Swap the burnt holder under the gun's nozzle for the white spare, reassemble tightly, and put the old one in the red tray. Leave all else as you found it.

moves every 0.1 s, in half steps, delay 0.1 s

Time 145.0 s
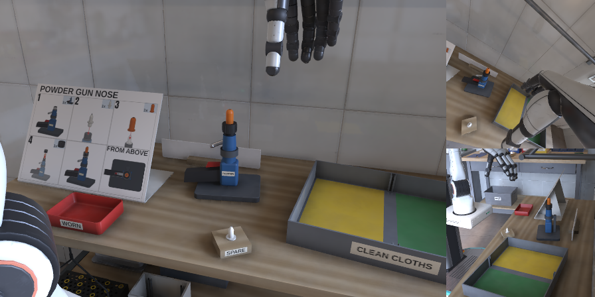C523 R529523407500600500542500591136t521485675i530648677m506649678r482650673l460647646e432477323

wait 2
Ri501500500m501500500r500485502l500497502
Ri503500500m502500500r501441491l502469509
Rm503500500r502417458l509424494
Ri502501500r503434425l510416453
Rr502473437l506450436
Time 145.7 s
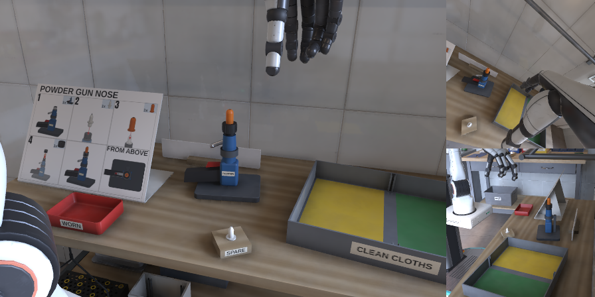C523 R529523407500600500542500591136t521485675i533648677m508649678r484570643l467583648e432477323

Rr501496470l501489454
R500500500l500502481
Ri501499500r500500497l501501494
R495504509500504500500t500506502i501494501m500494500l501501496
R490510526500512500500t500511501i500490500m500488500
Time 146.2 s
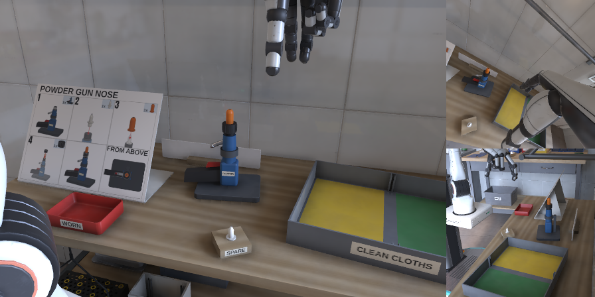C523 R529523407500600500543500590136t521484675i533644678m509649678r485557594l470555586e432477323

R483520548500522500500t500511501i500494499m500488500
R476530569500532500500t500511500i500496498m500488500
R469536582500538497500t500511500i500493499m500488500
R469536585500538497500t500511500i500489500m500488500
R468534586502538499500t500511500i500489500m500488500
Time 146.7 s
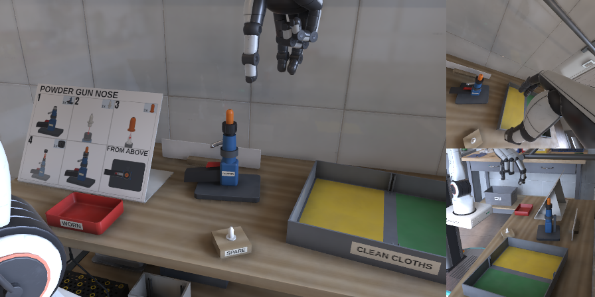C523 R523530424500600499565501576104t522504677i533630678m509628678r485557593l470556585e433477322

R469538588503540497500t500511500i500489500m500488500
R466540590503540497500t500510500i500489500m500488500
R465542596502542499500t500509500i500489500m500488500
R465542602500544500500t500509500i500488500m500495500
R463546603500546500500t500509500i500495500m500495500
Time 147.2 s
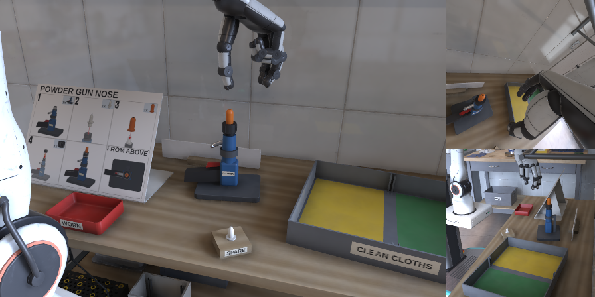C523 R514541449500600500590500544069t522520677i533611678m509608678r485557593l470556585e441477334

R465544602502546499500t500503500i500495500m500496500
R469540588502540499500t500505499i500495499m500494499r500500499l500500499
R477530563500528500500t500501500i500498500m500499500r500500501l501500500
R487516537500516500500t500503500i500498500m500499500r500500501
R495504512t501512498i500494499m500495499r500501497l501500497
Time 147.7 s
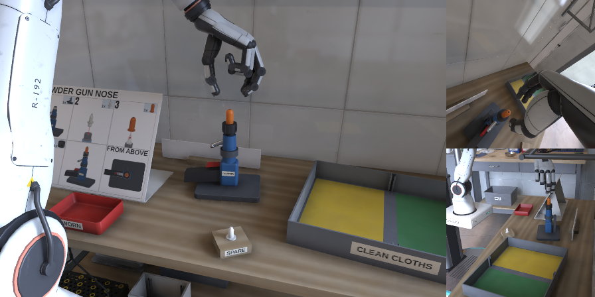C523 R506551472501600499599500510055t522527677i533604678m509603678r486557593l470556584e447485362

R500500500501502502500t500501500i500501500m500501500r500501500l500499500
R502498496501500502500i500503500r500500501l500500501
hold
R500506497500502500500
R499522496500510500500
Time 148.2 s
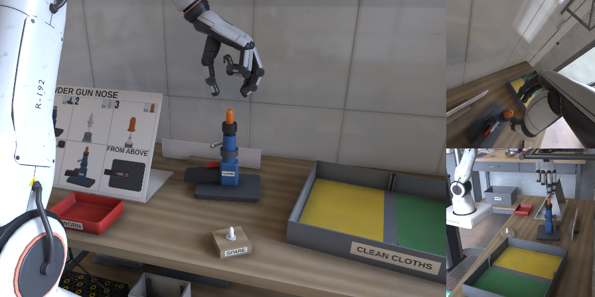C523 R505552473500600500600500508054t521529677i533604678m509604678r486557594l470555585e448486364

R499534496501524502500
R499530496503544500500
R500522497500558500500
R499516498497564500500
R499518498497564500500
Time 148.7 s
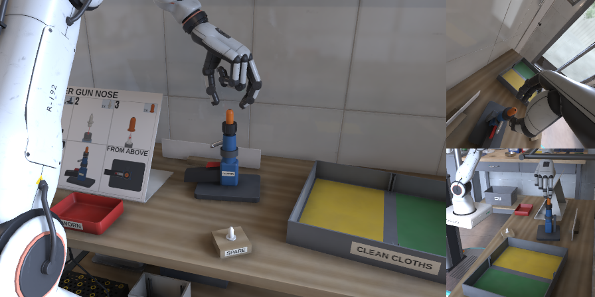C523 R505559472500600501596500472054t521529677i533604678m509604678r486557594l470555585e449491373

R499520498498564501500
R500530497498554501500
R500552497498536501500
R500560497498522501500
R500544497
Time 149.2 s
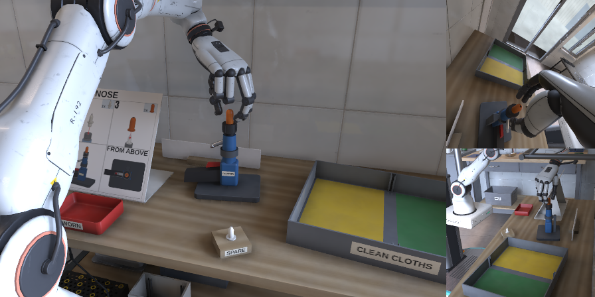C523 R505569472500600501572500431054t522529677i533604678m509604678r486557594l470555585e453505390

R500522497
hold
hold
hold
hold
hold
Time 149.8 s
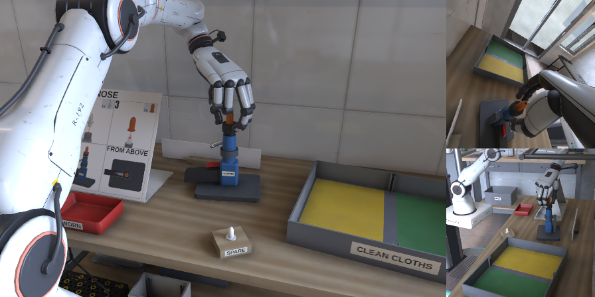C523 R505573472500600500571500430054t522529677i533604678m509604678r486557594l470555585e454507391

R502496496
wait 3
R500500497t500506500i500496500m500495500
R502502499500502500500
Ri500496500m500495500
R502500499t500504500i500496500m500495500
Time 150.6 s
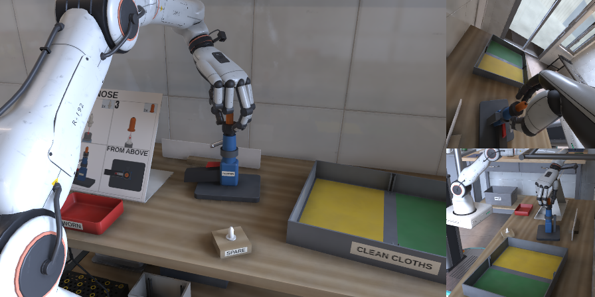C523 R505573472500600500571500429046t522533677i533601678m509600678r486557594l470555585e454507391

Rt500504500i500496500m500495500
Rt500504500i500496500m500495500
Rt500504500i500496500m500495500
Rt500499500i500496500m500495500
Ri500496500m501500500
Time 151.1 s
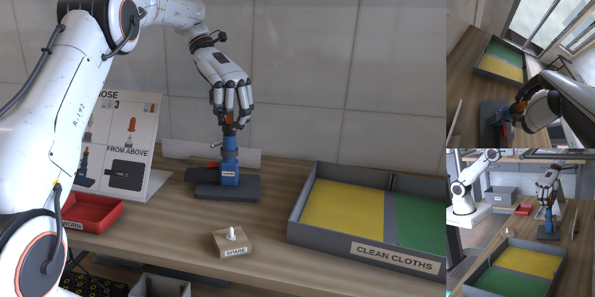C523 R505574472500600500570500429034t522538677i533595678m509593678r486557594l470555585e454507392

Ri500496501m500501500
Ri500496500
Rt500506499i500499499m500496499
R499500498500496500500t501514497i499495498m500492498r500500496l501500496
R500500500500482500500t501512497i499496498m500494498
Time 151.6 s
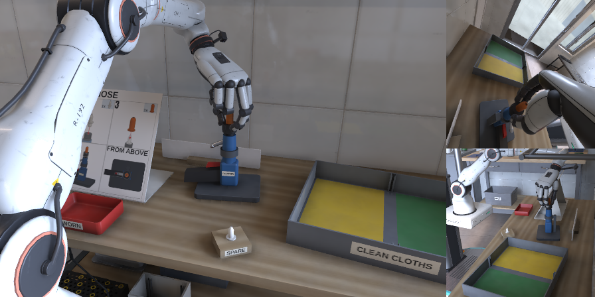C523 R505574472500600500571500429032t522538676i534591678m509592678r486557594l470555585e454507392

R502498499500466500500t501513497i499494498m500494498r500500496l501501496
R502498499502458499500t500514497i499493498m500492497r500500496l501501496
R502498499502456499500t498517496i499491498m500492497r500501496
R500498500502452499500t497519495i499490498m500491497r500501496l500501497
R502498499502450499500t496522494i499489497m500490496r500501496l500501497
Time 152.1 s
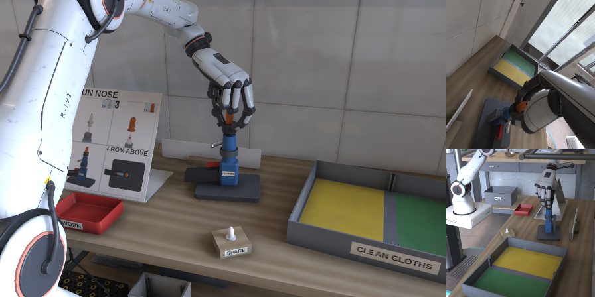C523 R505574472500600499590500457030t525540676i533591678m509590677r486557586l470557578e451498383

R500498497502450499500t497523493r500501496l500501497
R500498497500448500500r500501496l500501497
R500498497501434502500t498523493l500501497
R500498497503420500500r499502498l500501498
R500498497503414500500
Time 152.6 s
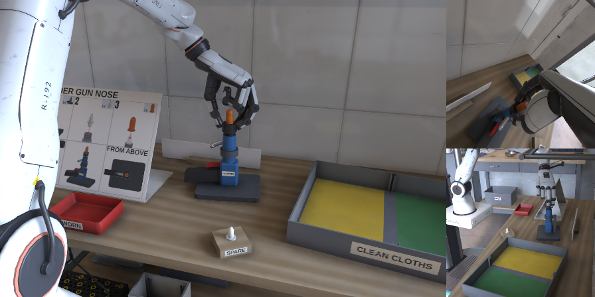C523 R505574473500600499599500512029t522540676i534590677m509591678r486559581l469559573e449488369

R500500497503414500500
R502498496503426500500
R502500496503442500500
R500500497503450500500
R502500496503454503500
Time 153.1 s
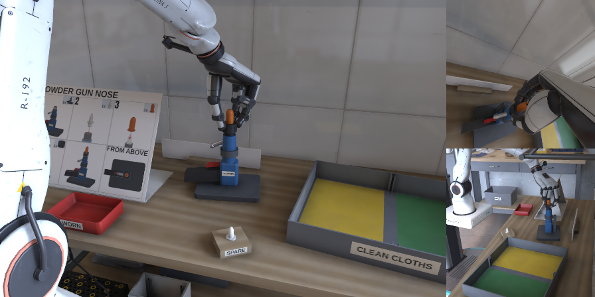C523 R505574473501600499569500572029t521540676i534590677m509591678r486560580l469559572e449482354

R502500496503456503500
R502500496501456502500
R500500497501456502500
R502500499501456502500
R502500499500454503500
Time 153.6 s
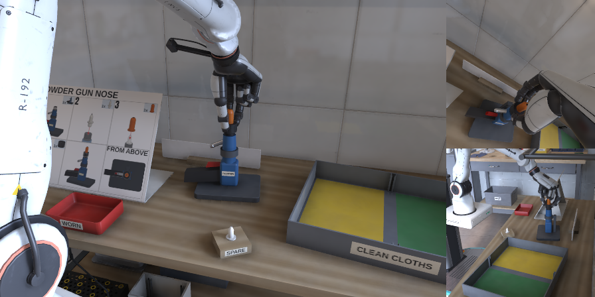C523 R505573473501600500533500594029t521540676i534590677m509591678r486560580l469559572e451482352

R502500499500452503500
R502500499503452503500
R502500499503448503500
R502500499500440503500
R502500499500432503500
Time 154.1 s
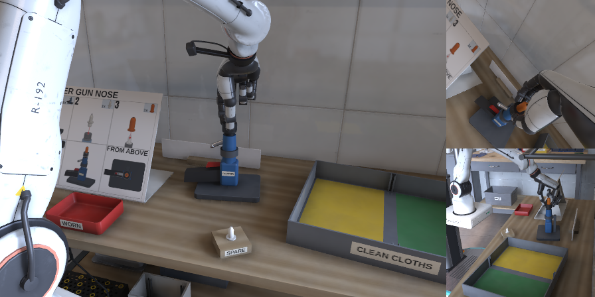C523 R505573472502600500487500599029t521540676i534590677m509591678r486560580l469559572e457484356

R500500500500426503500
R501500502498422504500
R501500502498416504500
R500500500498420504500
R500500500497424503500
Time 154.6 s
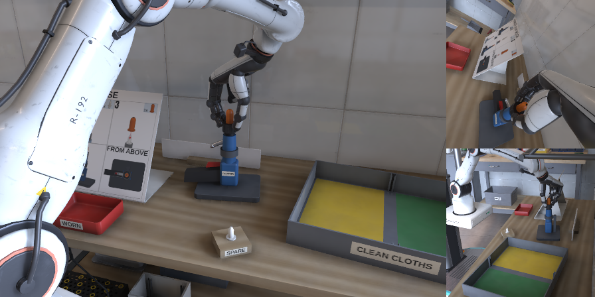C523 R505573472502600501424500565029t522540676i534590677m509591677r486560580l469559572e470495370

R500500500497430503500
R498500501497442503500
R498500501497462503500
R498500501497484503500
hold
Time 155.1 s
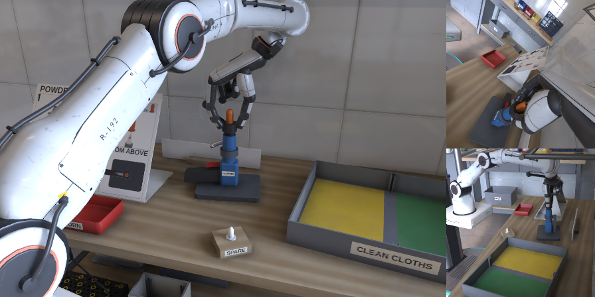C523 R505573472501600502402500519029t523540676i534590677m509591677r486560580l469559572e479512385

hold
Rt499517495i499493498m499491497r500501499
R498500501498502501500t499506499i500498500m500497499
Rt500499500i500501500m500501500r500499500
R498500501500506500500t500499500i500501500m500501500r500499500
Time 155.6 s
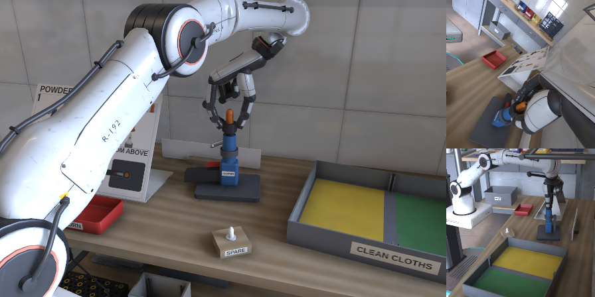C523 R505573472500600501402500520031t523539676i534591678m509591678r486561579l469559572e480514386

R497500500499522498500t500499500i500502500m500502500
R497500497499540498500t499499500i500502500m500502500
R497498497500558497500t499496500i500505500m500506500r500500502l500499502
R499496498500572497500t499496500i499505500r500499505
R499494498500580497500i499504500m500504500l501498507
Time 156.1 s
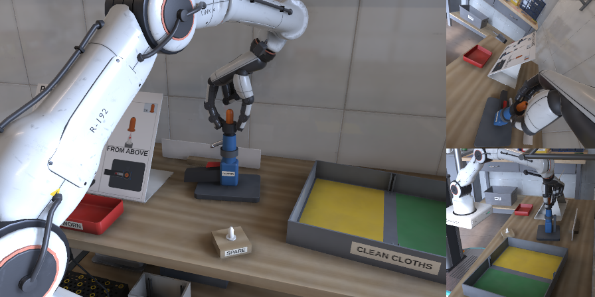C523 R505574473502600498415503552040t523534676i534596678m509597678r486559581l468558573e476505379

R499496498501582494500t499500500r500498509l501499505
R499496498501580494500i500501500l502497505
R499494498502576496500r500499506l501498504
R499496498500572497500r500500503l501499504
R499496498499566496500r500500502
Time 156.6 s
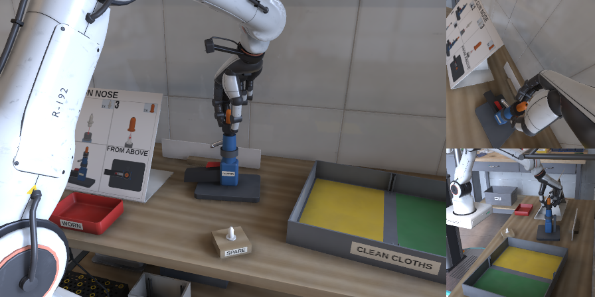C523 R506574473501600493473506596044t522534677i534599678m509599678r486557592l470555582e463489364

R500496500499558496500l500500502
R500496500500556497500r500500501
R500498500499556498500
R502498499497556500500
R500496497497556500500
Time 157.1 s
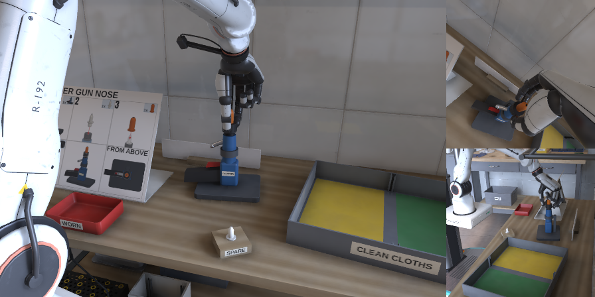C523 R506574473496600492528509596044t522534677i534599678m509599678r486557594l470555584e455484357

R500496497497556497500
R502496499496558498500
R502498499497560500500
R502498499496566501500
R500498497496574501500
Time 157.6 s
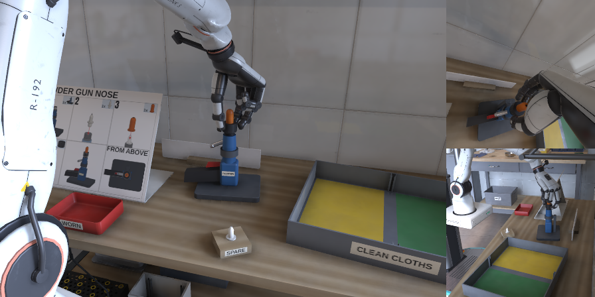C523 R506574473490599493574512566044t522534677i534599678m509599678r486557594l470555584e452484358

R502498496496584501500
R503498495497590503500
R503498495497594503500
R501500494497594505500
R499500496497594505500
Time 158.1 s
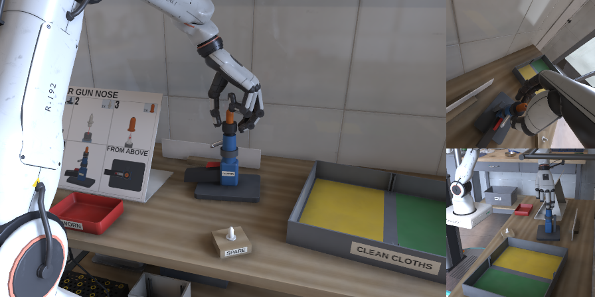C523 R506574472484599503598516491044t522534677i534599678m509599678r486557594l470555584e452489369

R501500494498592504500
R498500494501592504500
R496502493502592506500
R496502493502592506500
R498502494501576504500
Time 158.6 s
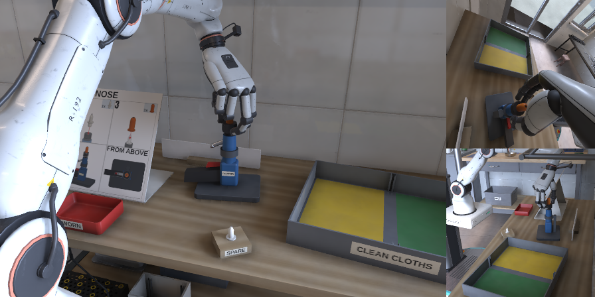C523 R506574472489598519556521420044t522534677i534599678m509599678r486557594l470555584e457500384

R496500495500554503500
R497500497500528503500
hold
hold
hold
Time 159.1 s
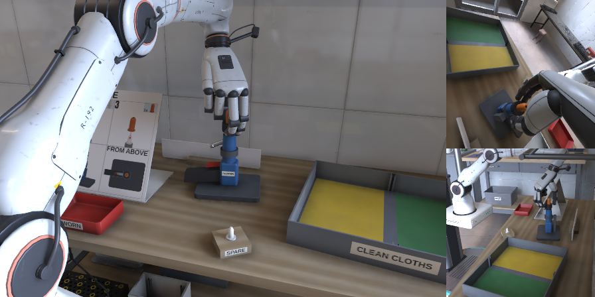C523 R505575472494597522526522406044t522534677i534599678m509599678r486557594l470555584e461508390

Rt500503500i500498500m500498500
R500498497500498500500t500505500i500496500m500495500
R500498497500496500500i500496500
Rt500504500i500496500m500495500
R500498497500498500500t500499500i500496500m500495500
R500498497500494500500i500496500m500501500
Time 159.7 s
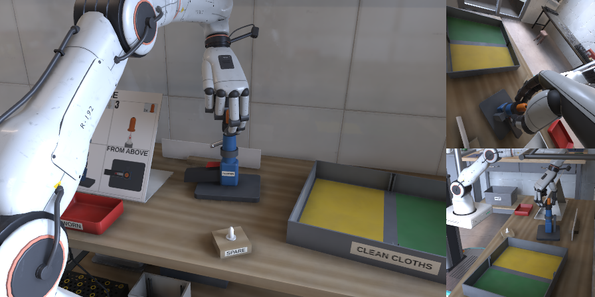C523 R505575472494597521528522407035t522537677i534594678m509594678r486557594l470555584e461508390

R502498499500476500500t500505499i500499500m500499499
R503498500500456500500t500514497i499497499m500496498r500501497l501501497
R503496500500434500500t501519495i499494498m500492497r500500496l501501496
R503496500501414502500t501519495i499492497m500492497r500500496
R503496500503404500500m499491498r500500496l501501496
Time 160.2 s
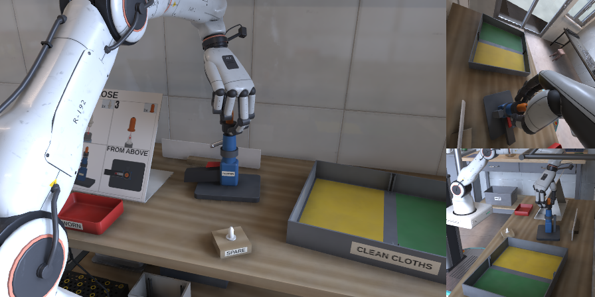C523 R506575472485598516563522425032t522539676i534593678m509593677r486557591l470556581e458503386

R504496502502404499500r500500496
R503496503502404499500r500500496l501501497
R501496502503404500500m500493497r500501496l500501497
R501496502504404499500
R500496503504406499500t499518495r499501496l500501497
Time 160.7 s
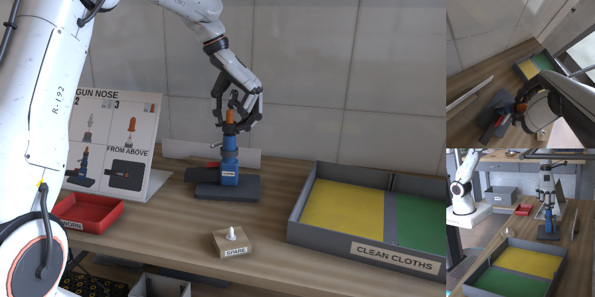C523 R506575472477597497597523505032t523539676i534593677m508592677r487558584l470558576e454491372

R498496501503412500500
R498496501503418500500r499501497l500501498
R498496501504422502500
R499496498504426502500t499518496r500502499l500501499
R499496498503428503500
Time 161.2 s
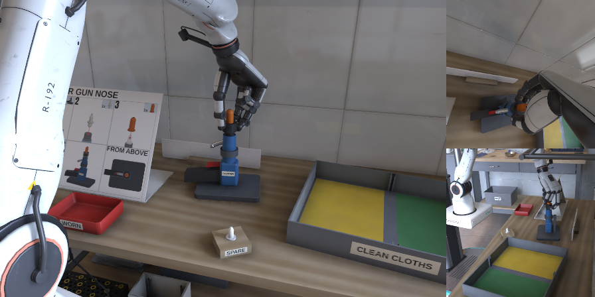C523 R506575473486597482564523573032t523539676i534593677m508592677r486559580l469559573e455487364

R497496500503430503500r500502499
R497498500503432503500
R497498500501432502500
R499498498500428503500
R499498498500426503500
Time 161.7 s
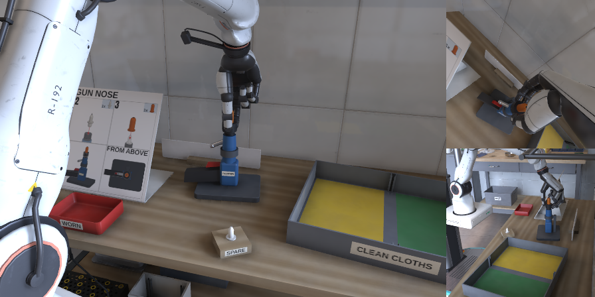C523 R505575473501597477505523597032t522539677i534593677m508592677r486561580l469560572e459488365

R497498497501426504500
R497496497500424503500
R497498497500420503500
R497498497498416504500
R499498496497414503500
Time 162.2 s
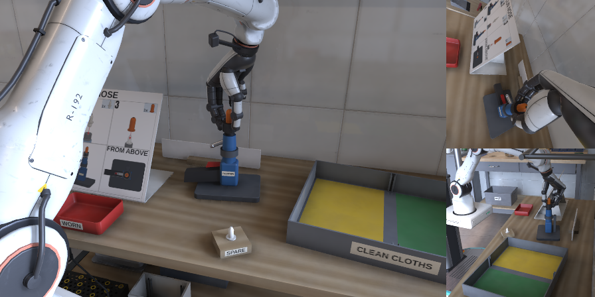C523 R505575473516597484439522576032t522539677i534593677m508592677r486561580l469560572e466494372

R499498496497414503500
R498496494497416503500
R499498496496426501500
R499498496496440501500
R499498498496462501500
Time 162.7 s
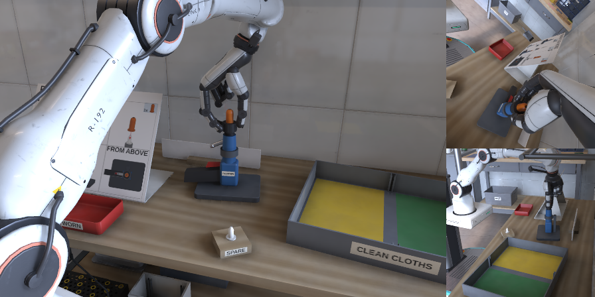C523 R505574472523597499403523512032t522540677i534593677m508593677r486561580l469560572e472506384

R499498498
R499498498497498500500t498517495i498491498m500492497
hold
Rt498516495
Rt499508498i500496499m500496499
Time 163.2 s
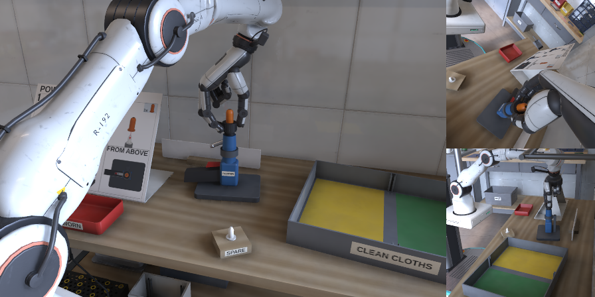C523 R505574472522597500403522501032t522540676i533593677m508592677r486561580l469560572e473510387

R499498498500502500500t501500500i501500500m500501500
R499498498500504500500t500499500i500501500
R500498497499504498500t500499500i500502500m500502500
R502498499499516498500t499499500i500503500m500502500
R500498500500534500500t500498500i500504500m500504500
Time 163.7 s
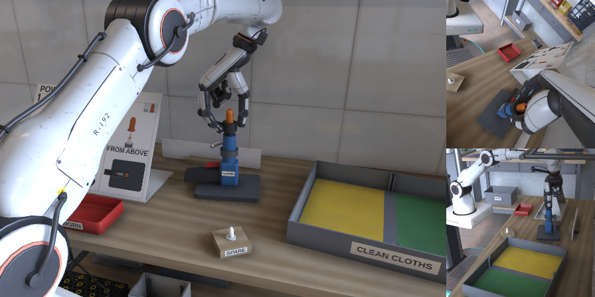C523 R505574472523597499403523504037t523537677i534595678m508595677r486561580l469560572e473510387

R500498500502554499500t500497500
R501498502502572499500t500497500i499500500r500499502l500499502
R501496502503582500500t499498500i499500500m500501500r500498506l501496504
R501496502504586499500r500498505l500498506
R501496502504588499500t499500500r500498509l500499504
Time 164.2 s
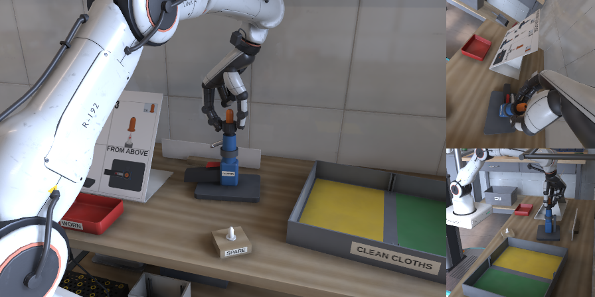C523 R505575473518597484423524559043t522534677i533598678m508598677r486559584l469557575e470502380

R503496500504586499500m500501501l501499507
R504496499506582498500i501501501r500499506
R503496500505578496500
R502496499503572497500r500500502l500500502
R502498499503570497500
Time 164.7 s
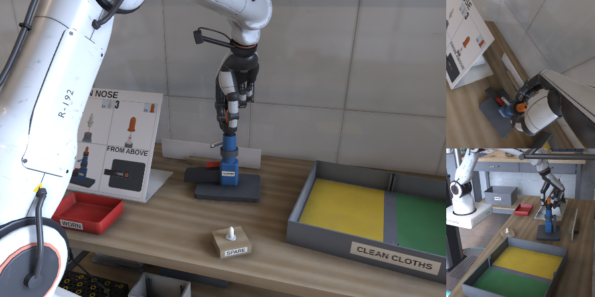C523 R505574473502597477487523596044t522534677i534599679m509599678r486557593l470555583e463491369

R503498497503570497500
R503496497502570496500
R503496497500568497500l501500500
R502498496500570497500
R503498495500570497500
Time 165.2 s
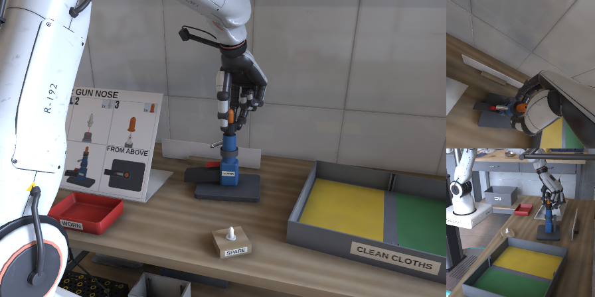C523 R506574473488597481549523584044t522534677i534599679m509599678r486557594l470555584e457487364

R503498495500574497500
R503498495499578498500
R502498496497584497500
R501500494497590497500
R501500492499596498500
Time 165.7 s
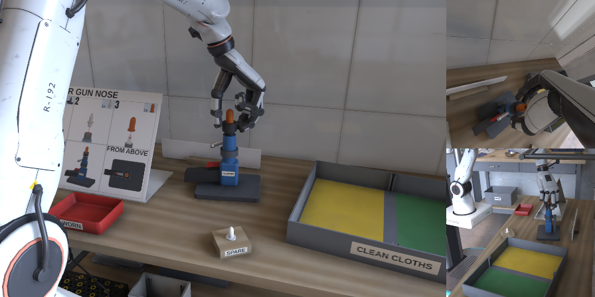C523 R506574473478597495593523528044t522534677i534599679m509599678r486557594l470555584e454487366

R501498492497596500500
R499498493497596500500
R496500493497596500500
R496502493497596500500
R495502494497596503500
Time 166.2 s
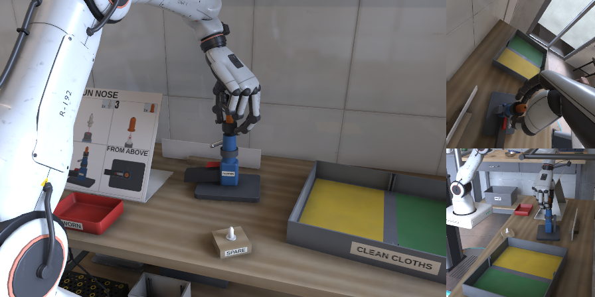C523 R506574472483597515579523443044t522534677i534599679m509599678r486557594l470555584e455495377

R493502495497590503500
R496502495498572501500
R497502497498550501500
R499500496500524503500
R499500498500506503500
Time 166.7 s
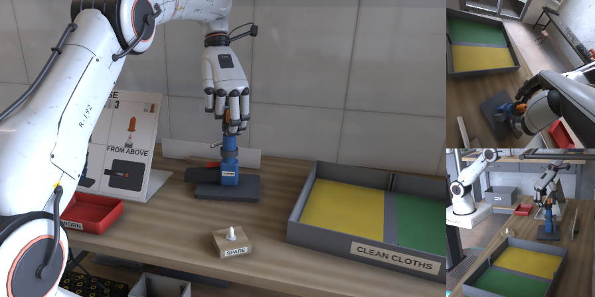C523 R506574472495597522527523406044t522534677i534599679m509599678r486557594l470555584e460507389

hold
hold
hold
R500498497500498500500t500501500i500497500m500498500
Rt500505500i500493500m500494500
R500498497500498500500i500493500
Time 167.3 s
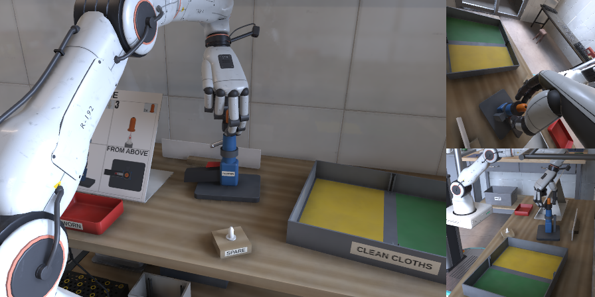C523 R505574472494597522527523406043t522534677i534599679m509599678r486557594l470555584e461507390

R500498497500496500500t500505500i500493500m500494500
R500498497500496500500t500499500i500493500m500494500
R500498497500494500500t500501499i500497499m500499499
R502498499500478500500t500508498i499495498m500497498r500500499l500500499
R503498500500458500500t501517496i498493497m500495497r500500496l500500496
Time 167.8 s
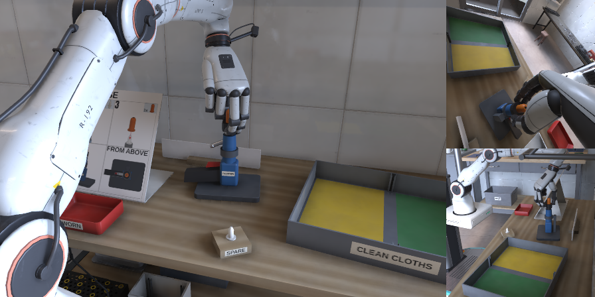C523 R506574472493597521530522407034t522536677i534590679m508592679r486557594l470555584e461507390

R503496500500432500500t501521495i498490497m500492497l501501496
R504496502500414500500m500492497r500500496l501501496
R504496502502404499500t501519495r500500496l501501496
R503496500502402499500i498489497r500500496
R501496502502402499500r500501496l500501497
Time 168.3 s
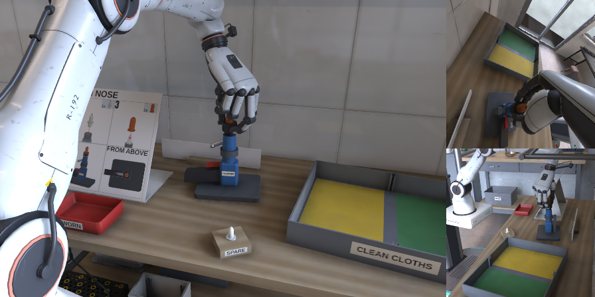C523 R506574472481597512580523445031t521539676i534590678m509591678r486557588l470557579e456497380

R501498502502404499500r500501496l500501497
R500498503503404500500
R498498501503406500500r499501497l500501497
R498498501503412500500
R497498500503420500500r499502498l500501498
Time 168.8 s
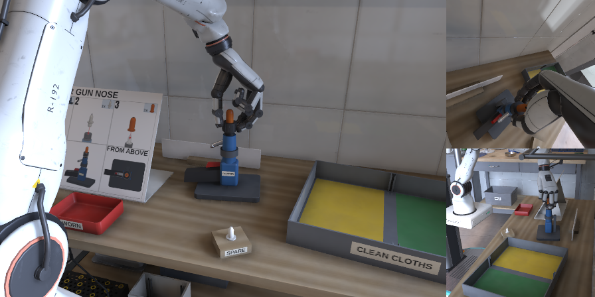C523 R506574473478597492592523531031t521539676i534591678m509591677r486558582l470558574e454488367

R497498500503422500500
R497498500503426500500
R497498500503430503500r500502499
R497498497503430503500
R497498497503430503500
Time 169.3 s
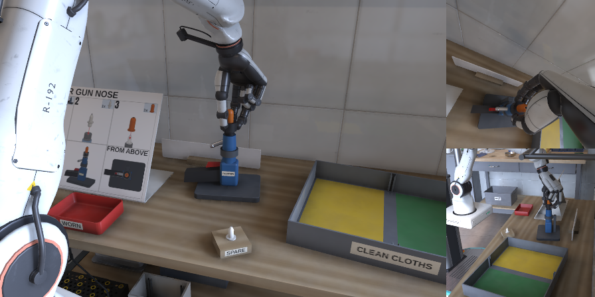C523 R506574473490597479548523585031t521539676i534591678m509591678r486560580l469559572e456487364

R497498497501430502500
R497498497500428503500
R497498497500426503500
R497498497500424503500
R496498495500424503500
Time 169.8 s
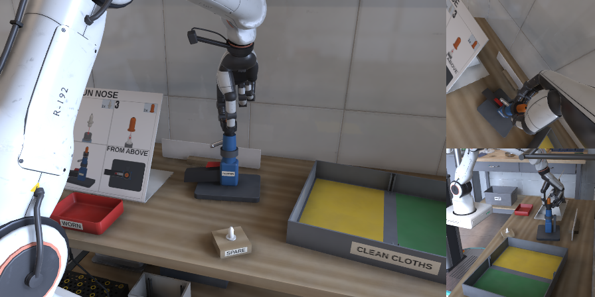C523 R505574473505597478483523596031t521539676i534591678m509591677r486561580l469559572e462490367

R496498495500420503500
R498498494498416504500
R498498494497412503500
R498498494497414503500
R498498494496416501500
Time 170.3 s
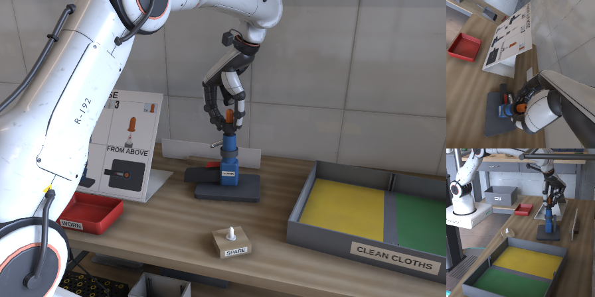C523 R505574473519597488421523557031t522539676i534591678m509591678r486561580l469559572e469499377

R499498496496430501500
R500498497496444501500
R500498497496464501500
R500498497497486500500
hold
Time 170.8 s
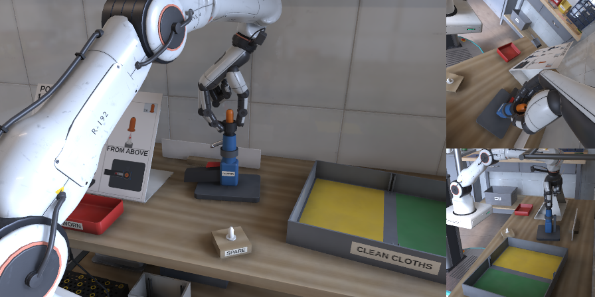C523 R505574472523597501403523502031t522539676i534591678m509591678r486561580l469559572e472509387

hold
Rt501512497i499493498m500495498
R500498500500504500500t500503500i500498500m500499500
Rt500499500i500501500m500501500
R500498497500506500500t500499500i500501500m500501500
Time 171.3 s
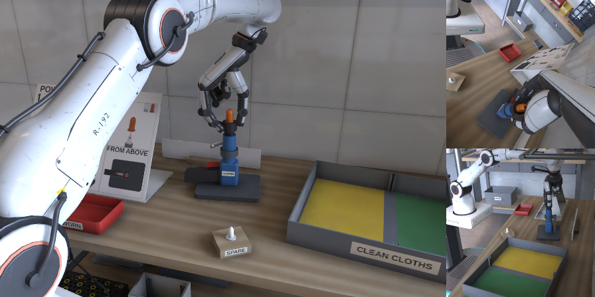C523 R505574472523597500403523502032t522538676i534591679m509592678r486561580l469559572e472510387

R500500500500522500500t500498500i499502500m500502500
R500498500500542500500t500498500i500503500m500502500
R501498502502562499500t500495500i500508500m500505500r500499502l500499502
R501496502502578499500t500496500i500506499r500500505l501496504
R501496502503584500500t500499500i500503499m500503500r500498505l501498507
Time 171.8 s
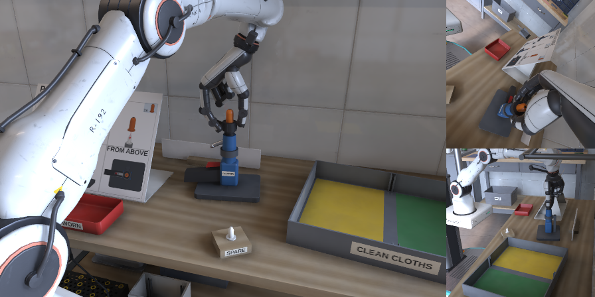C523 R505574473522597492408523531040t522535677i534597679m509596678r486561580l469559573e471506383

R501496502504586499500r500495506l501499504
R503496500506586498500m500501500r500497506l500500503
R503496500506584498500r500498505l500500502
R504498499504582499500l500500502
R504498499503576497500r500500503l501500502
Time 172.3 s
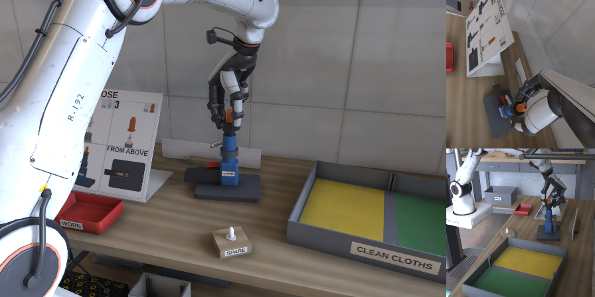C523 R505574473509597478458524588045t522533677i534600678m509599678r486556590l469556580e465494372

R503496497503572497500l501500502
R502496499503570497500r500501502l501500502
R503496497502570496500l500500503
R503498497502570496500
R502498496500570497500
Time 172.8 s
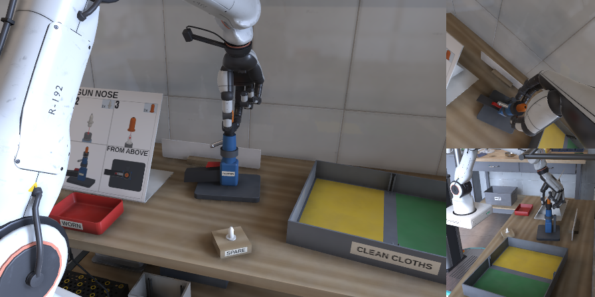C523 R506574473493597478525523594045t522534677i534600678m509599678r486557594l470556583e458488364

R502498496500572497500
R502498496500574497500
R502498493500576497500
R502498493499580498500
R501498494499586498500
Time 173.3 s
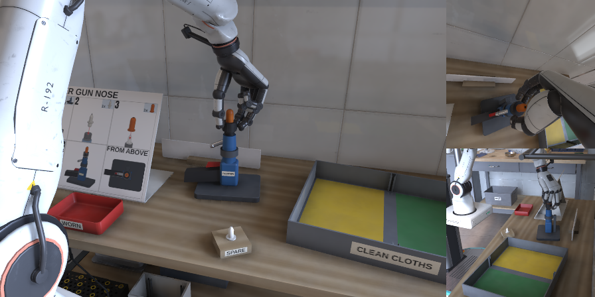C523 R506574473481597488580522556045t522534677i534600678m509599678r486557594l469556585e454486364

R501500494496592498500
R499500493496594498500
R498500491497596500500
R498500491497598500500
R498500491497596500500
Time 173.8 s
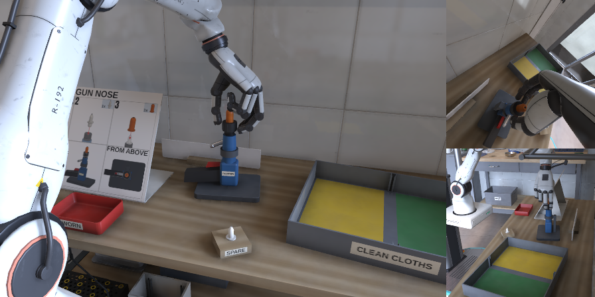C523 R506574472478597508594523475045t522533677i534600678m509599678r486557594l469556585e454492373

R495500494498596501500
R493500495497594503500
R496502495497582503500
R496504495498560501500
R496502495498538501500
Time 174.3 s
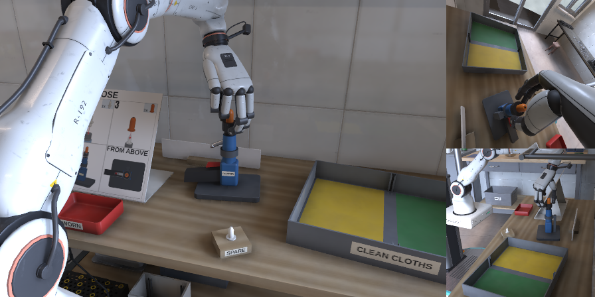C523 R506574472491597521542523412045t522533677i534600678m509599678r486557594l469556585e459504387

hold
hold
hold
R500498497
Rt500501500m500499500
Rt500505500i500496500m500495500
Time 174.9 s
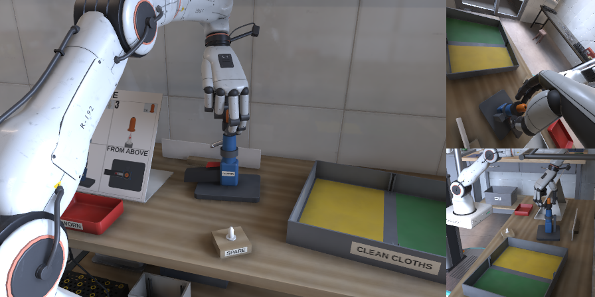C523 R506574472495597522526522406045t522534677i534600678m509599678r486557594l469556585e461508390

R500498497500498500500
Rt499504500i500496500m500495500
R500498497500496500500t499499500i500496500m500495500
Ri500496500m500495500
R499498498501496502500i500496500m500495500
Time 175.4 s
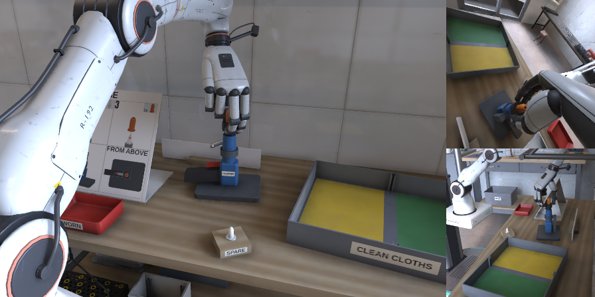C523 R506574472494598521528522407036t522536677i534593678m509592678r486557594l469556585e461507390

R500498500501482502500i500496501m500501500
R503498500500464500500t500502499i499500500m500498499
R503498500500440500500t500510498i499498499m500495498r500500498l501500498
R504498502502418499500t501516497i499494498m500491497r500500496l501500496
R504496502502406499500t501519496i499491498m500490497r500500496
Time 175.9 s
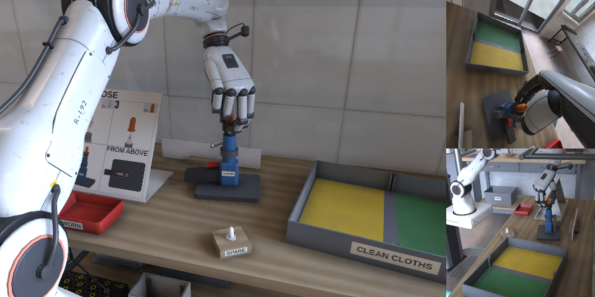C523 R506574472486597518559523422033t522537676i534592678m509591678r486557592l470556583e459503387

R504496502502404499500r500500496l501501496
R504496505502404499500i499491497m500490496r500500496l501501496
R501496504502404499500t500519495r500501496
R501498504503404500500r500501496l500501497
R498496504503406500500i498492498r499501496l500501497
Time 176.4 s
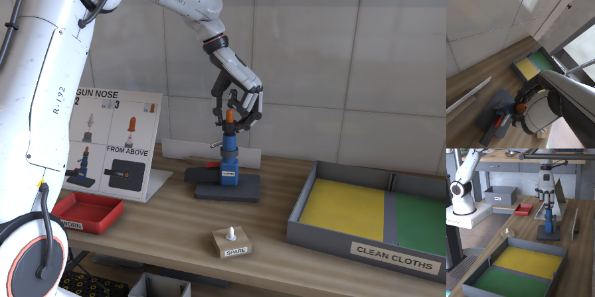C523 R506574472477597498597523500031t522538676i534591678m509590678r486557586l470557577e454491373

R497496503504410499500
R497498503506416501500r499501497l500501497
R496498501504422502500
R496498501503426500500r500502498l500501498
R496498501503430503500
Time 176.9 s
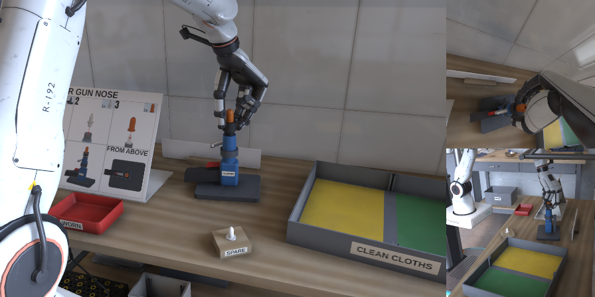C523 R506574473486597483567523571031t522538676i534591678m509590678r486558581l469559573e455487364

R494498499503430503500
R494498499503430503500r499502499
R494498499500430503500
R496498498500428503500
R495498497501430504500
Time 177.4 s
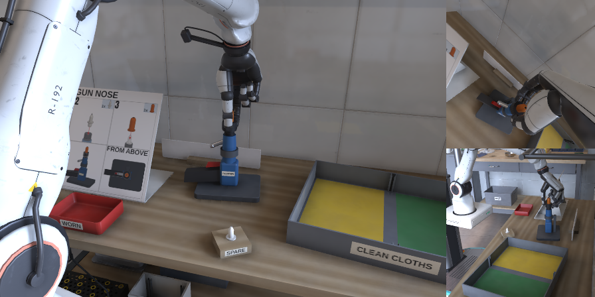C523 R506574473500597477507523597031t522538676i534591678m509590678r485561580l469560572e459488365

R495498497500428503500
R495498497500424503500
R495498494498420501500
R495498494497416503500
R495498494497416503500
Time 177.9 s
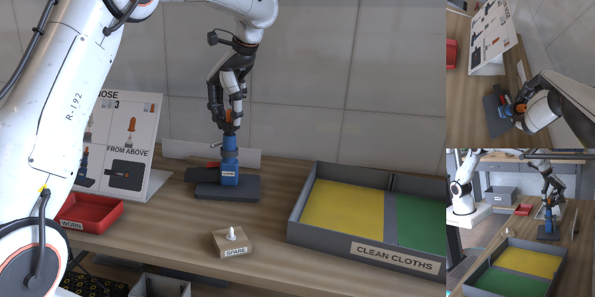C523 R505574473515597484441522577031t521538676i534591678m509590678r485561580l469560572e465494372

R496498493497416503500
R496498493496416501500
R498498494496424501500
R498498494496438501500
R499498496494458499500
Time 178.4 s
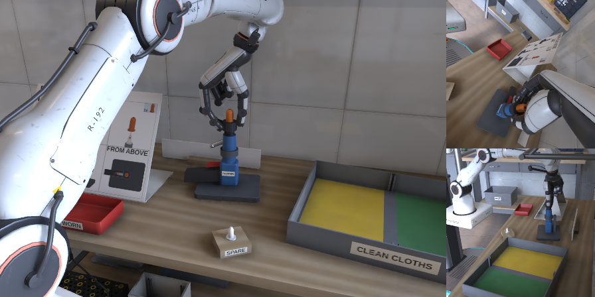C523 R505574473522598499404522515031t522538676i534591678m509590678r485561580l469560572e471506383

R500498497496482498500
hold
hold
Rt499515496i499494498m499492497
R500498497499502498500t500506499i500498499m500497499
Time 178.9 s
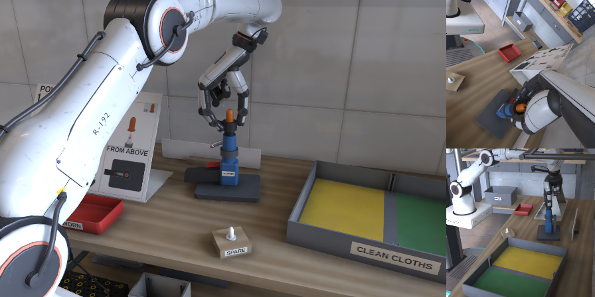C523 R505574473522597500403522502031t522538676i534591678m509590678r485561580l469560572e472510387

R500498497499504498500t500499500i500501500m500501500
R500498497500506500500t500499500i500501500
R500498497501522502500t500499500i500502500m500502500
R502498499501544502500t500498500i500502500m500502500
R503498500501564504500t500496500i500506500m500506500r500499501l500499501
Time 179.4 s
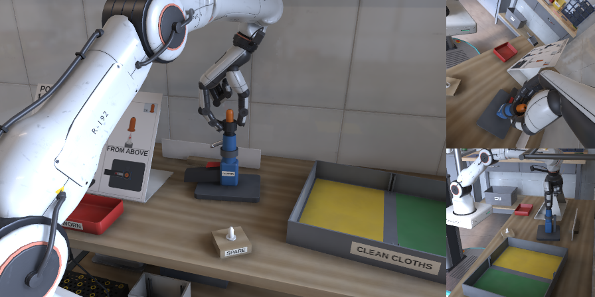C523 R505574472522598497403522514036t522535677i534593678m509593678r485561580l469560572e472509386

R503496503504578505500t500497500m500508500r500500505l501498505
R504496502505586503500t499500500m500505500r500498505l500498504
R503494500508590504500t500501500r500498510l501498507
R503496497510588502500l500500505
R503496497510582500500r500499507l500501504
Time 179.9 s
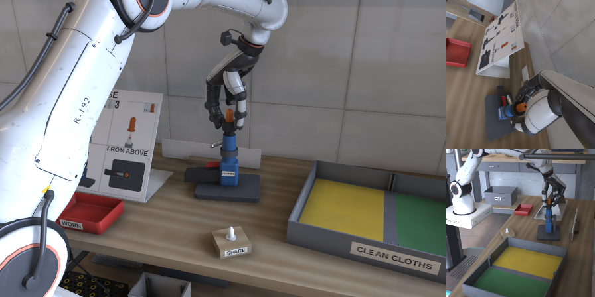C523 R505574473510598485440518578045t521533677i534599678m509600678r486558589l469556579e469497374

R503496497510578500500r500500503l501500502
R502494499510574500500r500500502
R500494497509566498500l501499501
R500496497507562496500l500499502
R500496497505560496500
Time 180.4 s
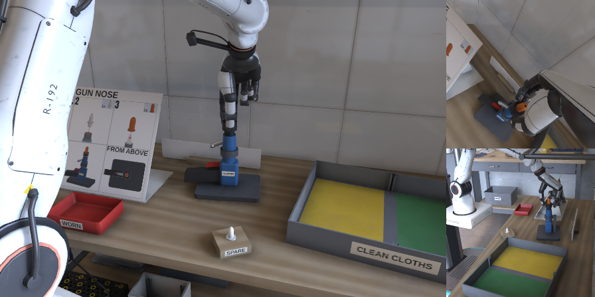C523 R505573473499599488504512599045t521533677i534599678m509600678r486557594l469556583e459487361

R500496497505558496500l501499501
R500496497505554496500
R499498496505554496500
R500498497503554495500
R497498497501554494500
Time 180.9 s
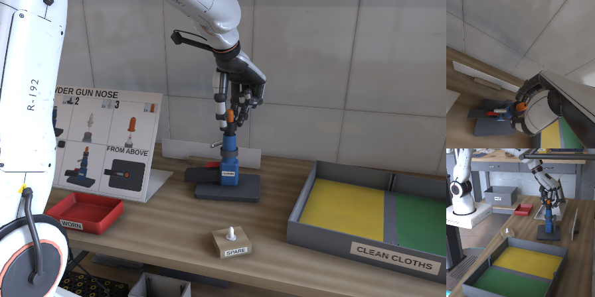C523 R506573472494600494555509583045t521533677i534599678m509600678r486557594l470555584e452483356

R499496498501554494500
R500494497502558493500
R500496497502566493500
R497498497502574493500
R497498497499580493500
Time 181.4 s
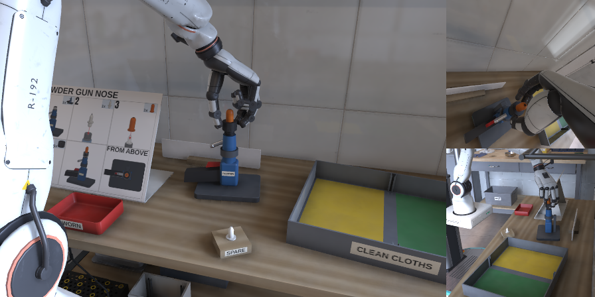C523 R506573472495600499592505540045t521533677i534599678m509600678r486557594l470555584e449483358

R499496498498584494500
R497498500498578494500
R497500500496562495500
R499500498496536495500
R500500497496514498500
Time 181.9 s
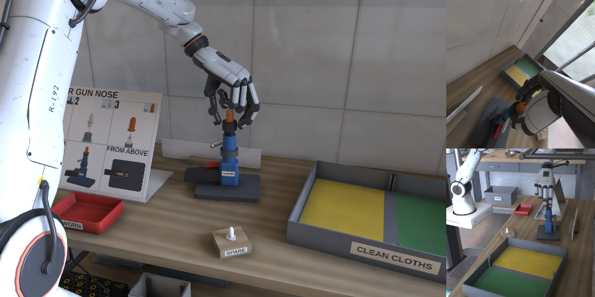C523 R505572472500600502596500474045t521533677i534599678m509600678r486557594l470555584e449491374

hold
hold
R500498500500498500500t500501500m500499500
R502498499500496500500t500505500i500496500m500495500
R500498497500496500500
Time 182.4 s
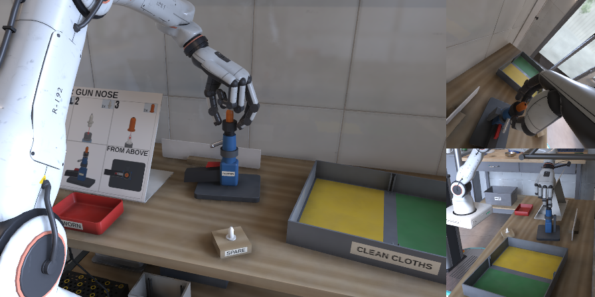C523 R505573472500600500596500472043t521534677i534599678m509599678r486557594l470555584e449493377

Rt500505500i500496500m500495500
R500498497500496500500t500499500i500496500m500495500
R500498497500492500500i500496500m500495500
R500498497501480502500i500496500m500495500
R500500497501460502500i500499500m500501500
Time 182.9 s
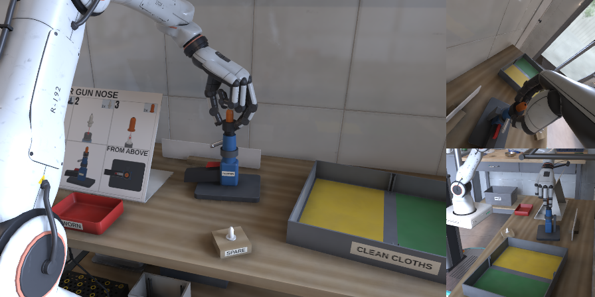C523 R506573472500600500597500478034t522536677i534592678m509591678r486557594l470555584e449492376

R499498498500438500500t500508498i499498499m500497498r500500499l500500499
R499498498500422500500t501515497i499495498m500494497r500500496l501501497
R500496497503416500500t501519496i499492498m500491497l501501496
R499496498504416502500r500500496l501501496
R499496498504426502500i499492498m500491497r500500496l501501497
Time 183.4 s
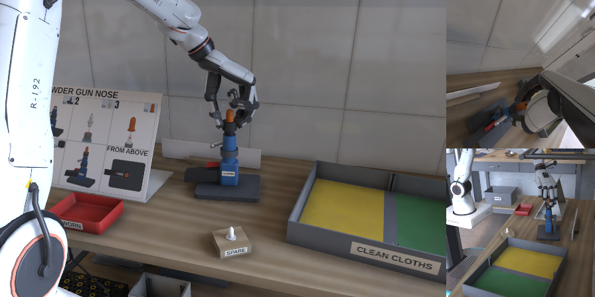C523 R505573472500600498591501541030t522539676i534591678m509590678r486557590l470556581e448484361

R499496498503438500500r500500496l501501497
R499496498503448500500r500501496l500501497
R499498498504450502500
R499498498504452502500r500501496l500501497
R499498498501456502500
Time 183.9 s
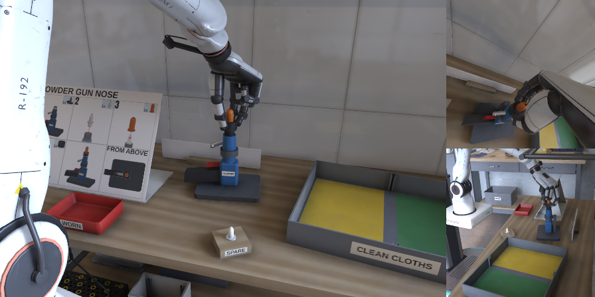C523 R505573472501600499555500583030t521539676i534591678m509590678r486558585l469558576e449481352

R499498498501456502500r500501496l500501497
R499498498503456503500
R499498498501454502500
R499498498500452503500r499502499
R499498498500450503500
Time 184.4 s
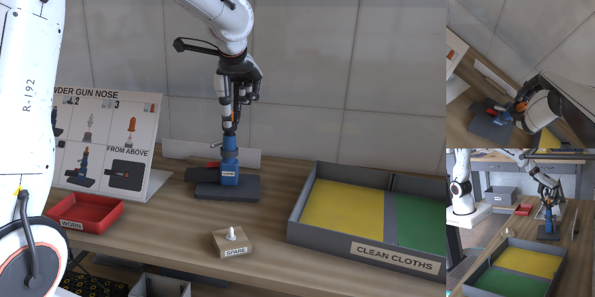C523 R506573472501600499515500599030t521539676i534590678m509590678r486559580l469559572e453482353

R499498498503448503500
R497498500501440502500
R499496498500432503500
R499498498500424503500
R497498497500418503500
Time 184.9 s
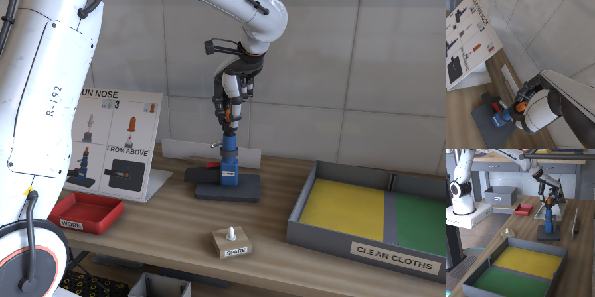C523 R506572473501600500459500591030t522539677i534590677m509590678r486560580l469559572e462487361

R497496497498418501500
R499494498497420503500
R499492498497426503500
R499494498496440501500
R500498497496456501500
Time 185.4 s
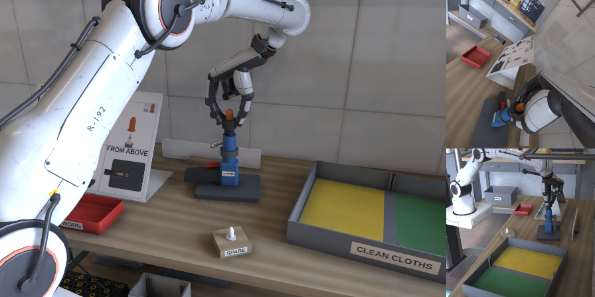C523 R505571473501600502408500540030t522539677i534590677m509589678r486560580l469559572e476503378

R500500497496478501500
hold
hold
hold
hold
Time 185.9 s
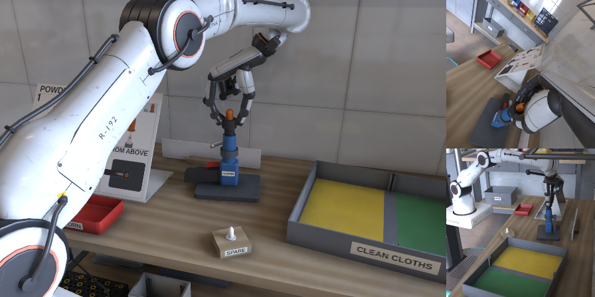C523 R505571473500600501404500527030t522539677i534590677m509589678r486560580l469559572e479511384

hold
R499500496
hold
hold
R499482498
R499466498
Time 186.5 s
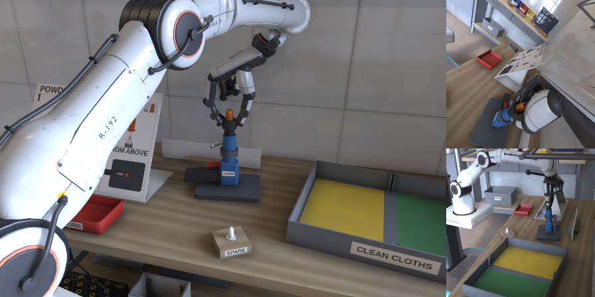C523 R505571472500600500404500527030t522539677i534590677m509589678r486560580l469559572e479511384

R500456497500504500500
R500456497500512500500
R499462498500532500500
R499470498500552500500
R500474497500560500500
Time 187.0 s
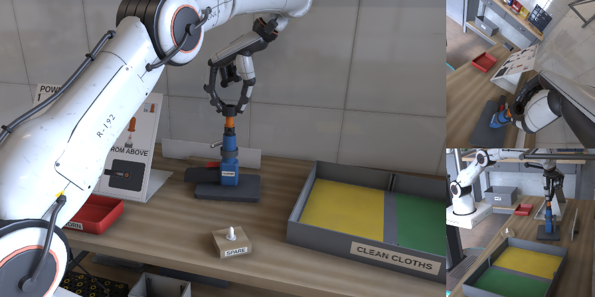C523 R505562472500600500407500538030t522539677i534590677m509589678r486560580l469559572e478508381

R500476497503556500500
R504480499504544499500
R514486501503532497500
R542504510502530499500
R570522515502532499500t501518495r500501499
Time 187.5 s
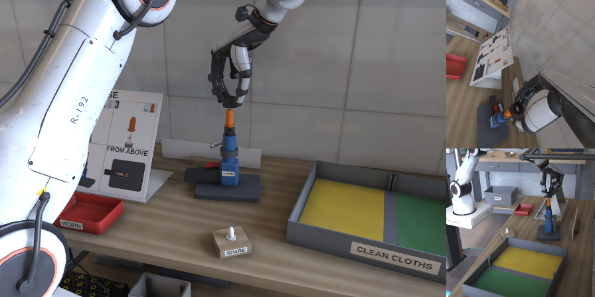C523 R506556473500600499433500574030t522539677i534590677m509589678r486560580l469559572e471495370

R589538520502530499500
R596548522503530497500
R593566522503536497500
R582578518503542497500
R567594515503544497500
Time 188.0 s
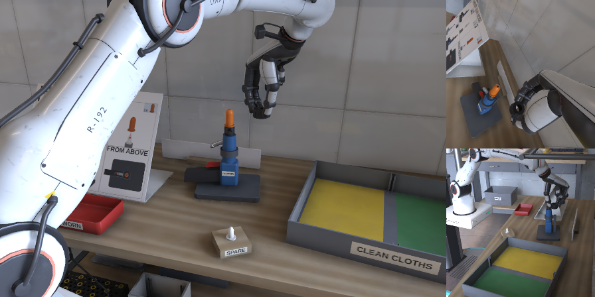C523 R529568479499600499459501591029t522539676i534590677m509590678r486561579l469559572e480502374

R550602511502540496500
R536610506502538496500
R524612504503536495500
R513612503503532495500
R506606501502526496500
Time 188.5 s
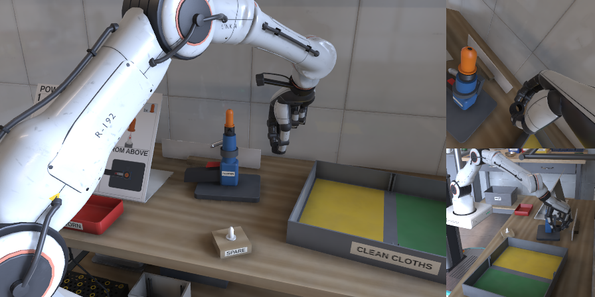C523 R542596482498600499496501600029t522539676i534590677m509590678r486561579l469559572e482506375

R502588499502516496500
R499566498502506496500
R499542498
R499524498
R499510498
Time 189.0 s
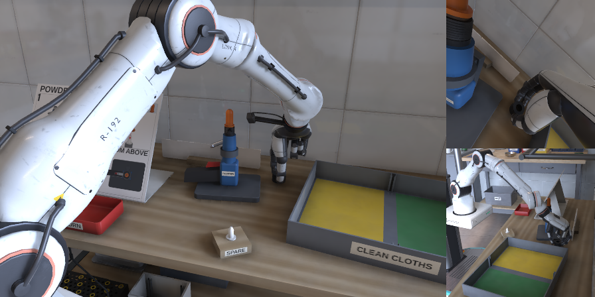C523 R543617482500600500509500600029t522539676i534590677m509590678r486561579l469559572e484509378

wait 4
Rt501509498i499496499m500496499
Rt501500500i500499500m500499500
Rt500499500i500501500m500501500
Rt500499500i500502500m500502500
R499500498t500499500i500503500m500502500
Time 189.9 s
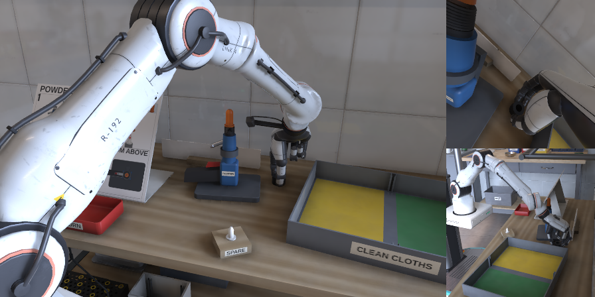C523 R543619482500600500509500600033t522537677i534591678m509591678r486561579l469559572e484510379

R499498498t500498500i500503500m500503500
R499484498t499493500i500507500m500510500r500498505l501498504
R499466498500502500500t499495500i500507500m500509500l500498504
R499444498500510500500t500498500r500498509l501498508
R497426500502520499500m500501500r500498507
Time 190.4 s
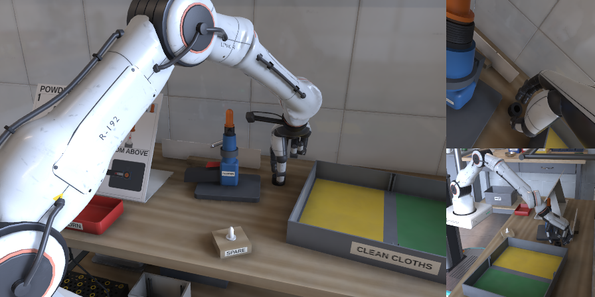C523 R543614482500600500510500599048t521531677i534600678m509601678r486559584l469557576e483508378

R493406498502530499500r500499507l500500504
R489394496502538499500r500500503l500500502
R488392495500542497500r500500503l500500502
R482398494499542498500l501500502
R476406493499542498500l501499502
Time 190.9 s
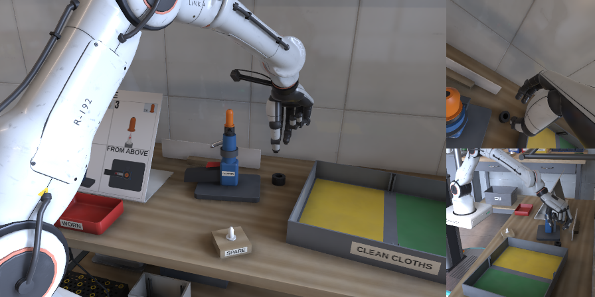C523 R541588482501600502541498591048t522532677i534601678m509601678r486557593l469556583e472496370

R471412493499544498500
R465418490497544497500
R459422487499548496500
R450426487499552496500
R438432484497556497500
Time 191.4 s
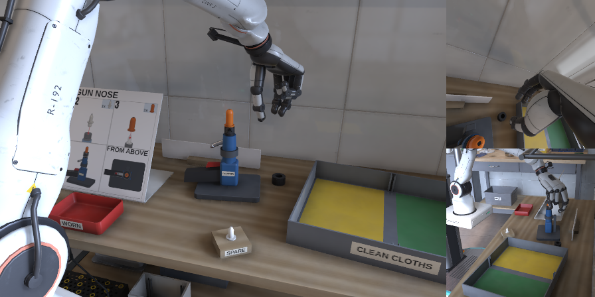C523 R532566479502600503576496565048t522532677i534601678m509601678r486557594l470555584e460488363

R427440480497558497500
R414454478499560498500
R410468476499556498500
R421482480497544500500
R446490485496526498500
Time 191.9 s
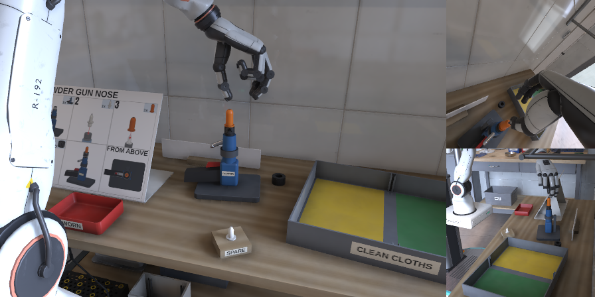C523 R511554474505600503598494517048t522532677i534601678m509601678r486557594l470555584e449485361

R471498490496512501500
hold
hold
hold
R500516497498500501500t500501500m500499500
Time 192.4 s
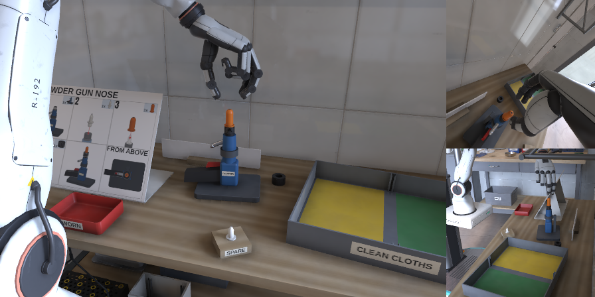C523 R505553472506600501599494509048t522532677i534601678m509601678r486557594l470555584e446485363

R499534496497502500500t500505500i500496500m500495500
R499552496
R499558496498500501500t500504500i500496500m500495500
R499550496t500504500i500496500m500496500
R500528497t500501500i499500500m500499500
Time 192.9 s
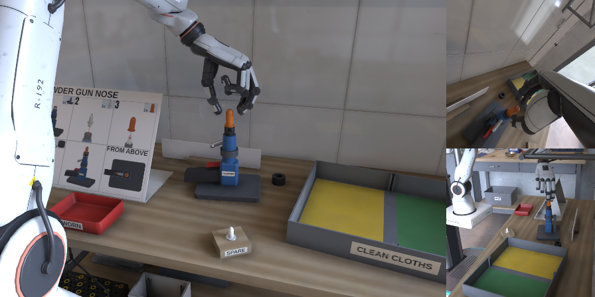C523 R505565472505600499600495508037t522537677i534596678m509595678r486557594l470555584e447486365

R500510497t500507499i499497500m500497499r500500498l500500499
Rt499500500i499500500m500499500r500499500l501500500
Rt500506499i500497500m500496499r500500498l500500499
Rt500498500i501499500m500501500r500500501l500500501
hold
Rm500502501
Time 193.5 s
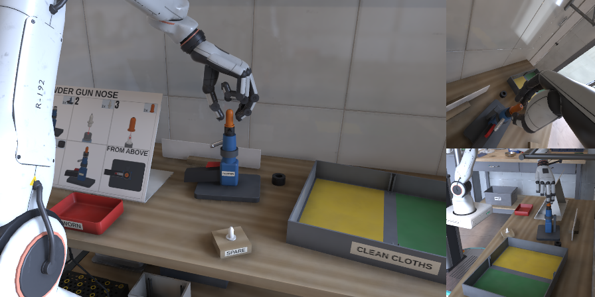C523 R505568472505600499600495508030t522542676i534593678m509592677r486557593l470555584e447486365

hold
R500496500
hold
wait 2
Rt500504501i500496501m500495500
hold
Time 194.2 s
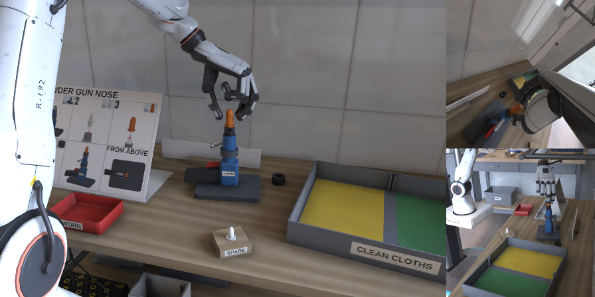C523 R505568472505600499600495508032t522540676i534593678m509593678r486557594l470555585e447486365

Rt500505500i500494500m500494500
Rt500506500i500493500m500495500
Ri500493500m500495500
Rt500505500i499493500m500494500
Rt499505500i499493500m500494500
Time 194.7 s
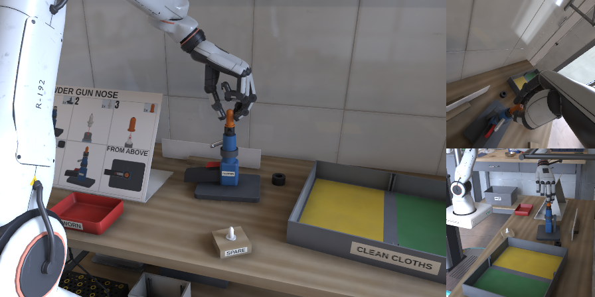C523 R505568472505600499600495508014t522548677i534583679m509584678r486557594l470555585e447486365

Rt500501500i500498499m500494500
Rt500504499i500496499m500499499
Rt501510497i499495498m500497498r500501497l501501497
Rt501514496i498493498m500496497r500500496l501501496
Rt501511497i499495498r500500496
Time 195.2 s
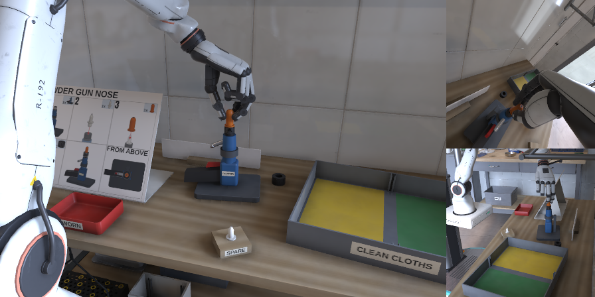C523 R505568472505600499600495508009t522549677i534579679m509581678r486558592l470556583e447486365

Rt501512497i499493498m499495498r500500496l501501496
Rr500500496
Rm500494498r500501496l500501497
Rt501512496r500501496l500501497
Rr500501496l500501497
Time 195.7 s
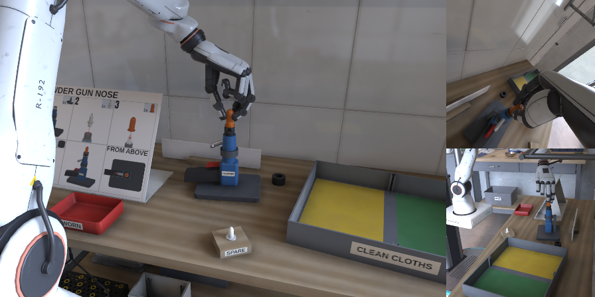C523 R505568472505600499600495508008t522550677i534579679m509580678r486558586l470558577e447486365

R500490497t501513496i498493497r499501496l500501497
R500476497m499494497r499501497l500501497
R500460497r499501497
R500452497t501514496m499493497r500502498
R500462484l500500499
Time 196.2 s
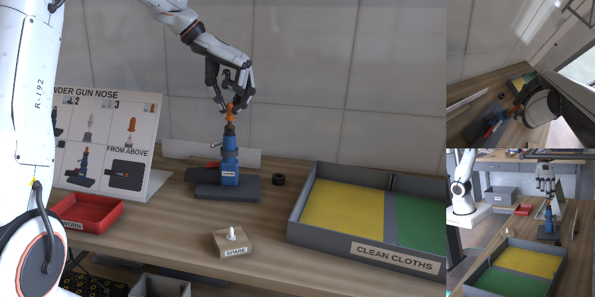C523 R505562472505600499600495508008t522550677i534579678m509580678r486559580l469559573e447486365

R501484463i498492498r500502499
R502508436502500499500t501515495
R503528412i498492497
R504548404
R503566409
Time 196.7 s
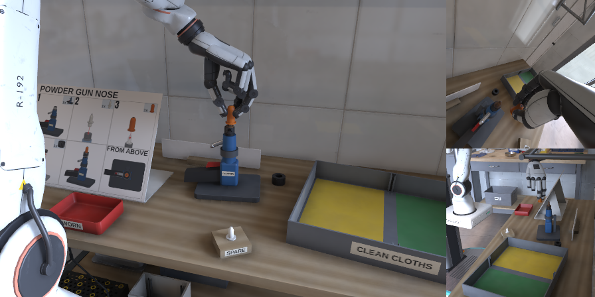C523 R506563457506600500599494508008t522551677i534579679m508580678r486561579l469559572e445481353

R503584425500500500500
R503594443
R501604460
R500610472
R500612482500500500500
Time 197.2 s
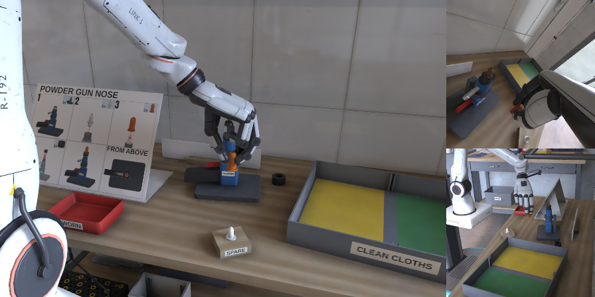C523 R506588441505600501599495509007t522551676i534579678m508580678r486561579l469559572e443479344

R501610489
R501592494
R499574496
R500548500
R500530500
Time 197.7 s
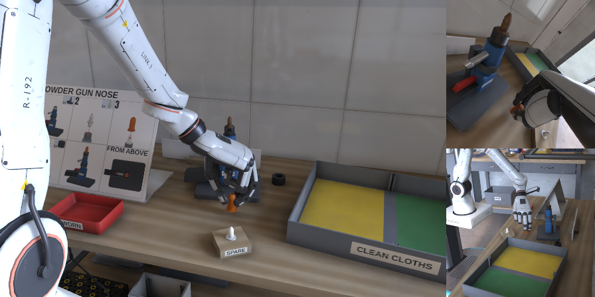C523 R506613439505600501599495509007t522551676i534579678m508580678r486561579l469559572e447482356

R500514500
hold
R500500497
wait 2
Rt506494500i500503500m501503500
Rt507496499i499503500
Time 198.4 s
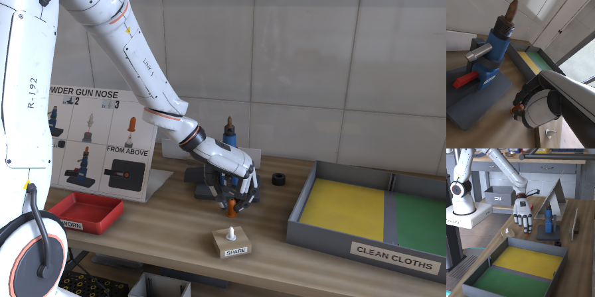C523 R506616439506600501599494509007t522551676i534579678m508580678r486561579l469559572e448483359

Rt507496499i499503500m501503500
Rt505493500i500503500m501503500
Rt502493501i499503500m499503500
Ri499503500m499503500
Rt499499501i499503500m499503500
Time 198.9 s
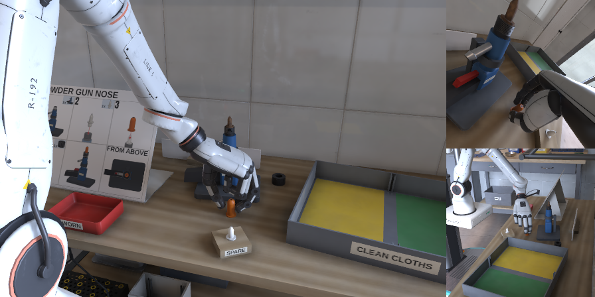C523 R506617439506600501599494509021t531541676i533584678m509585678r486561579l469559572e448483359

Ri499503500m499503500
Ri499503500m499503499
Ri499503500m499503500
Ri499503500m499503500
Ri499503500m499503500
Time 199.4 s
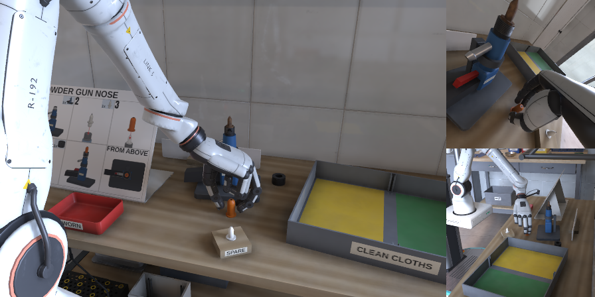C523 R506617439506600501599494509027t530540677i531589678m508589677r486561579l469559572e448483359

R499496498i499502500m499503500
R499482498m499504500
R500464497m499504500
R502448499m500504500
R501436504m500505501
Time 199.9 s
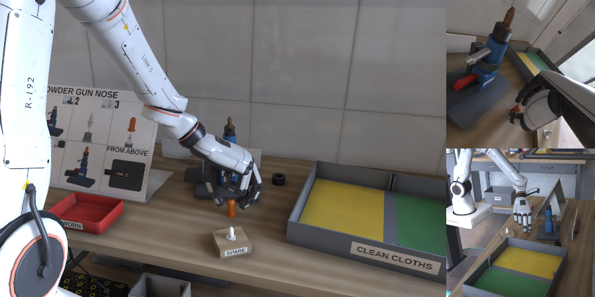C523 R506613439506600501599494509032t530540677i530591678m506595677r486561579l469559572e447482356

R500416518
R498398535m500503500
R498390551
R497394559
R496396568
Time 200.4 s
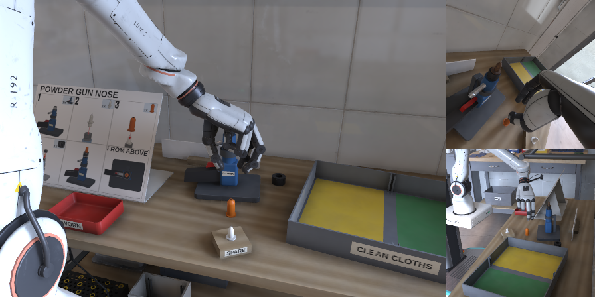C523 R506589446506600501599494508034t530540677i530592678m506601678r486561579l469559572e445480349

R497400572
R497404572
R498410569
R498430551
R500454534
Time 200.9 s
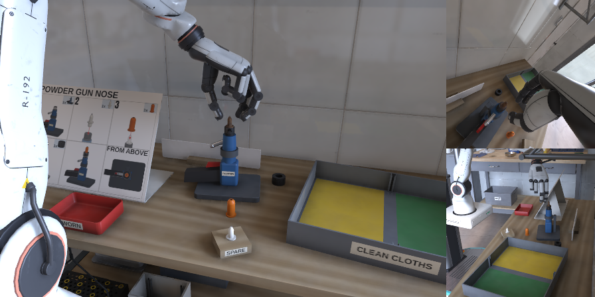C523 R505563465505600501599495509035t530540677i530592678m506601678r486561579l469559572e445483357

R500478516
hold
hold
hold
R502514499
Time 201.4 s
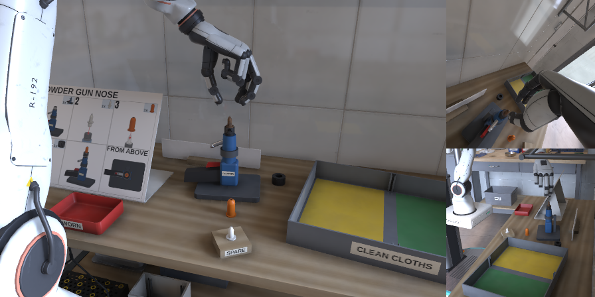C523 R505557470505600501599495509035t530540677i530592678m506601678r486561579l469559572e446484361

R503534497
R503552497
R502556499
R500546497
R500526497
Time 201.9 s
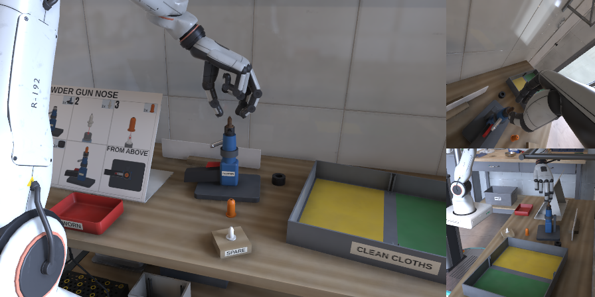C523 R505567470505600501599495509035t530540677i530592678m506601678r486561579l469559572e446485363

R500508497
hold
hold
R499500498
hold
hold
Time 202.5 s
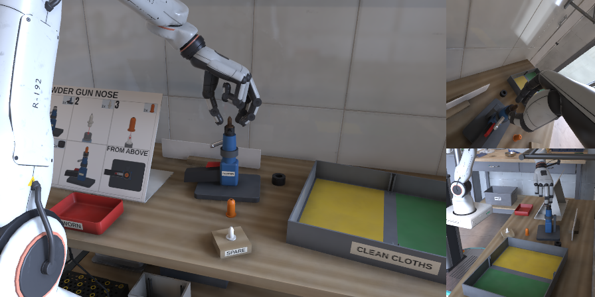C523 R505571470505600501599495509035t530540677i530592678m506601678r486561579l469559572e447485363

hold
Rt498505500i501497500
hold
Rt499505500i500497500
Rt500506500i500497500
Rt501506500i500497500
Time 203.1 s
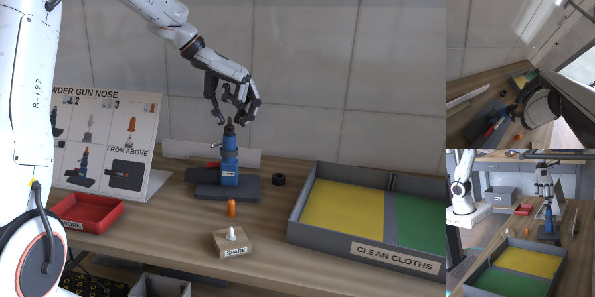C523 R505571470505600501599494509027t529546677i531588678m506601678r486561579l469559572e447485363

Rt501507499i500497500
Rt501504500i500497500
Rt500502500i500497500
Rt500501500i500497500
Rt500503499i499497500
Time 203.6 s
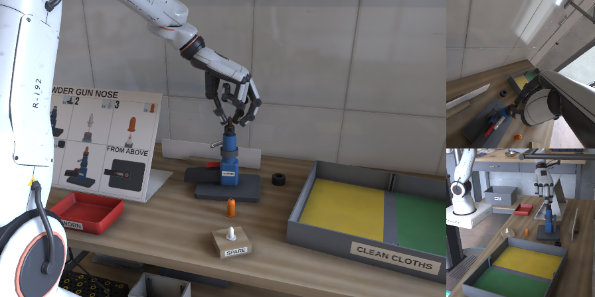C523 R505571470505600501599494509019t530553677i531584679m506601678r486561579l469559572e447485363

Rt501504499
Rt501505498i499497500
R499496496t501506498
R499484496
R500468497t501505499
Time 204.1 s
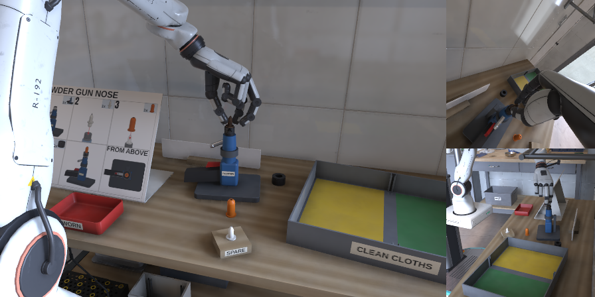C523 R505570470505600501599495509017t530555676i530584680m506601678r486561579l469559572e447485363

R500460497
R500462497
R500478500
R500492500
hold
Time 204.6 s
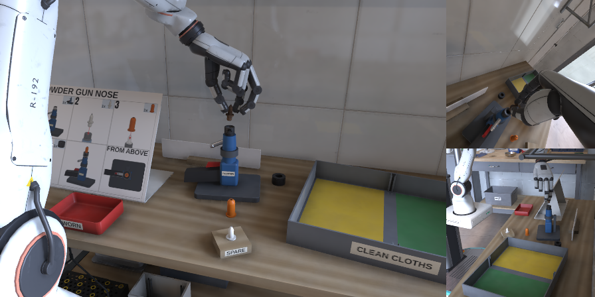C523 R505563470505600501599495509016t530555676i530584680m506601678r486561579l469559572e446484362

R500498497
R499498496
R485502491
R466506484500502500500
R437514471500504500500
R415518463500504500500
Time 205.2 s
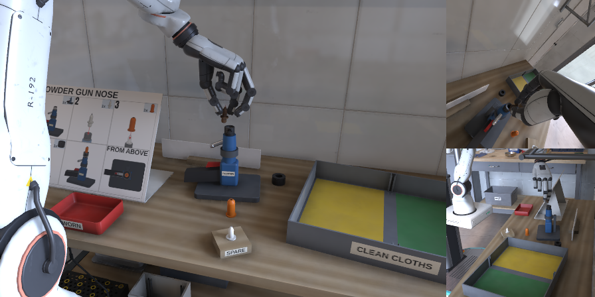C523 R500564468506600501600494508016t530555676i530585680m506601678r486561579l469559572e445484360

R400522458500504500500
R396524456500506500500
R395526454498506501500
R398524455497504503500
R396524456497504503500
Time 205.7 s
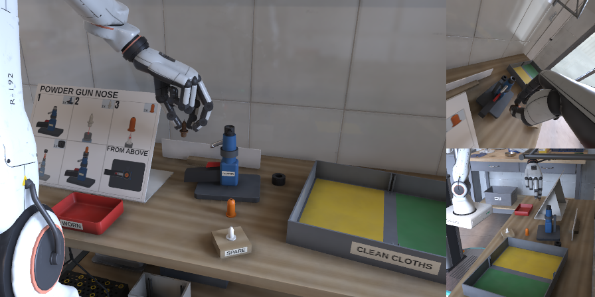C523 R473571457507600502600493503016t530555676i530584680m506601678r486561579l469559572e438480351

R396524456497506503500
R398526457497506503500
R398526457498504504500
R398528457500504503500
R399530456500504503500
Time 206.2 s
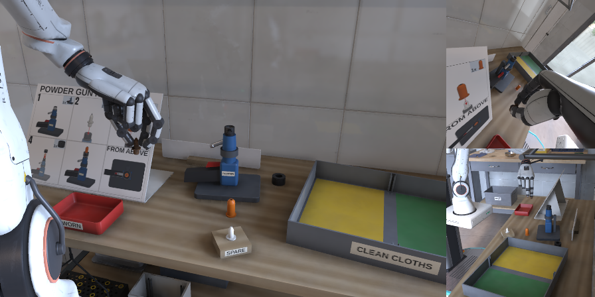C523 R444578445507600501600493499016t530555676i530584680m506601678r486561579l469559572e433479347

R399540456498506504500
R406548461498506504500
R421564467497506503500
R437572471497506503500
R462564482498504504500
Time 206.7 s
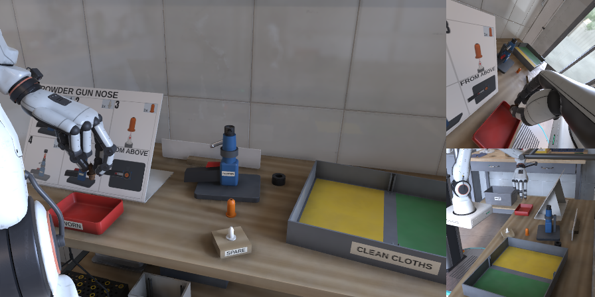C523 R420592435507600500599493493016t530555676i530584680m506601678r486561579l469559572e426481350

R484544493
R497522497498502504500
R502506499
hold
hold
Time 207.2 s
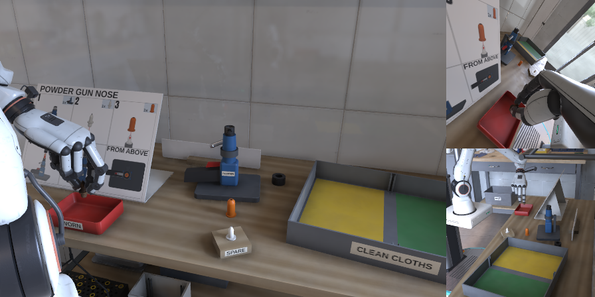C523 R416600433506600500599494491016t530555676i530584680m506601678r486561579l469559572e422483355

hold
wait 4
R500518500
R500538500501500502500
R502554499
R502556499
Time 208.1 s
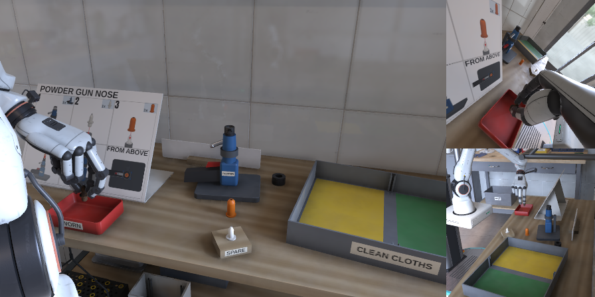C523 R416604433505600500599495491016t530555676i530584680m506601678r486561579l469559572e421484357

R503544497
R502526499
hold
R500502497
hold
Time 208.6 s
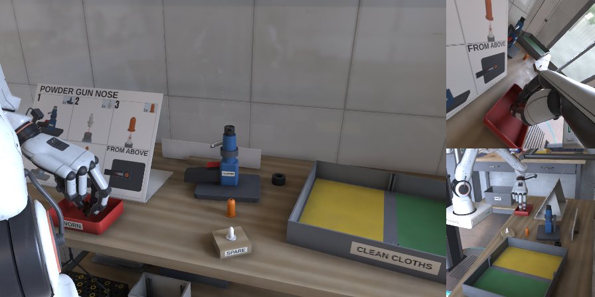C523 R416614434505600500599495491016t530555676i530584680m506601678r486561579l469559572e419486362

hold
Rt504495499i500502500
Rt507497499i500503500
Rt507497498i500503500
Rt501494500i500503500
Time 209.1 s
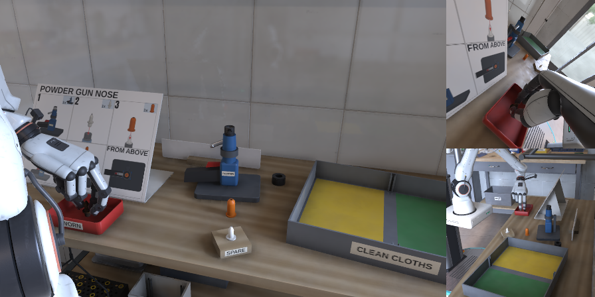C523 R416614433505600500599495491020t534552676i530586680m506601678r486561579l469559572e419486362

Rt495492501i500503500
Rt493490502i500503500
Ri500503500
Ri500503500
Ri500503500
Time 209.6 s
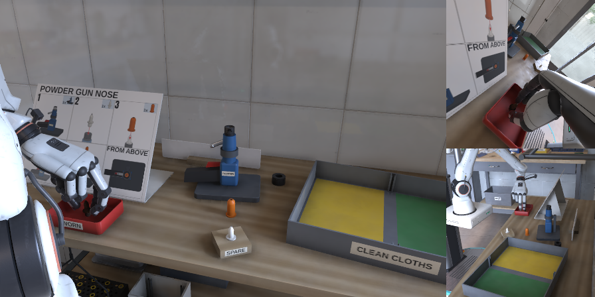C523 R416615433505600500599495491033t531542677i530591680m506601678r486561579l469559572e419486362

Rt499499500i500503500
R502498499
hold
R502496499i500500499
R502482499
R502468499i500499499
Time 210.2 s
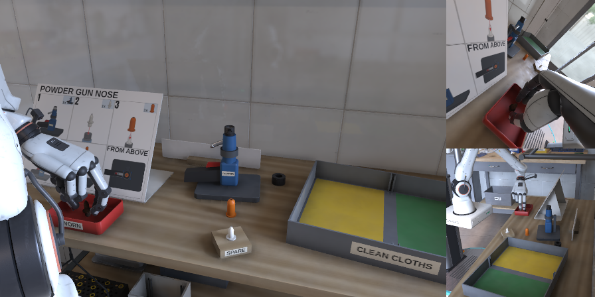C523 R416614433505600500599495491036t530540677i530594680m506601678r486561579l469559572e419486362

R504460499i500497499
R513460494
R543464486
R575474477
R597484470
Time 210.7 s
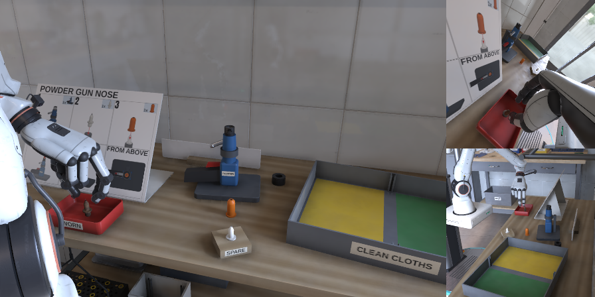C523 R420605432505600500600495491035t530540677i530591678m506601678r486561579l469559572e423483355

R608488465
R614490463
R614492463
R616492464
R616492464
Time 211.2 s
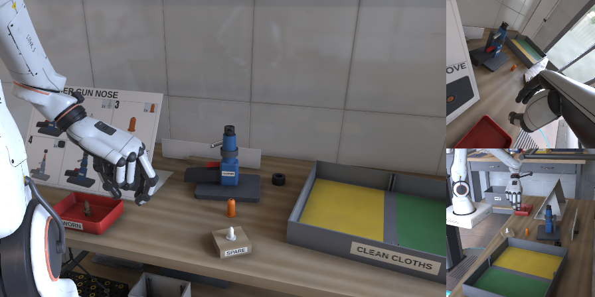C523 R449602424503600500600497492035t530540677i530591678m506601678r486561579l469559572e435478340

R613494464
R613494464
R614494463
R614494463
R613494464
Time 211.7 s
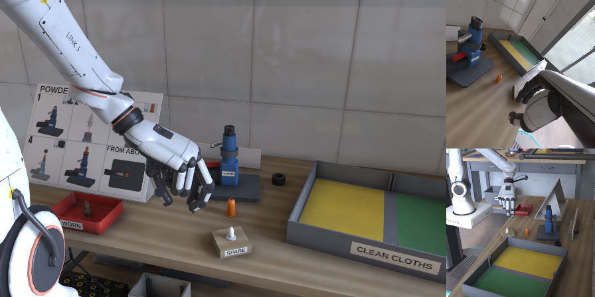C523 R480600414503600500600497492035t530540677i530591678m506601678r486561579l469559572e438477328

R604494466
R579494474
R550496485
R525498492
hold
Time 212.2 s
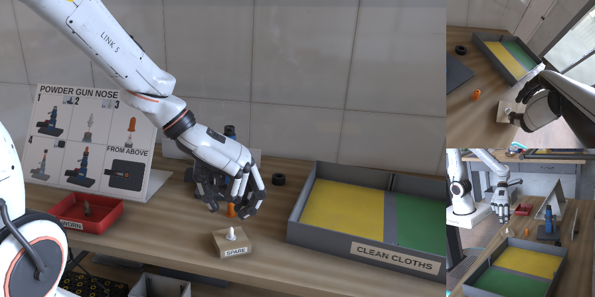C523 R504599407503600500600497492035t530540677i530591678m506601678r486561579l469559572e438477325

hold
hold
hold
hold
R499516498499500498500
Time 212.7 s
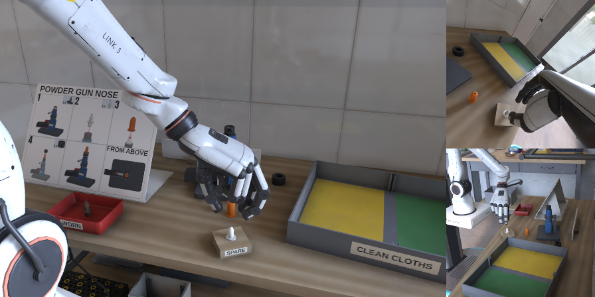C523 R505599407505600500599495491035t530540677i530591678m506601678r486561579l469559572e438477326

R500534497
R500550497
R500556497
R500546497
R499530498500500500500
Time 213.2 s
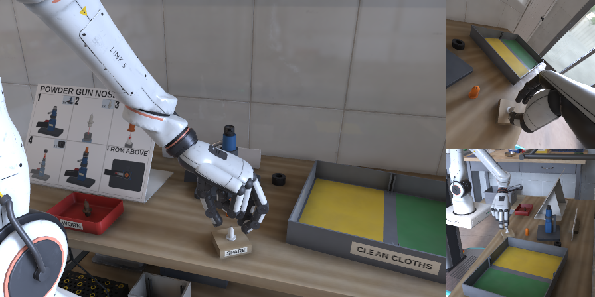C523 R505609406506600499599494491035t530540677i530591678m506601678r486561579l469559572e440477333

R499512498
hold
hold
Rt499505500i501497500
Rt498504501
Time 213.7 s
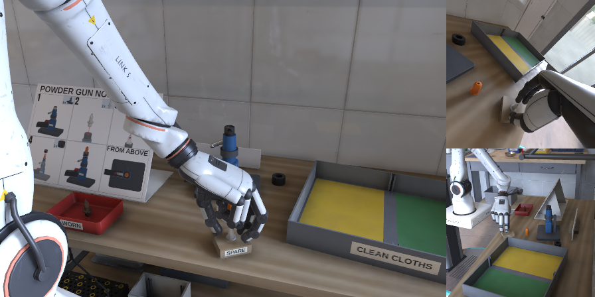C523 R505613406506600499599494491035t530540677i530591678m506601678r486561579l469559572e442478336

Rt499504501i501497500
Rt500506500i500497500
Rt501507499i500497500
Rt501508499i499497500
Ri499497500
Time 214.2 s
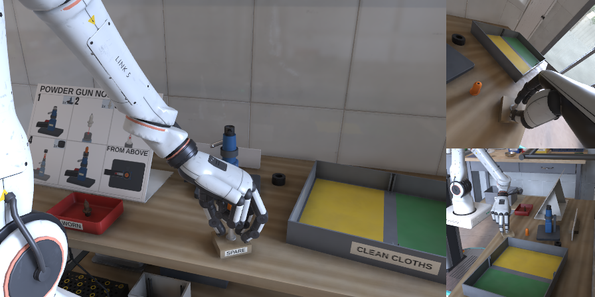C523 R505613406506600499599494491024t529549677i531586678m506601678r486561579l469559572e442478336

Ri500497500
Ri500497500
Rt500503500i500497500
Rt501504499i500497500
Rt501506499
hold
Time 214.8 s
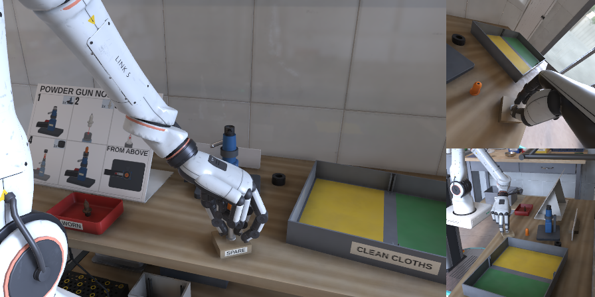C523 R505613406506600499599494491018t530553677i531583679m506601678r486561579l469559572e442478336

R502486499
R502470499t501501499i499497500
R500462500
R499464498
R500478500t498500500
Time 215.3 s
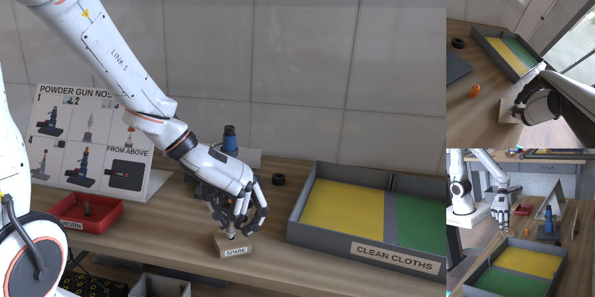C523 R505608406506600499599494491018t531553677i530584680m506601678r486561579l469559572e440477332

R500492500
Rt500502499
Rt501505499
R501498502t502507498
R502490512500498500500t502508498
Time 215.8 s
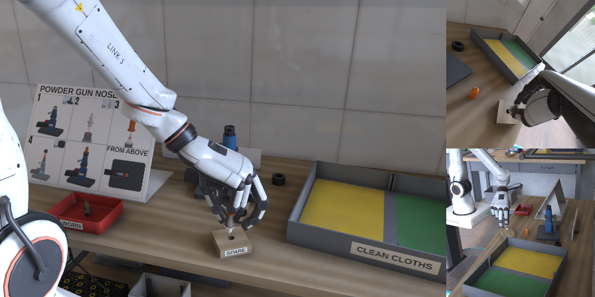C523 R505605406506600499599494491018t530553677i530583680m506601678r486561579l469559572e439477330

R500478526
R499460550500496500500
R500444572500494500500
R502434587500494500500
R503434588500492500500
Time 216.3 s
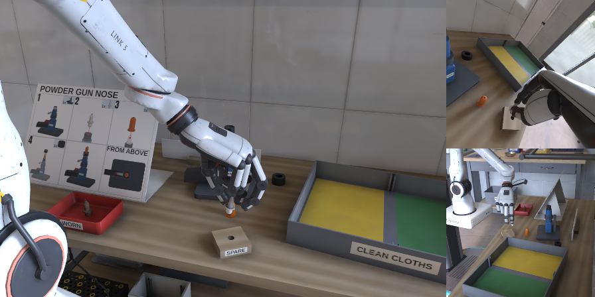C523 R505597417506600499600494494016t531556676i530585680m506601678r486561579l469559572e440477333

R502434587501492502500
R500430588501492502500
R500432588501492502500
R502432587503492500500
R503434586502494499500
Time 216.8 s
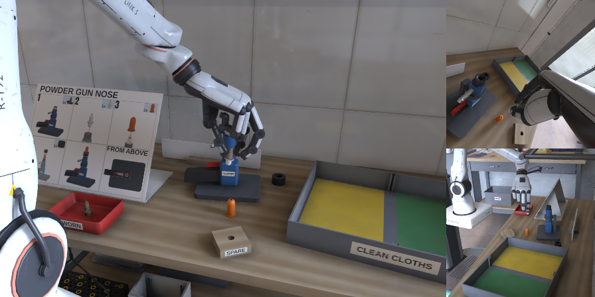C523 R505578441505600499600495501016t532556676i530585680m506601678r486561579l469559572e443479343

R502432587502494499500
R500436585503492500500
R501438580503492500500
R502452558
R500470534503496500500
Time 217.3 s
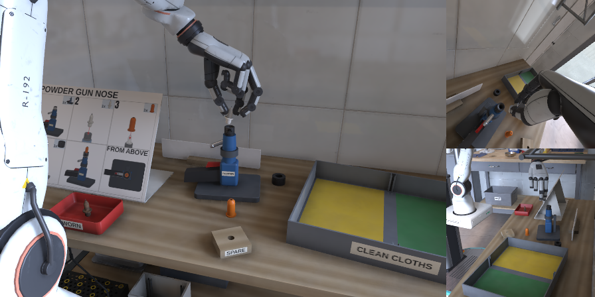C523 R505561465506600500600494507016t532556676i530585680m506601678r486561579l469559572e445483358

R500486513
R501494502
hold
hold
hold
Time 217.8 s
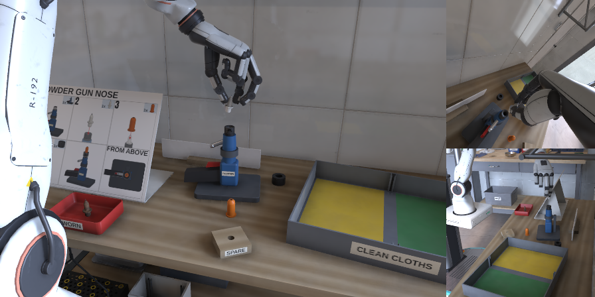C523 R505557470505600501599495509016t532556676i530585680m506601678r486561579l469559572e446484361

hold
R499498496
hold
R499498496
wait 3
R497504497500500490500
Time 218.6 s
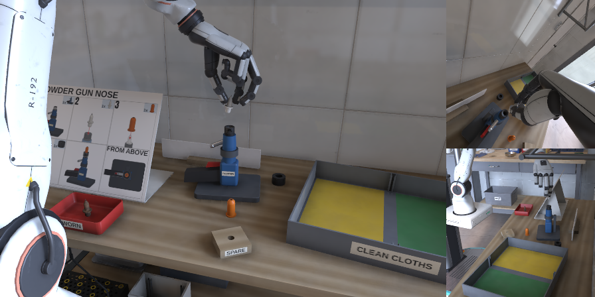C523 R505557470505600501599494509016t532556676i530585680m506601678r486561579l469559572e446484361

R494512499500500482500
R492522499501500476500
R493532498501500476500
R496536498500500484500
R499536498
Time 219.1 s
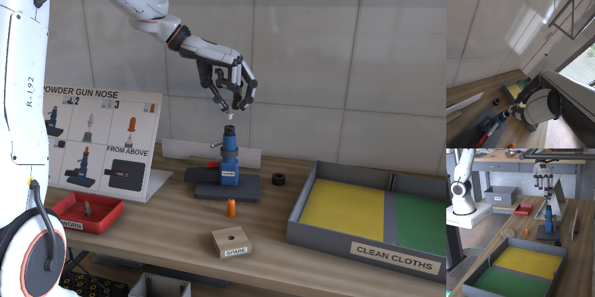C523 R504563470523597501597477509016t532556676i530585680m506601678r486561579l469559572e443484361

R500530497
R500522497
R500516497
R500514497
R500508497
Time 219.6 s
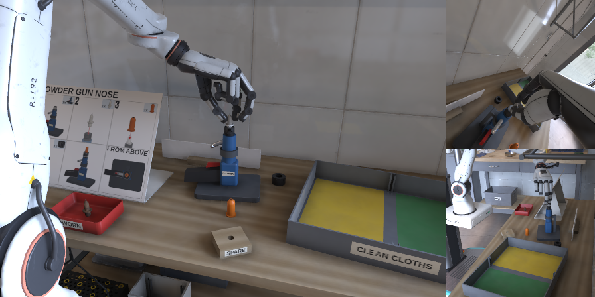C523 R504570470524597501597476509016t532556676i530585680m506601678r486561579l469559572e443485363

hold
hold
R500498497500498500500t499498500i500498499
Rt500499500i500499500
Ri500501500m500501500
Rt500499500i500502500m500502500
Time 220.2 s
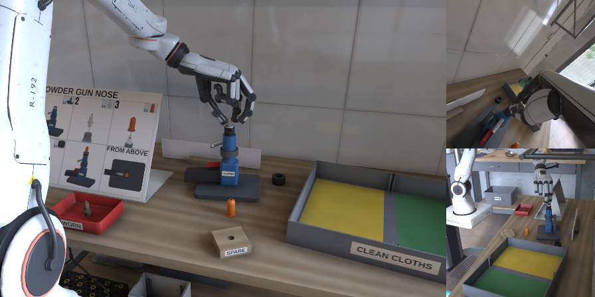C523 R504570470524597501597476510018t531554676i530585680m506601678r486561579l469559572e443485363

Ri499503500m500503500
R500496497t500497500i499503500m500503500
R500482497t496488500i501509499m501507500r500498505l501498504
R500468497500502500500t494487500i503508498m502505500
R502460496501502502500t493490500i503505498m502502500r500498509l501497508
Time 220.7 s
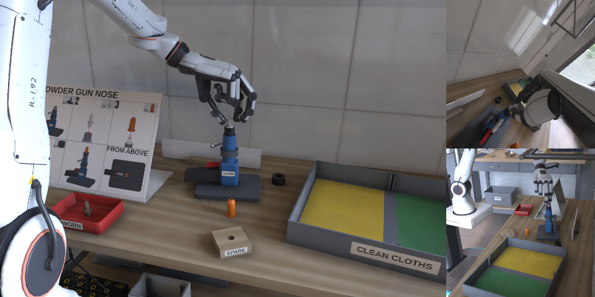C523 R504569470524597501597476510028t530549677i530590680m506606678r486560581l469559573e443485363

R502468490501500504500t495496500i502501499m502498500r500498507l500499505
R504498473499500508500t496498500i501499500m501496500r500500505l500500504
R506534456499500511500t498499500i501499500m501496500r500500503l501500502
R507566440500500510500m500496500r500500503l501499504
R508582428500502510500m500496500l501500502
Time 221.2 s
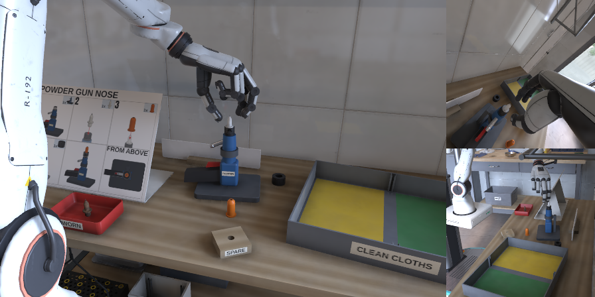C523 R505567465518598501598482509039t522539676i533594678m509605678r486558591l469556581e444483358

R507588427500502510500m500495500r500499502l500500502
R507590430499500508500m500495500
R505588431499500508500m500496500
R506580435499502508500m500496500
R505560452499502508500m500496500
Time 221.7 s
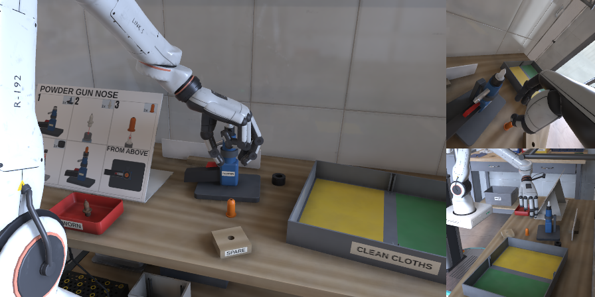C523 R506592446510600501599490509036t522539676i533594678m509598678r486557594l469556585e444480351

R503538469499500506500
R502516483m500499500
hold
hold
R500498500
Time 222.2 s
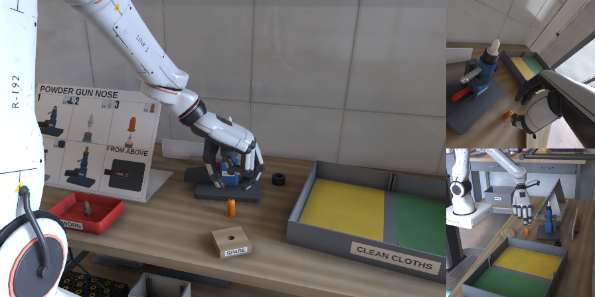C523 R507601439505600500599495508034t522539676i533594678m509594678r486557594l469556585e445480350

hold
hold
hold
R500500500
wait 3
R500516497t500502500i500499500m500499500
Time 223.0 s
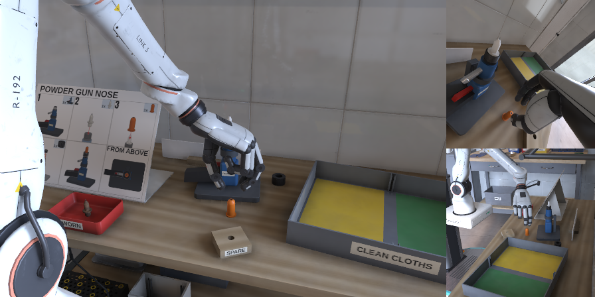C523 R507602439505600500599495508034t522539676i533594678m509594678r486557594l469556585e445480350

R497536497t500505499i500497499m500498499r500501498l501500498
R497554497t499501500i500499500m500499500r499500500l501500500
R499560498r500500501
R500550497r500500501l500500501
R500530497
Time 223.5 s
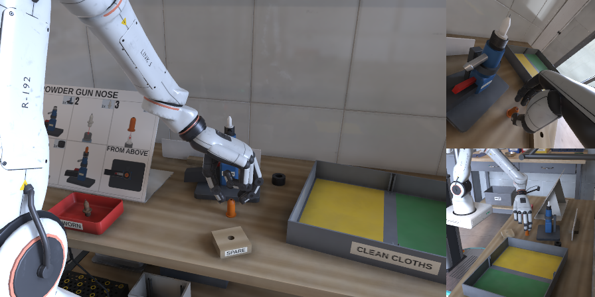C523 R506612439505600500599495509031t521541676i534593678m509593678r486557594l470556584e447483356

R499512498t500499500
hold
hold
hold
Rt500505500i500495500m500495500
hold
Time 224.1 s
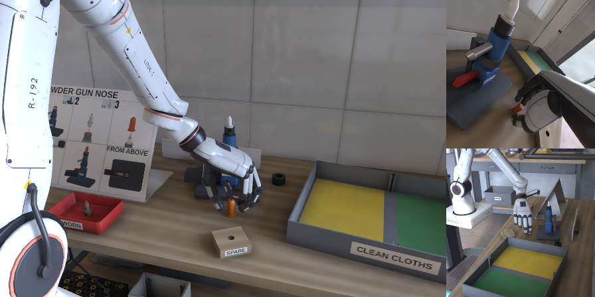C523 R506617439505600500599495508032t521540676i534593678m509593678r486557594l470556585e448484359

Ri500495500m500495500
Rt500504500i500495500m500495500
Rt500504500i500495500m500495500
Rt500504500i500495500m500495500
Rt500504500i500495500m500495500
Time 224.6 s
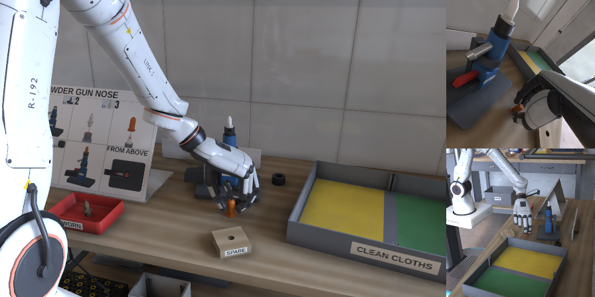C523 R506617439505600500599495508016t521547677i534585678m509584678r486557594l470556585e448484359

Rt500504500i500495500m500495500
Rt500501500i500499500m500499500
Rt500505498i499498498m500498498r500500499l500500499
Rt501511497i499495498m500496498r500500496l501500496
Rt501514495i499493497m500494497r500500496l501501496
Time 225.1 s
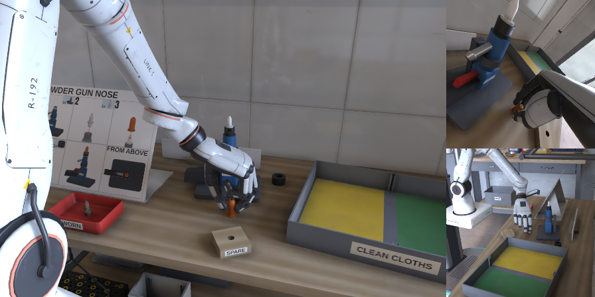C523 R506616439505600500599495508011t521549677i534581678m509581678r486557594l470556584e448484359

Ri499494498r500500496l501501496
Ri498493498m499494497r500500496l501501496
Rr500500496
Rt502513497r500501496l500501497
Rr500501496l500501497
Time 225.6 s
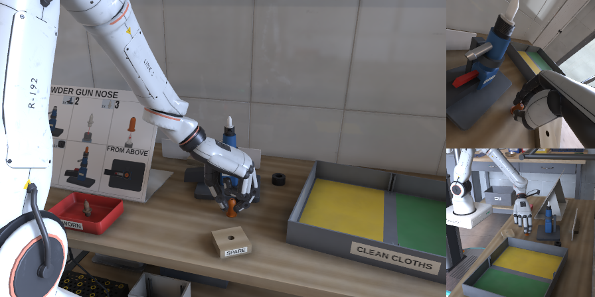C523 R506617439505600500599495508008t521551676i534581678m509580677r486557586l470557578e448484359

R502490499
R502474499r499501496l500501497
R500448500
R498422504
R499400514m500494498r500502499l500501499
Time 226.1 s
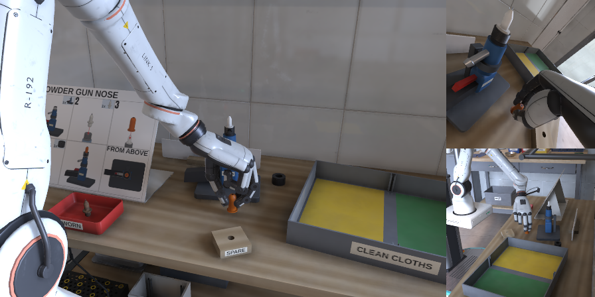C523 R507611439506600500599494508008t521551676i533581678m508580677r486558581l469559573e447482355

R499392524
R500390534
R499394543r499502499
R499398552
R498400561
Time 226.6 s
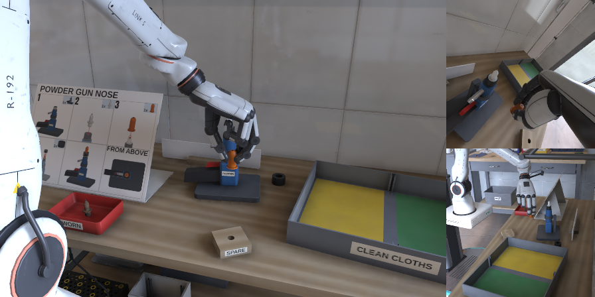C523 R506583447506600500599494508008t521551676i533581678m509580678r486560580l469560572e444480347

R497406565
R498408569
R499420568
R498436564
R498462548503500500500
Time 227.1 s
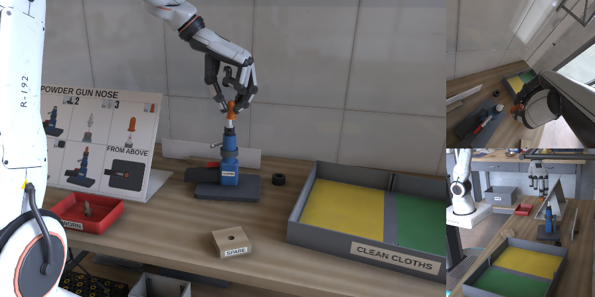C523 R505558464505600500600495508008t521551676i533581678m509580678r485561579l469560572e445482357

R499490530
R500508513
hold
hold
hold
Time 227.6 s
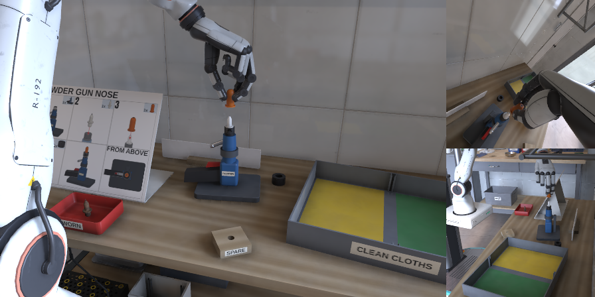C523 R505555472505600501600495508008t521551676i533581678m509580678r485561579l469560572e446485363

hold
R499512498
R497526500
R499538498
R499542498
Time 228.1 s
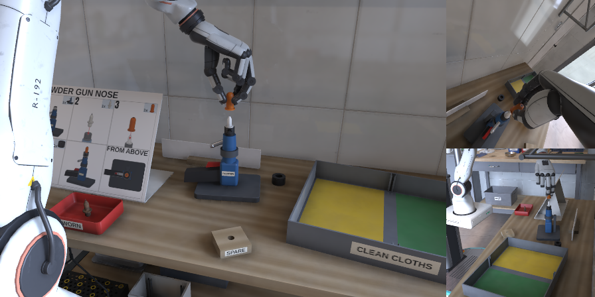C523 R505558472505600501600495508008t521551676i533581678m509580678r485561579l469560572e446485363

R500538497
R500526497
R500520497
R500516497
R500508497
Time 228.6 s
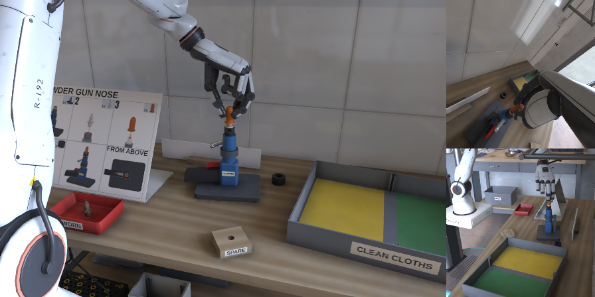C523 R505567472505600501600495508008t521551676i533581678m509580678r485561579l469560572e447486364

R500500497
hold
hold
R500498497500498500500t501506498i499496499m500497499
Rt501500500i500499500m500499500
Rt500499500i500501500m500501500
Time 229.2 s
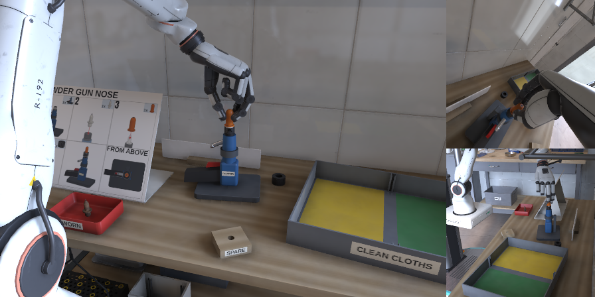C523 R505568472505600501599495509009t521550676i534581678m509580678r485561579l469560572e447486364

Rt500499500i500502500m500502500
Rt500499500i500503500m500503500
R500496500t500498500i500503500m500503500
R500484500t500492500i500509500m500510500r500498505l501497503
R500468497t500487500i500513500m500514500l500498504
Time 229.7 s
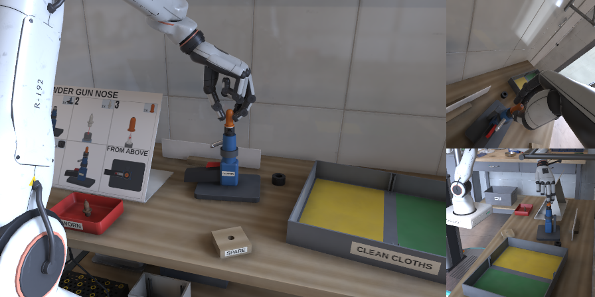C523 R505568473505600501599495509016t521547677i534585678m509584678r485561579l469560572e447486364

R499458496t500484500i500516500m500516500r500497509l501497508
R500458497500496500500m500511500r500499506l501499505
R503470497500488500500r500500505
R508486494500482500500r500500503l501500502
R518504488500472500500r500500503l500500502
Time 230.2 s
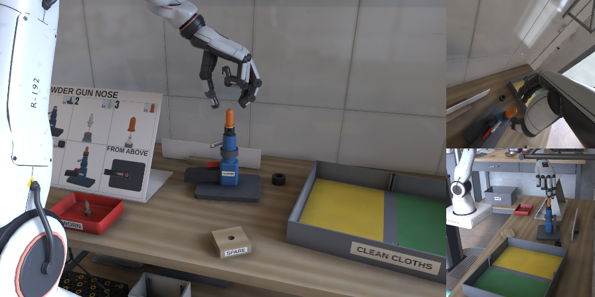C523 R505559472505600501599494515051t521530677i534603678m509603678r486558590l469556580e446485362

R533520480500464503500r500500503l500500502
R551542471500458503500r500499502l501500502
R564560465500454503500l501500502
R561566470500452503500r500499501
R554558481501450502500l500499501
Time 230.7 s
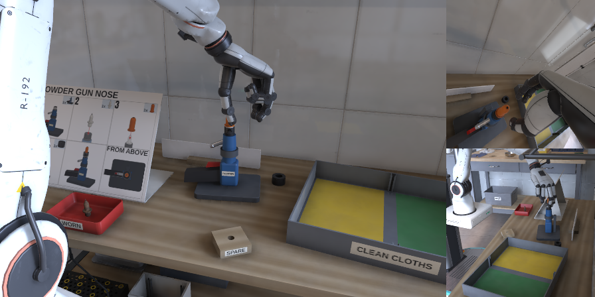C523 R517570466503600500586498551052t521529677i534603678m509603678r486557594l470556584e449482353

R545550492503454500500
R538544502503460500500
R535544508503464500500
R535544510501466502500
R536544515501466502500
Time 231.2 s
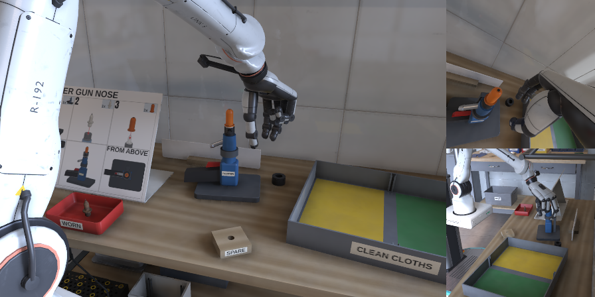C523 R528583467502600500559499581052t521529677i534603678m509603678r486557594l469555585e456484355

R536548525503466500500
R537552529503464500500
R538560536501462502500
R542566548501458502500
R539564548503460503500
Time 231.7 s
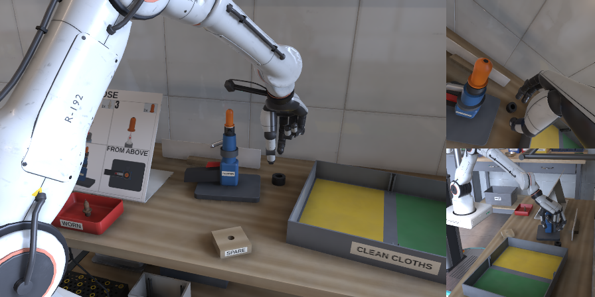C523 R538598475501600499528500596052t521529677i534603678m509603678r486557594l469555585e470493366

R528546537503470503500
R514524520503482500500
R504508507
hold
hold
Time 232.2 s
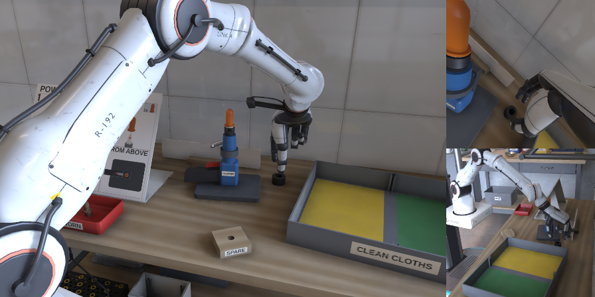C523 R543607482500600499508501600052t521529677i534603678m509603678r486557594l469555585e482506376

hold
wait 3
R498498501
hold
R499498498
hold
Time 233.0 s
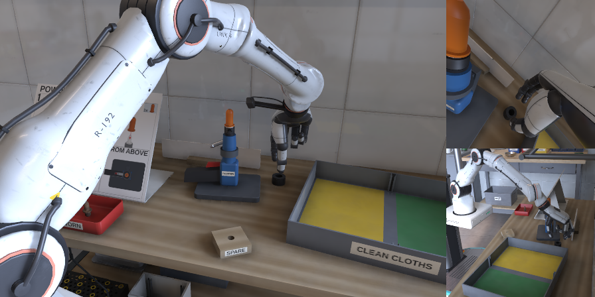C523 R543607483500600500509500600052t521529677i534603678m509603678r486557594l469555585e481506376

R499500498
R499512498
R500526497501500502500
R500540497
R500548497
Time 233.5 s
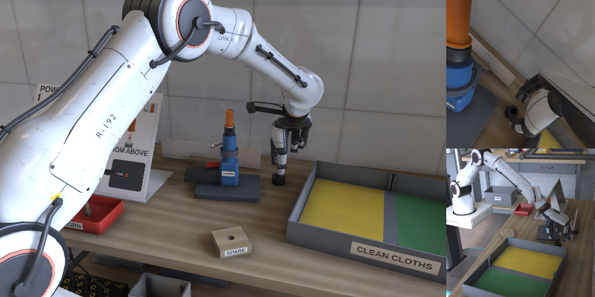C523 R543611482500600500509500600052t521529677i534603678m509603678r486557594l469555585e482507377

R499540498
R499524498
R499508498
hold
hold
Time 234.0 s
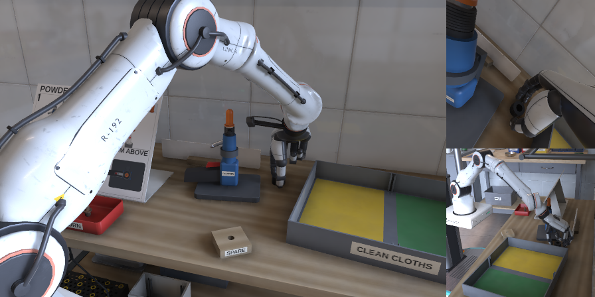C523 R543619482500600500509500600052t521529677i534603678m509603678r486557594l469555585e484510378

Rt500503500i500496500m500497500
Rt500505500i500494500m500495500
Rt500505500i500494500m500495500
Rt500505500i500493500m500495500
Rt500504500i500493500m500495500
Rt500504500i500493500m500495500
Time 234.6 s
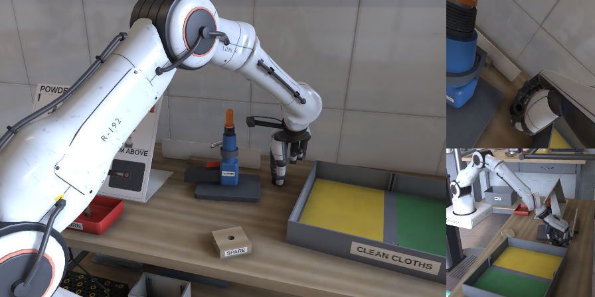C523 R543619482500600500509500600038t522536677i534594679m509596678r486557594l469555585e484510378

Rt500504500i500493500m500495500
Rt500499500i500499499m500495500
Rm500495500
Rt500503499i499496499m500499499
Rt501512498i499493499m500498499r500501498l501501499
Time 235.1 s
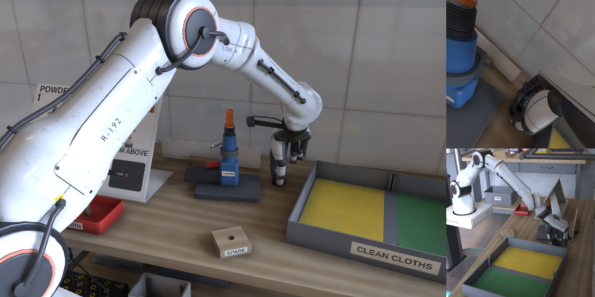C523 R543618482500600500509500600033t521535677i534590678m509589678r486557594l469555585e484510378

Rt501517496i499491498m500496497r500500496l501501496
Rt501517497i499491498m500495498r500500496
Rt502515497r500500496l501501496
Rm500494498r500500496l501501497
Ri498490497r500501496l501501497
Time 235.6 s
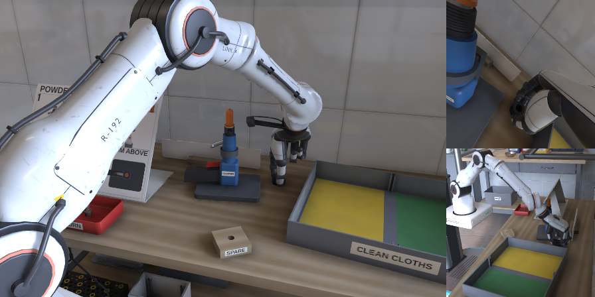C523 R543618482500600501509500600030t521538677i534589679m509590678r486557589l470557580e484510378

Rt502515496r500501496l500501497
R500496500t502516496r500501496l500501497
R499482498i498490497r500501496l500501497
R499462498500498500500t502517496r500501496l500501497
R496430498500488500500t502518496i498489497m499493498
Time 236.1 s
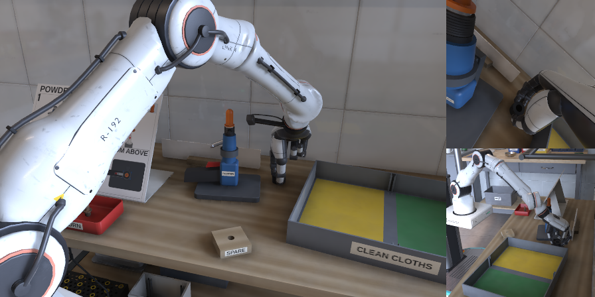C523 R543616482500600500508500600030t521538677i534589679m509590678r486558582l470559574e484509378

R493406498500480500500t503519495i498488496m499493497r499502498l500501498
R486390496500474500500t503520495m500492497
R478386492498472501500r499502499
R465384490498470501500
R456390487498470501500
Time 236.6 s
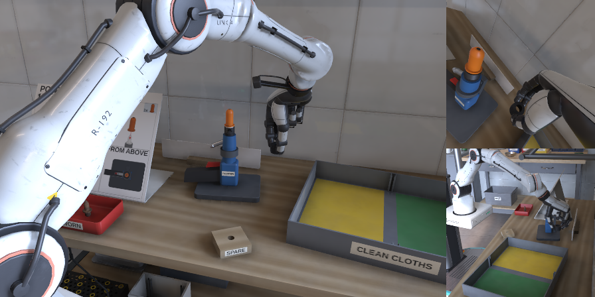C523 R539590481501600501487499599029t521538677i534588678m509589677r485560580l469560572e481504374

R446396485498470501500
R435400484498468501500
R424410480497468503500
R417418478497470503500
R413424476497472503500
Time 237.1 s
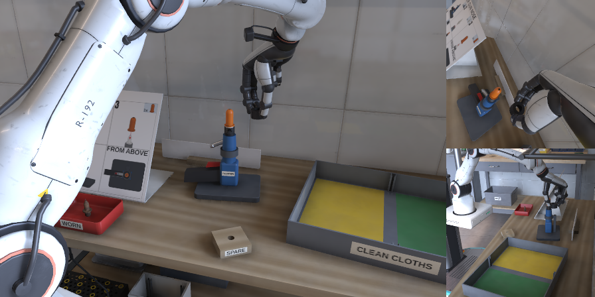C523 R522564477502600501459500591029t521538677i534588678m509589677r485561580l469560572e474497369

R414434478497474503500
R434452482498480504500
R456470487498486504500
R479486494
hold
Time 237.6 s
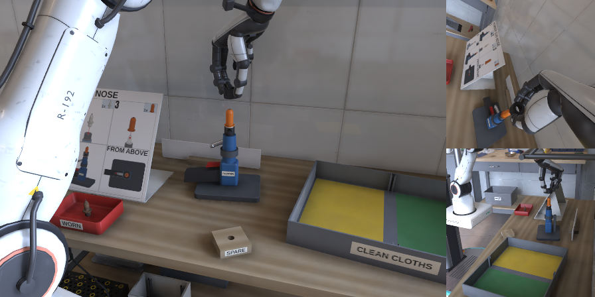C523 R505551473501600501443500582029t521538677i534588678m509589677r485561580l469560572e466491365

R499498498
hold
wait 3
R499498496
hold
R500498497i498487496m499494498
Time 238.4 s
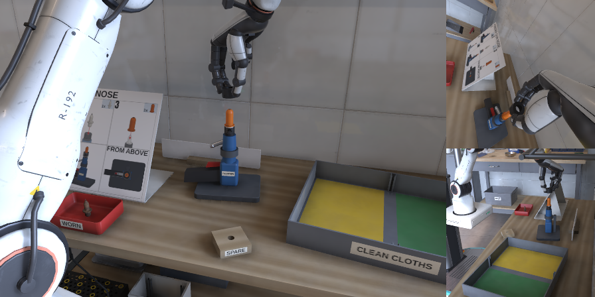C523 R505550473500600500443500582029t521538677i534588678m509589677r485561580l469560572e467491365

hold
hold
R502514499498490504500
R502528499498476510500
R503536500496460508500
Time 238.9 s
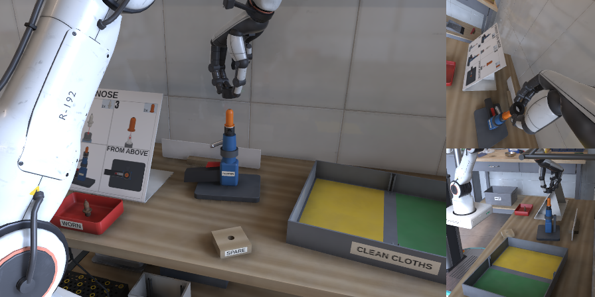C523 R505551472499600500441500581029t521538677i534588678m508589678r485561580l469560572e468492366

R502530499498446504500
R499530498498436501500
R497530500498436501500
R497536500498448501500
R497538500498462501500
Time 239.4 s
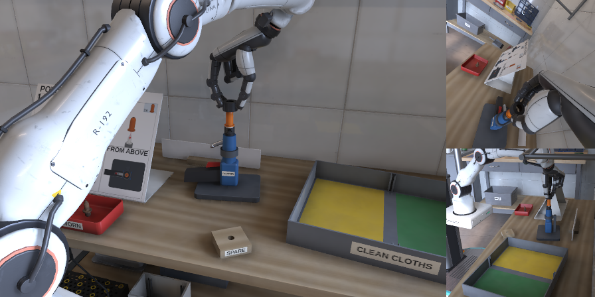C523 R505560473497600498410498543029t521538677i534588678m508589678r485561580l469560572e479509382

R496536498496470501500
R497532497496478501500
R497524497497504500500
R499516496500526500500
R499510496500536500500
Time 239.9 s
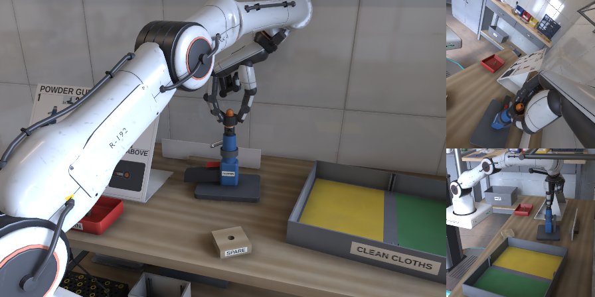C523 R505570473498600496403499523029t521538677i534588678m508589678r485561580l469560572e481518388

R500512497500538500500
R499512498502534499500
R499510498503530497500
R500502497504536499500
R500500497503548500500
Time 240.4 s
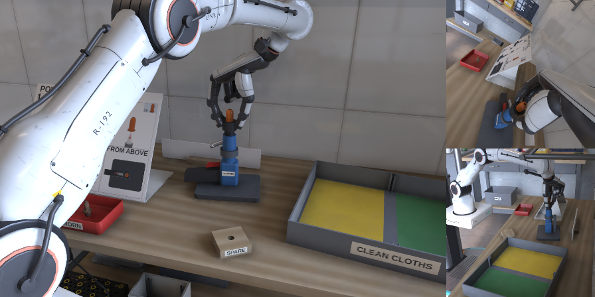C523 R505573473497600496415499552029t520538677i534588678m508589677r485561580l469560572e477505379

R500502497502564499500
R499502496500578497500
R499500496502580496500
R499502496502578496500t505520495i497486495
R499502496502574496500
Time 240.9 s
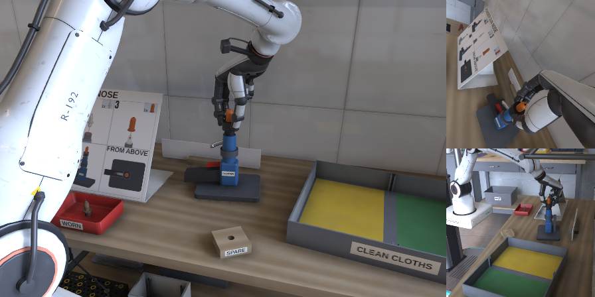C523 R505573473495600499460499592029t520538677i534588678m508589677r485561580l469560572e466490364

R499500496502564496500
R496500495502554496500
R497502497500548497500
R499502496500548497500
R498500494500546497500
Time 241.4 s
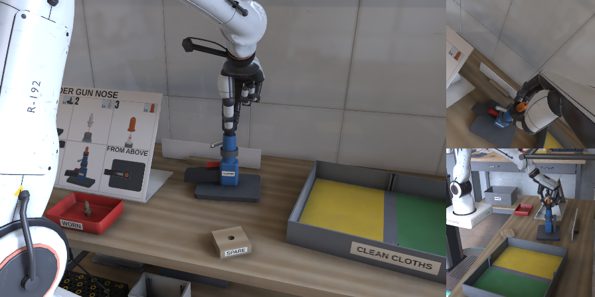C523 R506573473495600502516499599029t521538677i534588678m508589677r485561580l469560572e455483354

R496502495500544497500
R497502497499542498500
R497500497499542498500
R497500497499542498500
R497500497499546498500
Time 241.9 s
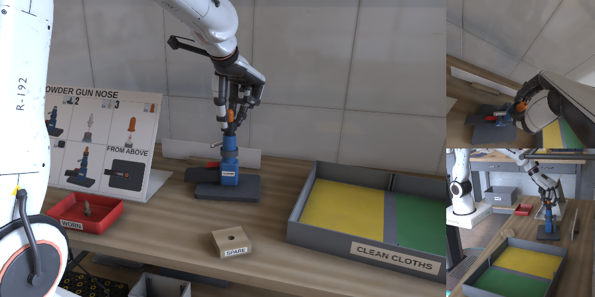C523 R506573473497600504555498584029t521538677i534588678m508589677r485561580l469560572e450481350

R497500497499550498500
R497500497497552497500
R497500497497552497500
R497500497499566498500
R497500497497582500500
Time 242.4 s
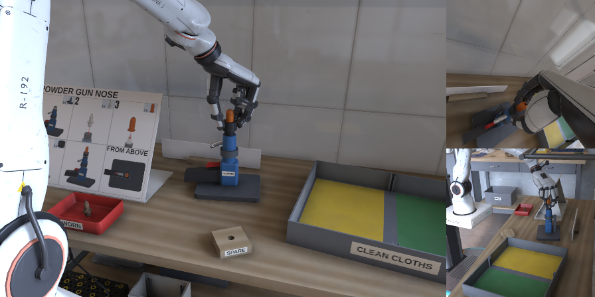C523 R506573472499600505586498551029t521538677i534588678m508589677r485561580l469560572e448482354

R497500497497588500500
R499500498499588498500m501495499
R499500498499586498500
R499498498497580500500
R499498498498578501500
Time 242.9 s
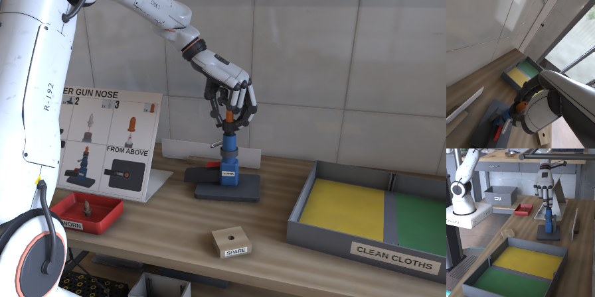C523 R506573472503600505596498473029t522538677i534588678m509589678r485561580l469560572e448491374

R499500498498570501500
R499500498498560501500
R499500498498540501500
R502500499498518501500
hold
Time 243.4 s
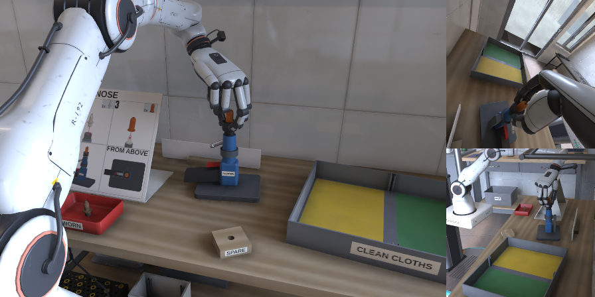C523 R505573472505600501566498425029t522538677i534588678m509589678r485561580l469560572e453507392

R500498497
Rt503518496
R500498497502498506500t501509498i499493498m500498499
R503498497506498513500t499500500i500501500m500501500
R503500497506498513500t500499500
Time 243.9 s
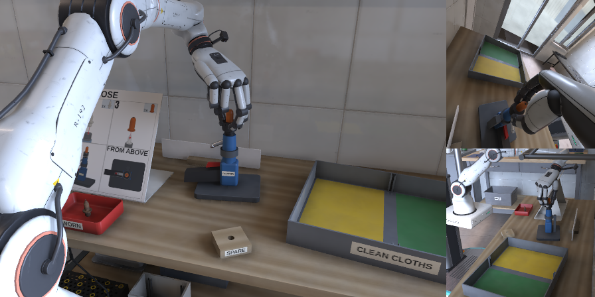C523 R505573472503600501565499424029t522538677i535588678m509589678r485561580l469560572e454508393

R502500499502496506500t500499500i500502500m500502500
R500498497501484502500t500499500i500502500m500502500
R500498497501466502500t500497500i500503500m500503500
R500496497503446503500t500494500i499509500m500509500r500497504l500499502
R502496499503430503500t500496500i499507500m500508500r500497509l501497507
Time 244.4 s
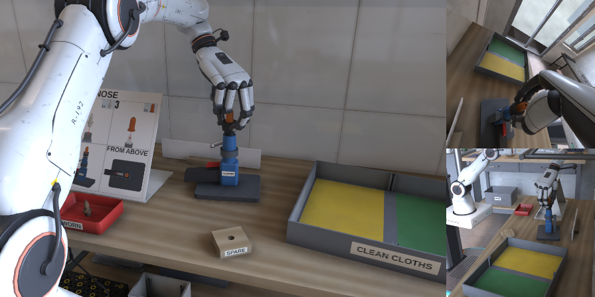C523 R506574472496600502574505433036t521535677i535592678m509592678r485561580l469560572e454504388

R500496500503418503500t500500499m500504500r501498508l500498505
R500496500504410505500t500502500l501498507
R500494500504406505500t500502500r500500503l501499506
R502494499504406505500r500500503l501498504
R500496500504410505500r500500503l500500502
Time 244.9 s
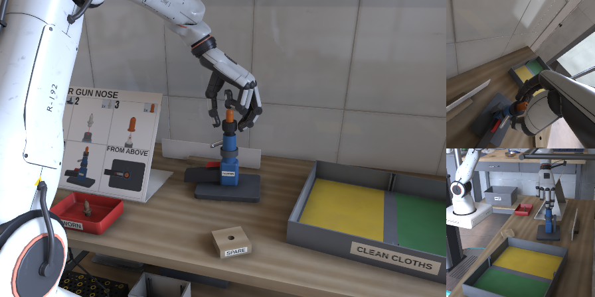C523 R505574472491600497599509505045t522533677i534599678m509599678r486557589l469556582e450489369

R500496500503418503500r500500503l501500502
R500496500503428503500
R502496499503434503500
R502496499503438503500
R502496499501440502500
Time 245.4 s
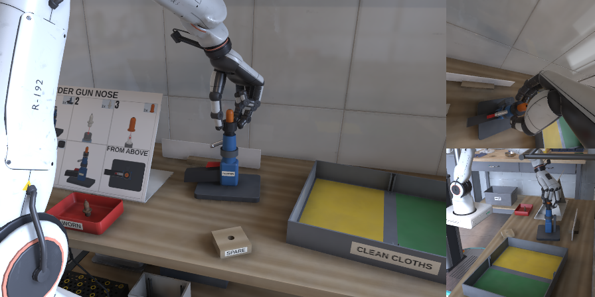C523 R505574473492599490569513571044t522533677i534599678m509599678r486557593l470556585e452484359

R499496498500442503500
R499498498500440503500
R499500498500440503500
R499498498498440504500
R499498498498436504500
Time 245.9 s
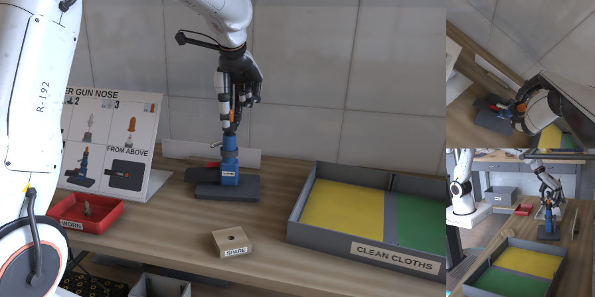C523 R505574473499599485520515597044t522533677i534599678m509599678r486557593l470556585e456485360

R499500498497432503500
R497500497497428503500
R497498497497422503500
R497500497496416501500
R497500497494412499500
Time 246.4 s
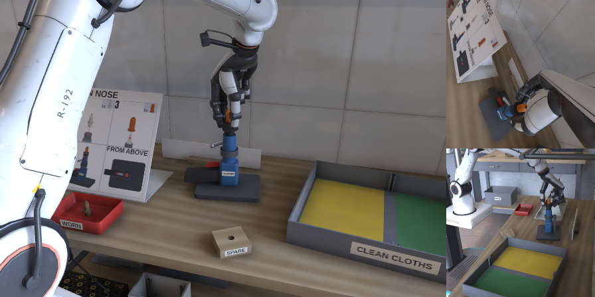C523 R505573473509598485456518588044t522533677i534599678m509599678r486557593l470556585e464492368

R496500495494410499500
R496500495494414499500
R496500495494418499500
R498500494494430499500
R498500494494442499500
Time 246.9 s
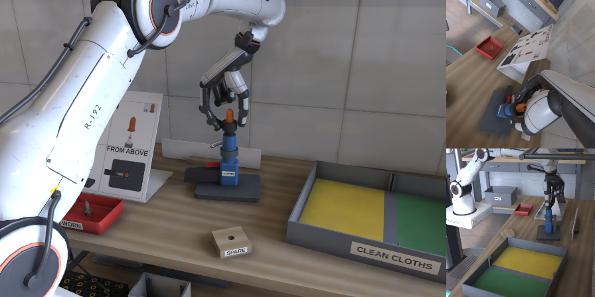C523 R505574473521598496406522528044t522533677i534599678m509599678r486557593l470556585e471505382

R497500497497464500500
hold
hold
hold
R499498496497502500500t500501500i500498500m500499500
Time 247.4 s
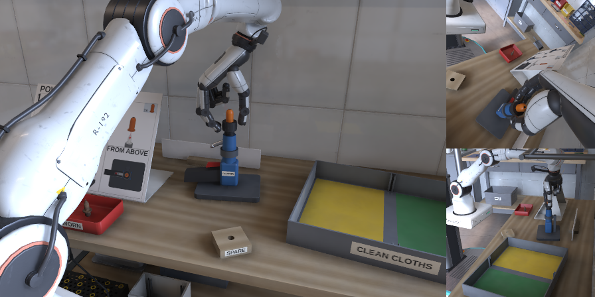C523 R505574473523597501403523500044t522533677i534599678m509599678r486557593l470556585e472510387

R499498496t500505500i500495500m500495500
R500498497500502500500t500505500i500495500
R500498497500504500500t500505500i500494500m500495500
R500498497500504500500t500499500i500494500m500495500
R499500498500506500500i500498500m500495500
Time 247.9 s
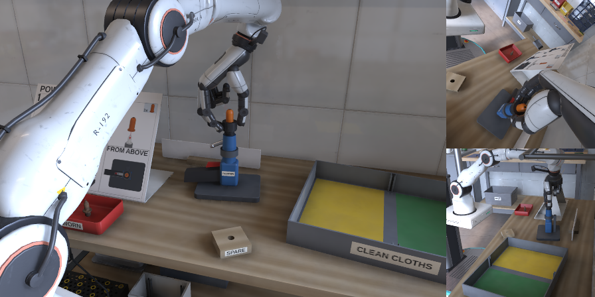C523 R505574472523597499403523502035t521537677i534593678m509594678r486557593l470556585e472510387

R500500500500522500500t500505499i500498499m500499499
R501498502502542499500t501514497i499496498m500497498r500500497l500500497
R503498500502562499500t502521495i499492498m499494497r500500496l500500496
R501498502502578499500t502521495i498491498m499492497r500500496l501500496
R503498503503586500500t503519495r500500496l501501496
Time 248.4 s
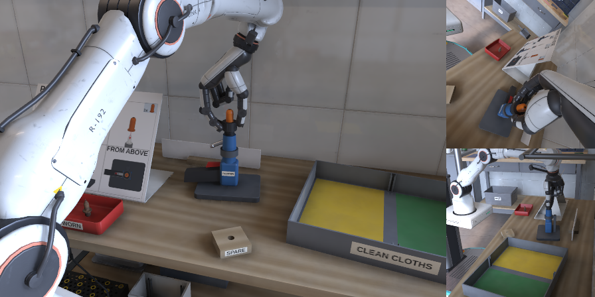C523 R505574472522597492408523530032t521539676i534591678m509592677r486557591l470556582e471506383

R503498503504586499500i498490497r500500496l501501496
R504498502505586496500r499501496l501501497
R503498500505582496500r499501496l500501497
R504498499503580497500
R504498499503576497500r500501496l500501497
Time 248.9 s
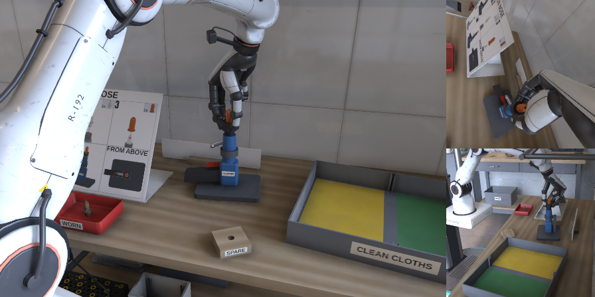C523 R505574473509597478458524588031t521539676i533591678m508591677r486558584l470557577e465494372

R504498499502574496500
R503498497502572496500r500502498l500501497
R503498497502570496500
R503498497502572496500t501519496r499502499l500501499
R502498496499572496500
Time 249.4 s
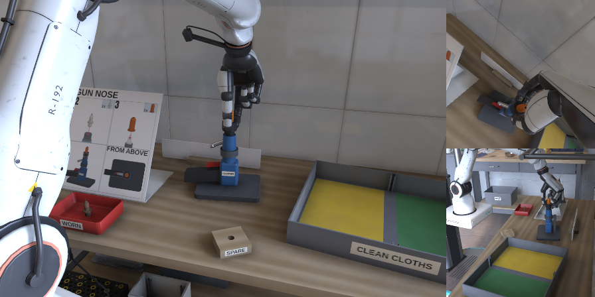C523 R506574473493597478525523594031t522539676i533591678m508591677r486560580l469559572e458488364

R503498495499570496500
R503498495497570497500
R503498495499576498500
R502498493499580498500
R502498493497588497500
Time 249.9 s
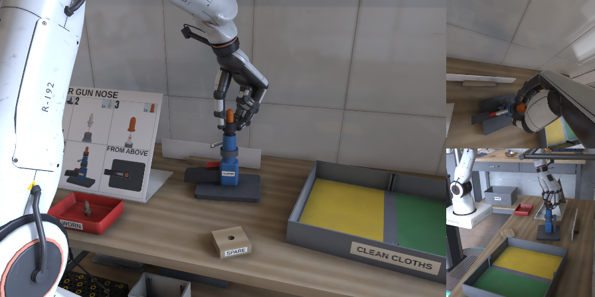C523 R506574473480597488580523556031t521539677i533592678m508592677r485561580l469559572e454487364

R501498492497592497500
R501498492496594498500
R501498492497596500500
R498498491497598500500
R498498491497596500500
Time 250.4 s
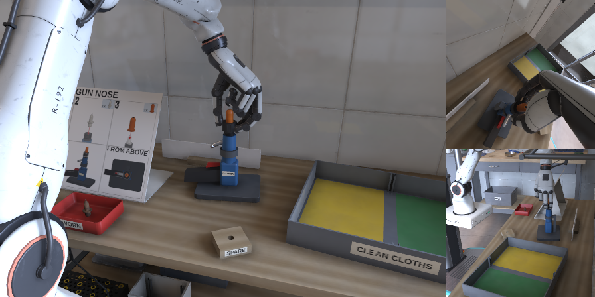C523 R506574472478597507594523475031t521540677i534592678m508592677r485561580l469559572e454492374

R496498493497596503500
R496498493497596503500
R495498494497582503500
R496498495498560501500
R498498494500534503500
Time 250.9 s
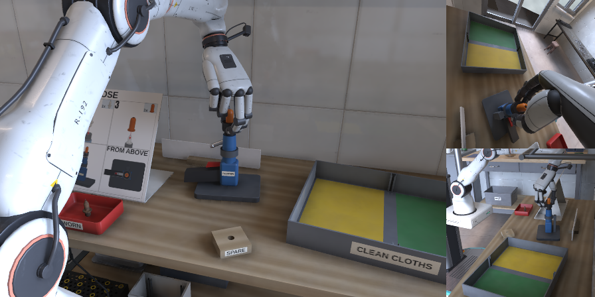C523 R506574472492597521540522411031t521539677i534592678m508592677r485561580l469559572e459505388

R499498496500512503500
hold
R499498496
Rt500517496i499491498m500494498r500501499
Rt500507498i500496499m500497499
R499498496500496500500t500499500i500501500m500501500r500499500
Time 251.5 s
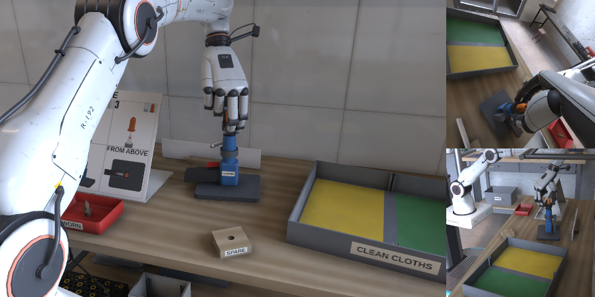C523 R505574472495597522525522406031t521539677i534592678m508592677r485561580l469560572e461508390

Rr500499500
R500498497498496501500t500499500i499502500m500502500
R502498499498482501500t500499500i500502500m500503500
R502500499500464500500t500497500i500504500m500504500
R502498499501440502500t500496499i500505500m500505500r500498506l501498505
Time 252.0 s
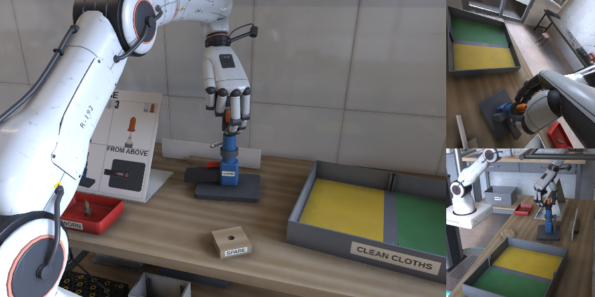C523 R506574472492598520535522409037t522536677i534594678m508595677r486560580l469560572e460507390

R503496500500416500500t500497499r500498505l500498504
R504496502502404499500t500499500r500498510l501497508
R503496503502404499500t500501500l500499505
R503496503502402499500r500499506l500501504
R501496504503402500500r500500503l501500502
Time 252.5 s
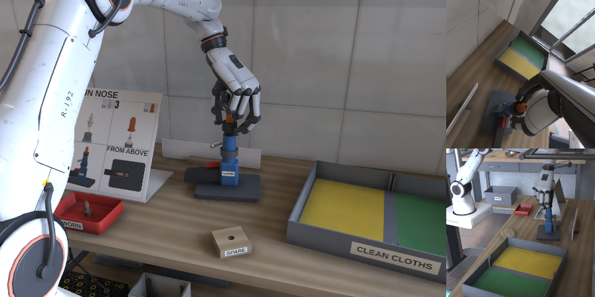C523 R506575472479597507590522462044t521533677i533599678m508599678r486557591l469556581e455496379

R500496503503402500500r500500502l501500502
R500496503503404500500
R500496503503408500500l500499502
R500496503504414499500
R498496501504422499500l501499501
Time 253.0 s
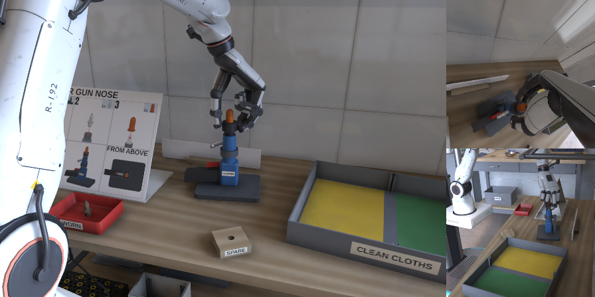C523 R506574473480597487585524547044t522533676i533599678m508599678r486557593l469556584e454488367

R497496500503426500500
R498496501504428502500
R498498501504430502500
R497498500503432503500
R497498500503432503500
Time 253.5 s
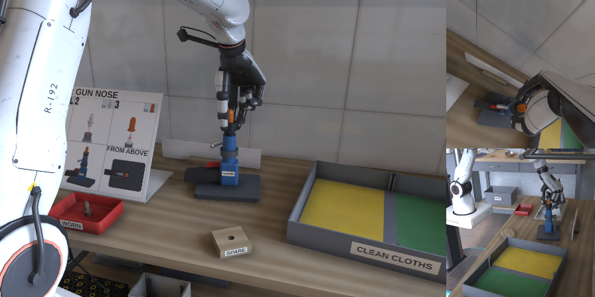C523 R505574473493597478534523591044t522534676i533599678m508599678r486557594l470555584e457487364

R496498498503430503500
R497498497501428502500
R496498498500426503500
R496498498500424503500
R496498495500420503500
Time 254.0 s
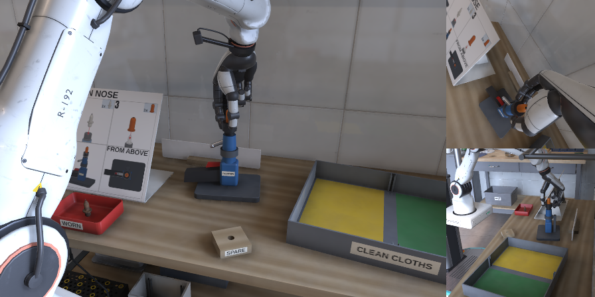C523 R505574473509597478468524592044t522534676i533599678m508599678r486557594l470555584e462491368

R496498495498418504500
R498498494498414504500
R498500494498414504500
R498500494497416503500
R498500494497424503500
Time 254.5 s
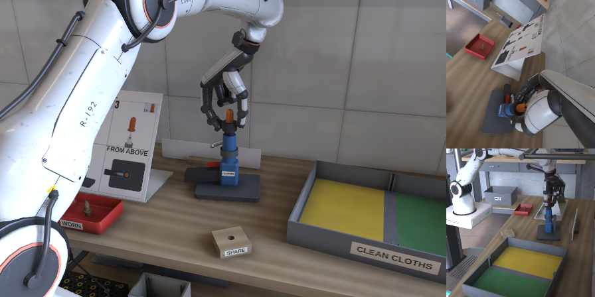C523 R505574473521597492412523541044t522534676i533599678m508599678r486557594l470555584e469501379

R498500494497438503500
R499500496496454501500
R499500498496476501500
hold
hold
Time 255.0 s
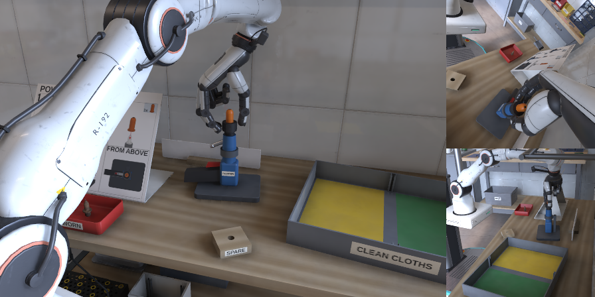C523 R505574473523597501403523499044t522534676i533599678m508599678r486557594l470555584e472510387

R499498496
hold
hold
R500498497500502500500t500503500i500496500m501497500
Rt500504500i500495500m501496500
R500498497500504500500t500504500i500495500m500496500
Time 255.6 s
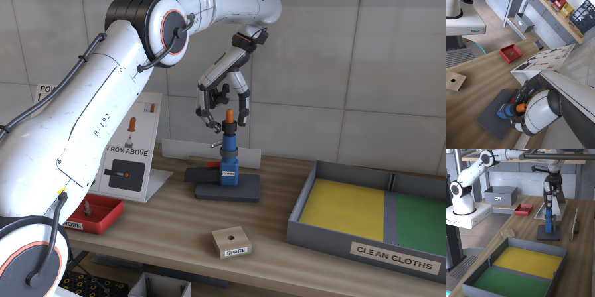C523 R505574472522597500403522500042t522534676i533598678m509598678r486557594l470555584e472511388

Rt500504500i500495500m500496500
R499498498500504500500t500499500i500495500m500496500
R499498498500506500500t499500500i500499500m500501500
R500498500502522499500t500507499i500497499m500498499r500500499l500500499
R501498502502542499500t501516497i499495498m499495498r500500496l501500496
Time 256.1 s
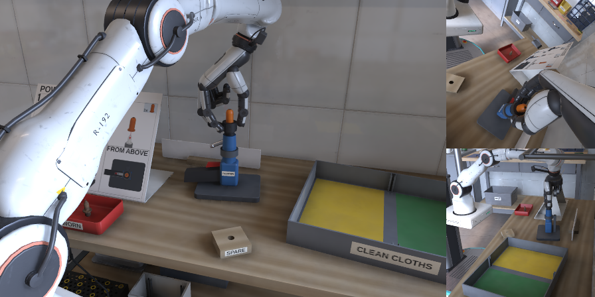C523 R505574472522597498403522504035t521536677i534592679m509594678r486557594l470555584e472510387

R501498502502562499500t503520495i499492497m499492497
R501498502502578499500t503518495i498491497r500500496l501501496
R501498502503584500500t503518496i498490498m500491498r500500496l501501496
R501498502504586499500r500501496
R503498500503588497500r500501496l500501497
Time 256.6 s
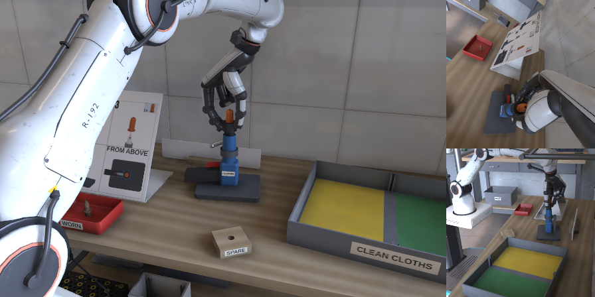C523 R505574472518597484422524558031t521540676i533591678m508592677r486557588l470556579e470501379

R503498500503582497500t503518495i499490497m500492497r500501496l500501497
R504498499505580496500
R504498499505576496500r499501497l500501497
R503498497503574497500
R503498497502572496500r499502498l500501498
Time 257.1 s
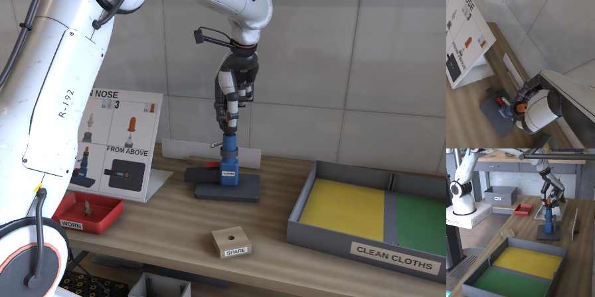C523 R505574473502597477485523596030t521540676i534591678m509592677r486558582l470558574e462491368

R503498497500570497500
R502498496500568497500
R502498496499570496500t504518495r500502499l500501500
R503498495499570496500
R503498495500572497500
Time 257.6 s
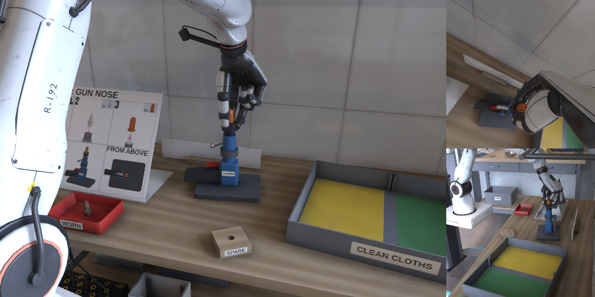C523 R505574473488597481548523584030t521540676i534591678m509593678r486560580l469559572e456487363

R502498493499576498500
R501498494497580497500
R501498494496586498500
R501498492497592500500
R501498492497596500500
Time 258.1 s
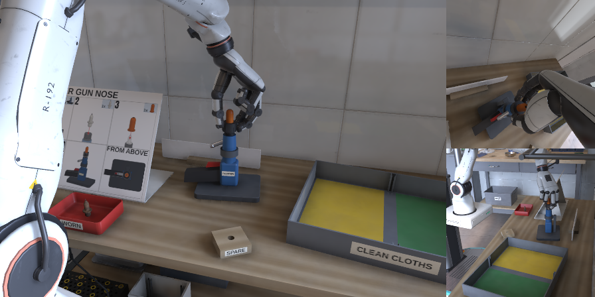C523 R506574472478597494593523529030t522540676i534592678m509592678r486561580l469560572e453488366

R499498493496596498500
R498498491496598498500
R498498491497596500500
R496498493497596503500
R496498493497596503500
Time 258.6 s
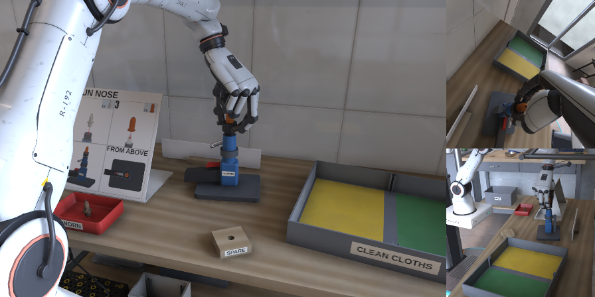C523 R506575472483597514580522444030t523540676i534591678m509592677r486561580l469560572e455496379

R498498494498584501500t501518495
R498498494500564503500
R498498494500538503500
R499498496500516503500
hold
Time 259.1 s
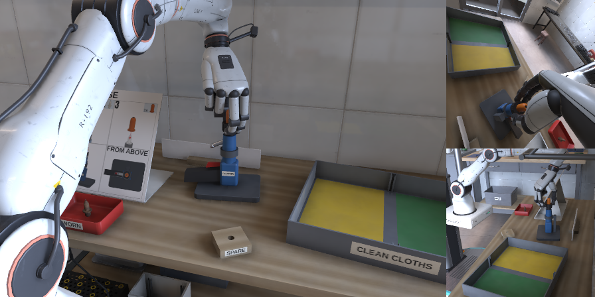C523 R505575472495597522527523406030t522539676i534591678m509591677r486561580l469560572e460507390

hold
Rt501513497i498493498m500495498
R499498496500498500500t500504499i499498499m500499499
R499498496500496500500t500499500i500501500m500501500
R500498497498492501500t500499500i500502500m500502500
R502498499498476501500t500499500i500502500m500502500
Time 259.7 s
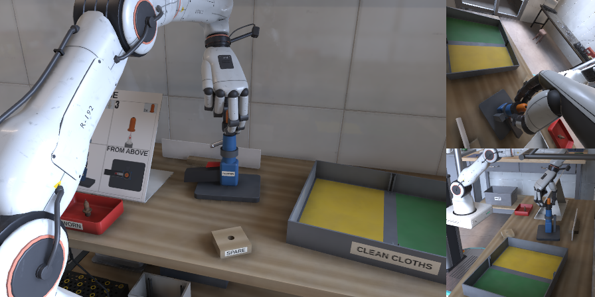C523 R505575472494597522527522406033t522537677i534592678m509592677r486561580l469560572e461507390

R502498499500458500500t500499500i500503500m500503500
R502496499500432500500t499496500i500506500m500505500r500499502l500499502
R503496500500412500500t499496500r500496505l501497504
R504496502501404502500t499498500m500503501r500496506l501497508
R503496503503402500500t499500500r500499508l501499504
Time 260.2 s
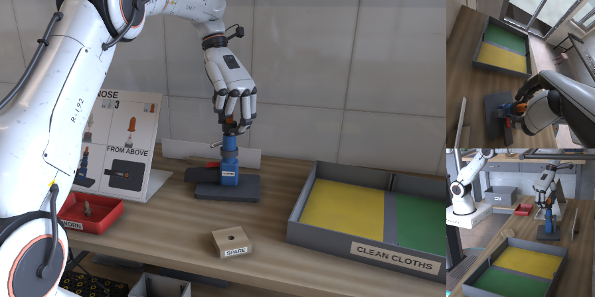C523 R506575472484598515568522430043t522533677i534598678m509598677r486559582l469558574e457500384

R503496503502402499500t500501500r500500506l500500502
R500496503502402499500t500501500r500500506l500500502
R500498503503402500500r500500503
R500496503504406499500r500500502l501500502
R498496504504410499500r500500501l501500502
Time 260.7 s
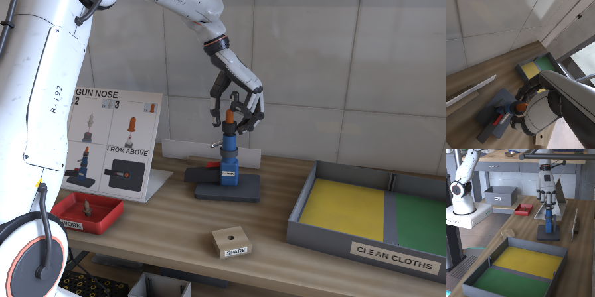C523 R506575472477597495596524512044t521533677i534599678m509599678r486557592l469557581e454490370

R497496503503418500500r500500501l501500502
R498498501503422500500l500500502
R498496501504426502500l500499502
R497496500504428502500
R497498500504430502500l501499501
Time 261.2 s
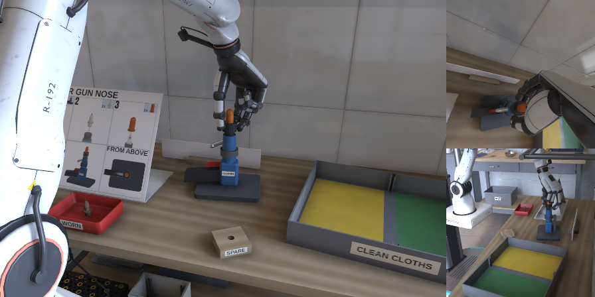C523 R505575473487597480559524577044t521534677i534599678m509599678r486557594l469556584e455487364

R497498500503430503500
R497496500503430503500
R496498498501430502500
R496498498501430502500
R496498498501426504500
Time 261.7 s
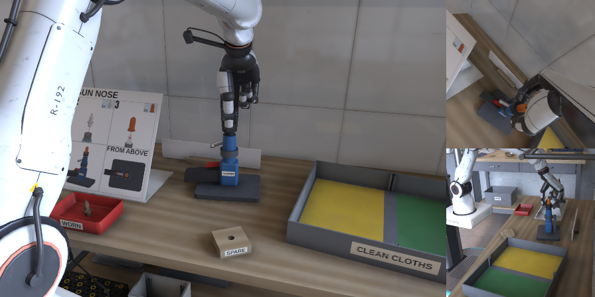C523 R505575473501597477499523597044t521534677i534599678m509599678r486557594l470555585e460489366

R496498495501422504500
R496500495500418503500
R496498495498418501500
R496500495497414503500
R498500494498412504500
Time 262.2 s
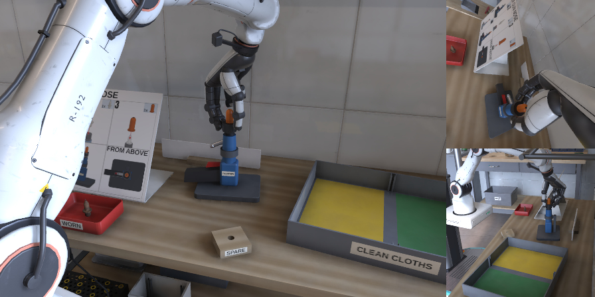C523 R505574473517597484434523571044t521534677i534599678m509599678r486557594l470555585e467496374

R498500494497414503500
R498498494497424503500
R496500495497440503500
R499500496496462501500
R499500496496484501500
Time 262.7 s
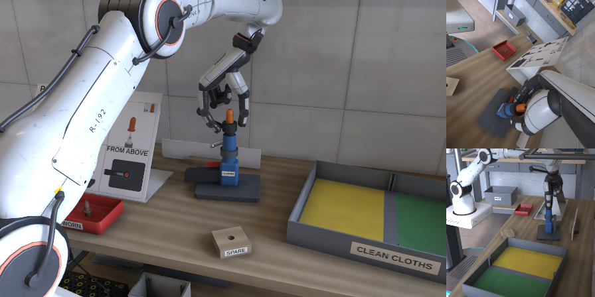C523 R505574472523597500403523508044t521534677i534599678m509599678r486557594l470555585e472508385

hold
R499500498
hold
Rt500505500i500495500m500495500
R500498497
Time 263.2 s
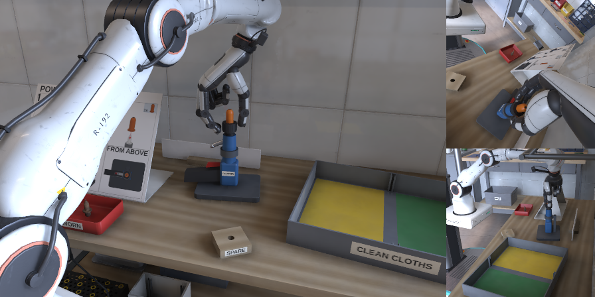C523 R505575472522597500403522500044t521534677i534599678m509599678r486557594l470555585e472511388

R500498497500502500500t500505500i500495500m500494500
R500498497500504500500t500499500i500495500m500494500
Ri500495500m500494500
R499498498500502500500t500502499i499500500m500499499
R502498499502514499500t501510498i499498499m500497498r500500499l500500499
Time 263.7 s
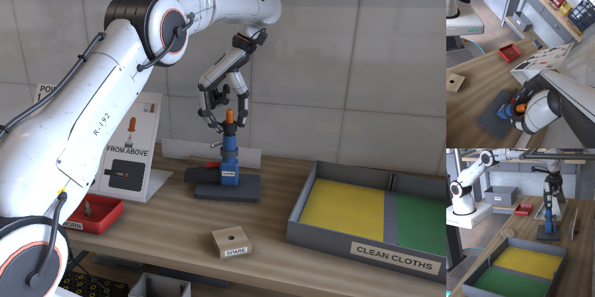C523 R505575472522597499403522502035t521535677i534591678m509592679r486557594l470555585e472510387

R502498499502532499500t502517496i499495498m500494497r500500496l501500496
R500498500500552500500t502521495i499491497m500490496
R500498503502572499500r500500496l501501496
R501498502502582499500i499492498r500500496l501501496
R501498502504586499500r500500496
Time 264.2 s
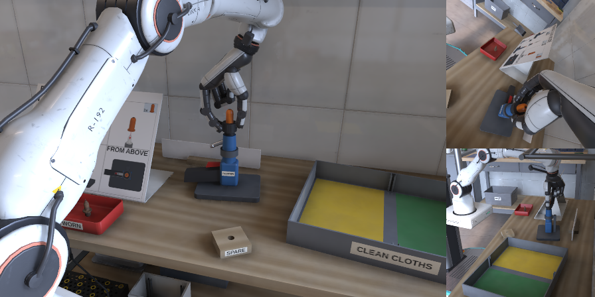C523 R505575473521597489410523538032t521538676i534591677m509592678r486557590l470556580e471504382

R504498502504586499500r500501496l500501497
R503498500503584497500r500501496l500501497
R504498499503582497500
R504498499505578496500r499501496l500501497
R503498497503574497500
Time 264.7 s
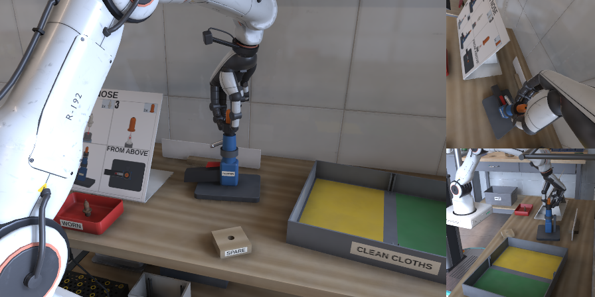C523 R505575473507597477465524591032t520538676i534591678m509592678r487558583l470557575e464493371

R503498497502572496500
R503498497502570496500t503519496r500502499l500501499
R502498496502570496500
R502498496500568497500
R502498496500570497500r499502499
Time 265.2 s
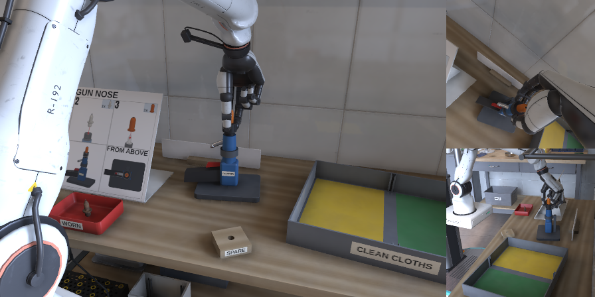C523 R505575473492597479531523592032t521539677i534591678m509592678r486560580l469559573e458488364

R502498496500572497500
R503498495499574498500
R502498493497580497500
R501498494497582497500
R501498494497590497500
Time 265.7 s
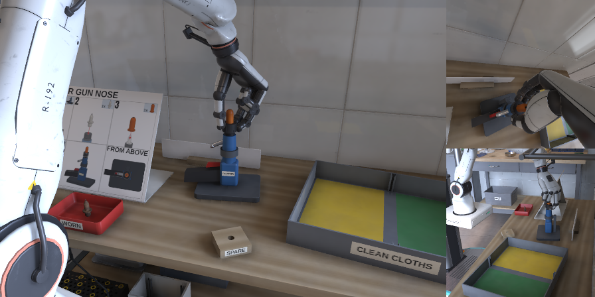C523 R506575473480597489583523551032t522539677i534592678m509592678r485561580l469559572e454487364

R501498492497594497500
R501498492497594500500
R499498493497596500500
R499498493497596500500
R498498491497596500500
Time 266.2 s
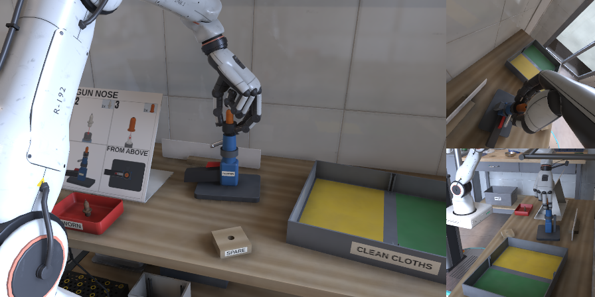C523 R506575472479597509592523468032t522539677i534592678m509592678r485561580l469559572e454493375

R496498493497596500500
R498498494496592501500
R498498494497574503500
R498500494500554503500
R499500496498528501500
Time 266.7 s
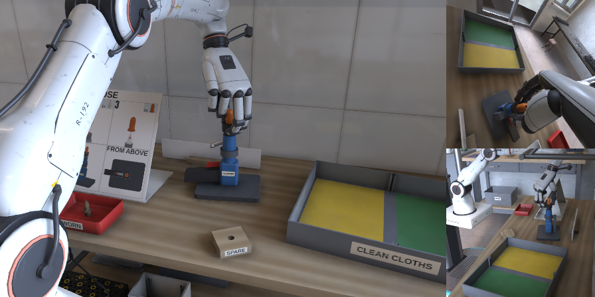C523 R506575472492597521537522410032t522539677i534592678m509592678r485561580l469559572e460505389

R502498496498508501500
hold
hold
R502498496500498500500t501513497i499494499m499493498
Rt500504499i500498499m500498499
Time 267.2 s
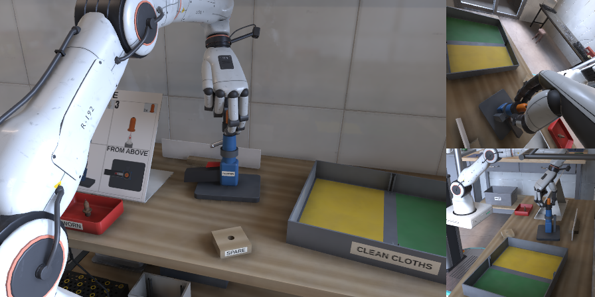C523 R506575472494597522525522406032t522539677i534592678m509592678r485561580l469559572e461508390

R500498497500496500500t500499500i500501500m500501500
R500498497498492501500t500499500i500502500m500502500
R500498497497478500500t500499500i500502500m500502500
R502500499499460498500t500498500i500503500m500503500
R501498502499436498500t500496500i500505500m500506500r500499502l500499502
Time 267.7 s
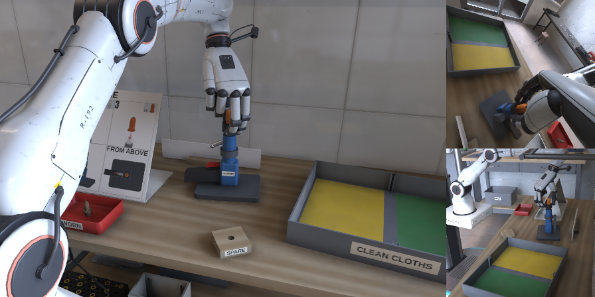C523 R506575472492598520533522408037t522536677i534593678m509594678r485561580l469559572e460507390

R503496500496416498500t500497500r501496505l501498505
R501494502496408495500t499499500r500497509l502496506
R500494503498406494500i499501500r500500506l501498507
R498494504501406494500r500500504
R500496503501408494500t500501500r500500503l500501504
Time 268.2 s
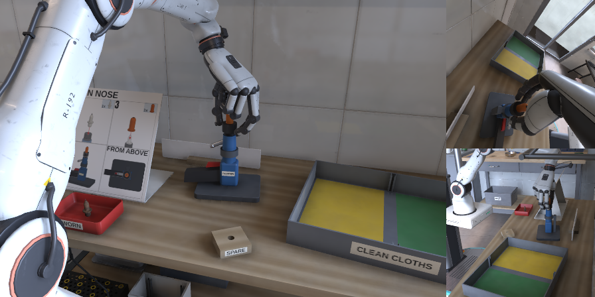C523 R506575472483598507588518457045t521533677i534598678m509600678r486558588l470556579e454496379

R498496501501406494500r500500503l501500503
R496496501503406495500r500500503
R496494501506412495500r500500503
R497494500506416498500r500499502l500500501
R499496498506426498500
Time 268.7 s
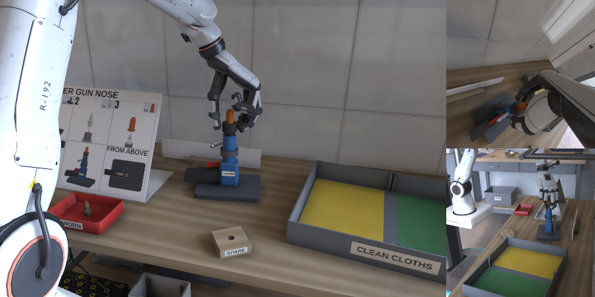C523 R505575472488599493590514540044t521534677i533599678m509600678r486558593l470556584e451486363

R500496497506434498500
R499496498507440499500
R499496498507442499500
R500496497506446501500
R500496497504446502500
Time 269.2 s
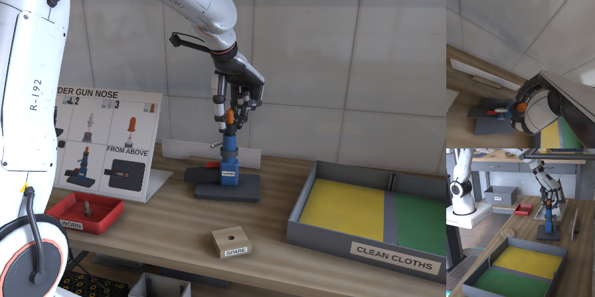C523 R505575473496599490549511587044t521534677i533599678m509600678r486557594l470556585e453484357

R499498498504446502500
R497496497505446503500
R497496497505444503500
R500498497505442503500
R500498497504438505500
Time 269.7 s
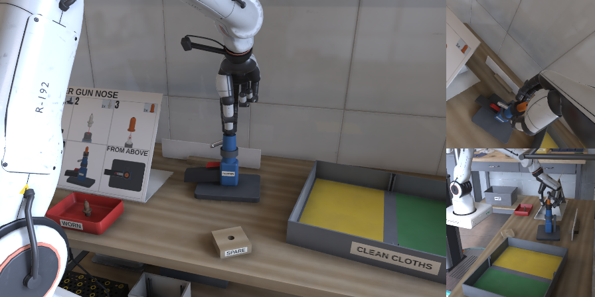C523 R505574473501600492499508600044t521534677i533599678m509600678r486557594l470556585e458485359

R500498497504432505500
R500498497504426505500
R499498496502420506500
R500498497502418506500
R500498497501422507500
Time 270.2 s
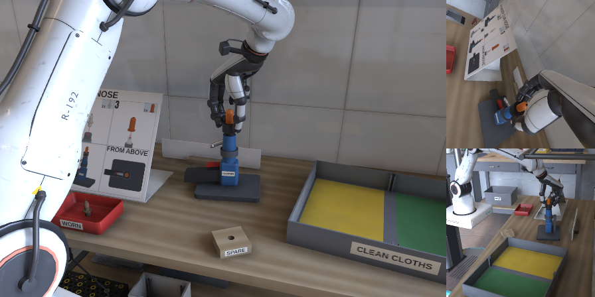C523 R505574472504600497437505577044t521534677i533599678m509600678r486557594l470556585e468493369

R500498497498426507500
R500498497498434507500
R499500498498446507500
R497500500497466505500
R497500500
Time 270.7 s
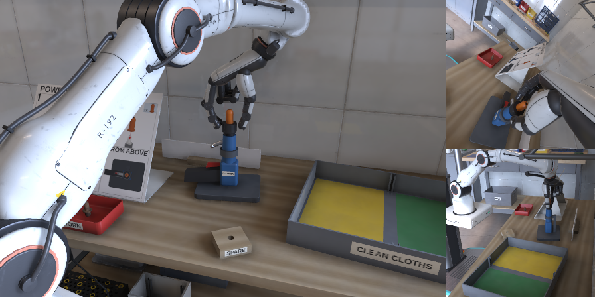C523 R506574472501600502403501523044t521534677i533599678m509600678r486557594l470556585e479512384

hold
hold
Rt500503500i500499500m500498500
R499498498500502500500t500507500i500495500m500495500
R500498497500504500500m500495500
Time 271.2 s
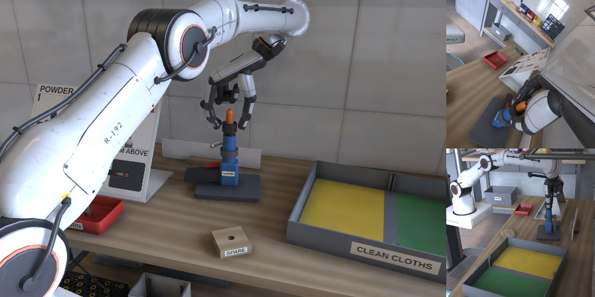C523 R505574472500600500402500517043t521534677i533599678m509599678r486557594l470556585e480516387

R500498497500504500500t500501500i500495500m500495500
R499498498500504500500t500500499i500495500m500495500
R499498498500506500500i500495500m500495500
R499498498502522499500i500501500m500494500
R500498497502542499500t501508499i500498499m500498499l501500499
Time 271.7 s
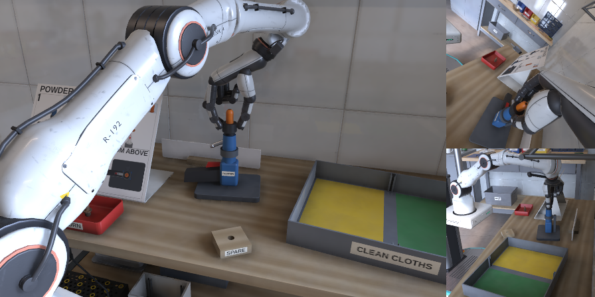C523 R505574472500600499402500521033t521536677i534591678m509591678r486557594l470556585e480514386

R500498497502560499500t502517496i499493498m500495497r500501496l501500497
R500498497502572499500t503526493i499488497m499490495r500500496l501500496
R499498496502580499500t503526493i498488497m499488495r500500496l501500496
R497496497503586497500r500500496l501501496
R497496497505584496500r500500496
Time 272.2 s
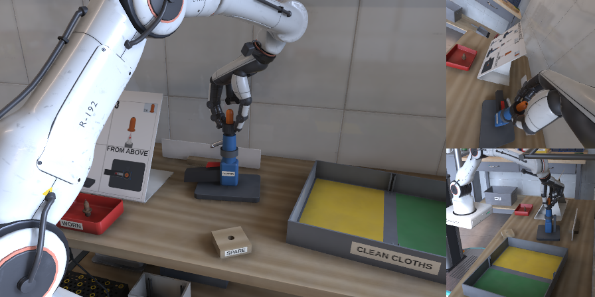C523 R505574473499600498429501571030t520539676i534591678m508590678r486557590l470556581e472497372

R497498497505578496500r500501496l500501497
R497498497503572497500r500501496l500501497
R499496498503564497500
R499496498502556496500i498488496r499501496l500501497
R497498497502552496500
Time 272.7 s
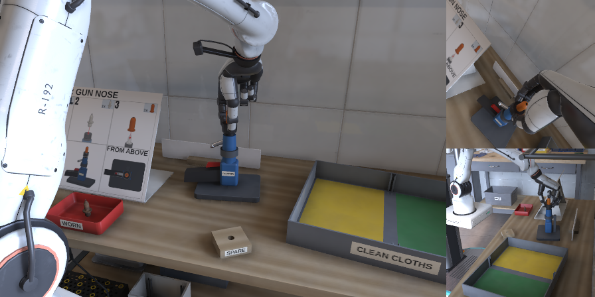C523 R506574473498600499493501600030t520540676i533591678m508590678r486558583l470558575e458485357

R497498497500548497500
R499498498500546497500r500502498l500501499
R499498498499546496500
R497496497499544496500
R499496498500544497500
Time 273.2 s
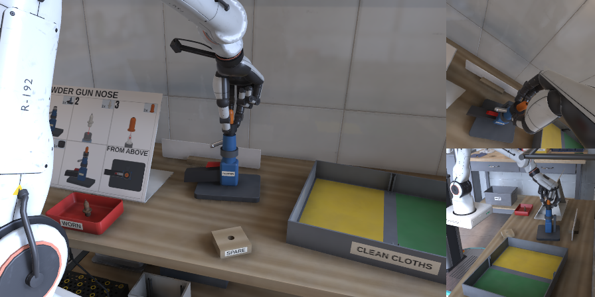C523 R505574472499600500538501593030t520540676i533591678m508590678r486560580l469559573e452482352

R499498498500546497500
R499498498499548498500
R499496498499552498500
R500496497497554497500
R500496497497564497500t507524493r499501499
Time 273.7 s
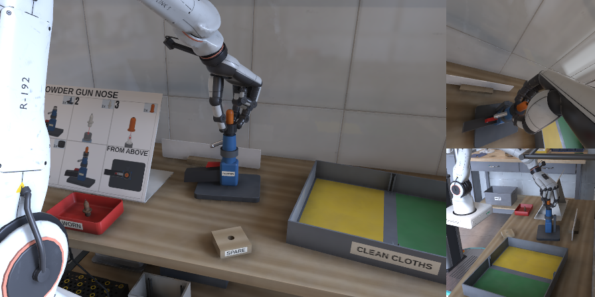C523 R505574473499600500574501567030t518540676i533591678m509591678r486560580l469559573e449482353

R500496497497580497500
R500496497497582497500t510524494m500486495
R500496497499568498500
R502496496499546498500t513523494r500501500
R500496497497522500500t515524494i498488497
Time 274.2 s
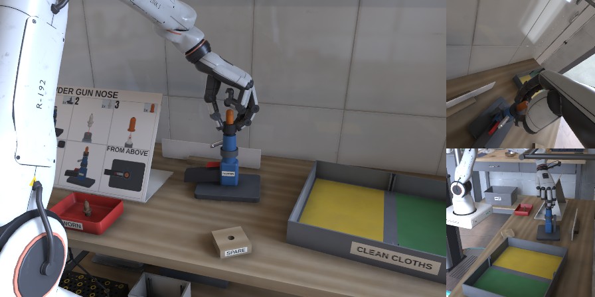C523 R505574472500600501600500509028t514541676i534590678m509591678r485561579l469560573e448486366

R500496497497508500500
Rt517524493
hold
hold
Rt518524493i496488496m498486494
R502494496
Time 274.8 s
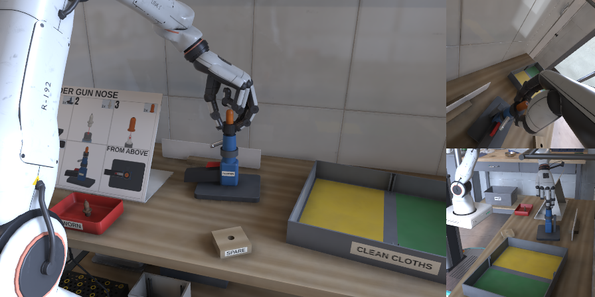C523 R505574472500600500600500501028t515541676i535590678m509591678r486561579l469560573e448488369

Rt519524493
R502494496
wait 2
R502494496500518500500
R502494496500534500500
R502494496500540500500
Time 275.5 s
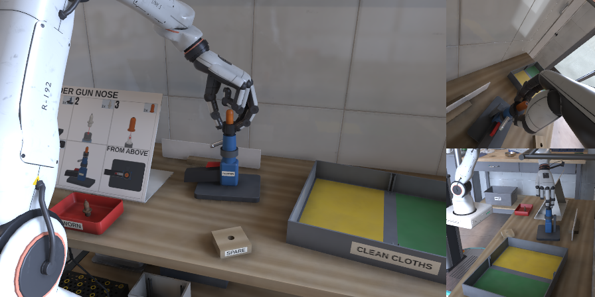C523 R505574472500600500600500497028t517541676i534590678m508591678r486561579l469560573e448489370

R502496496500538500500
R502494496499524498500
hold
R502496496500506500500
R500496497
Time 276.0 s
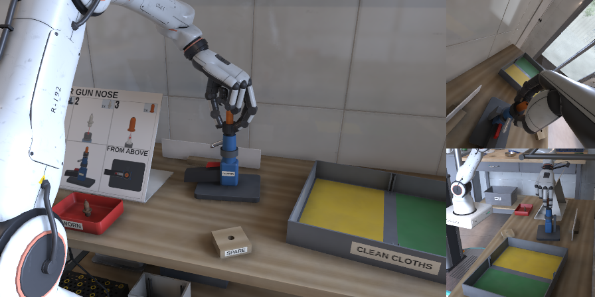C523 R505574472500600500597500475029t517540676i534590678m508590678r486561579l469560573e449492376

Rt517526492i497486495m500489495
R502496499500506500500
R502496499500518500500
R503496500500530500500
R501496502500536500500m500491497
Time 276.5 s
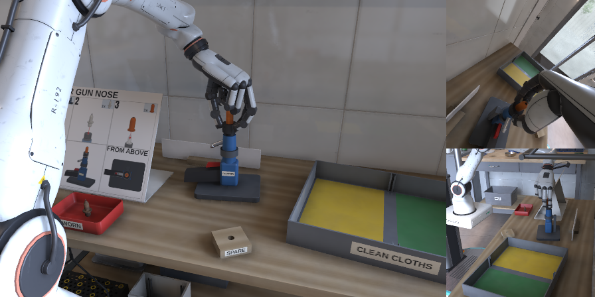C523 R505574472500600500595500470028t518540676i534590678m508588676r486561579l469560573e450493377

R501496502500536500500
R502496499500524500500
hold
hold
Rt510520495i497490497m500491497
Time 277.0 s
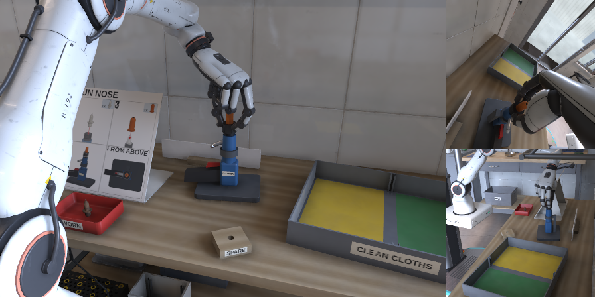C523 R505574472500600500587500451029t521540676i534589677m508590678r486561579l469560573e451499384

R500498497499502498500t503507499i499497499m500497499
Rt500499500i500501500m500501500
R500498497500504500500i500501500
Rt501499500i500502500m500502500
R500496497500500500500t501499500i500502500m500502500
R500482497500500500500t501495500i500506500m500506500r500499502l500499502
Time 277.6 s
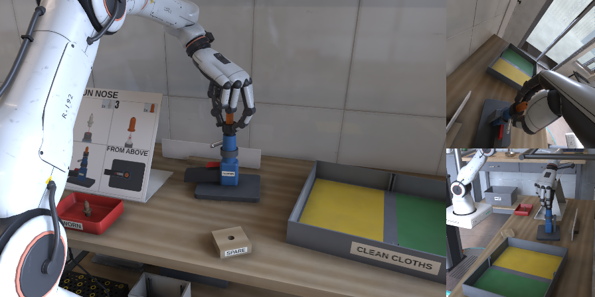C523 R506574472500600500586500450034t520537677i534591678m509592678r486561579l469560573e451499384

R500468497t501490499i500511500m500511500r500500505l500500504
R500454497500502500500t500486500i500516501m500515500r500498505l500499505
R500448497t500489500i500514501m500513500r500495506l502497508
R500446500i500508500r500497506l502497505
R502456499500496500500r500498505l501498504
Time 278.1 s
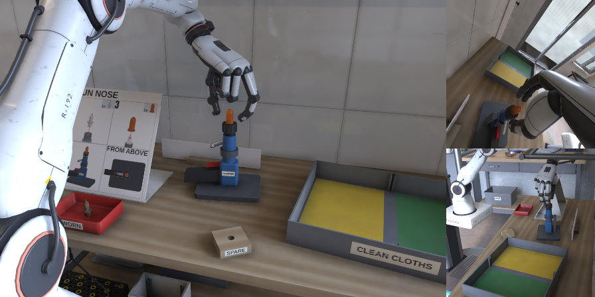C523 R506565472500600500586500449065t521523677i534609678m509609678r486558586l469557579e451499384

R500474497500490500500l500500502
R499488496500482500500r500500503l500500502
R495494491500470500500
R493490482500458500500r500501502l501500501
R486484467501446502500
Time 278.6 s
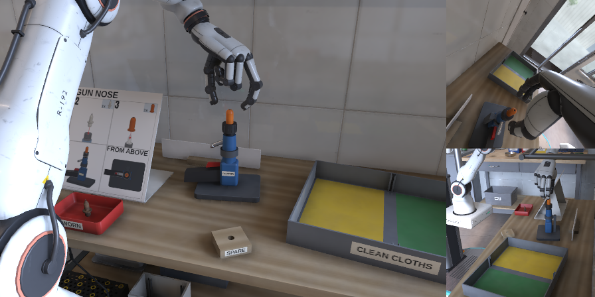C523 R505559472500600499593499462070t521520677i534612678m509612678r486556592l469556584e450495379

R479480453501438502500r500501501
R474476441503440500500
R470476432503442500500
R465474423503446500500
R461472415500448500500
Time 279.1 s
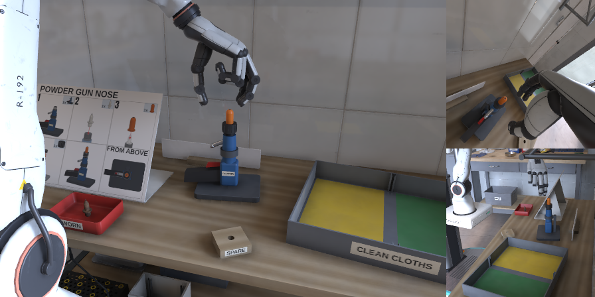C523 R500554459500600499599500516070t521520677i534612678m509612678r486557594l470556584e444480349

R466474424500456500500
R475482445501468502500
R487490469500482503500
R495496488498494501500
hold
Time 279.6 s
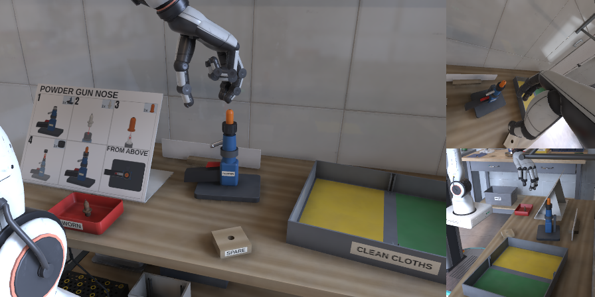C523 R492549443500600500587499550070t521520677i534612678m509612678r486557594l470556584e437477323

hold
hold
hold
hold
hold
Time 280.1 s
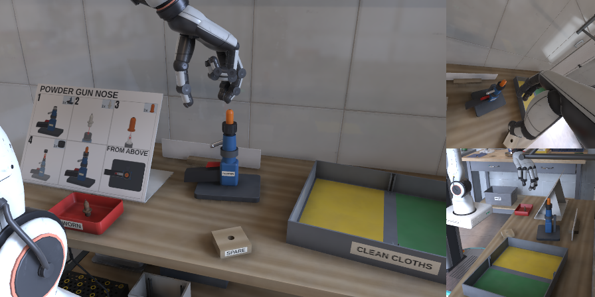C523 R492549443500600500587500550070t521520677i534612678m509612678r486557594l470556584e437477323

hold
hold
hold
hold
hold
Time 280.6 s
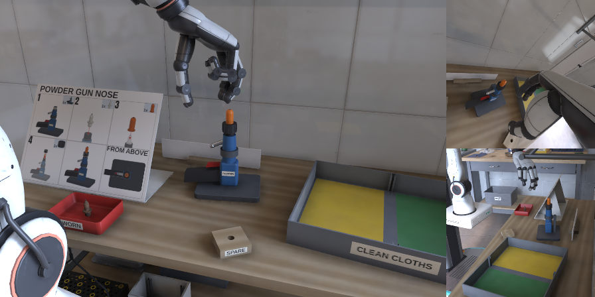C523 R492549443500600500587500550070t521520677i534612678m509612678r486557594l470556584e437477323

done
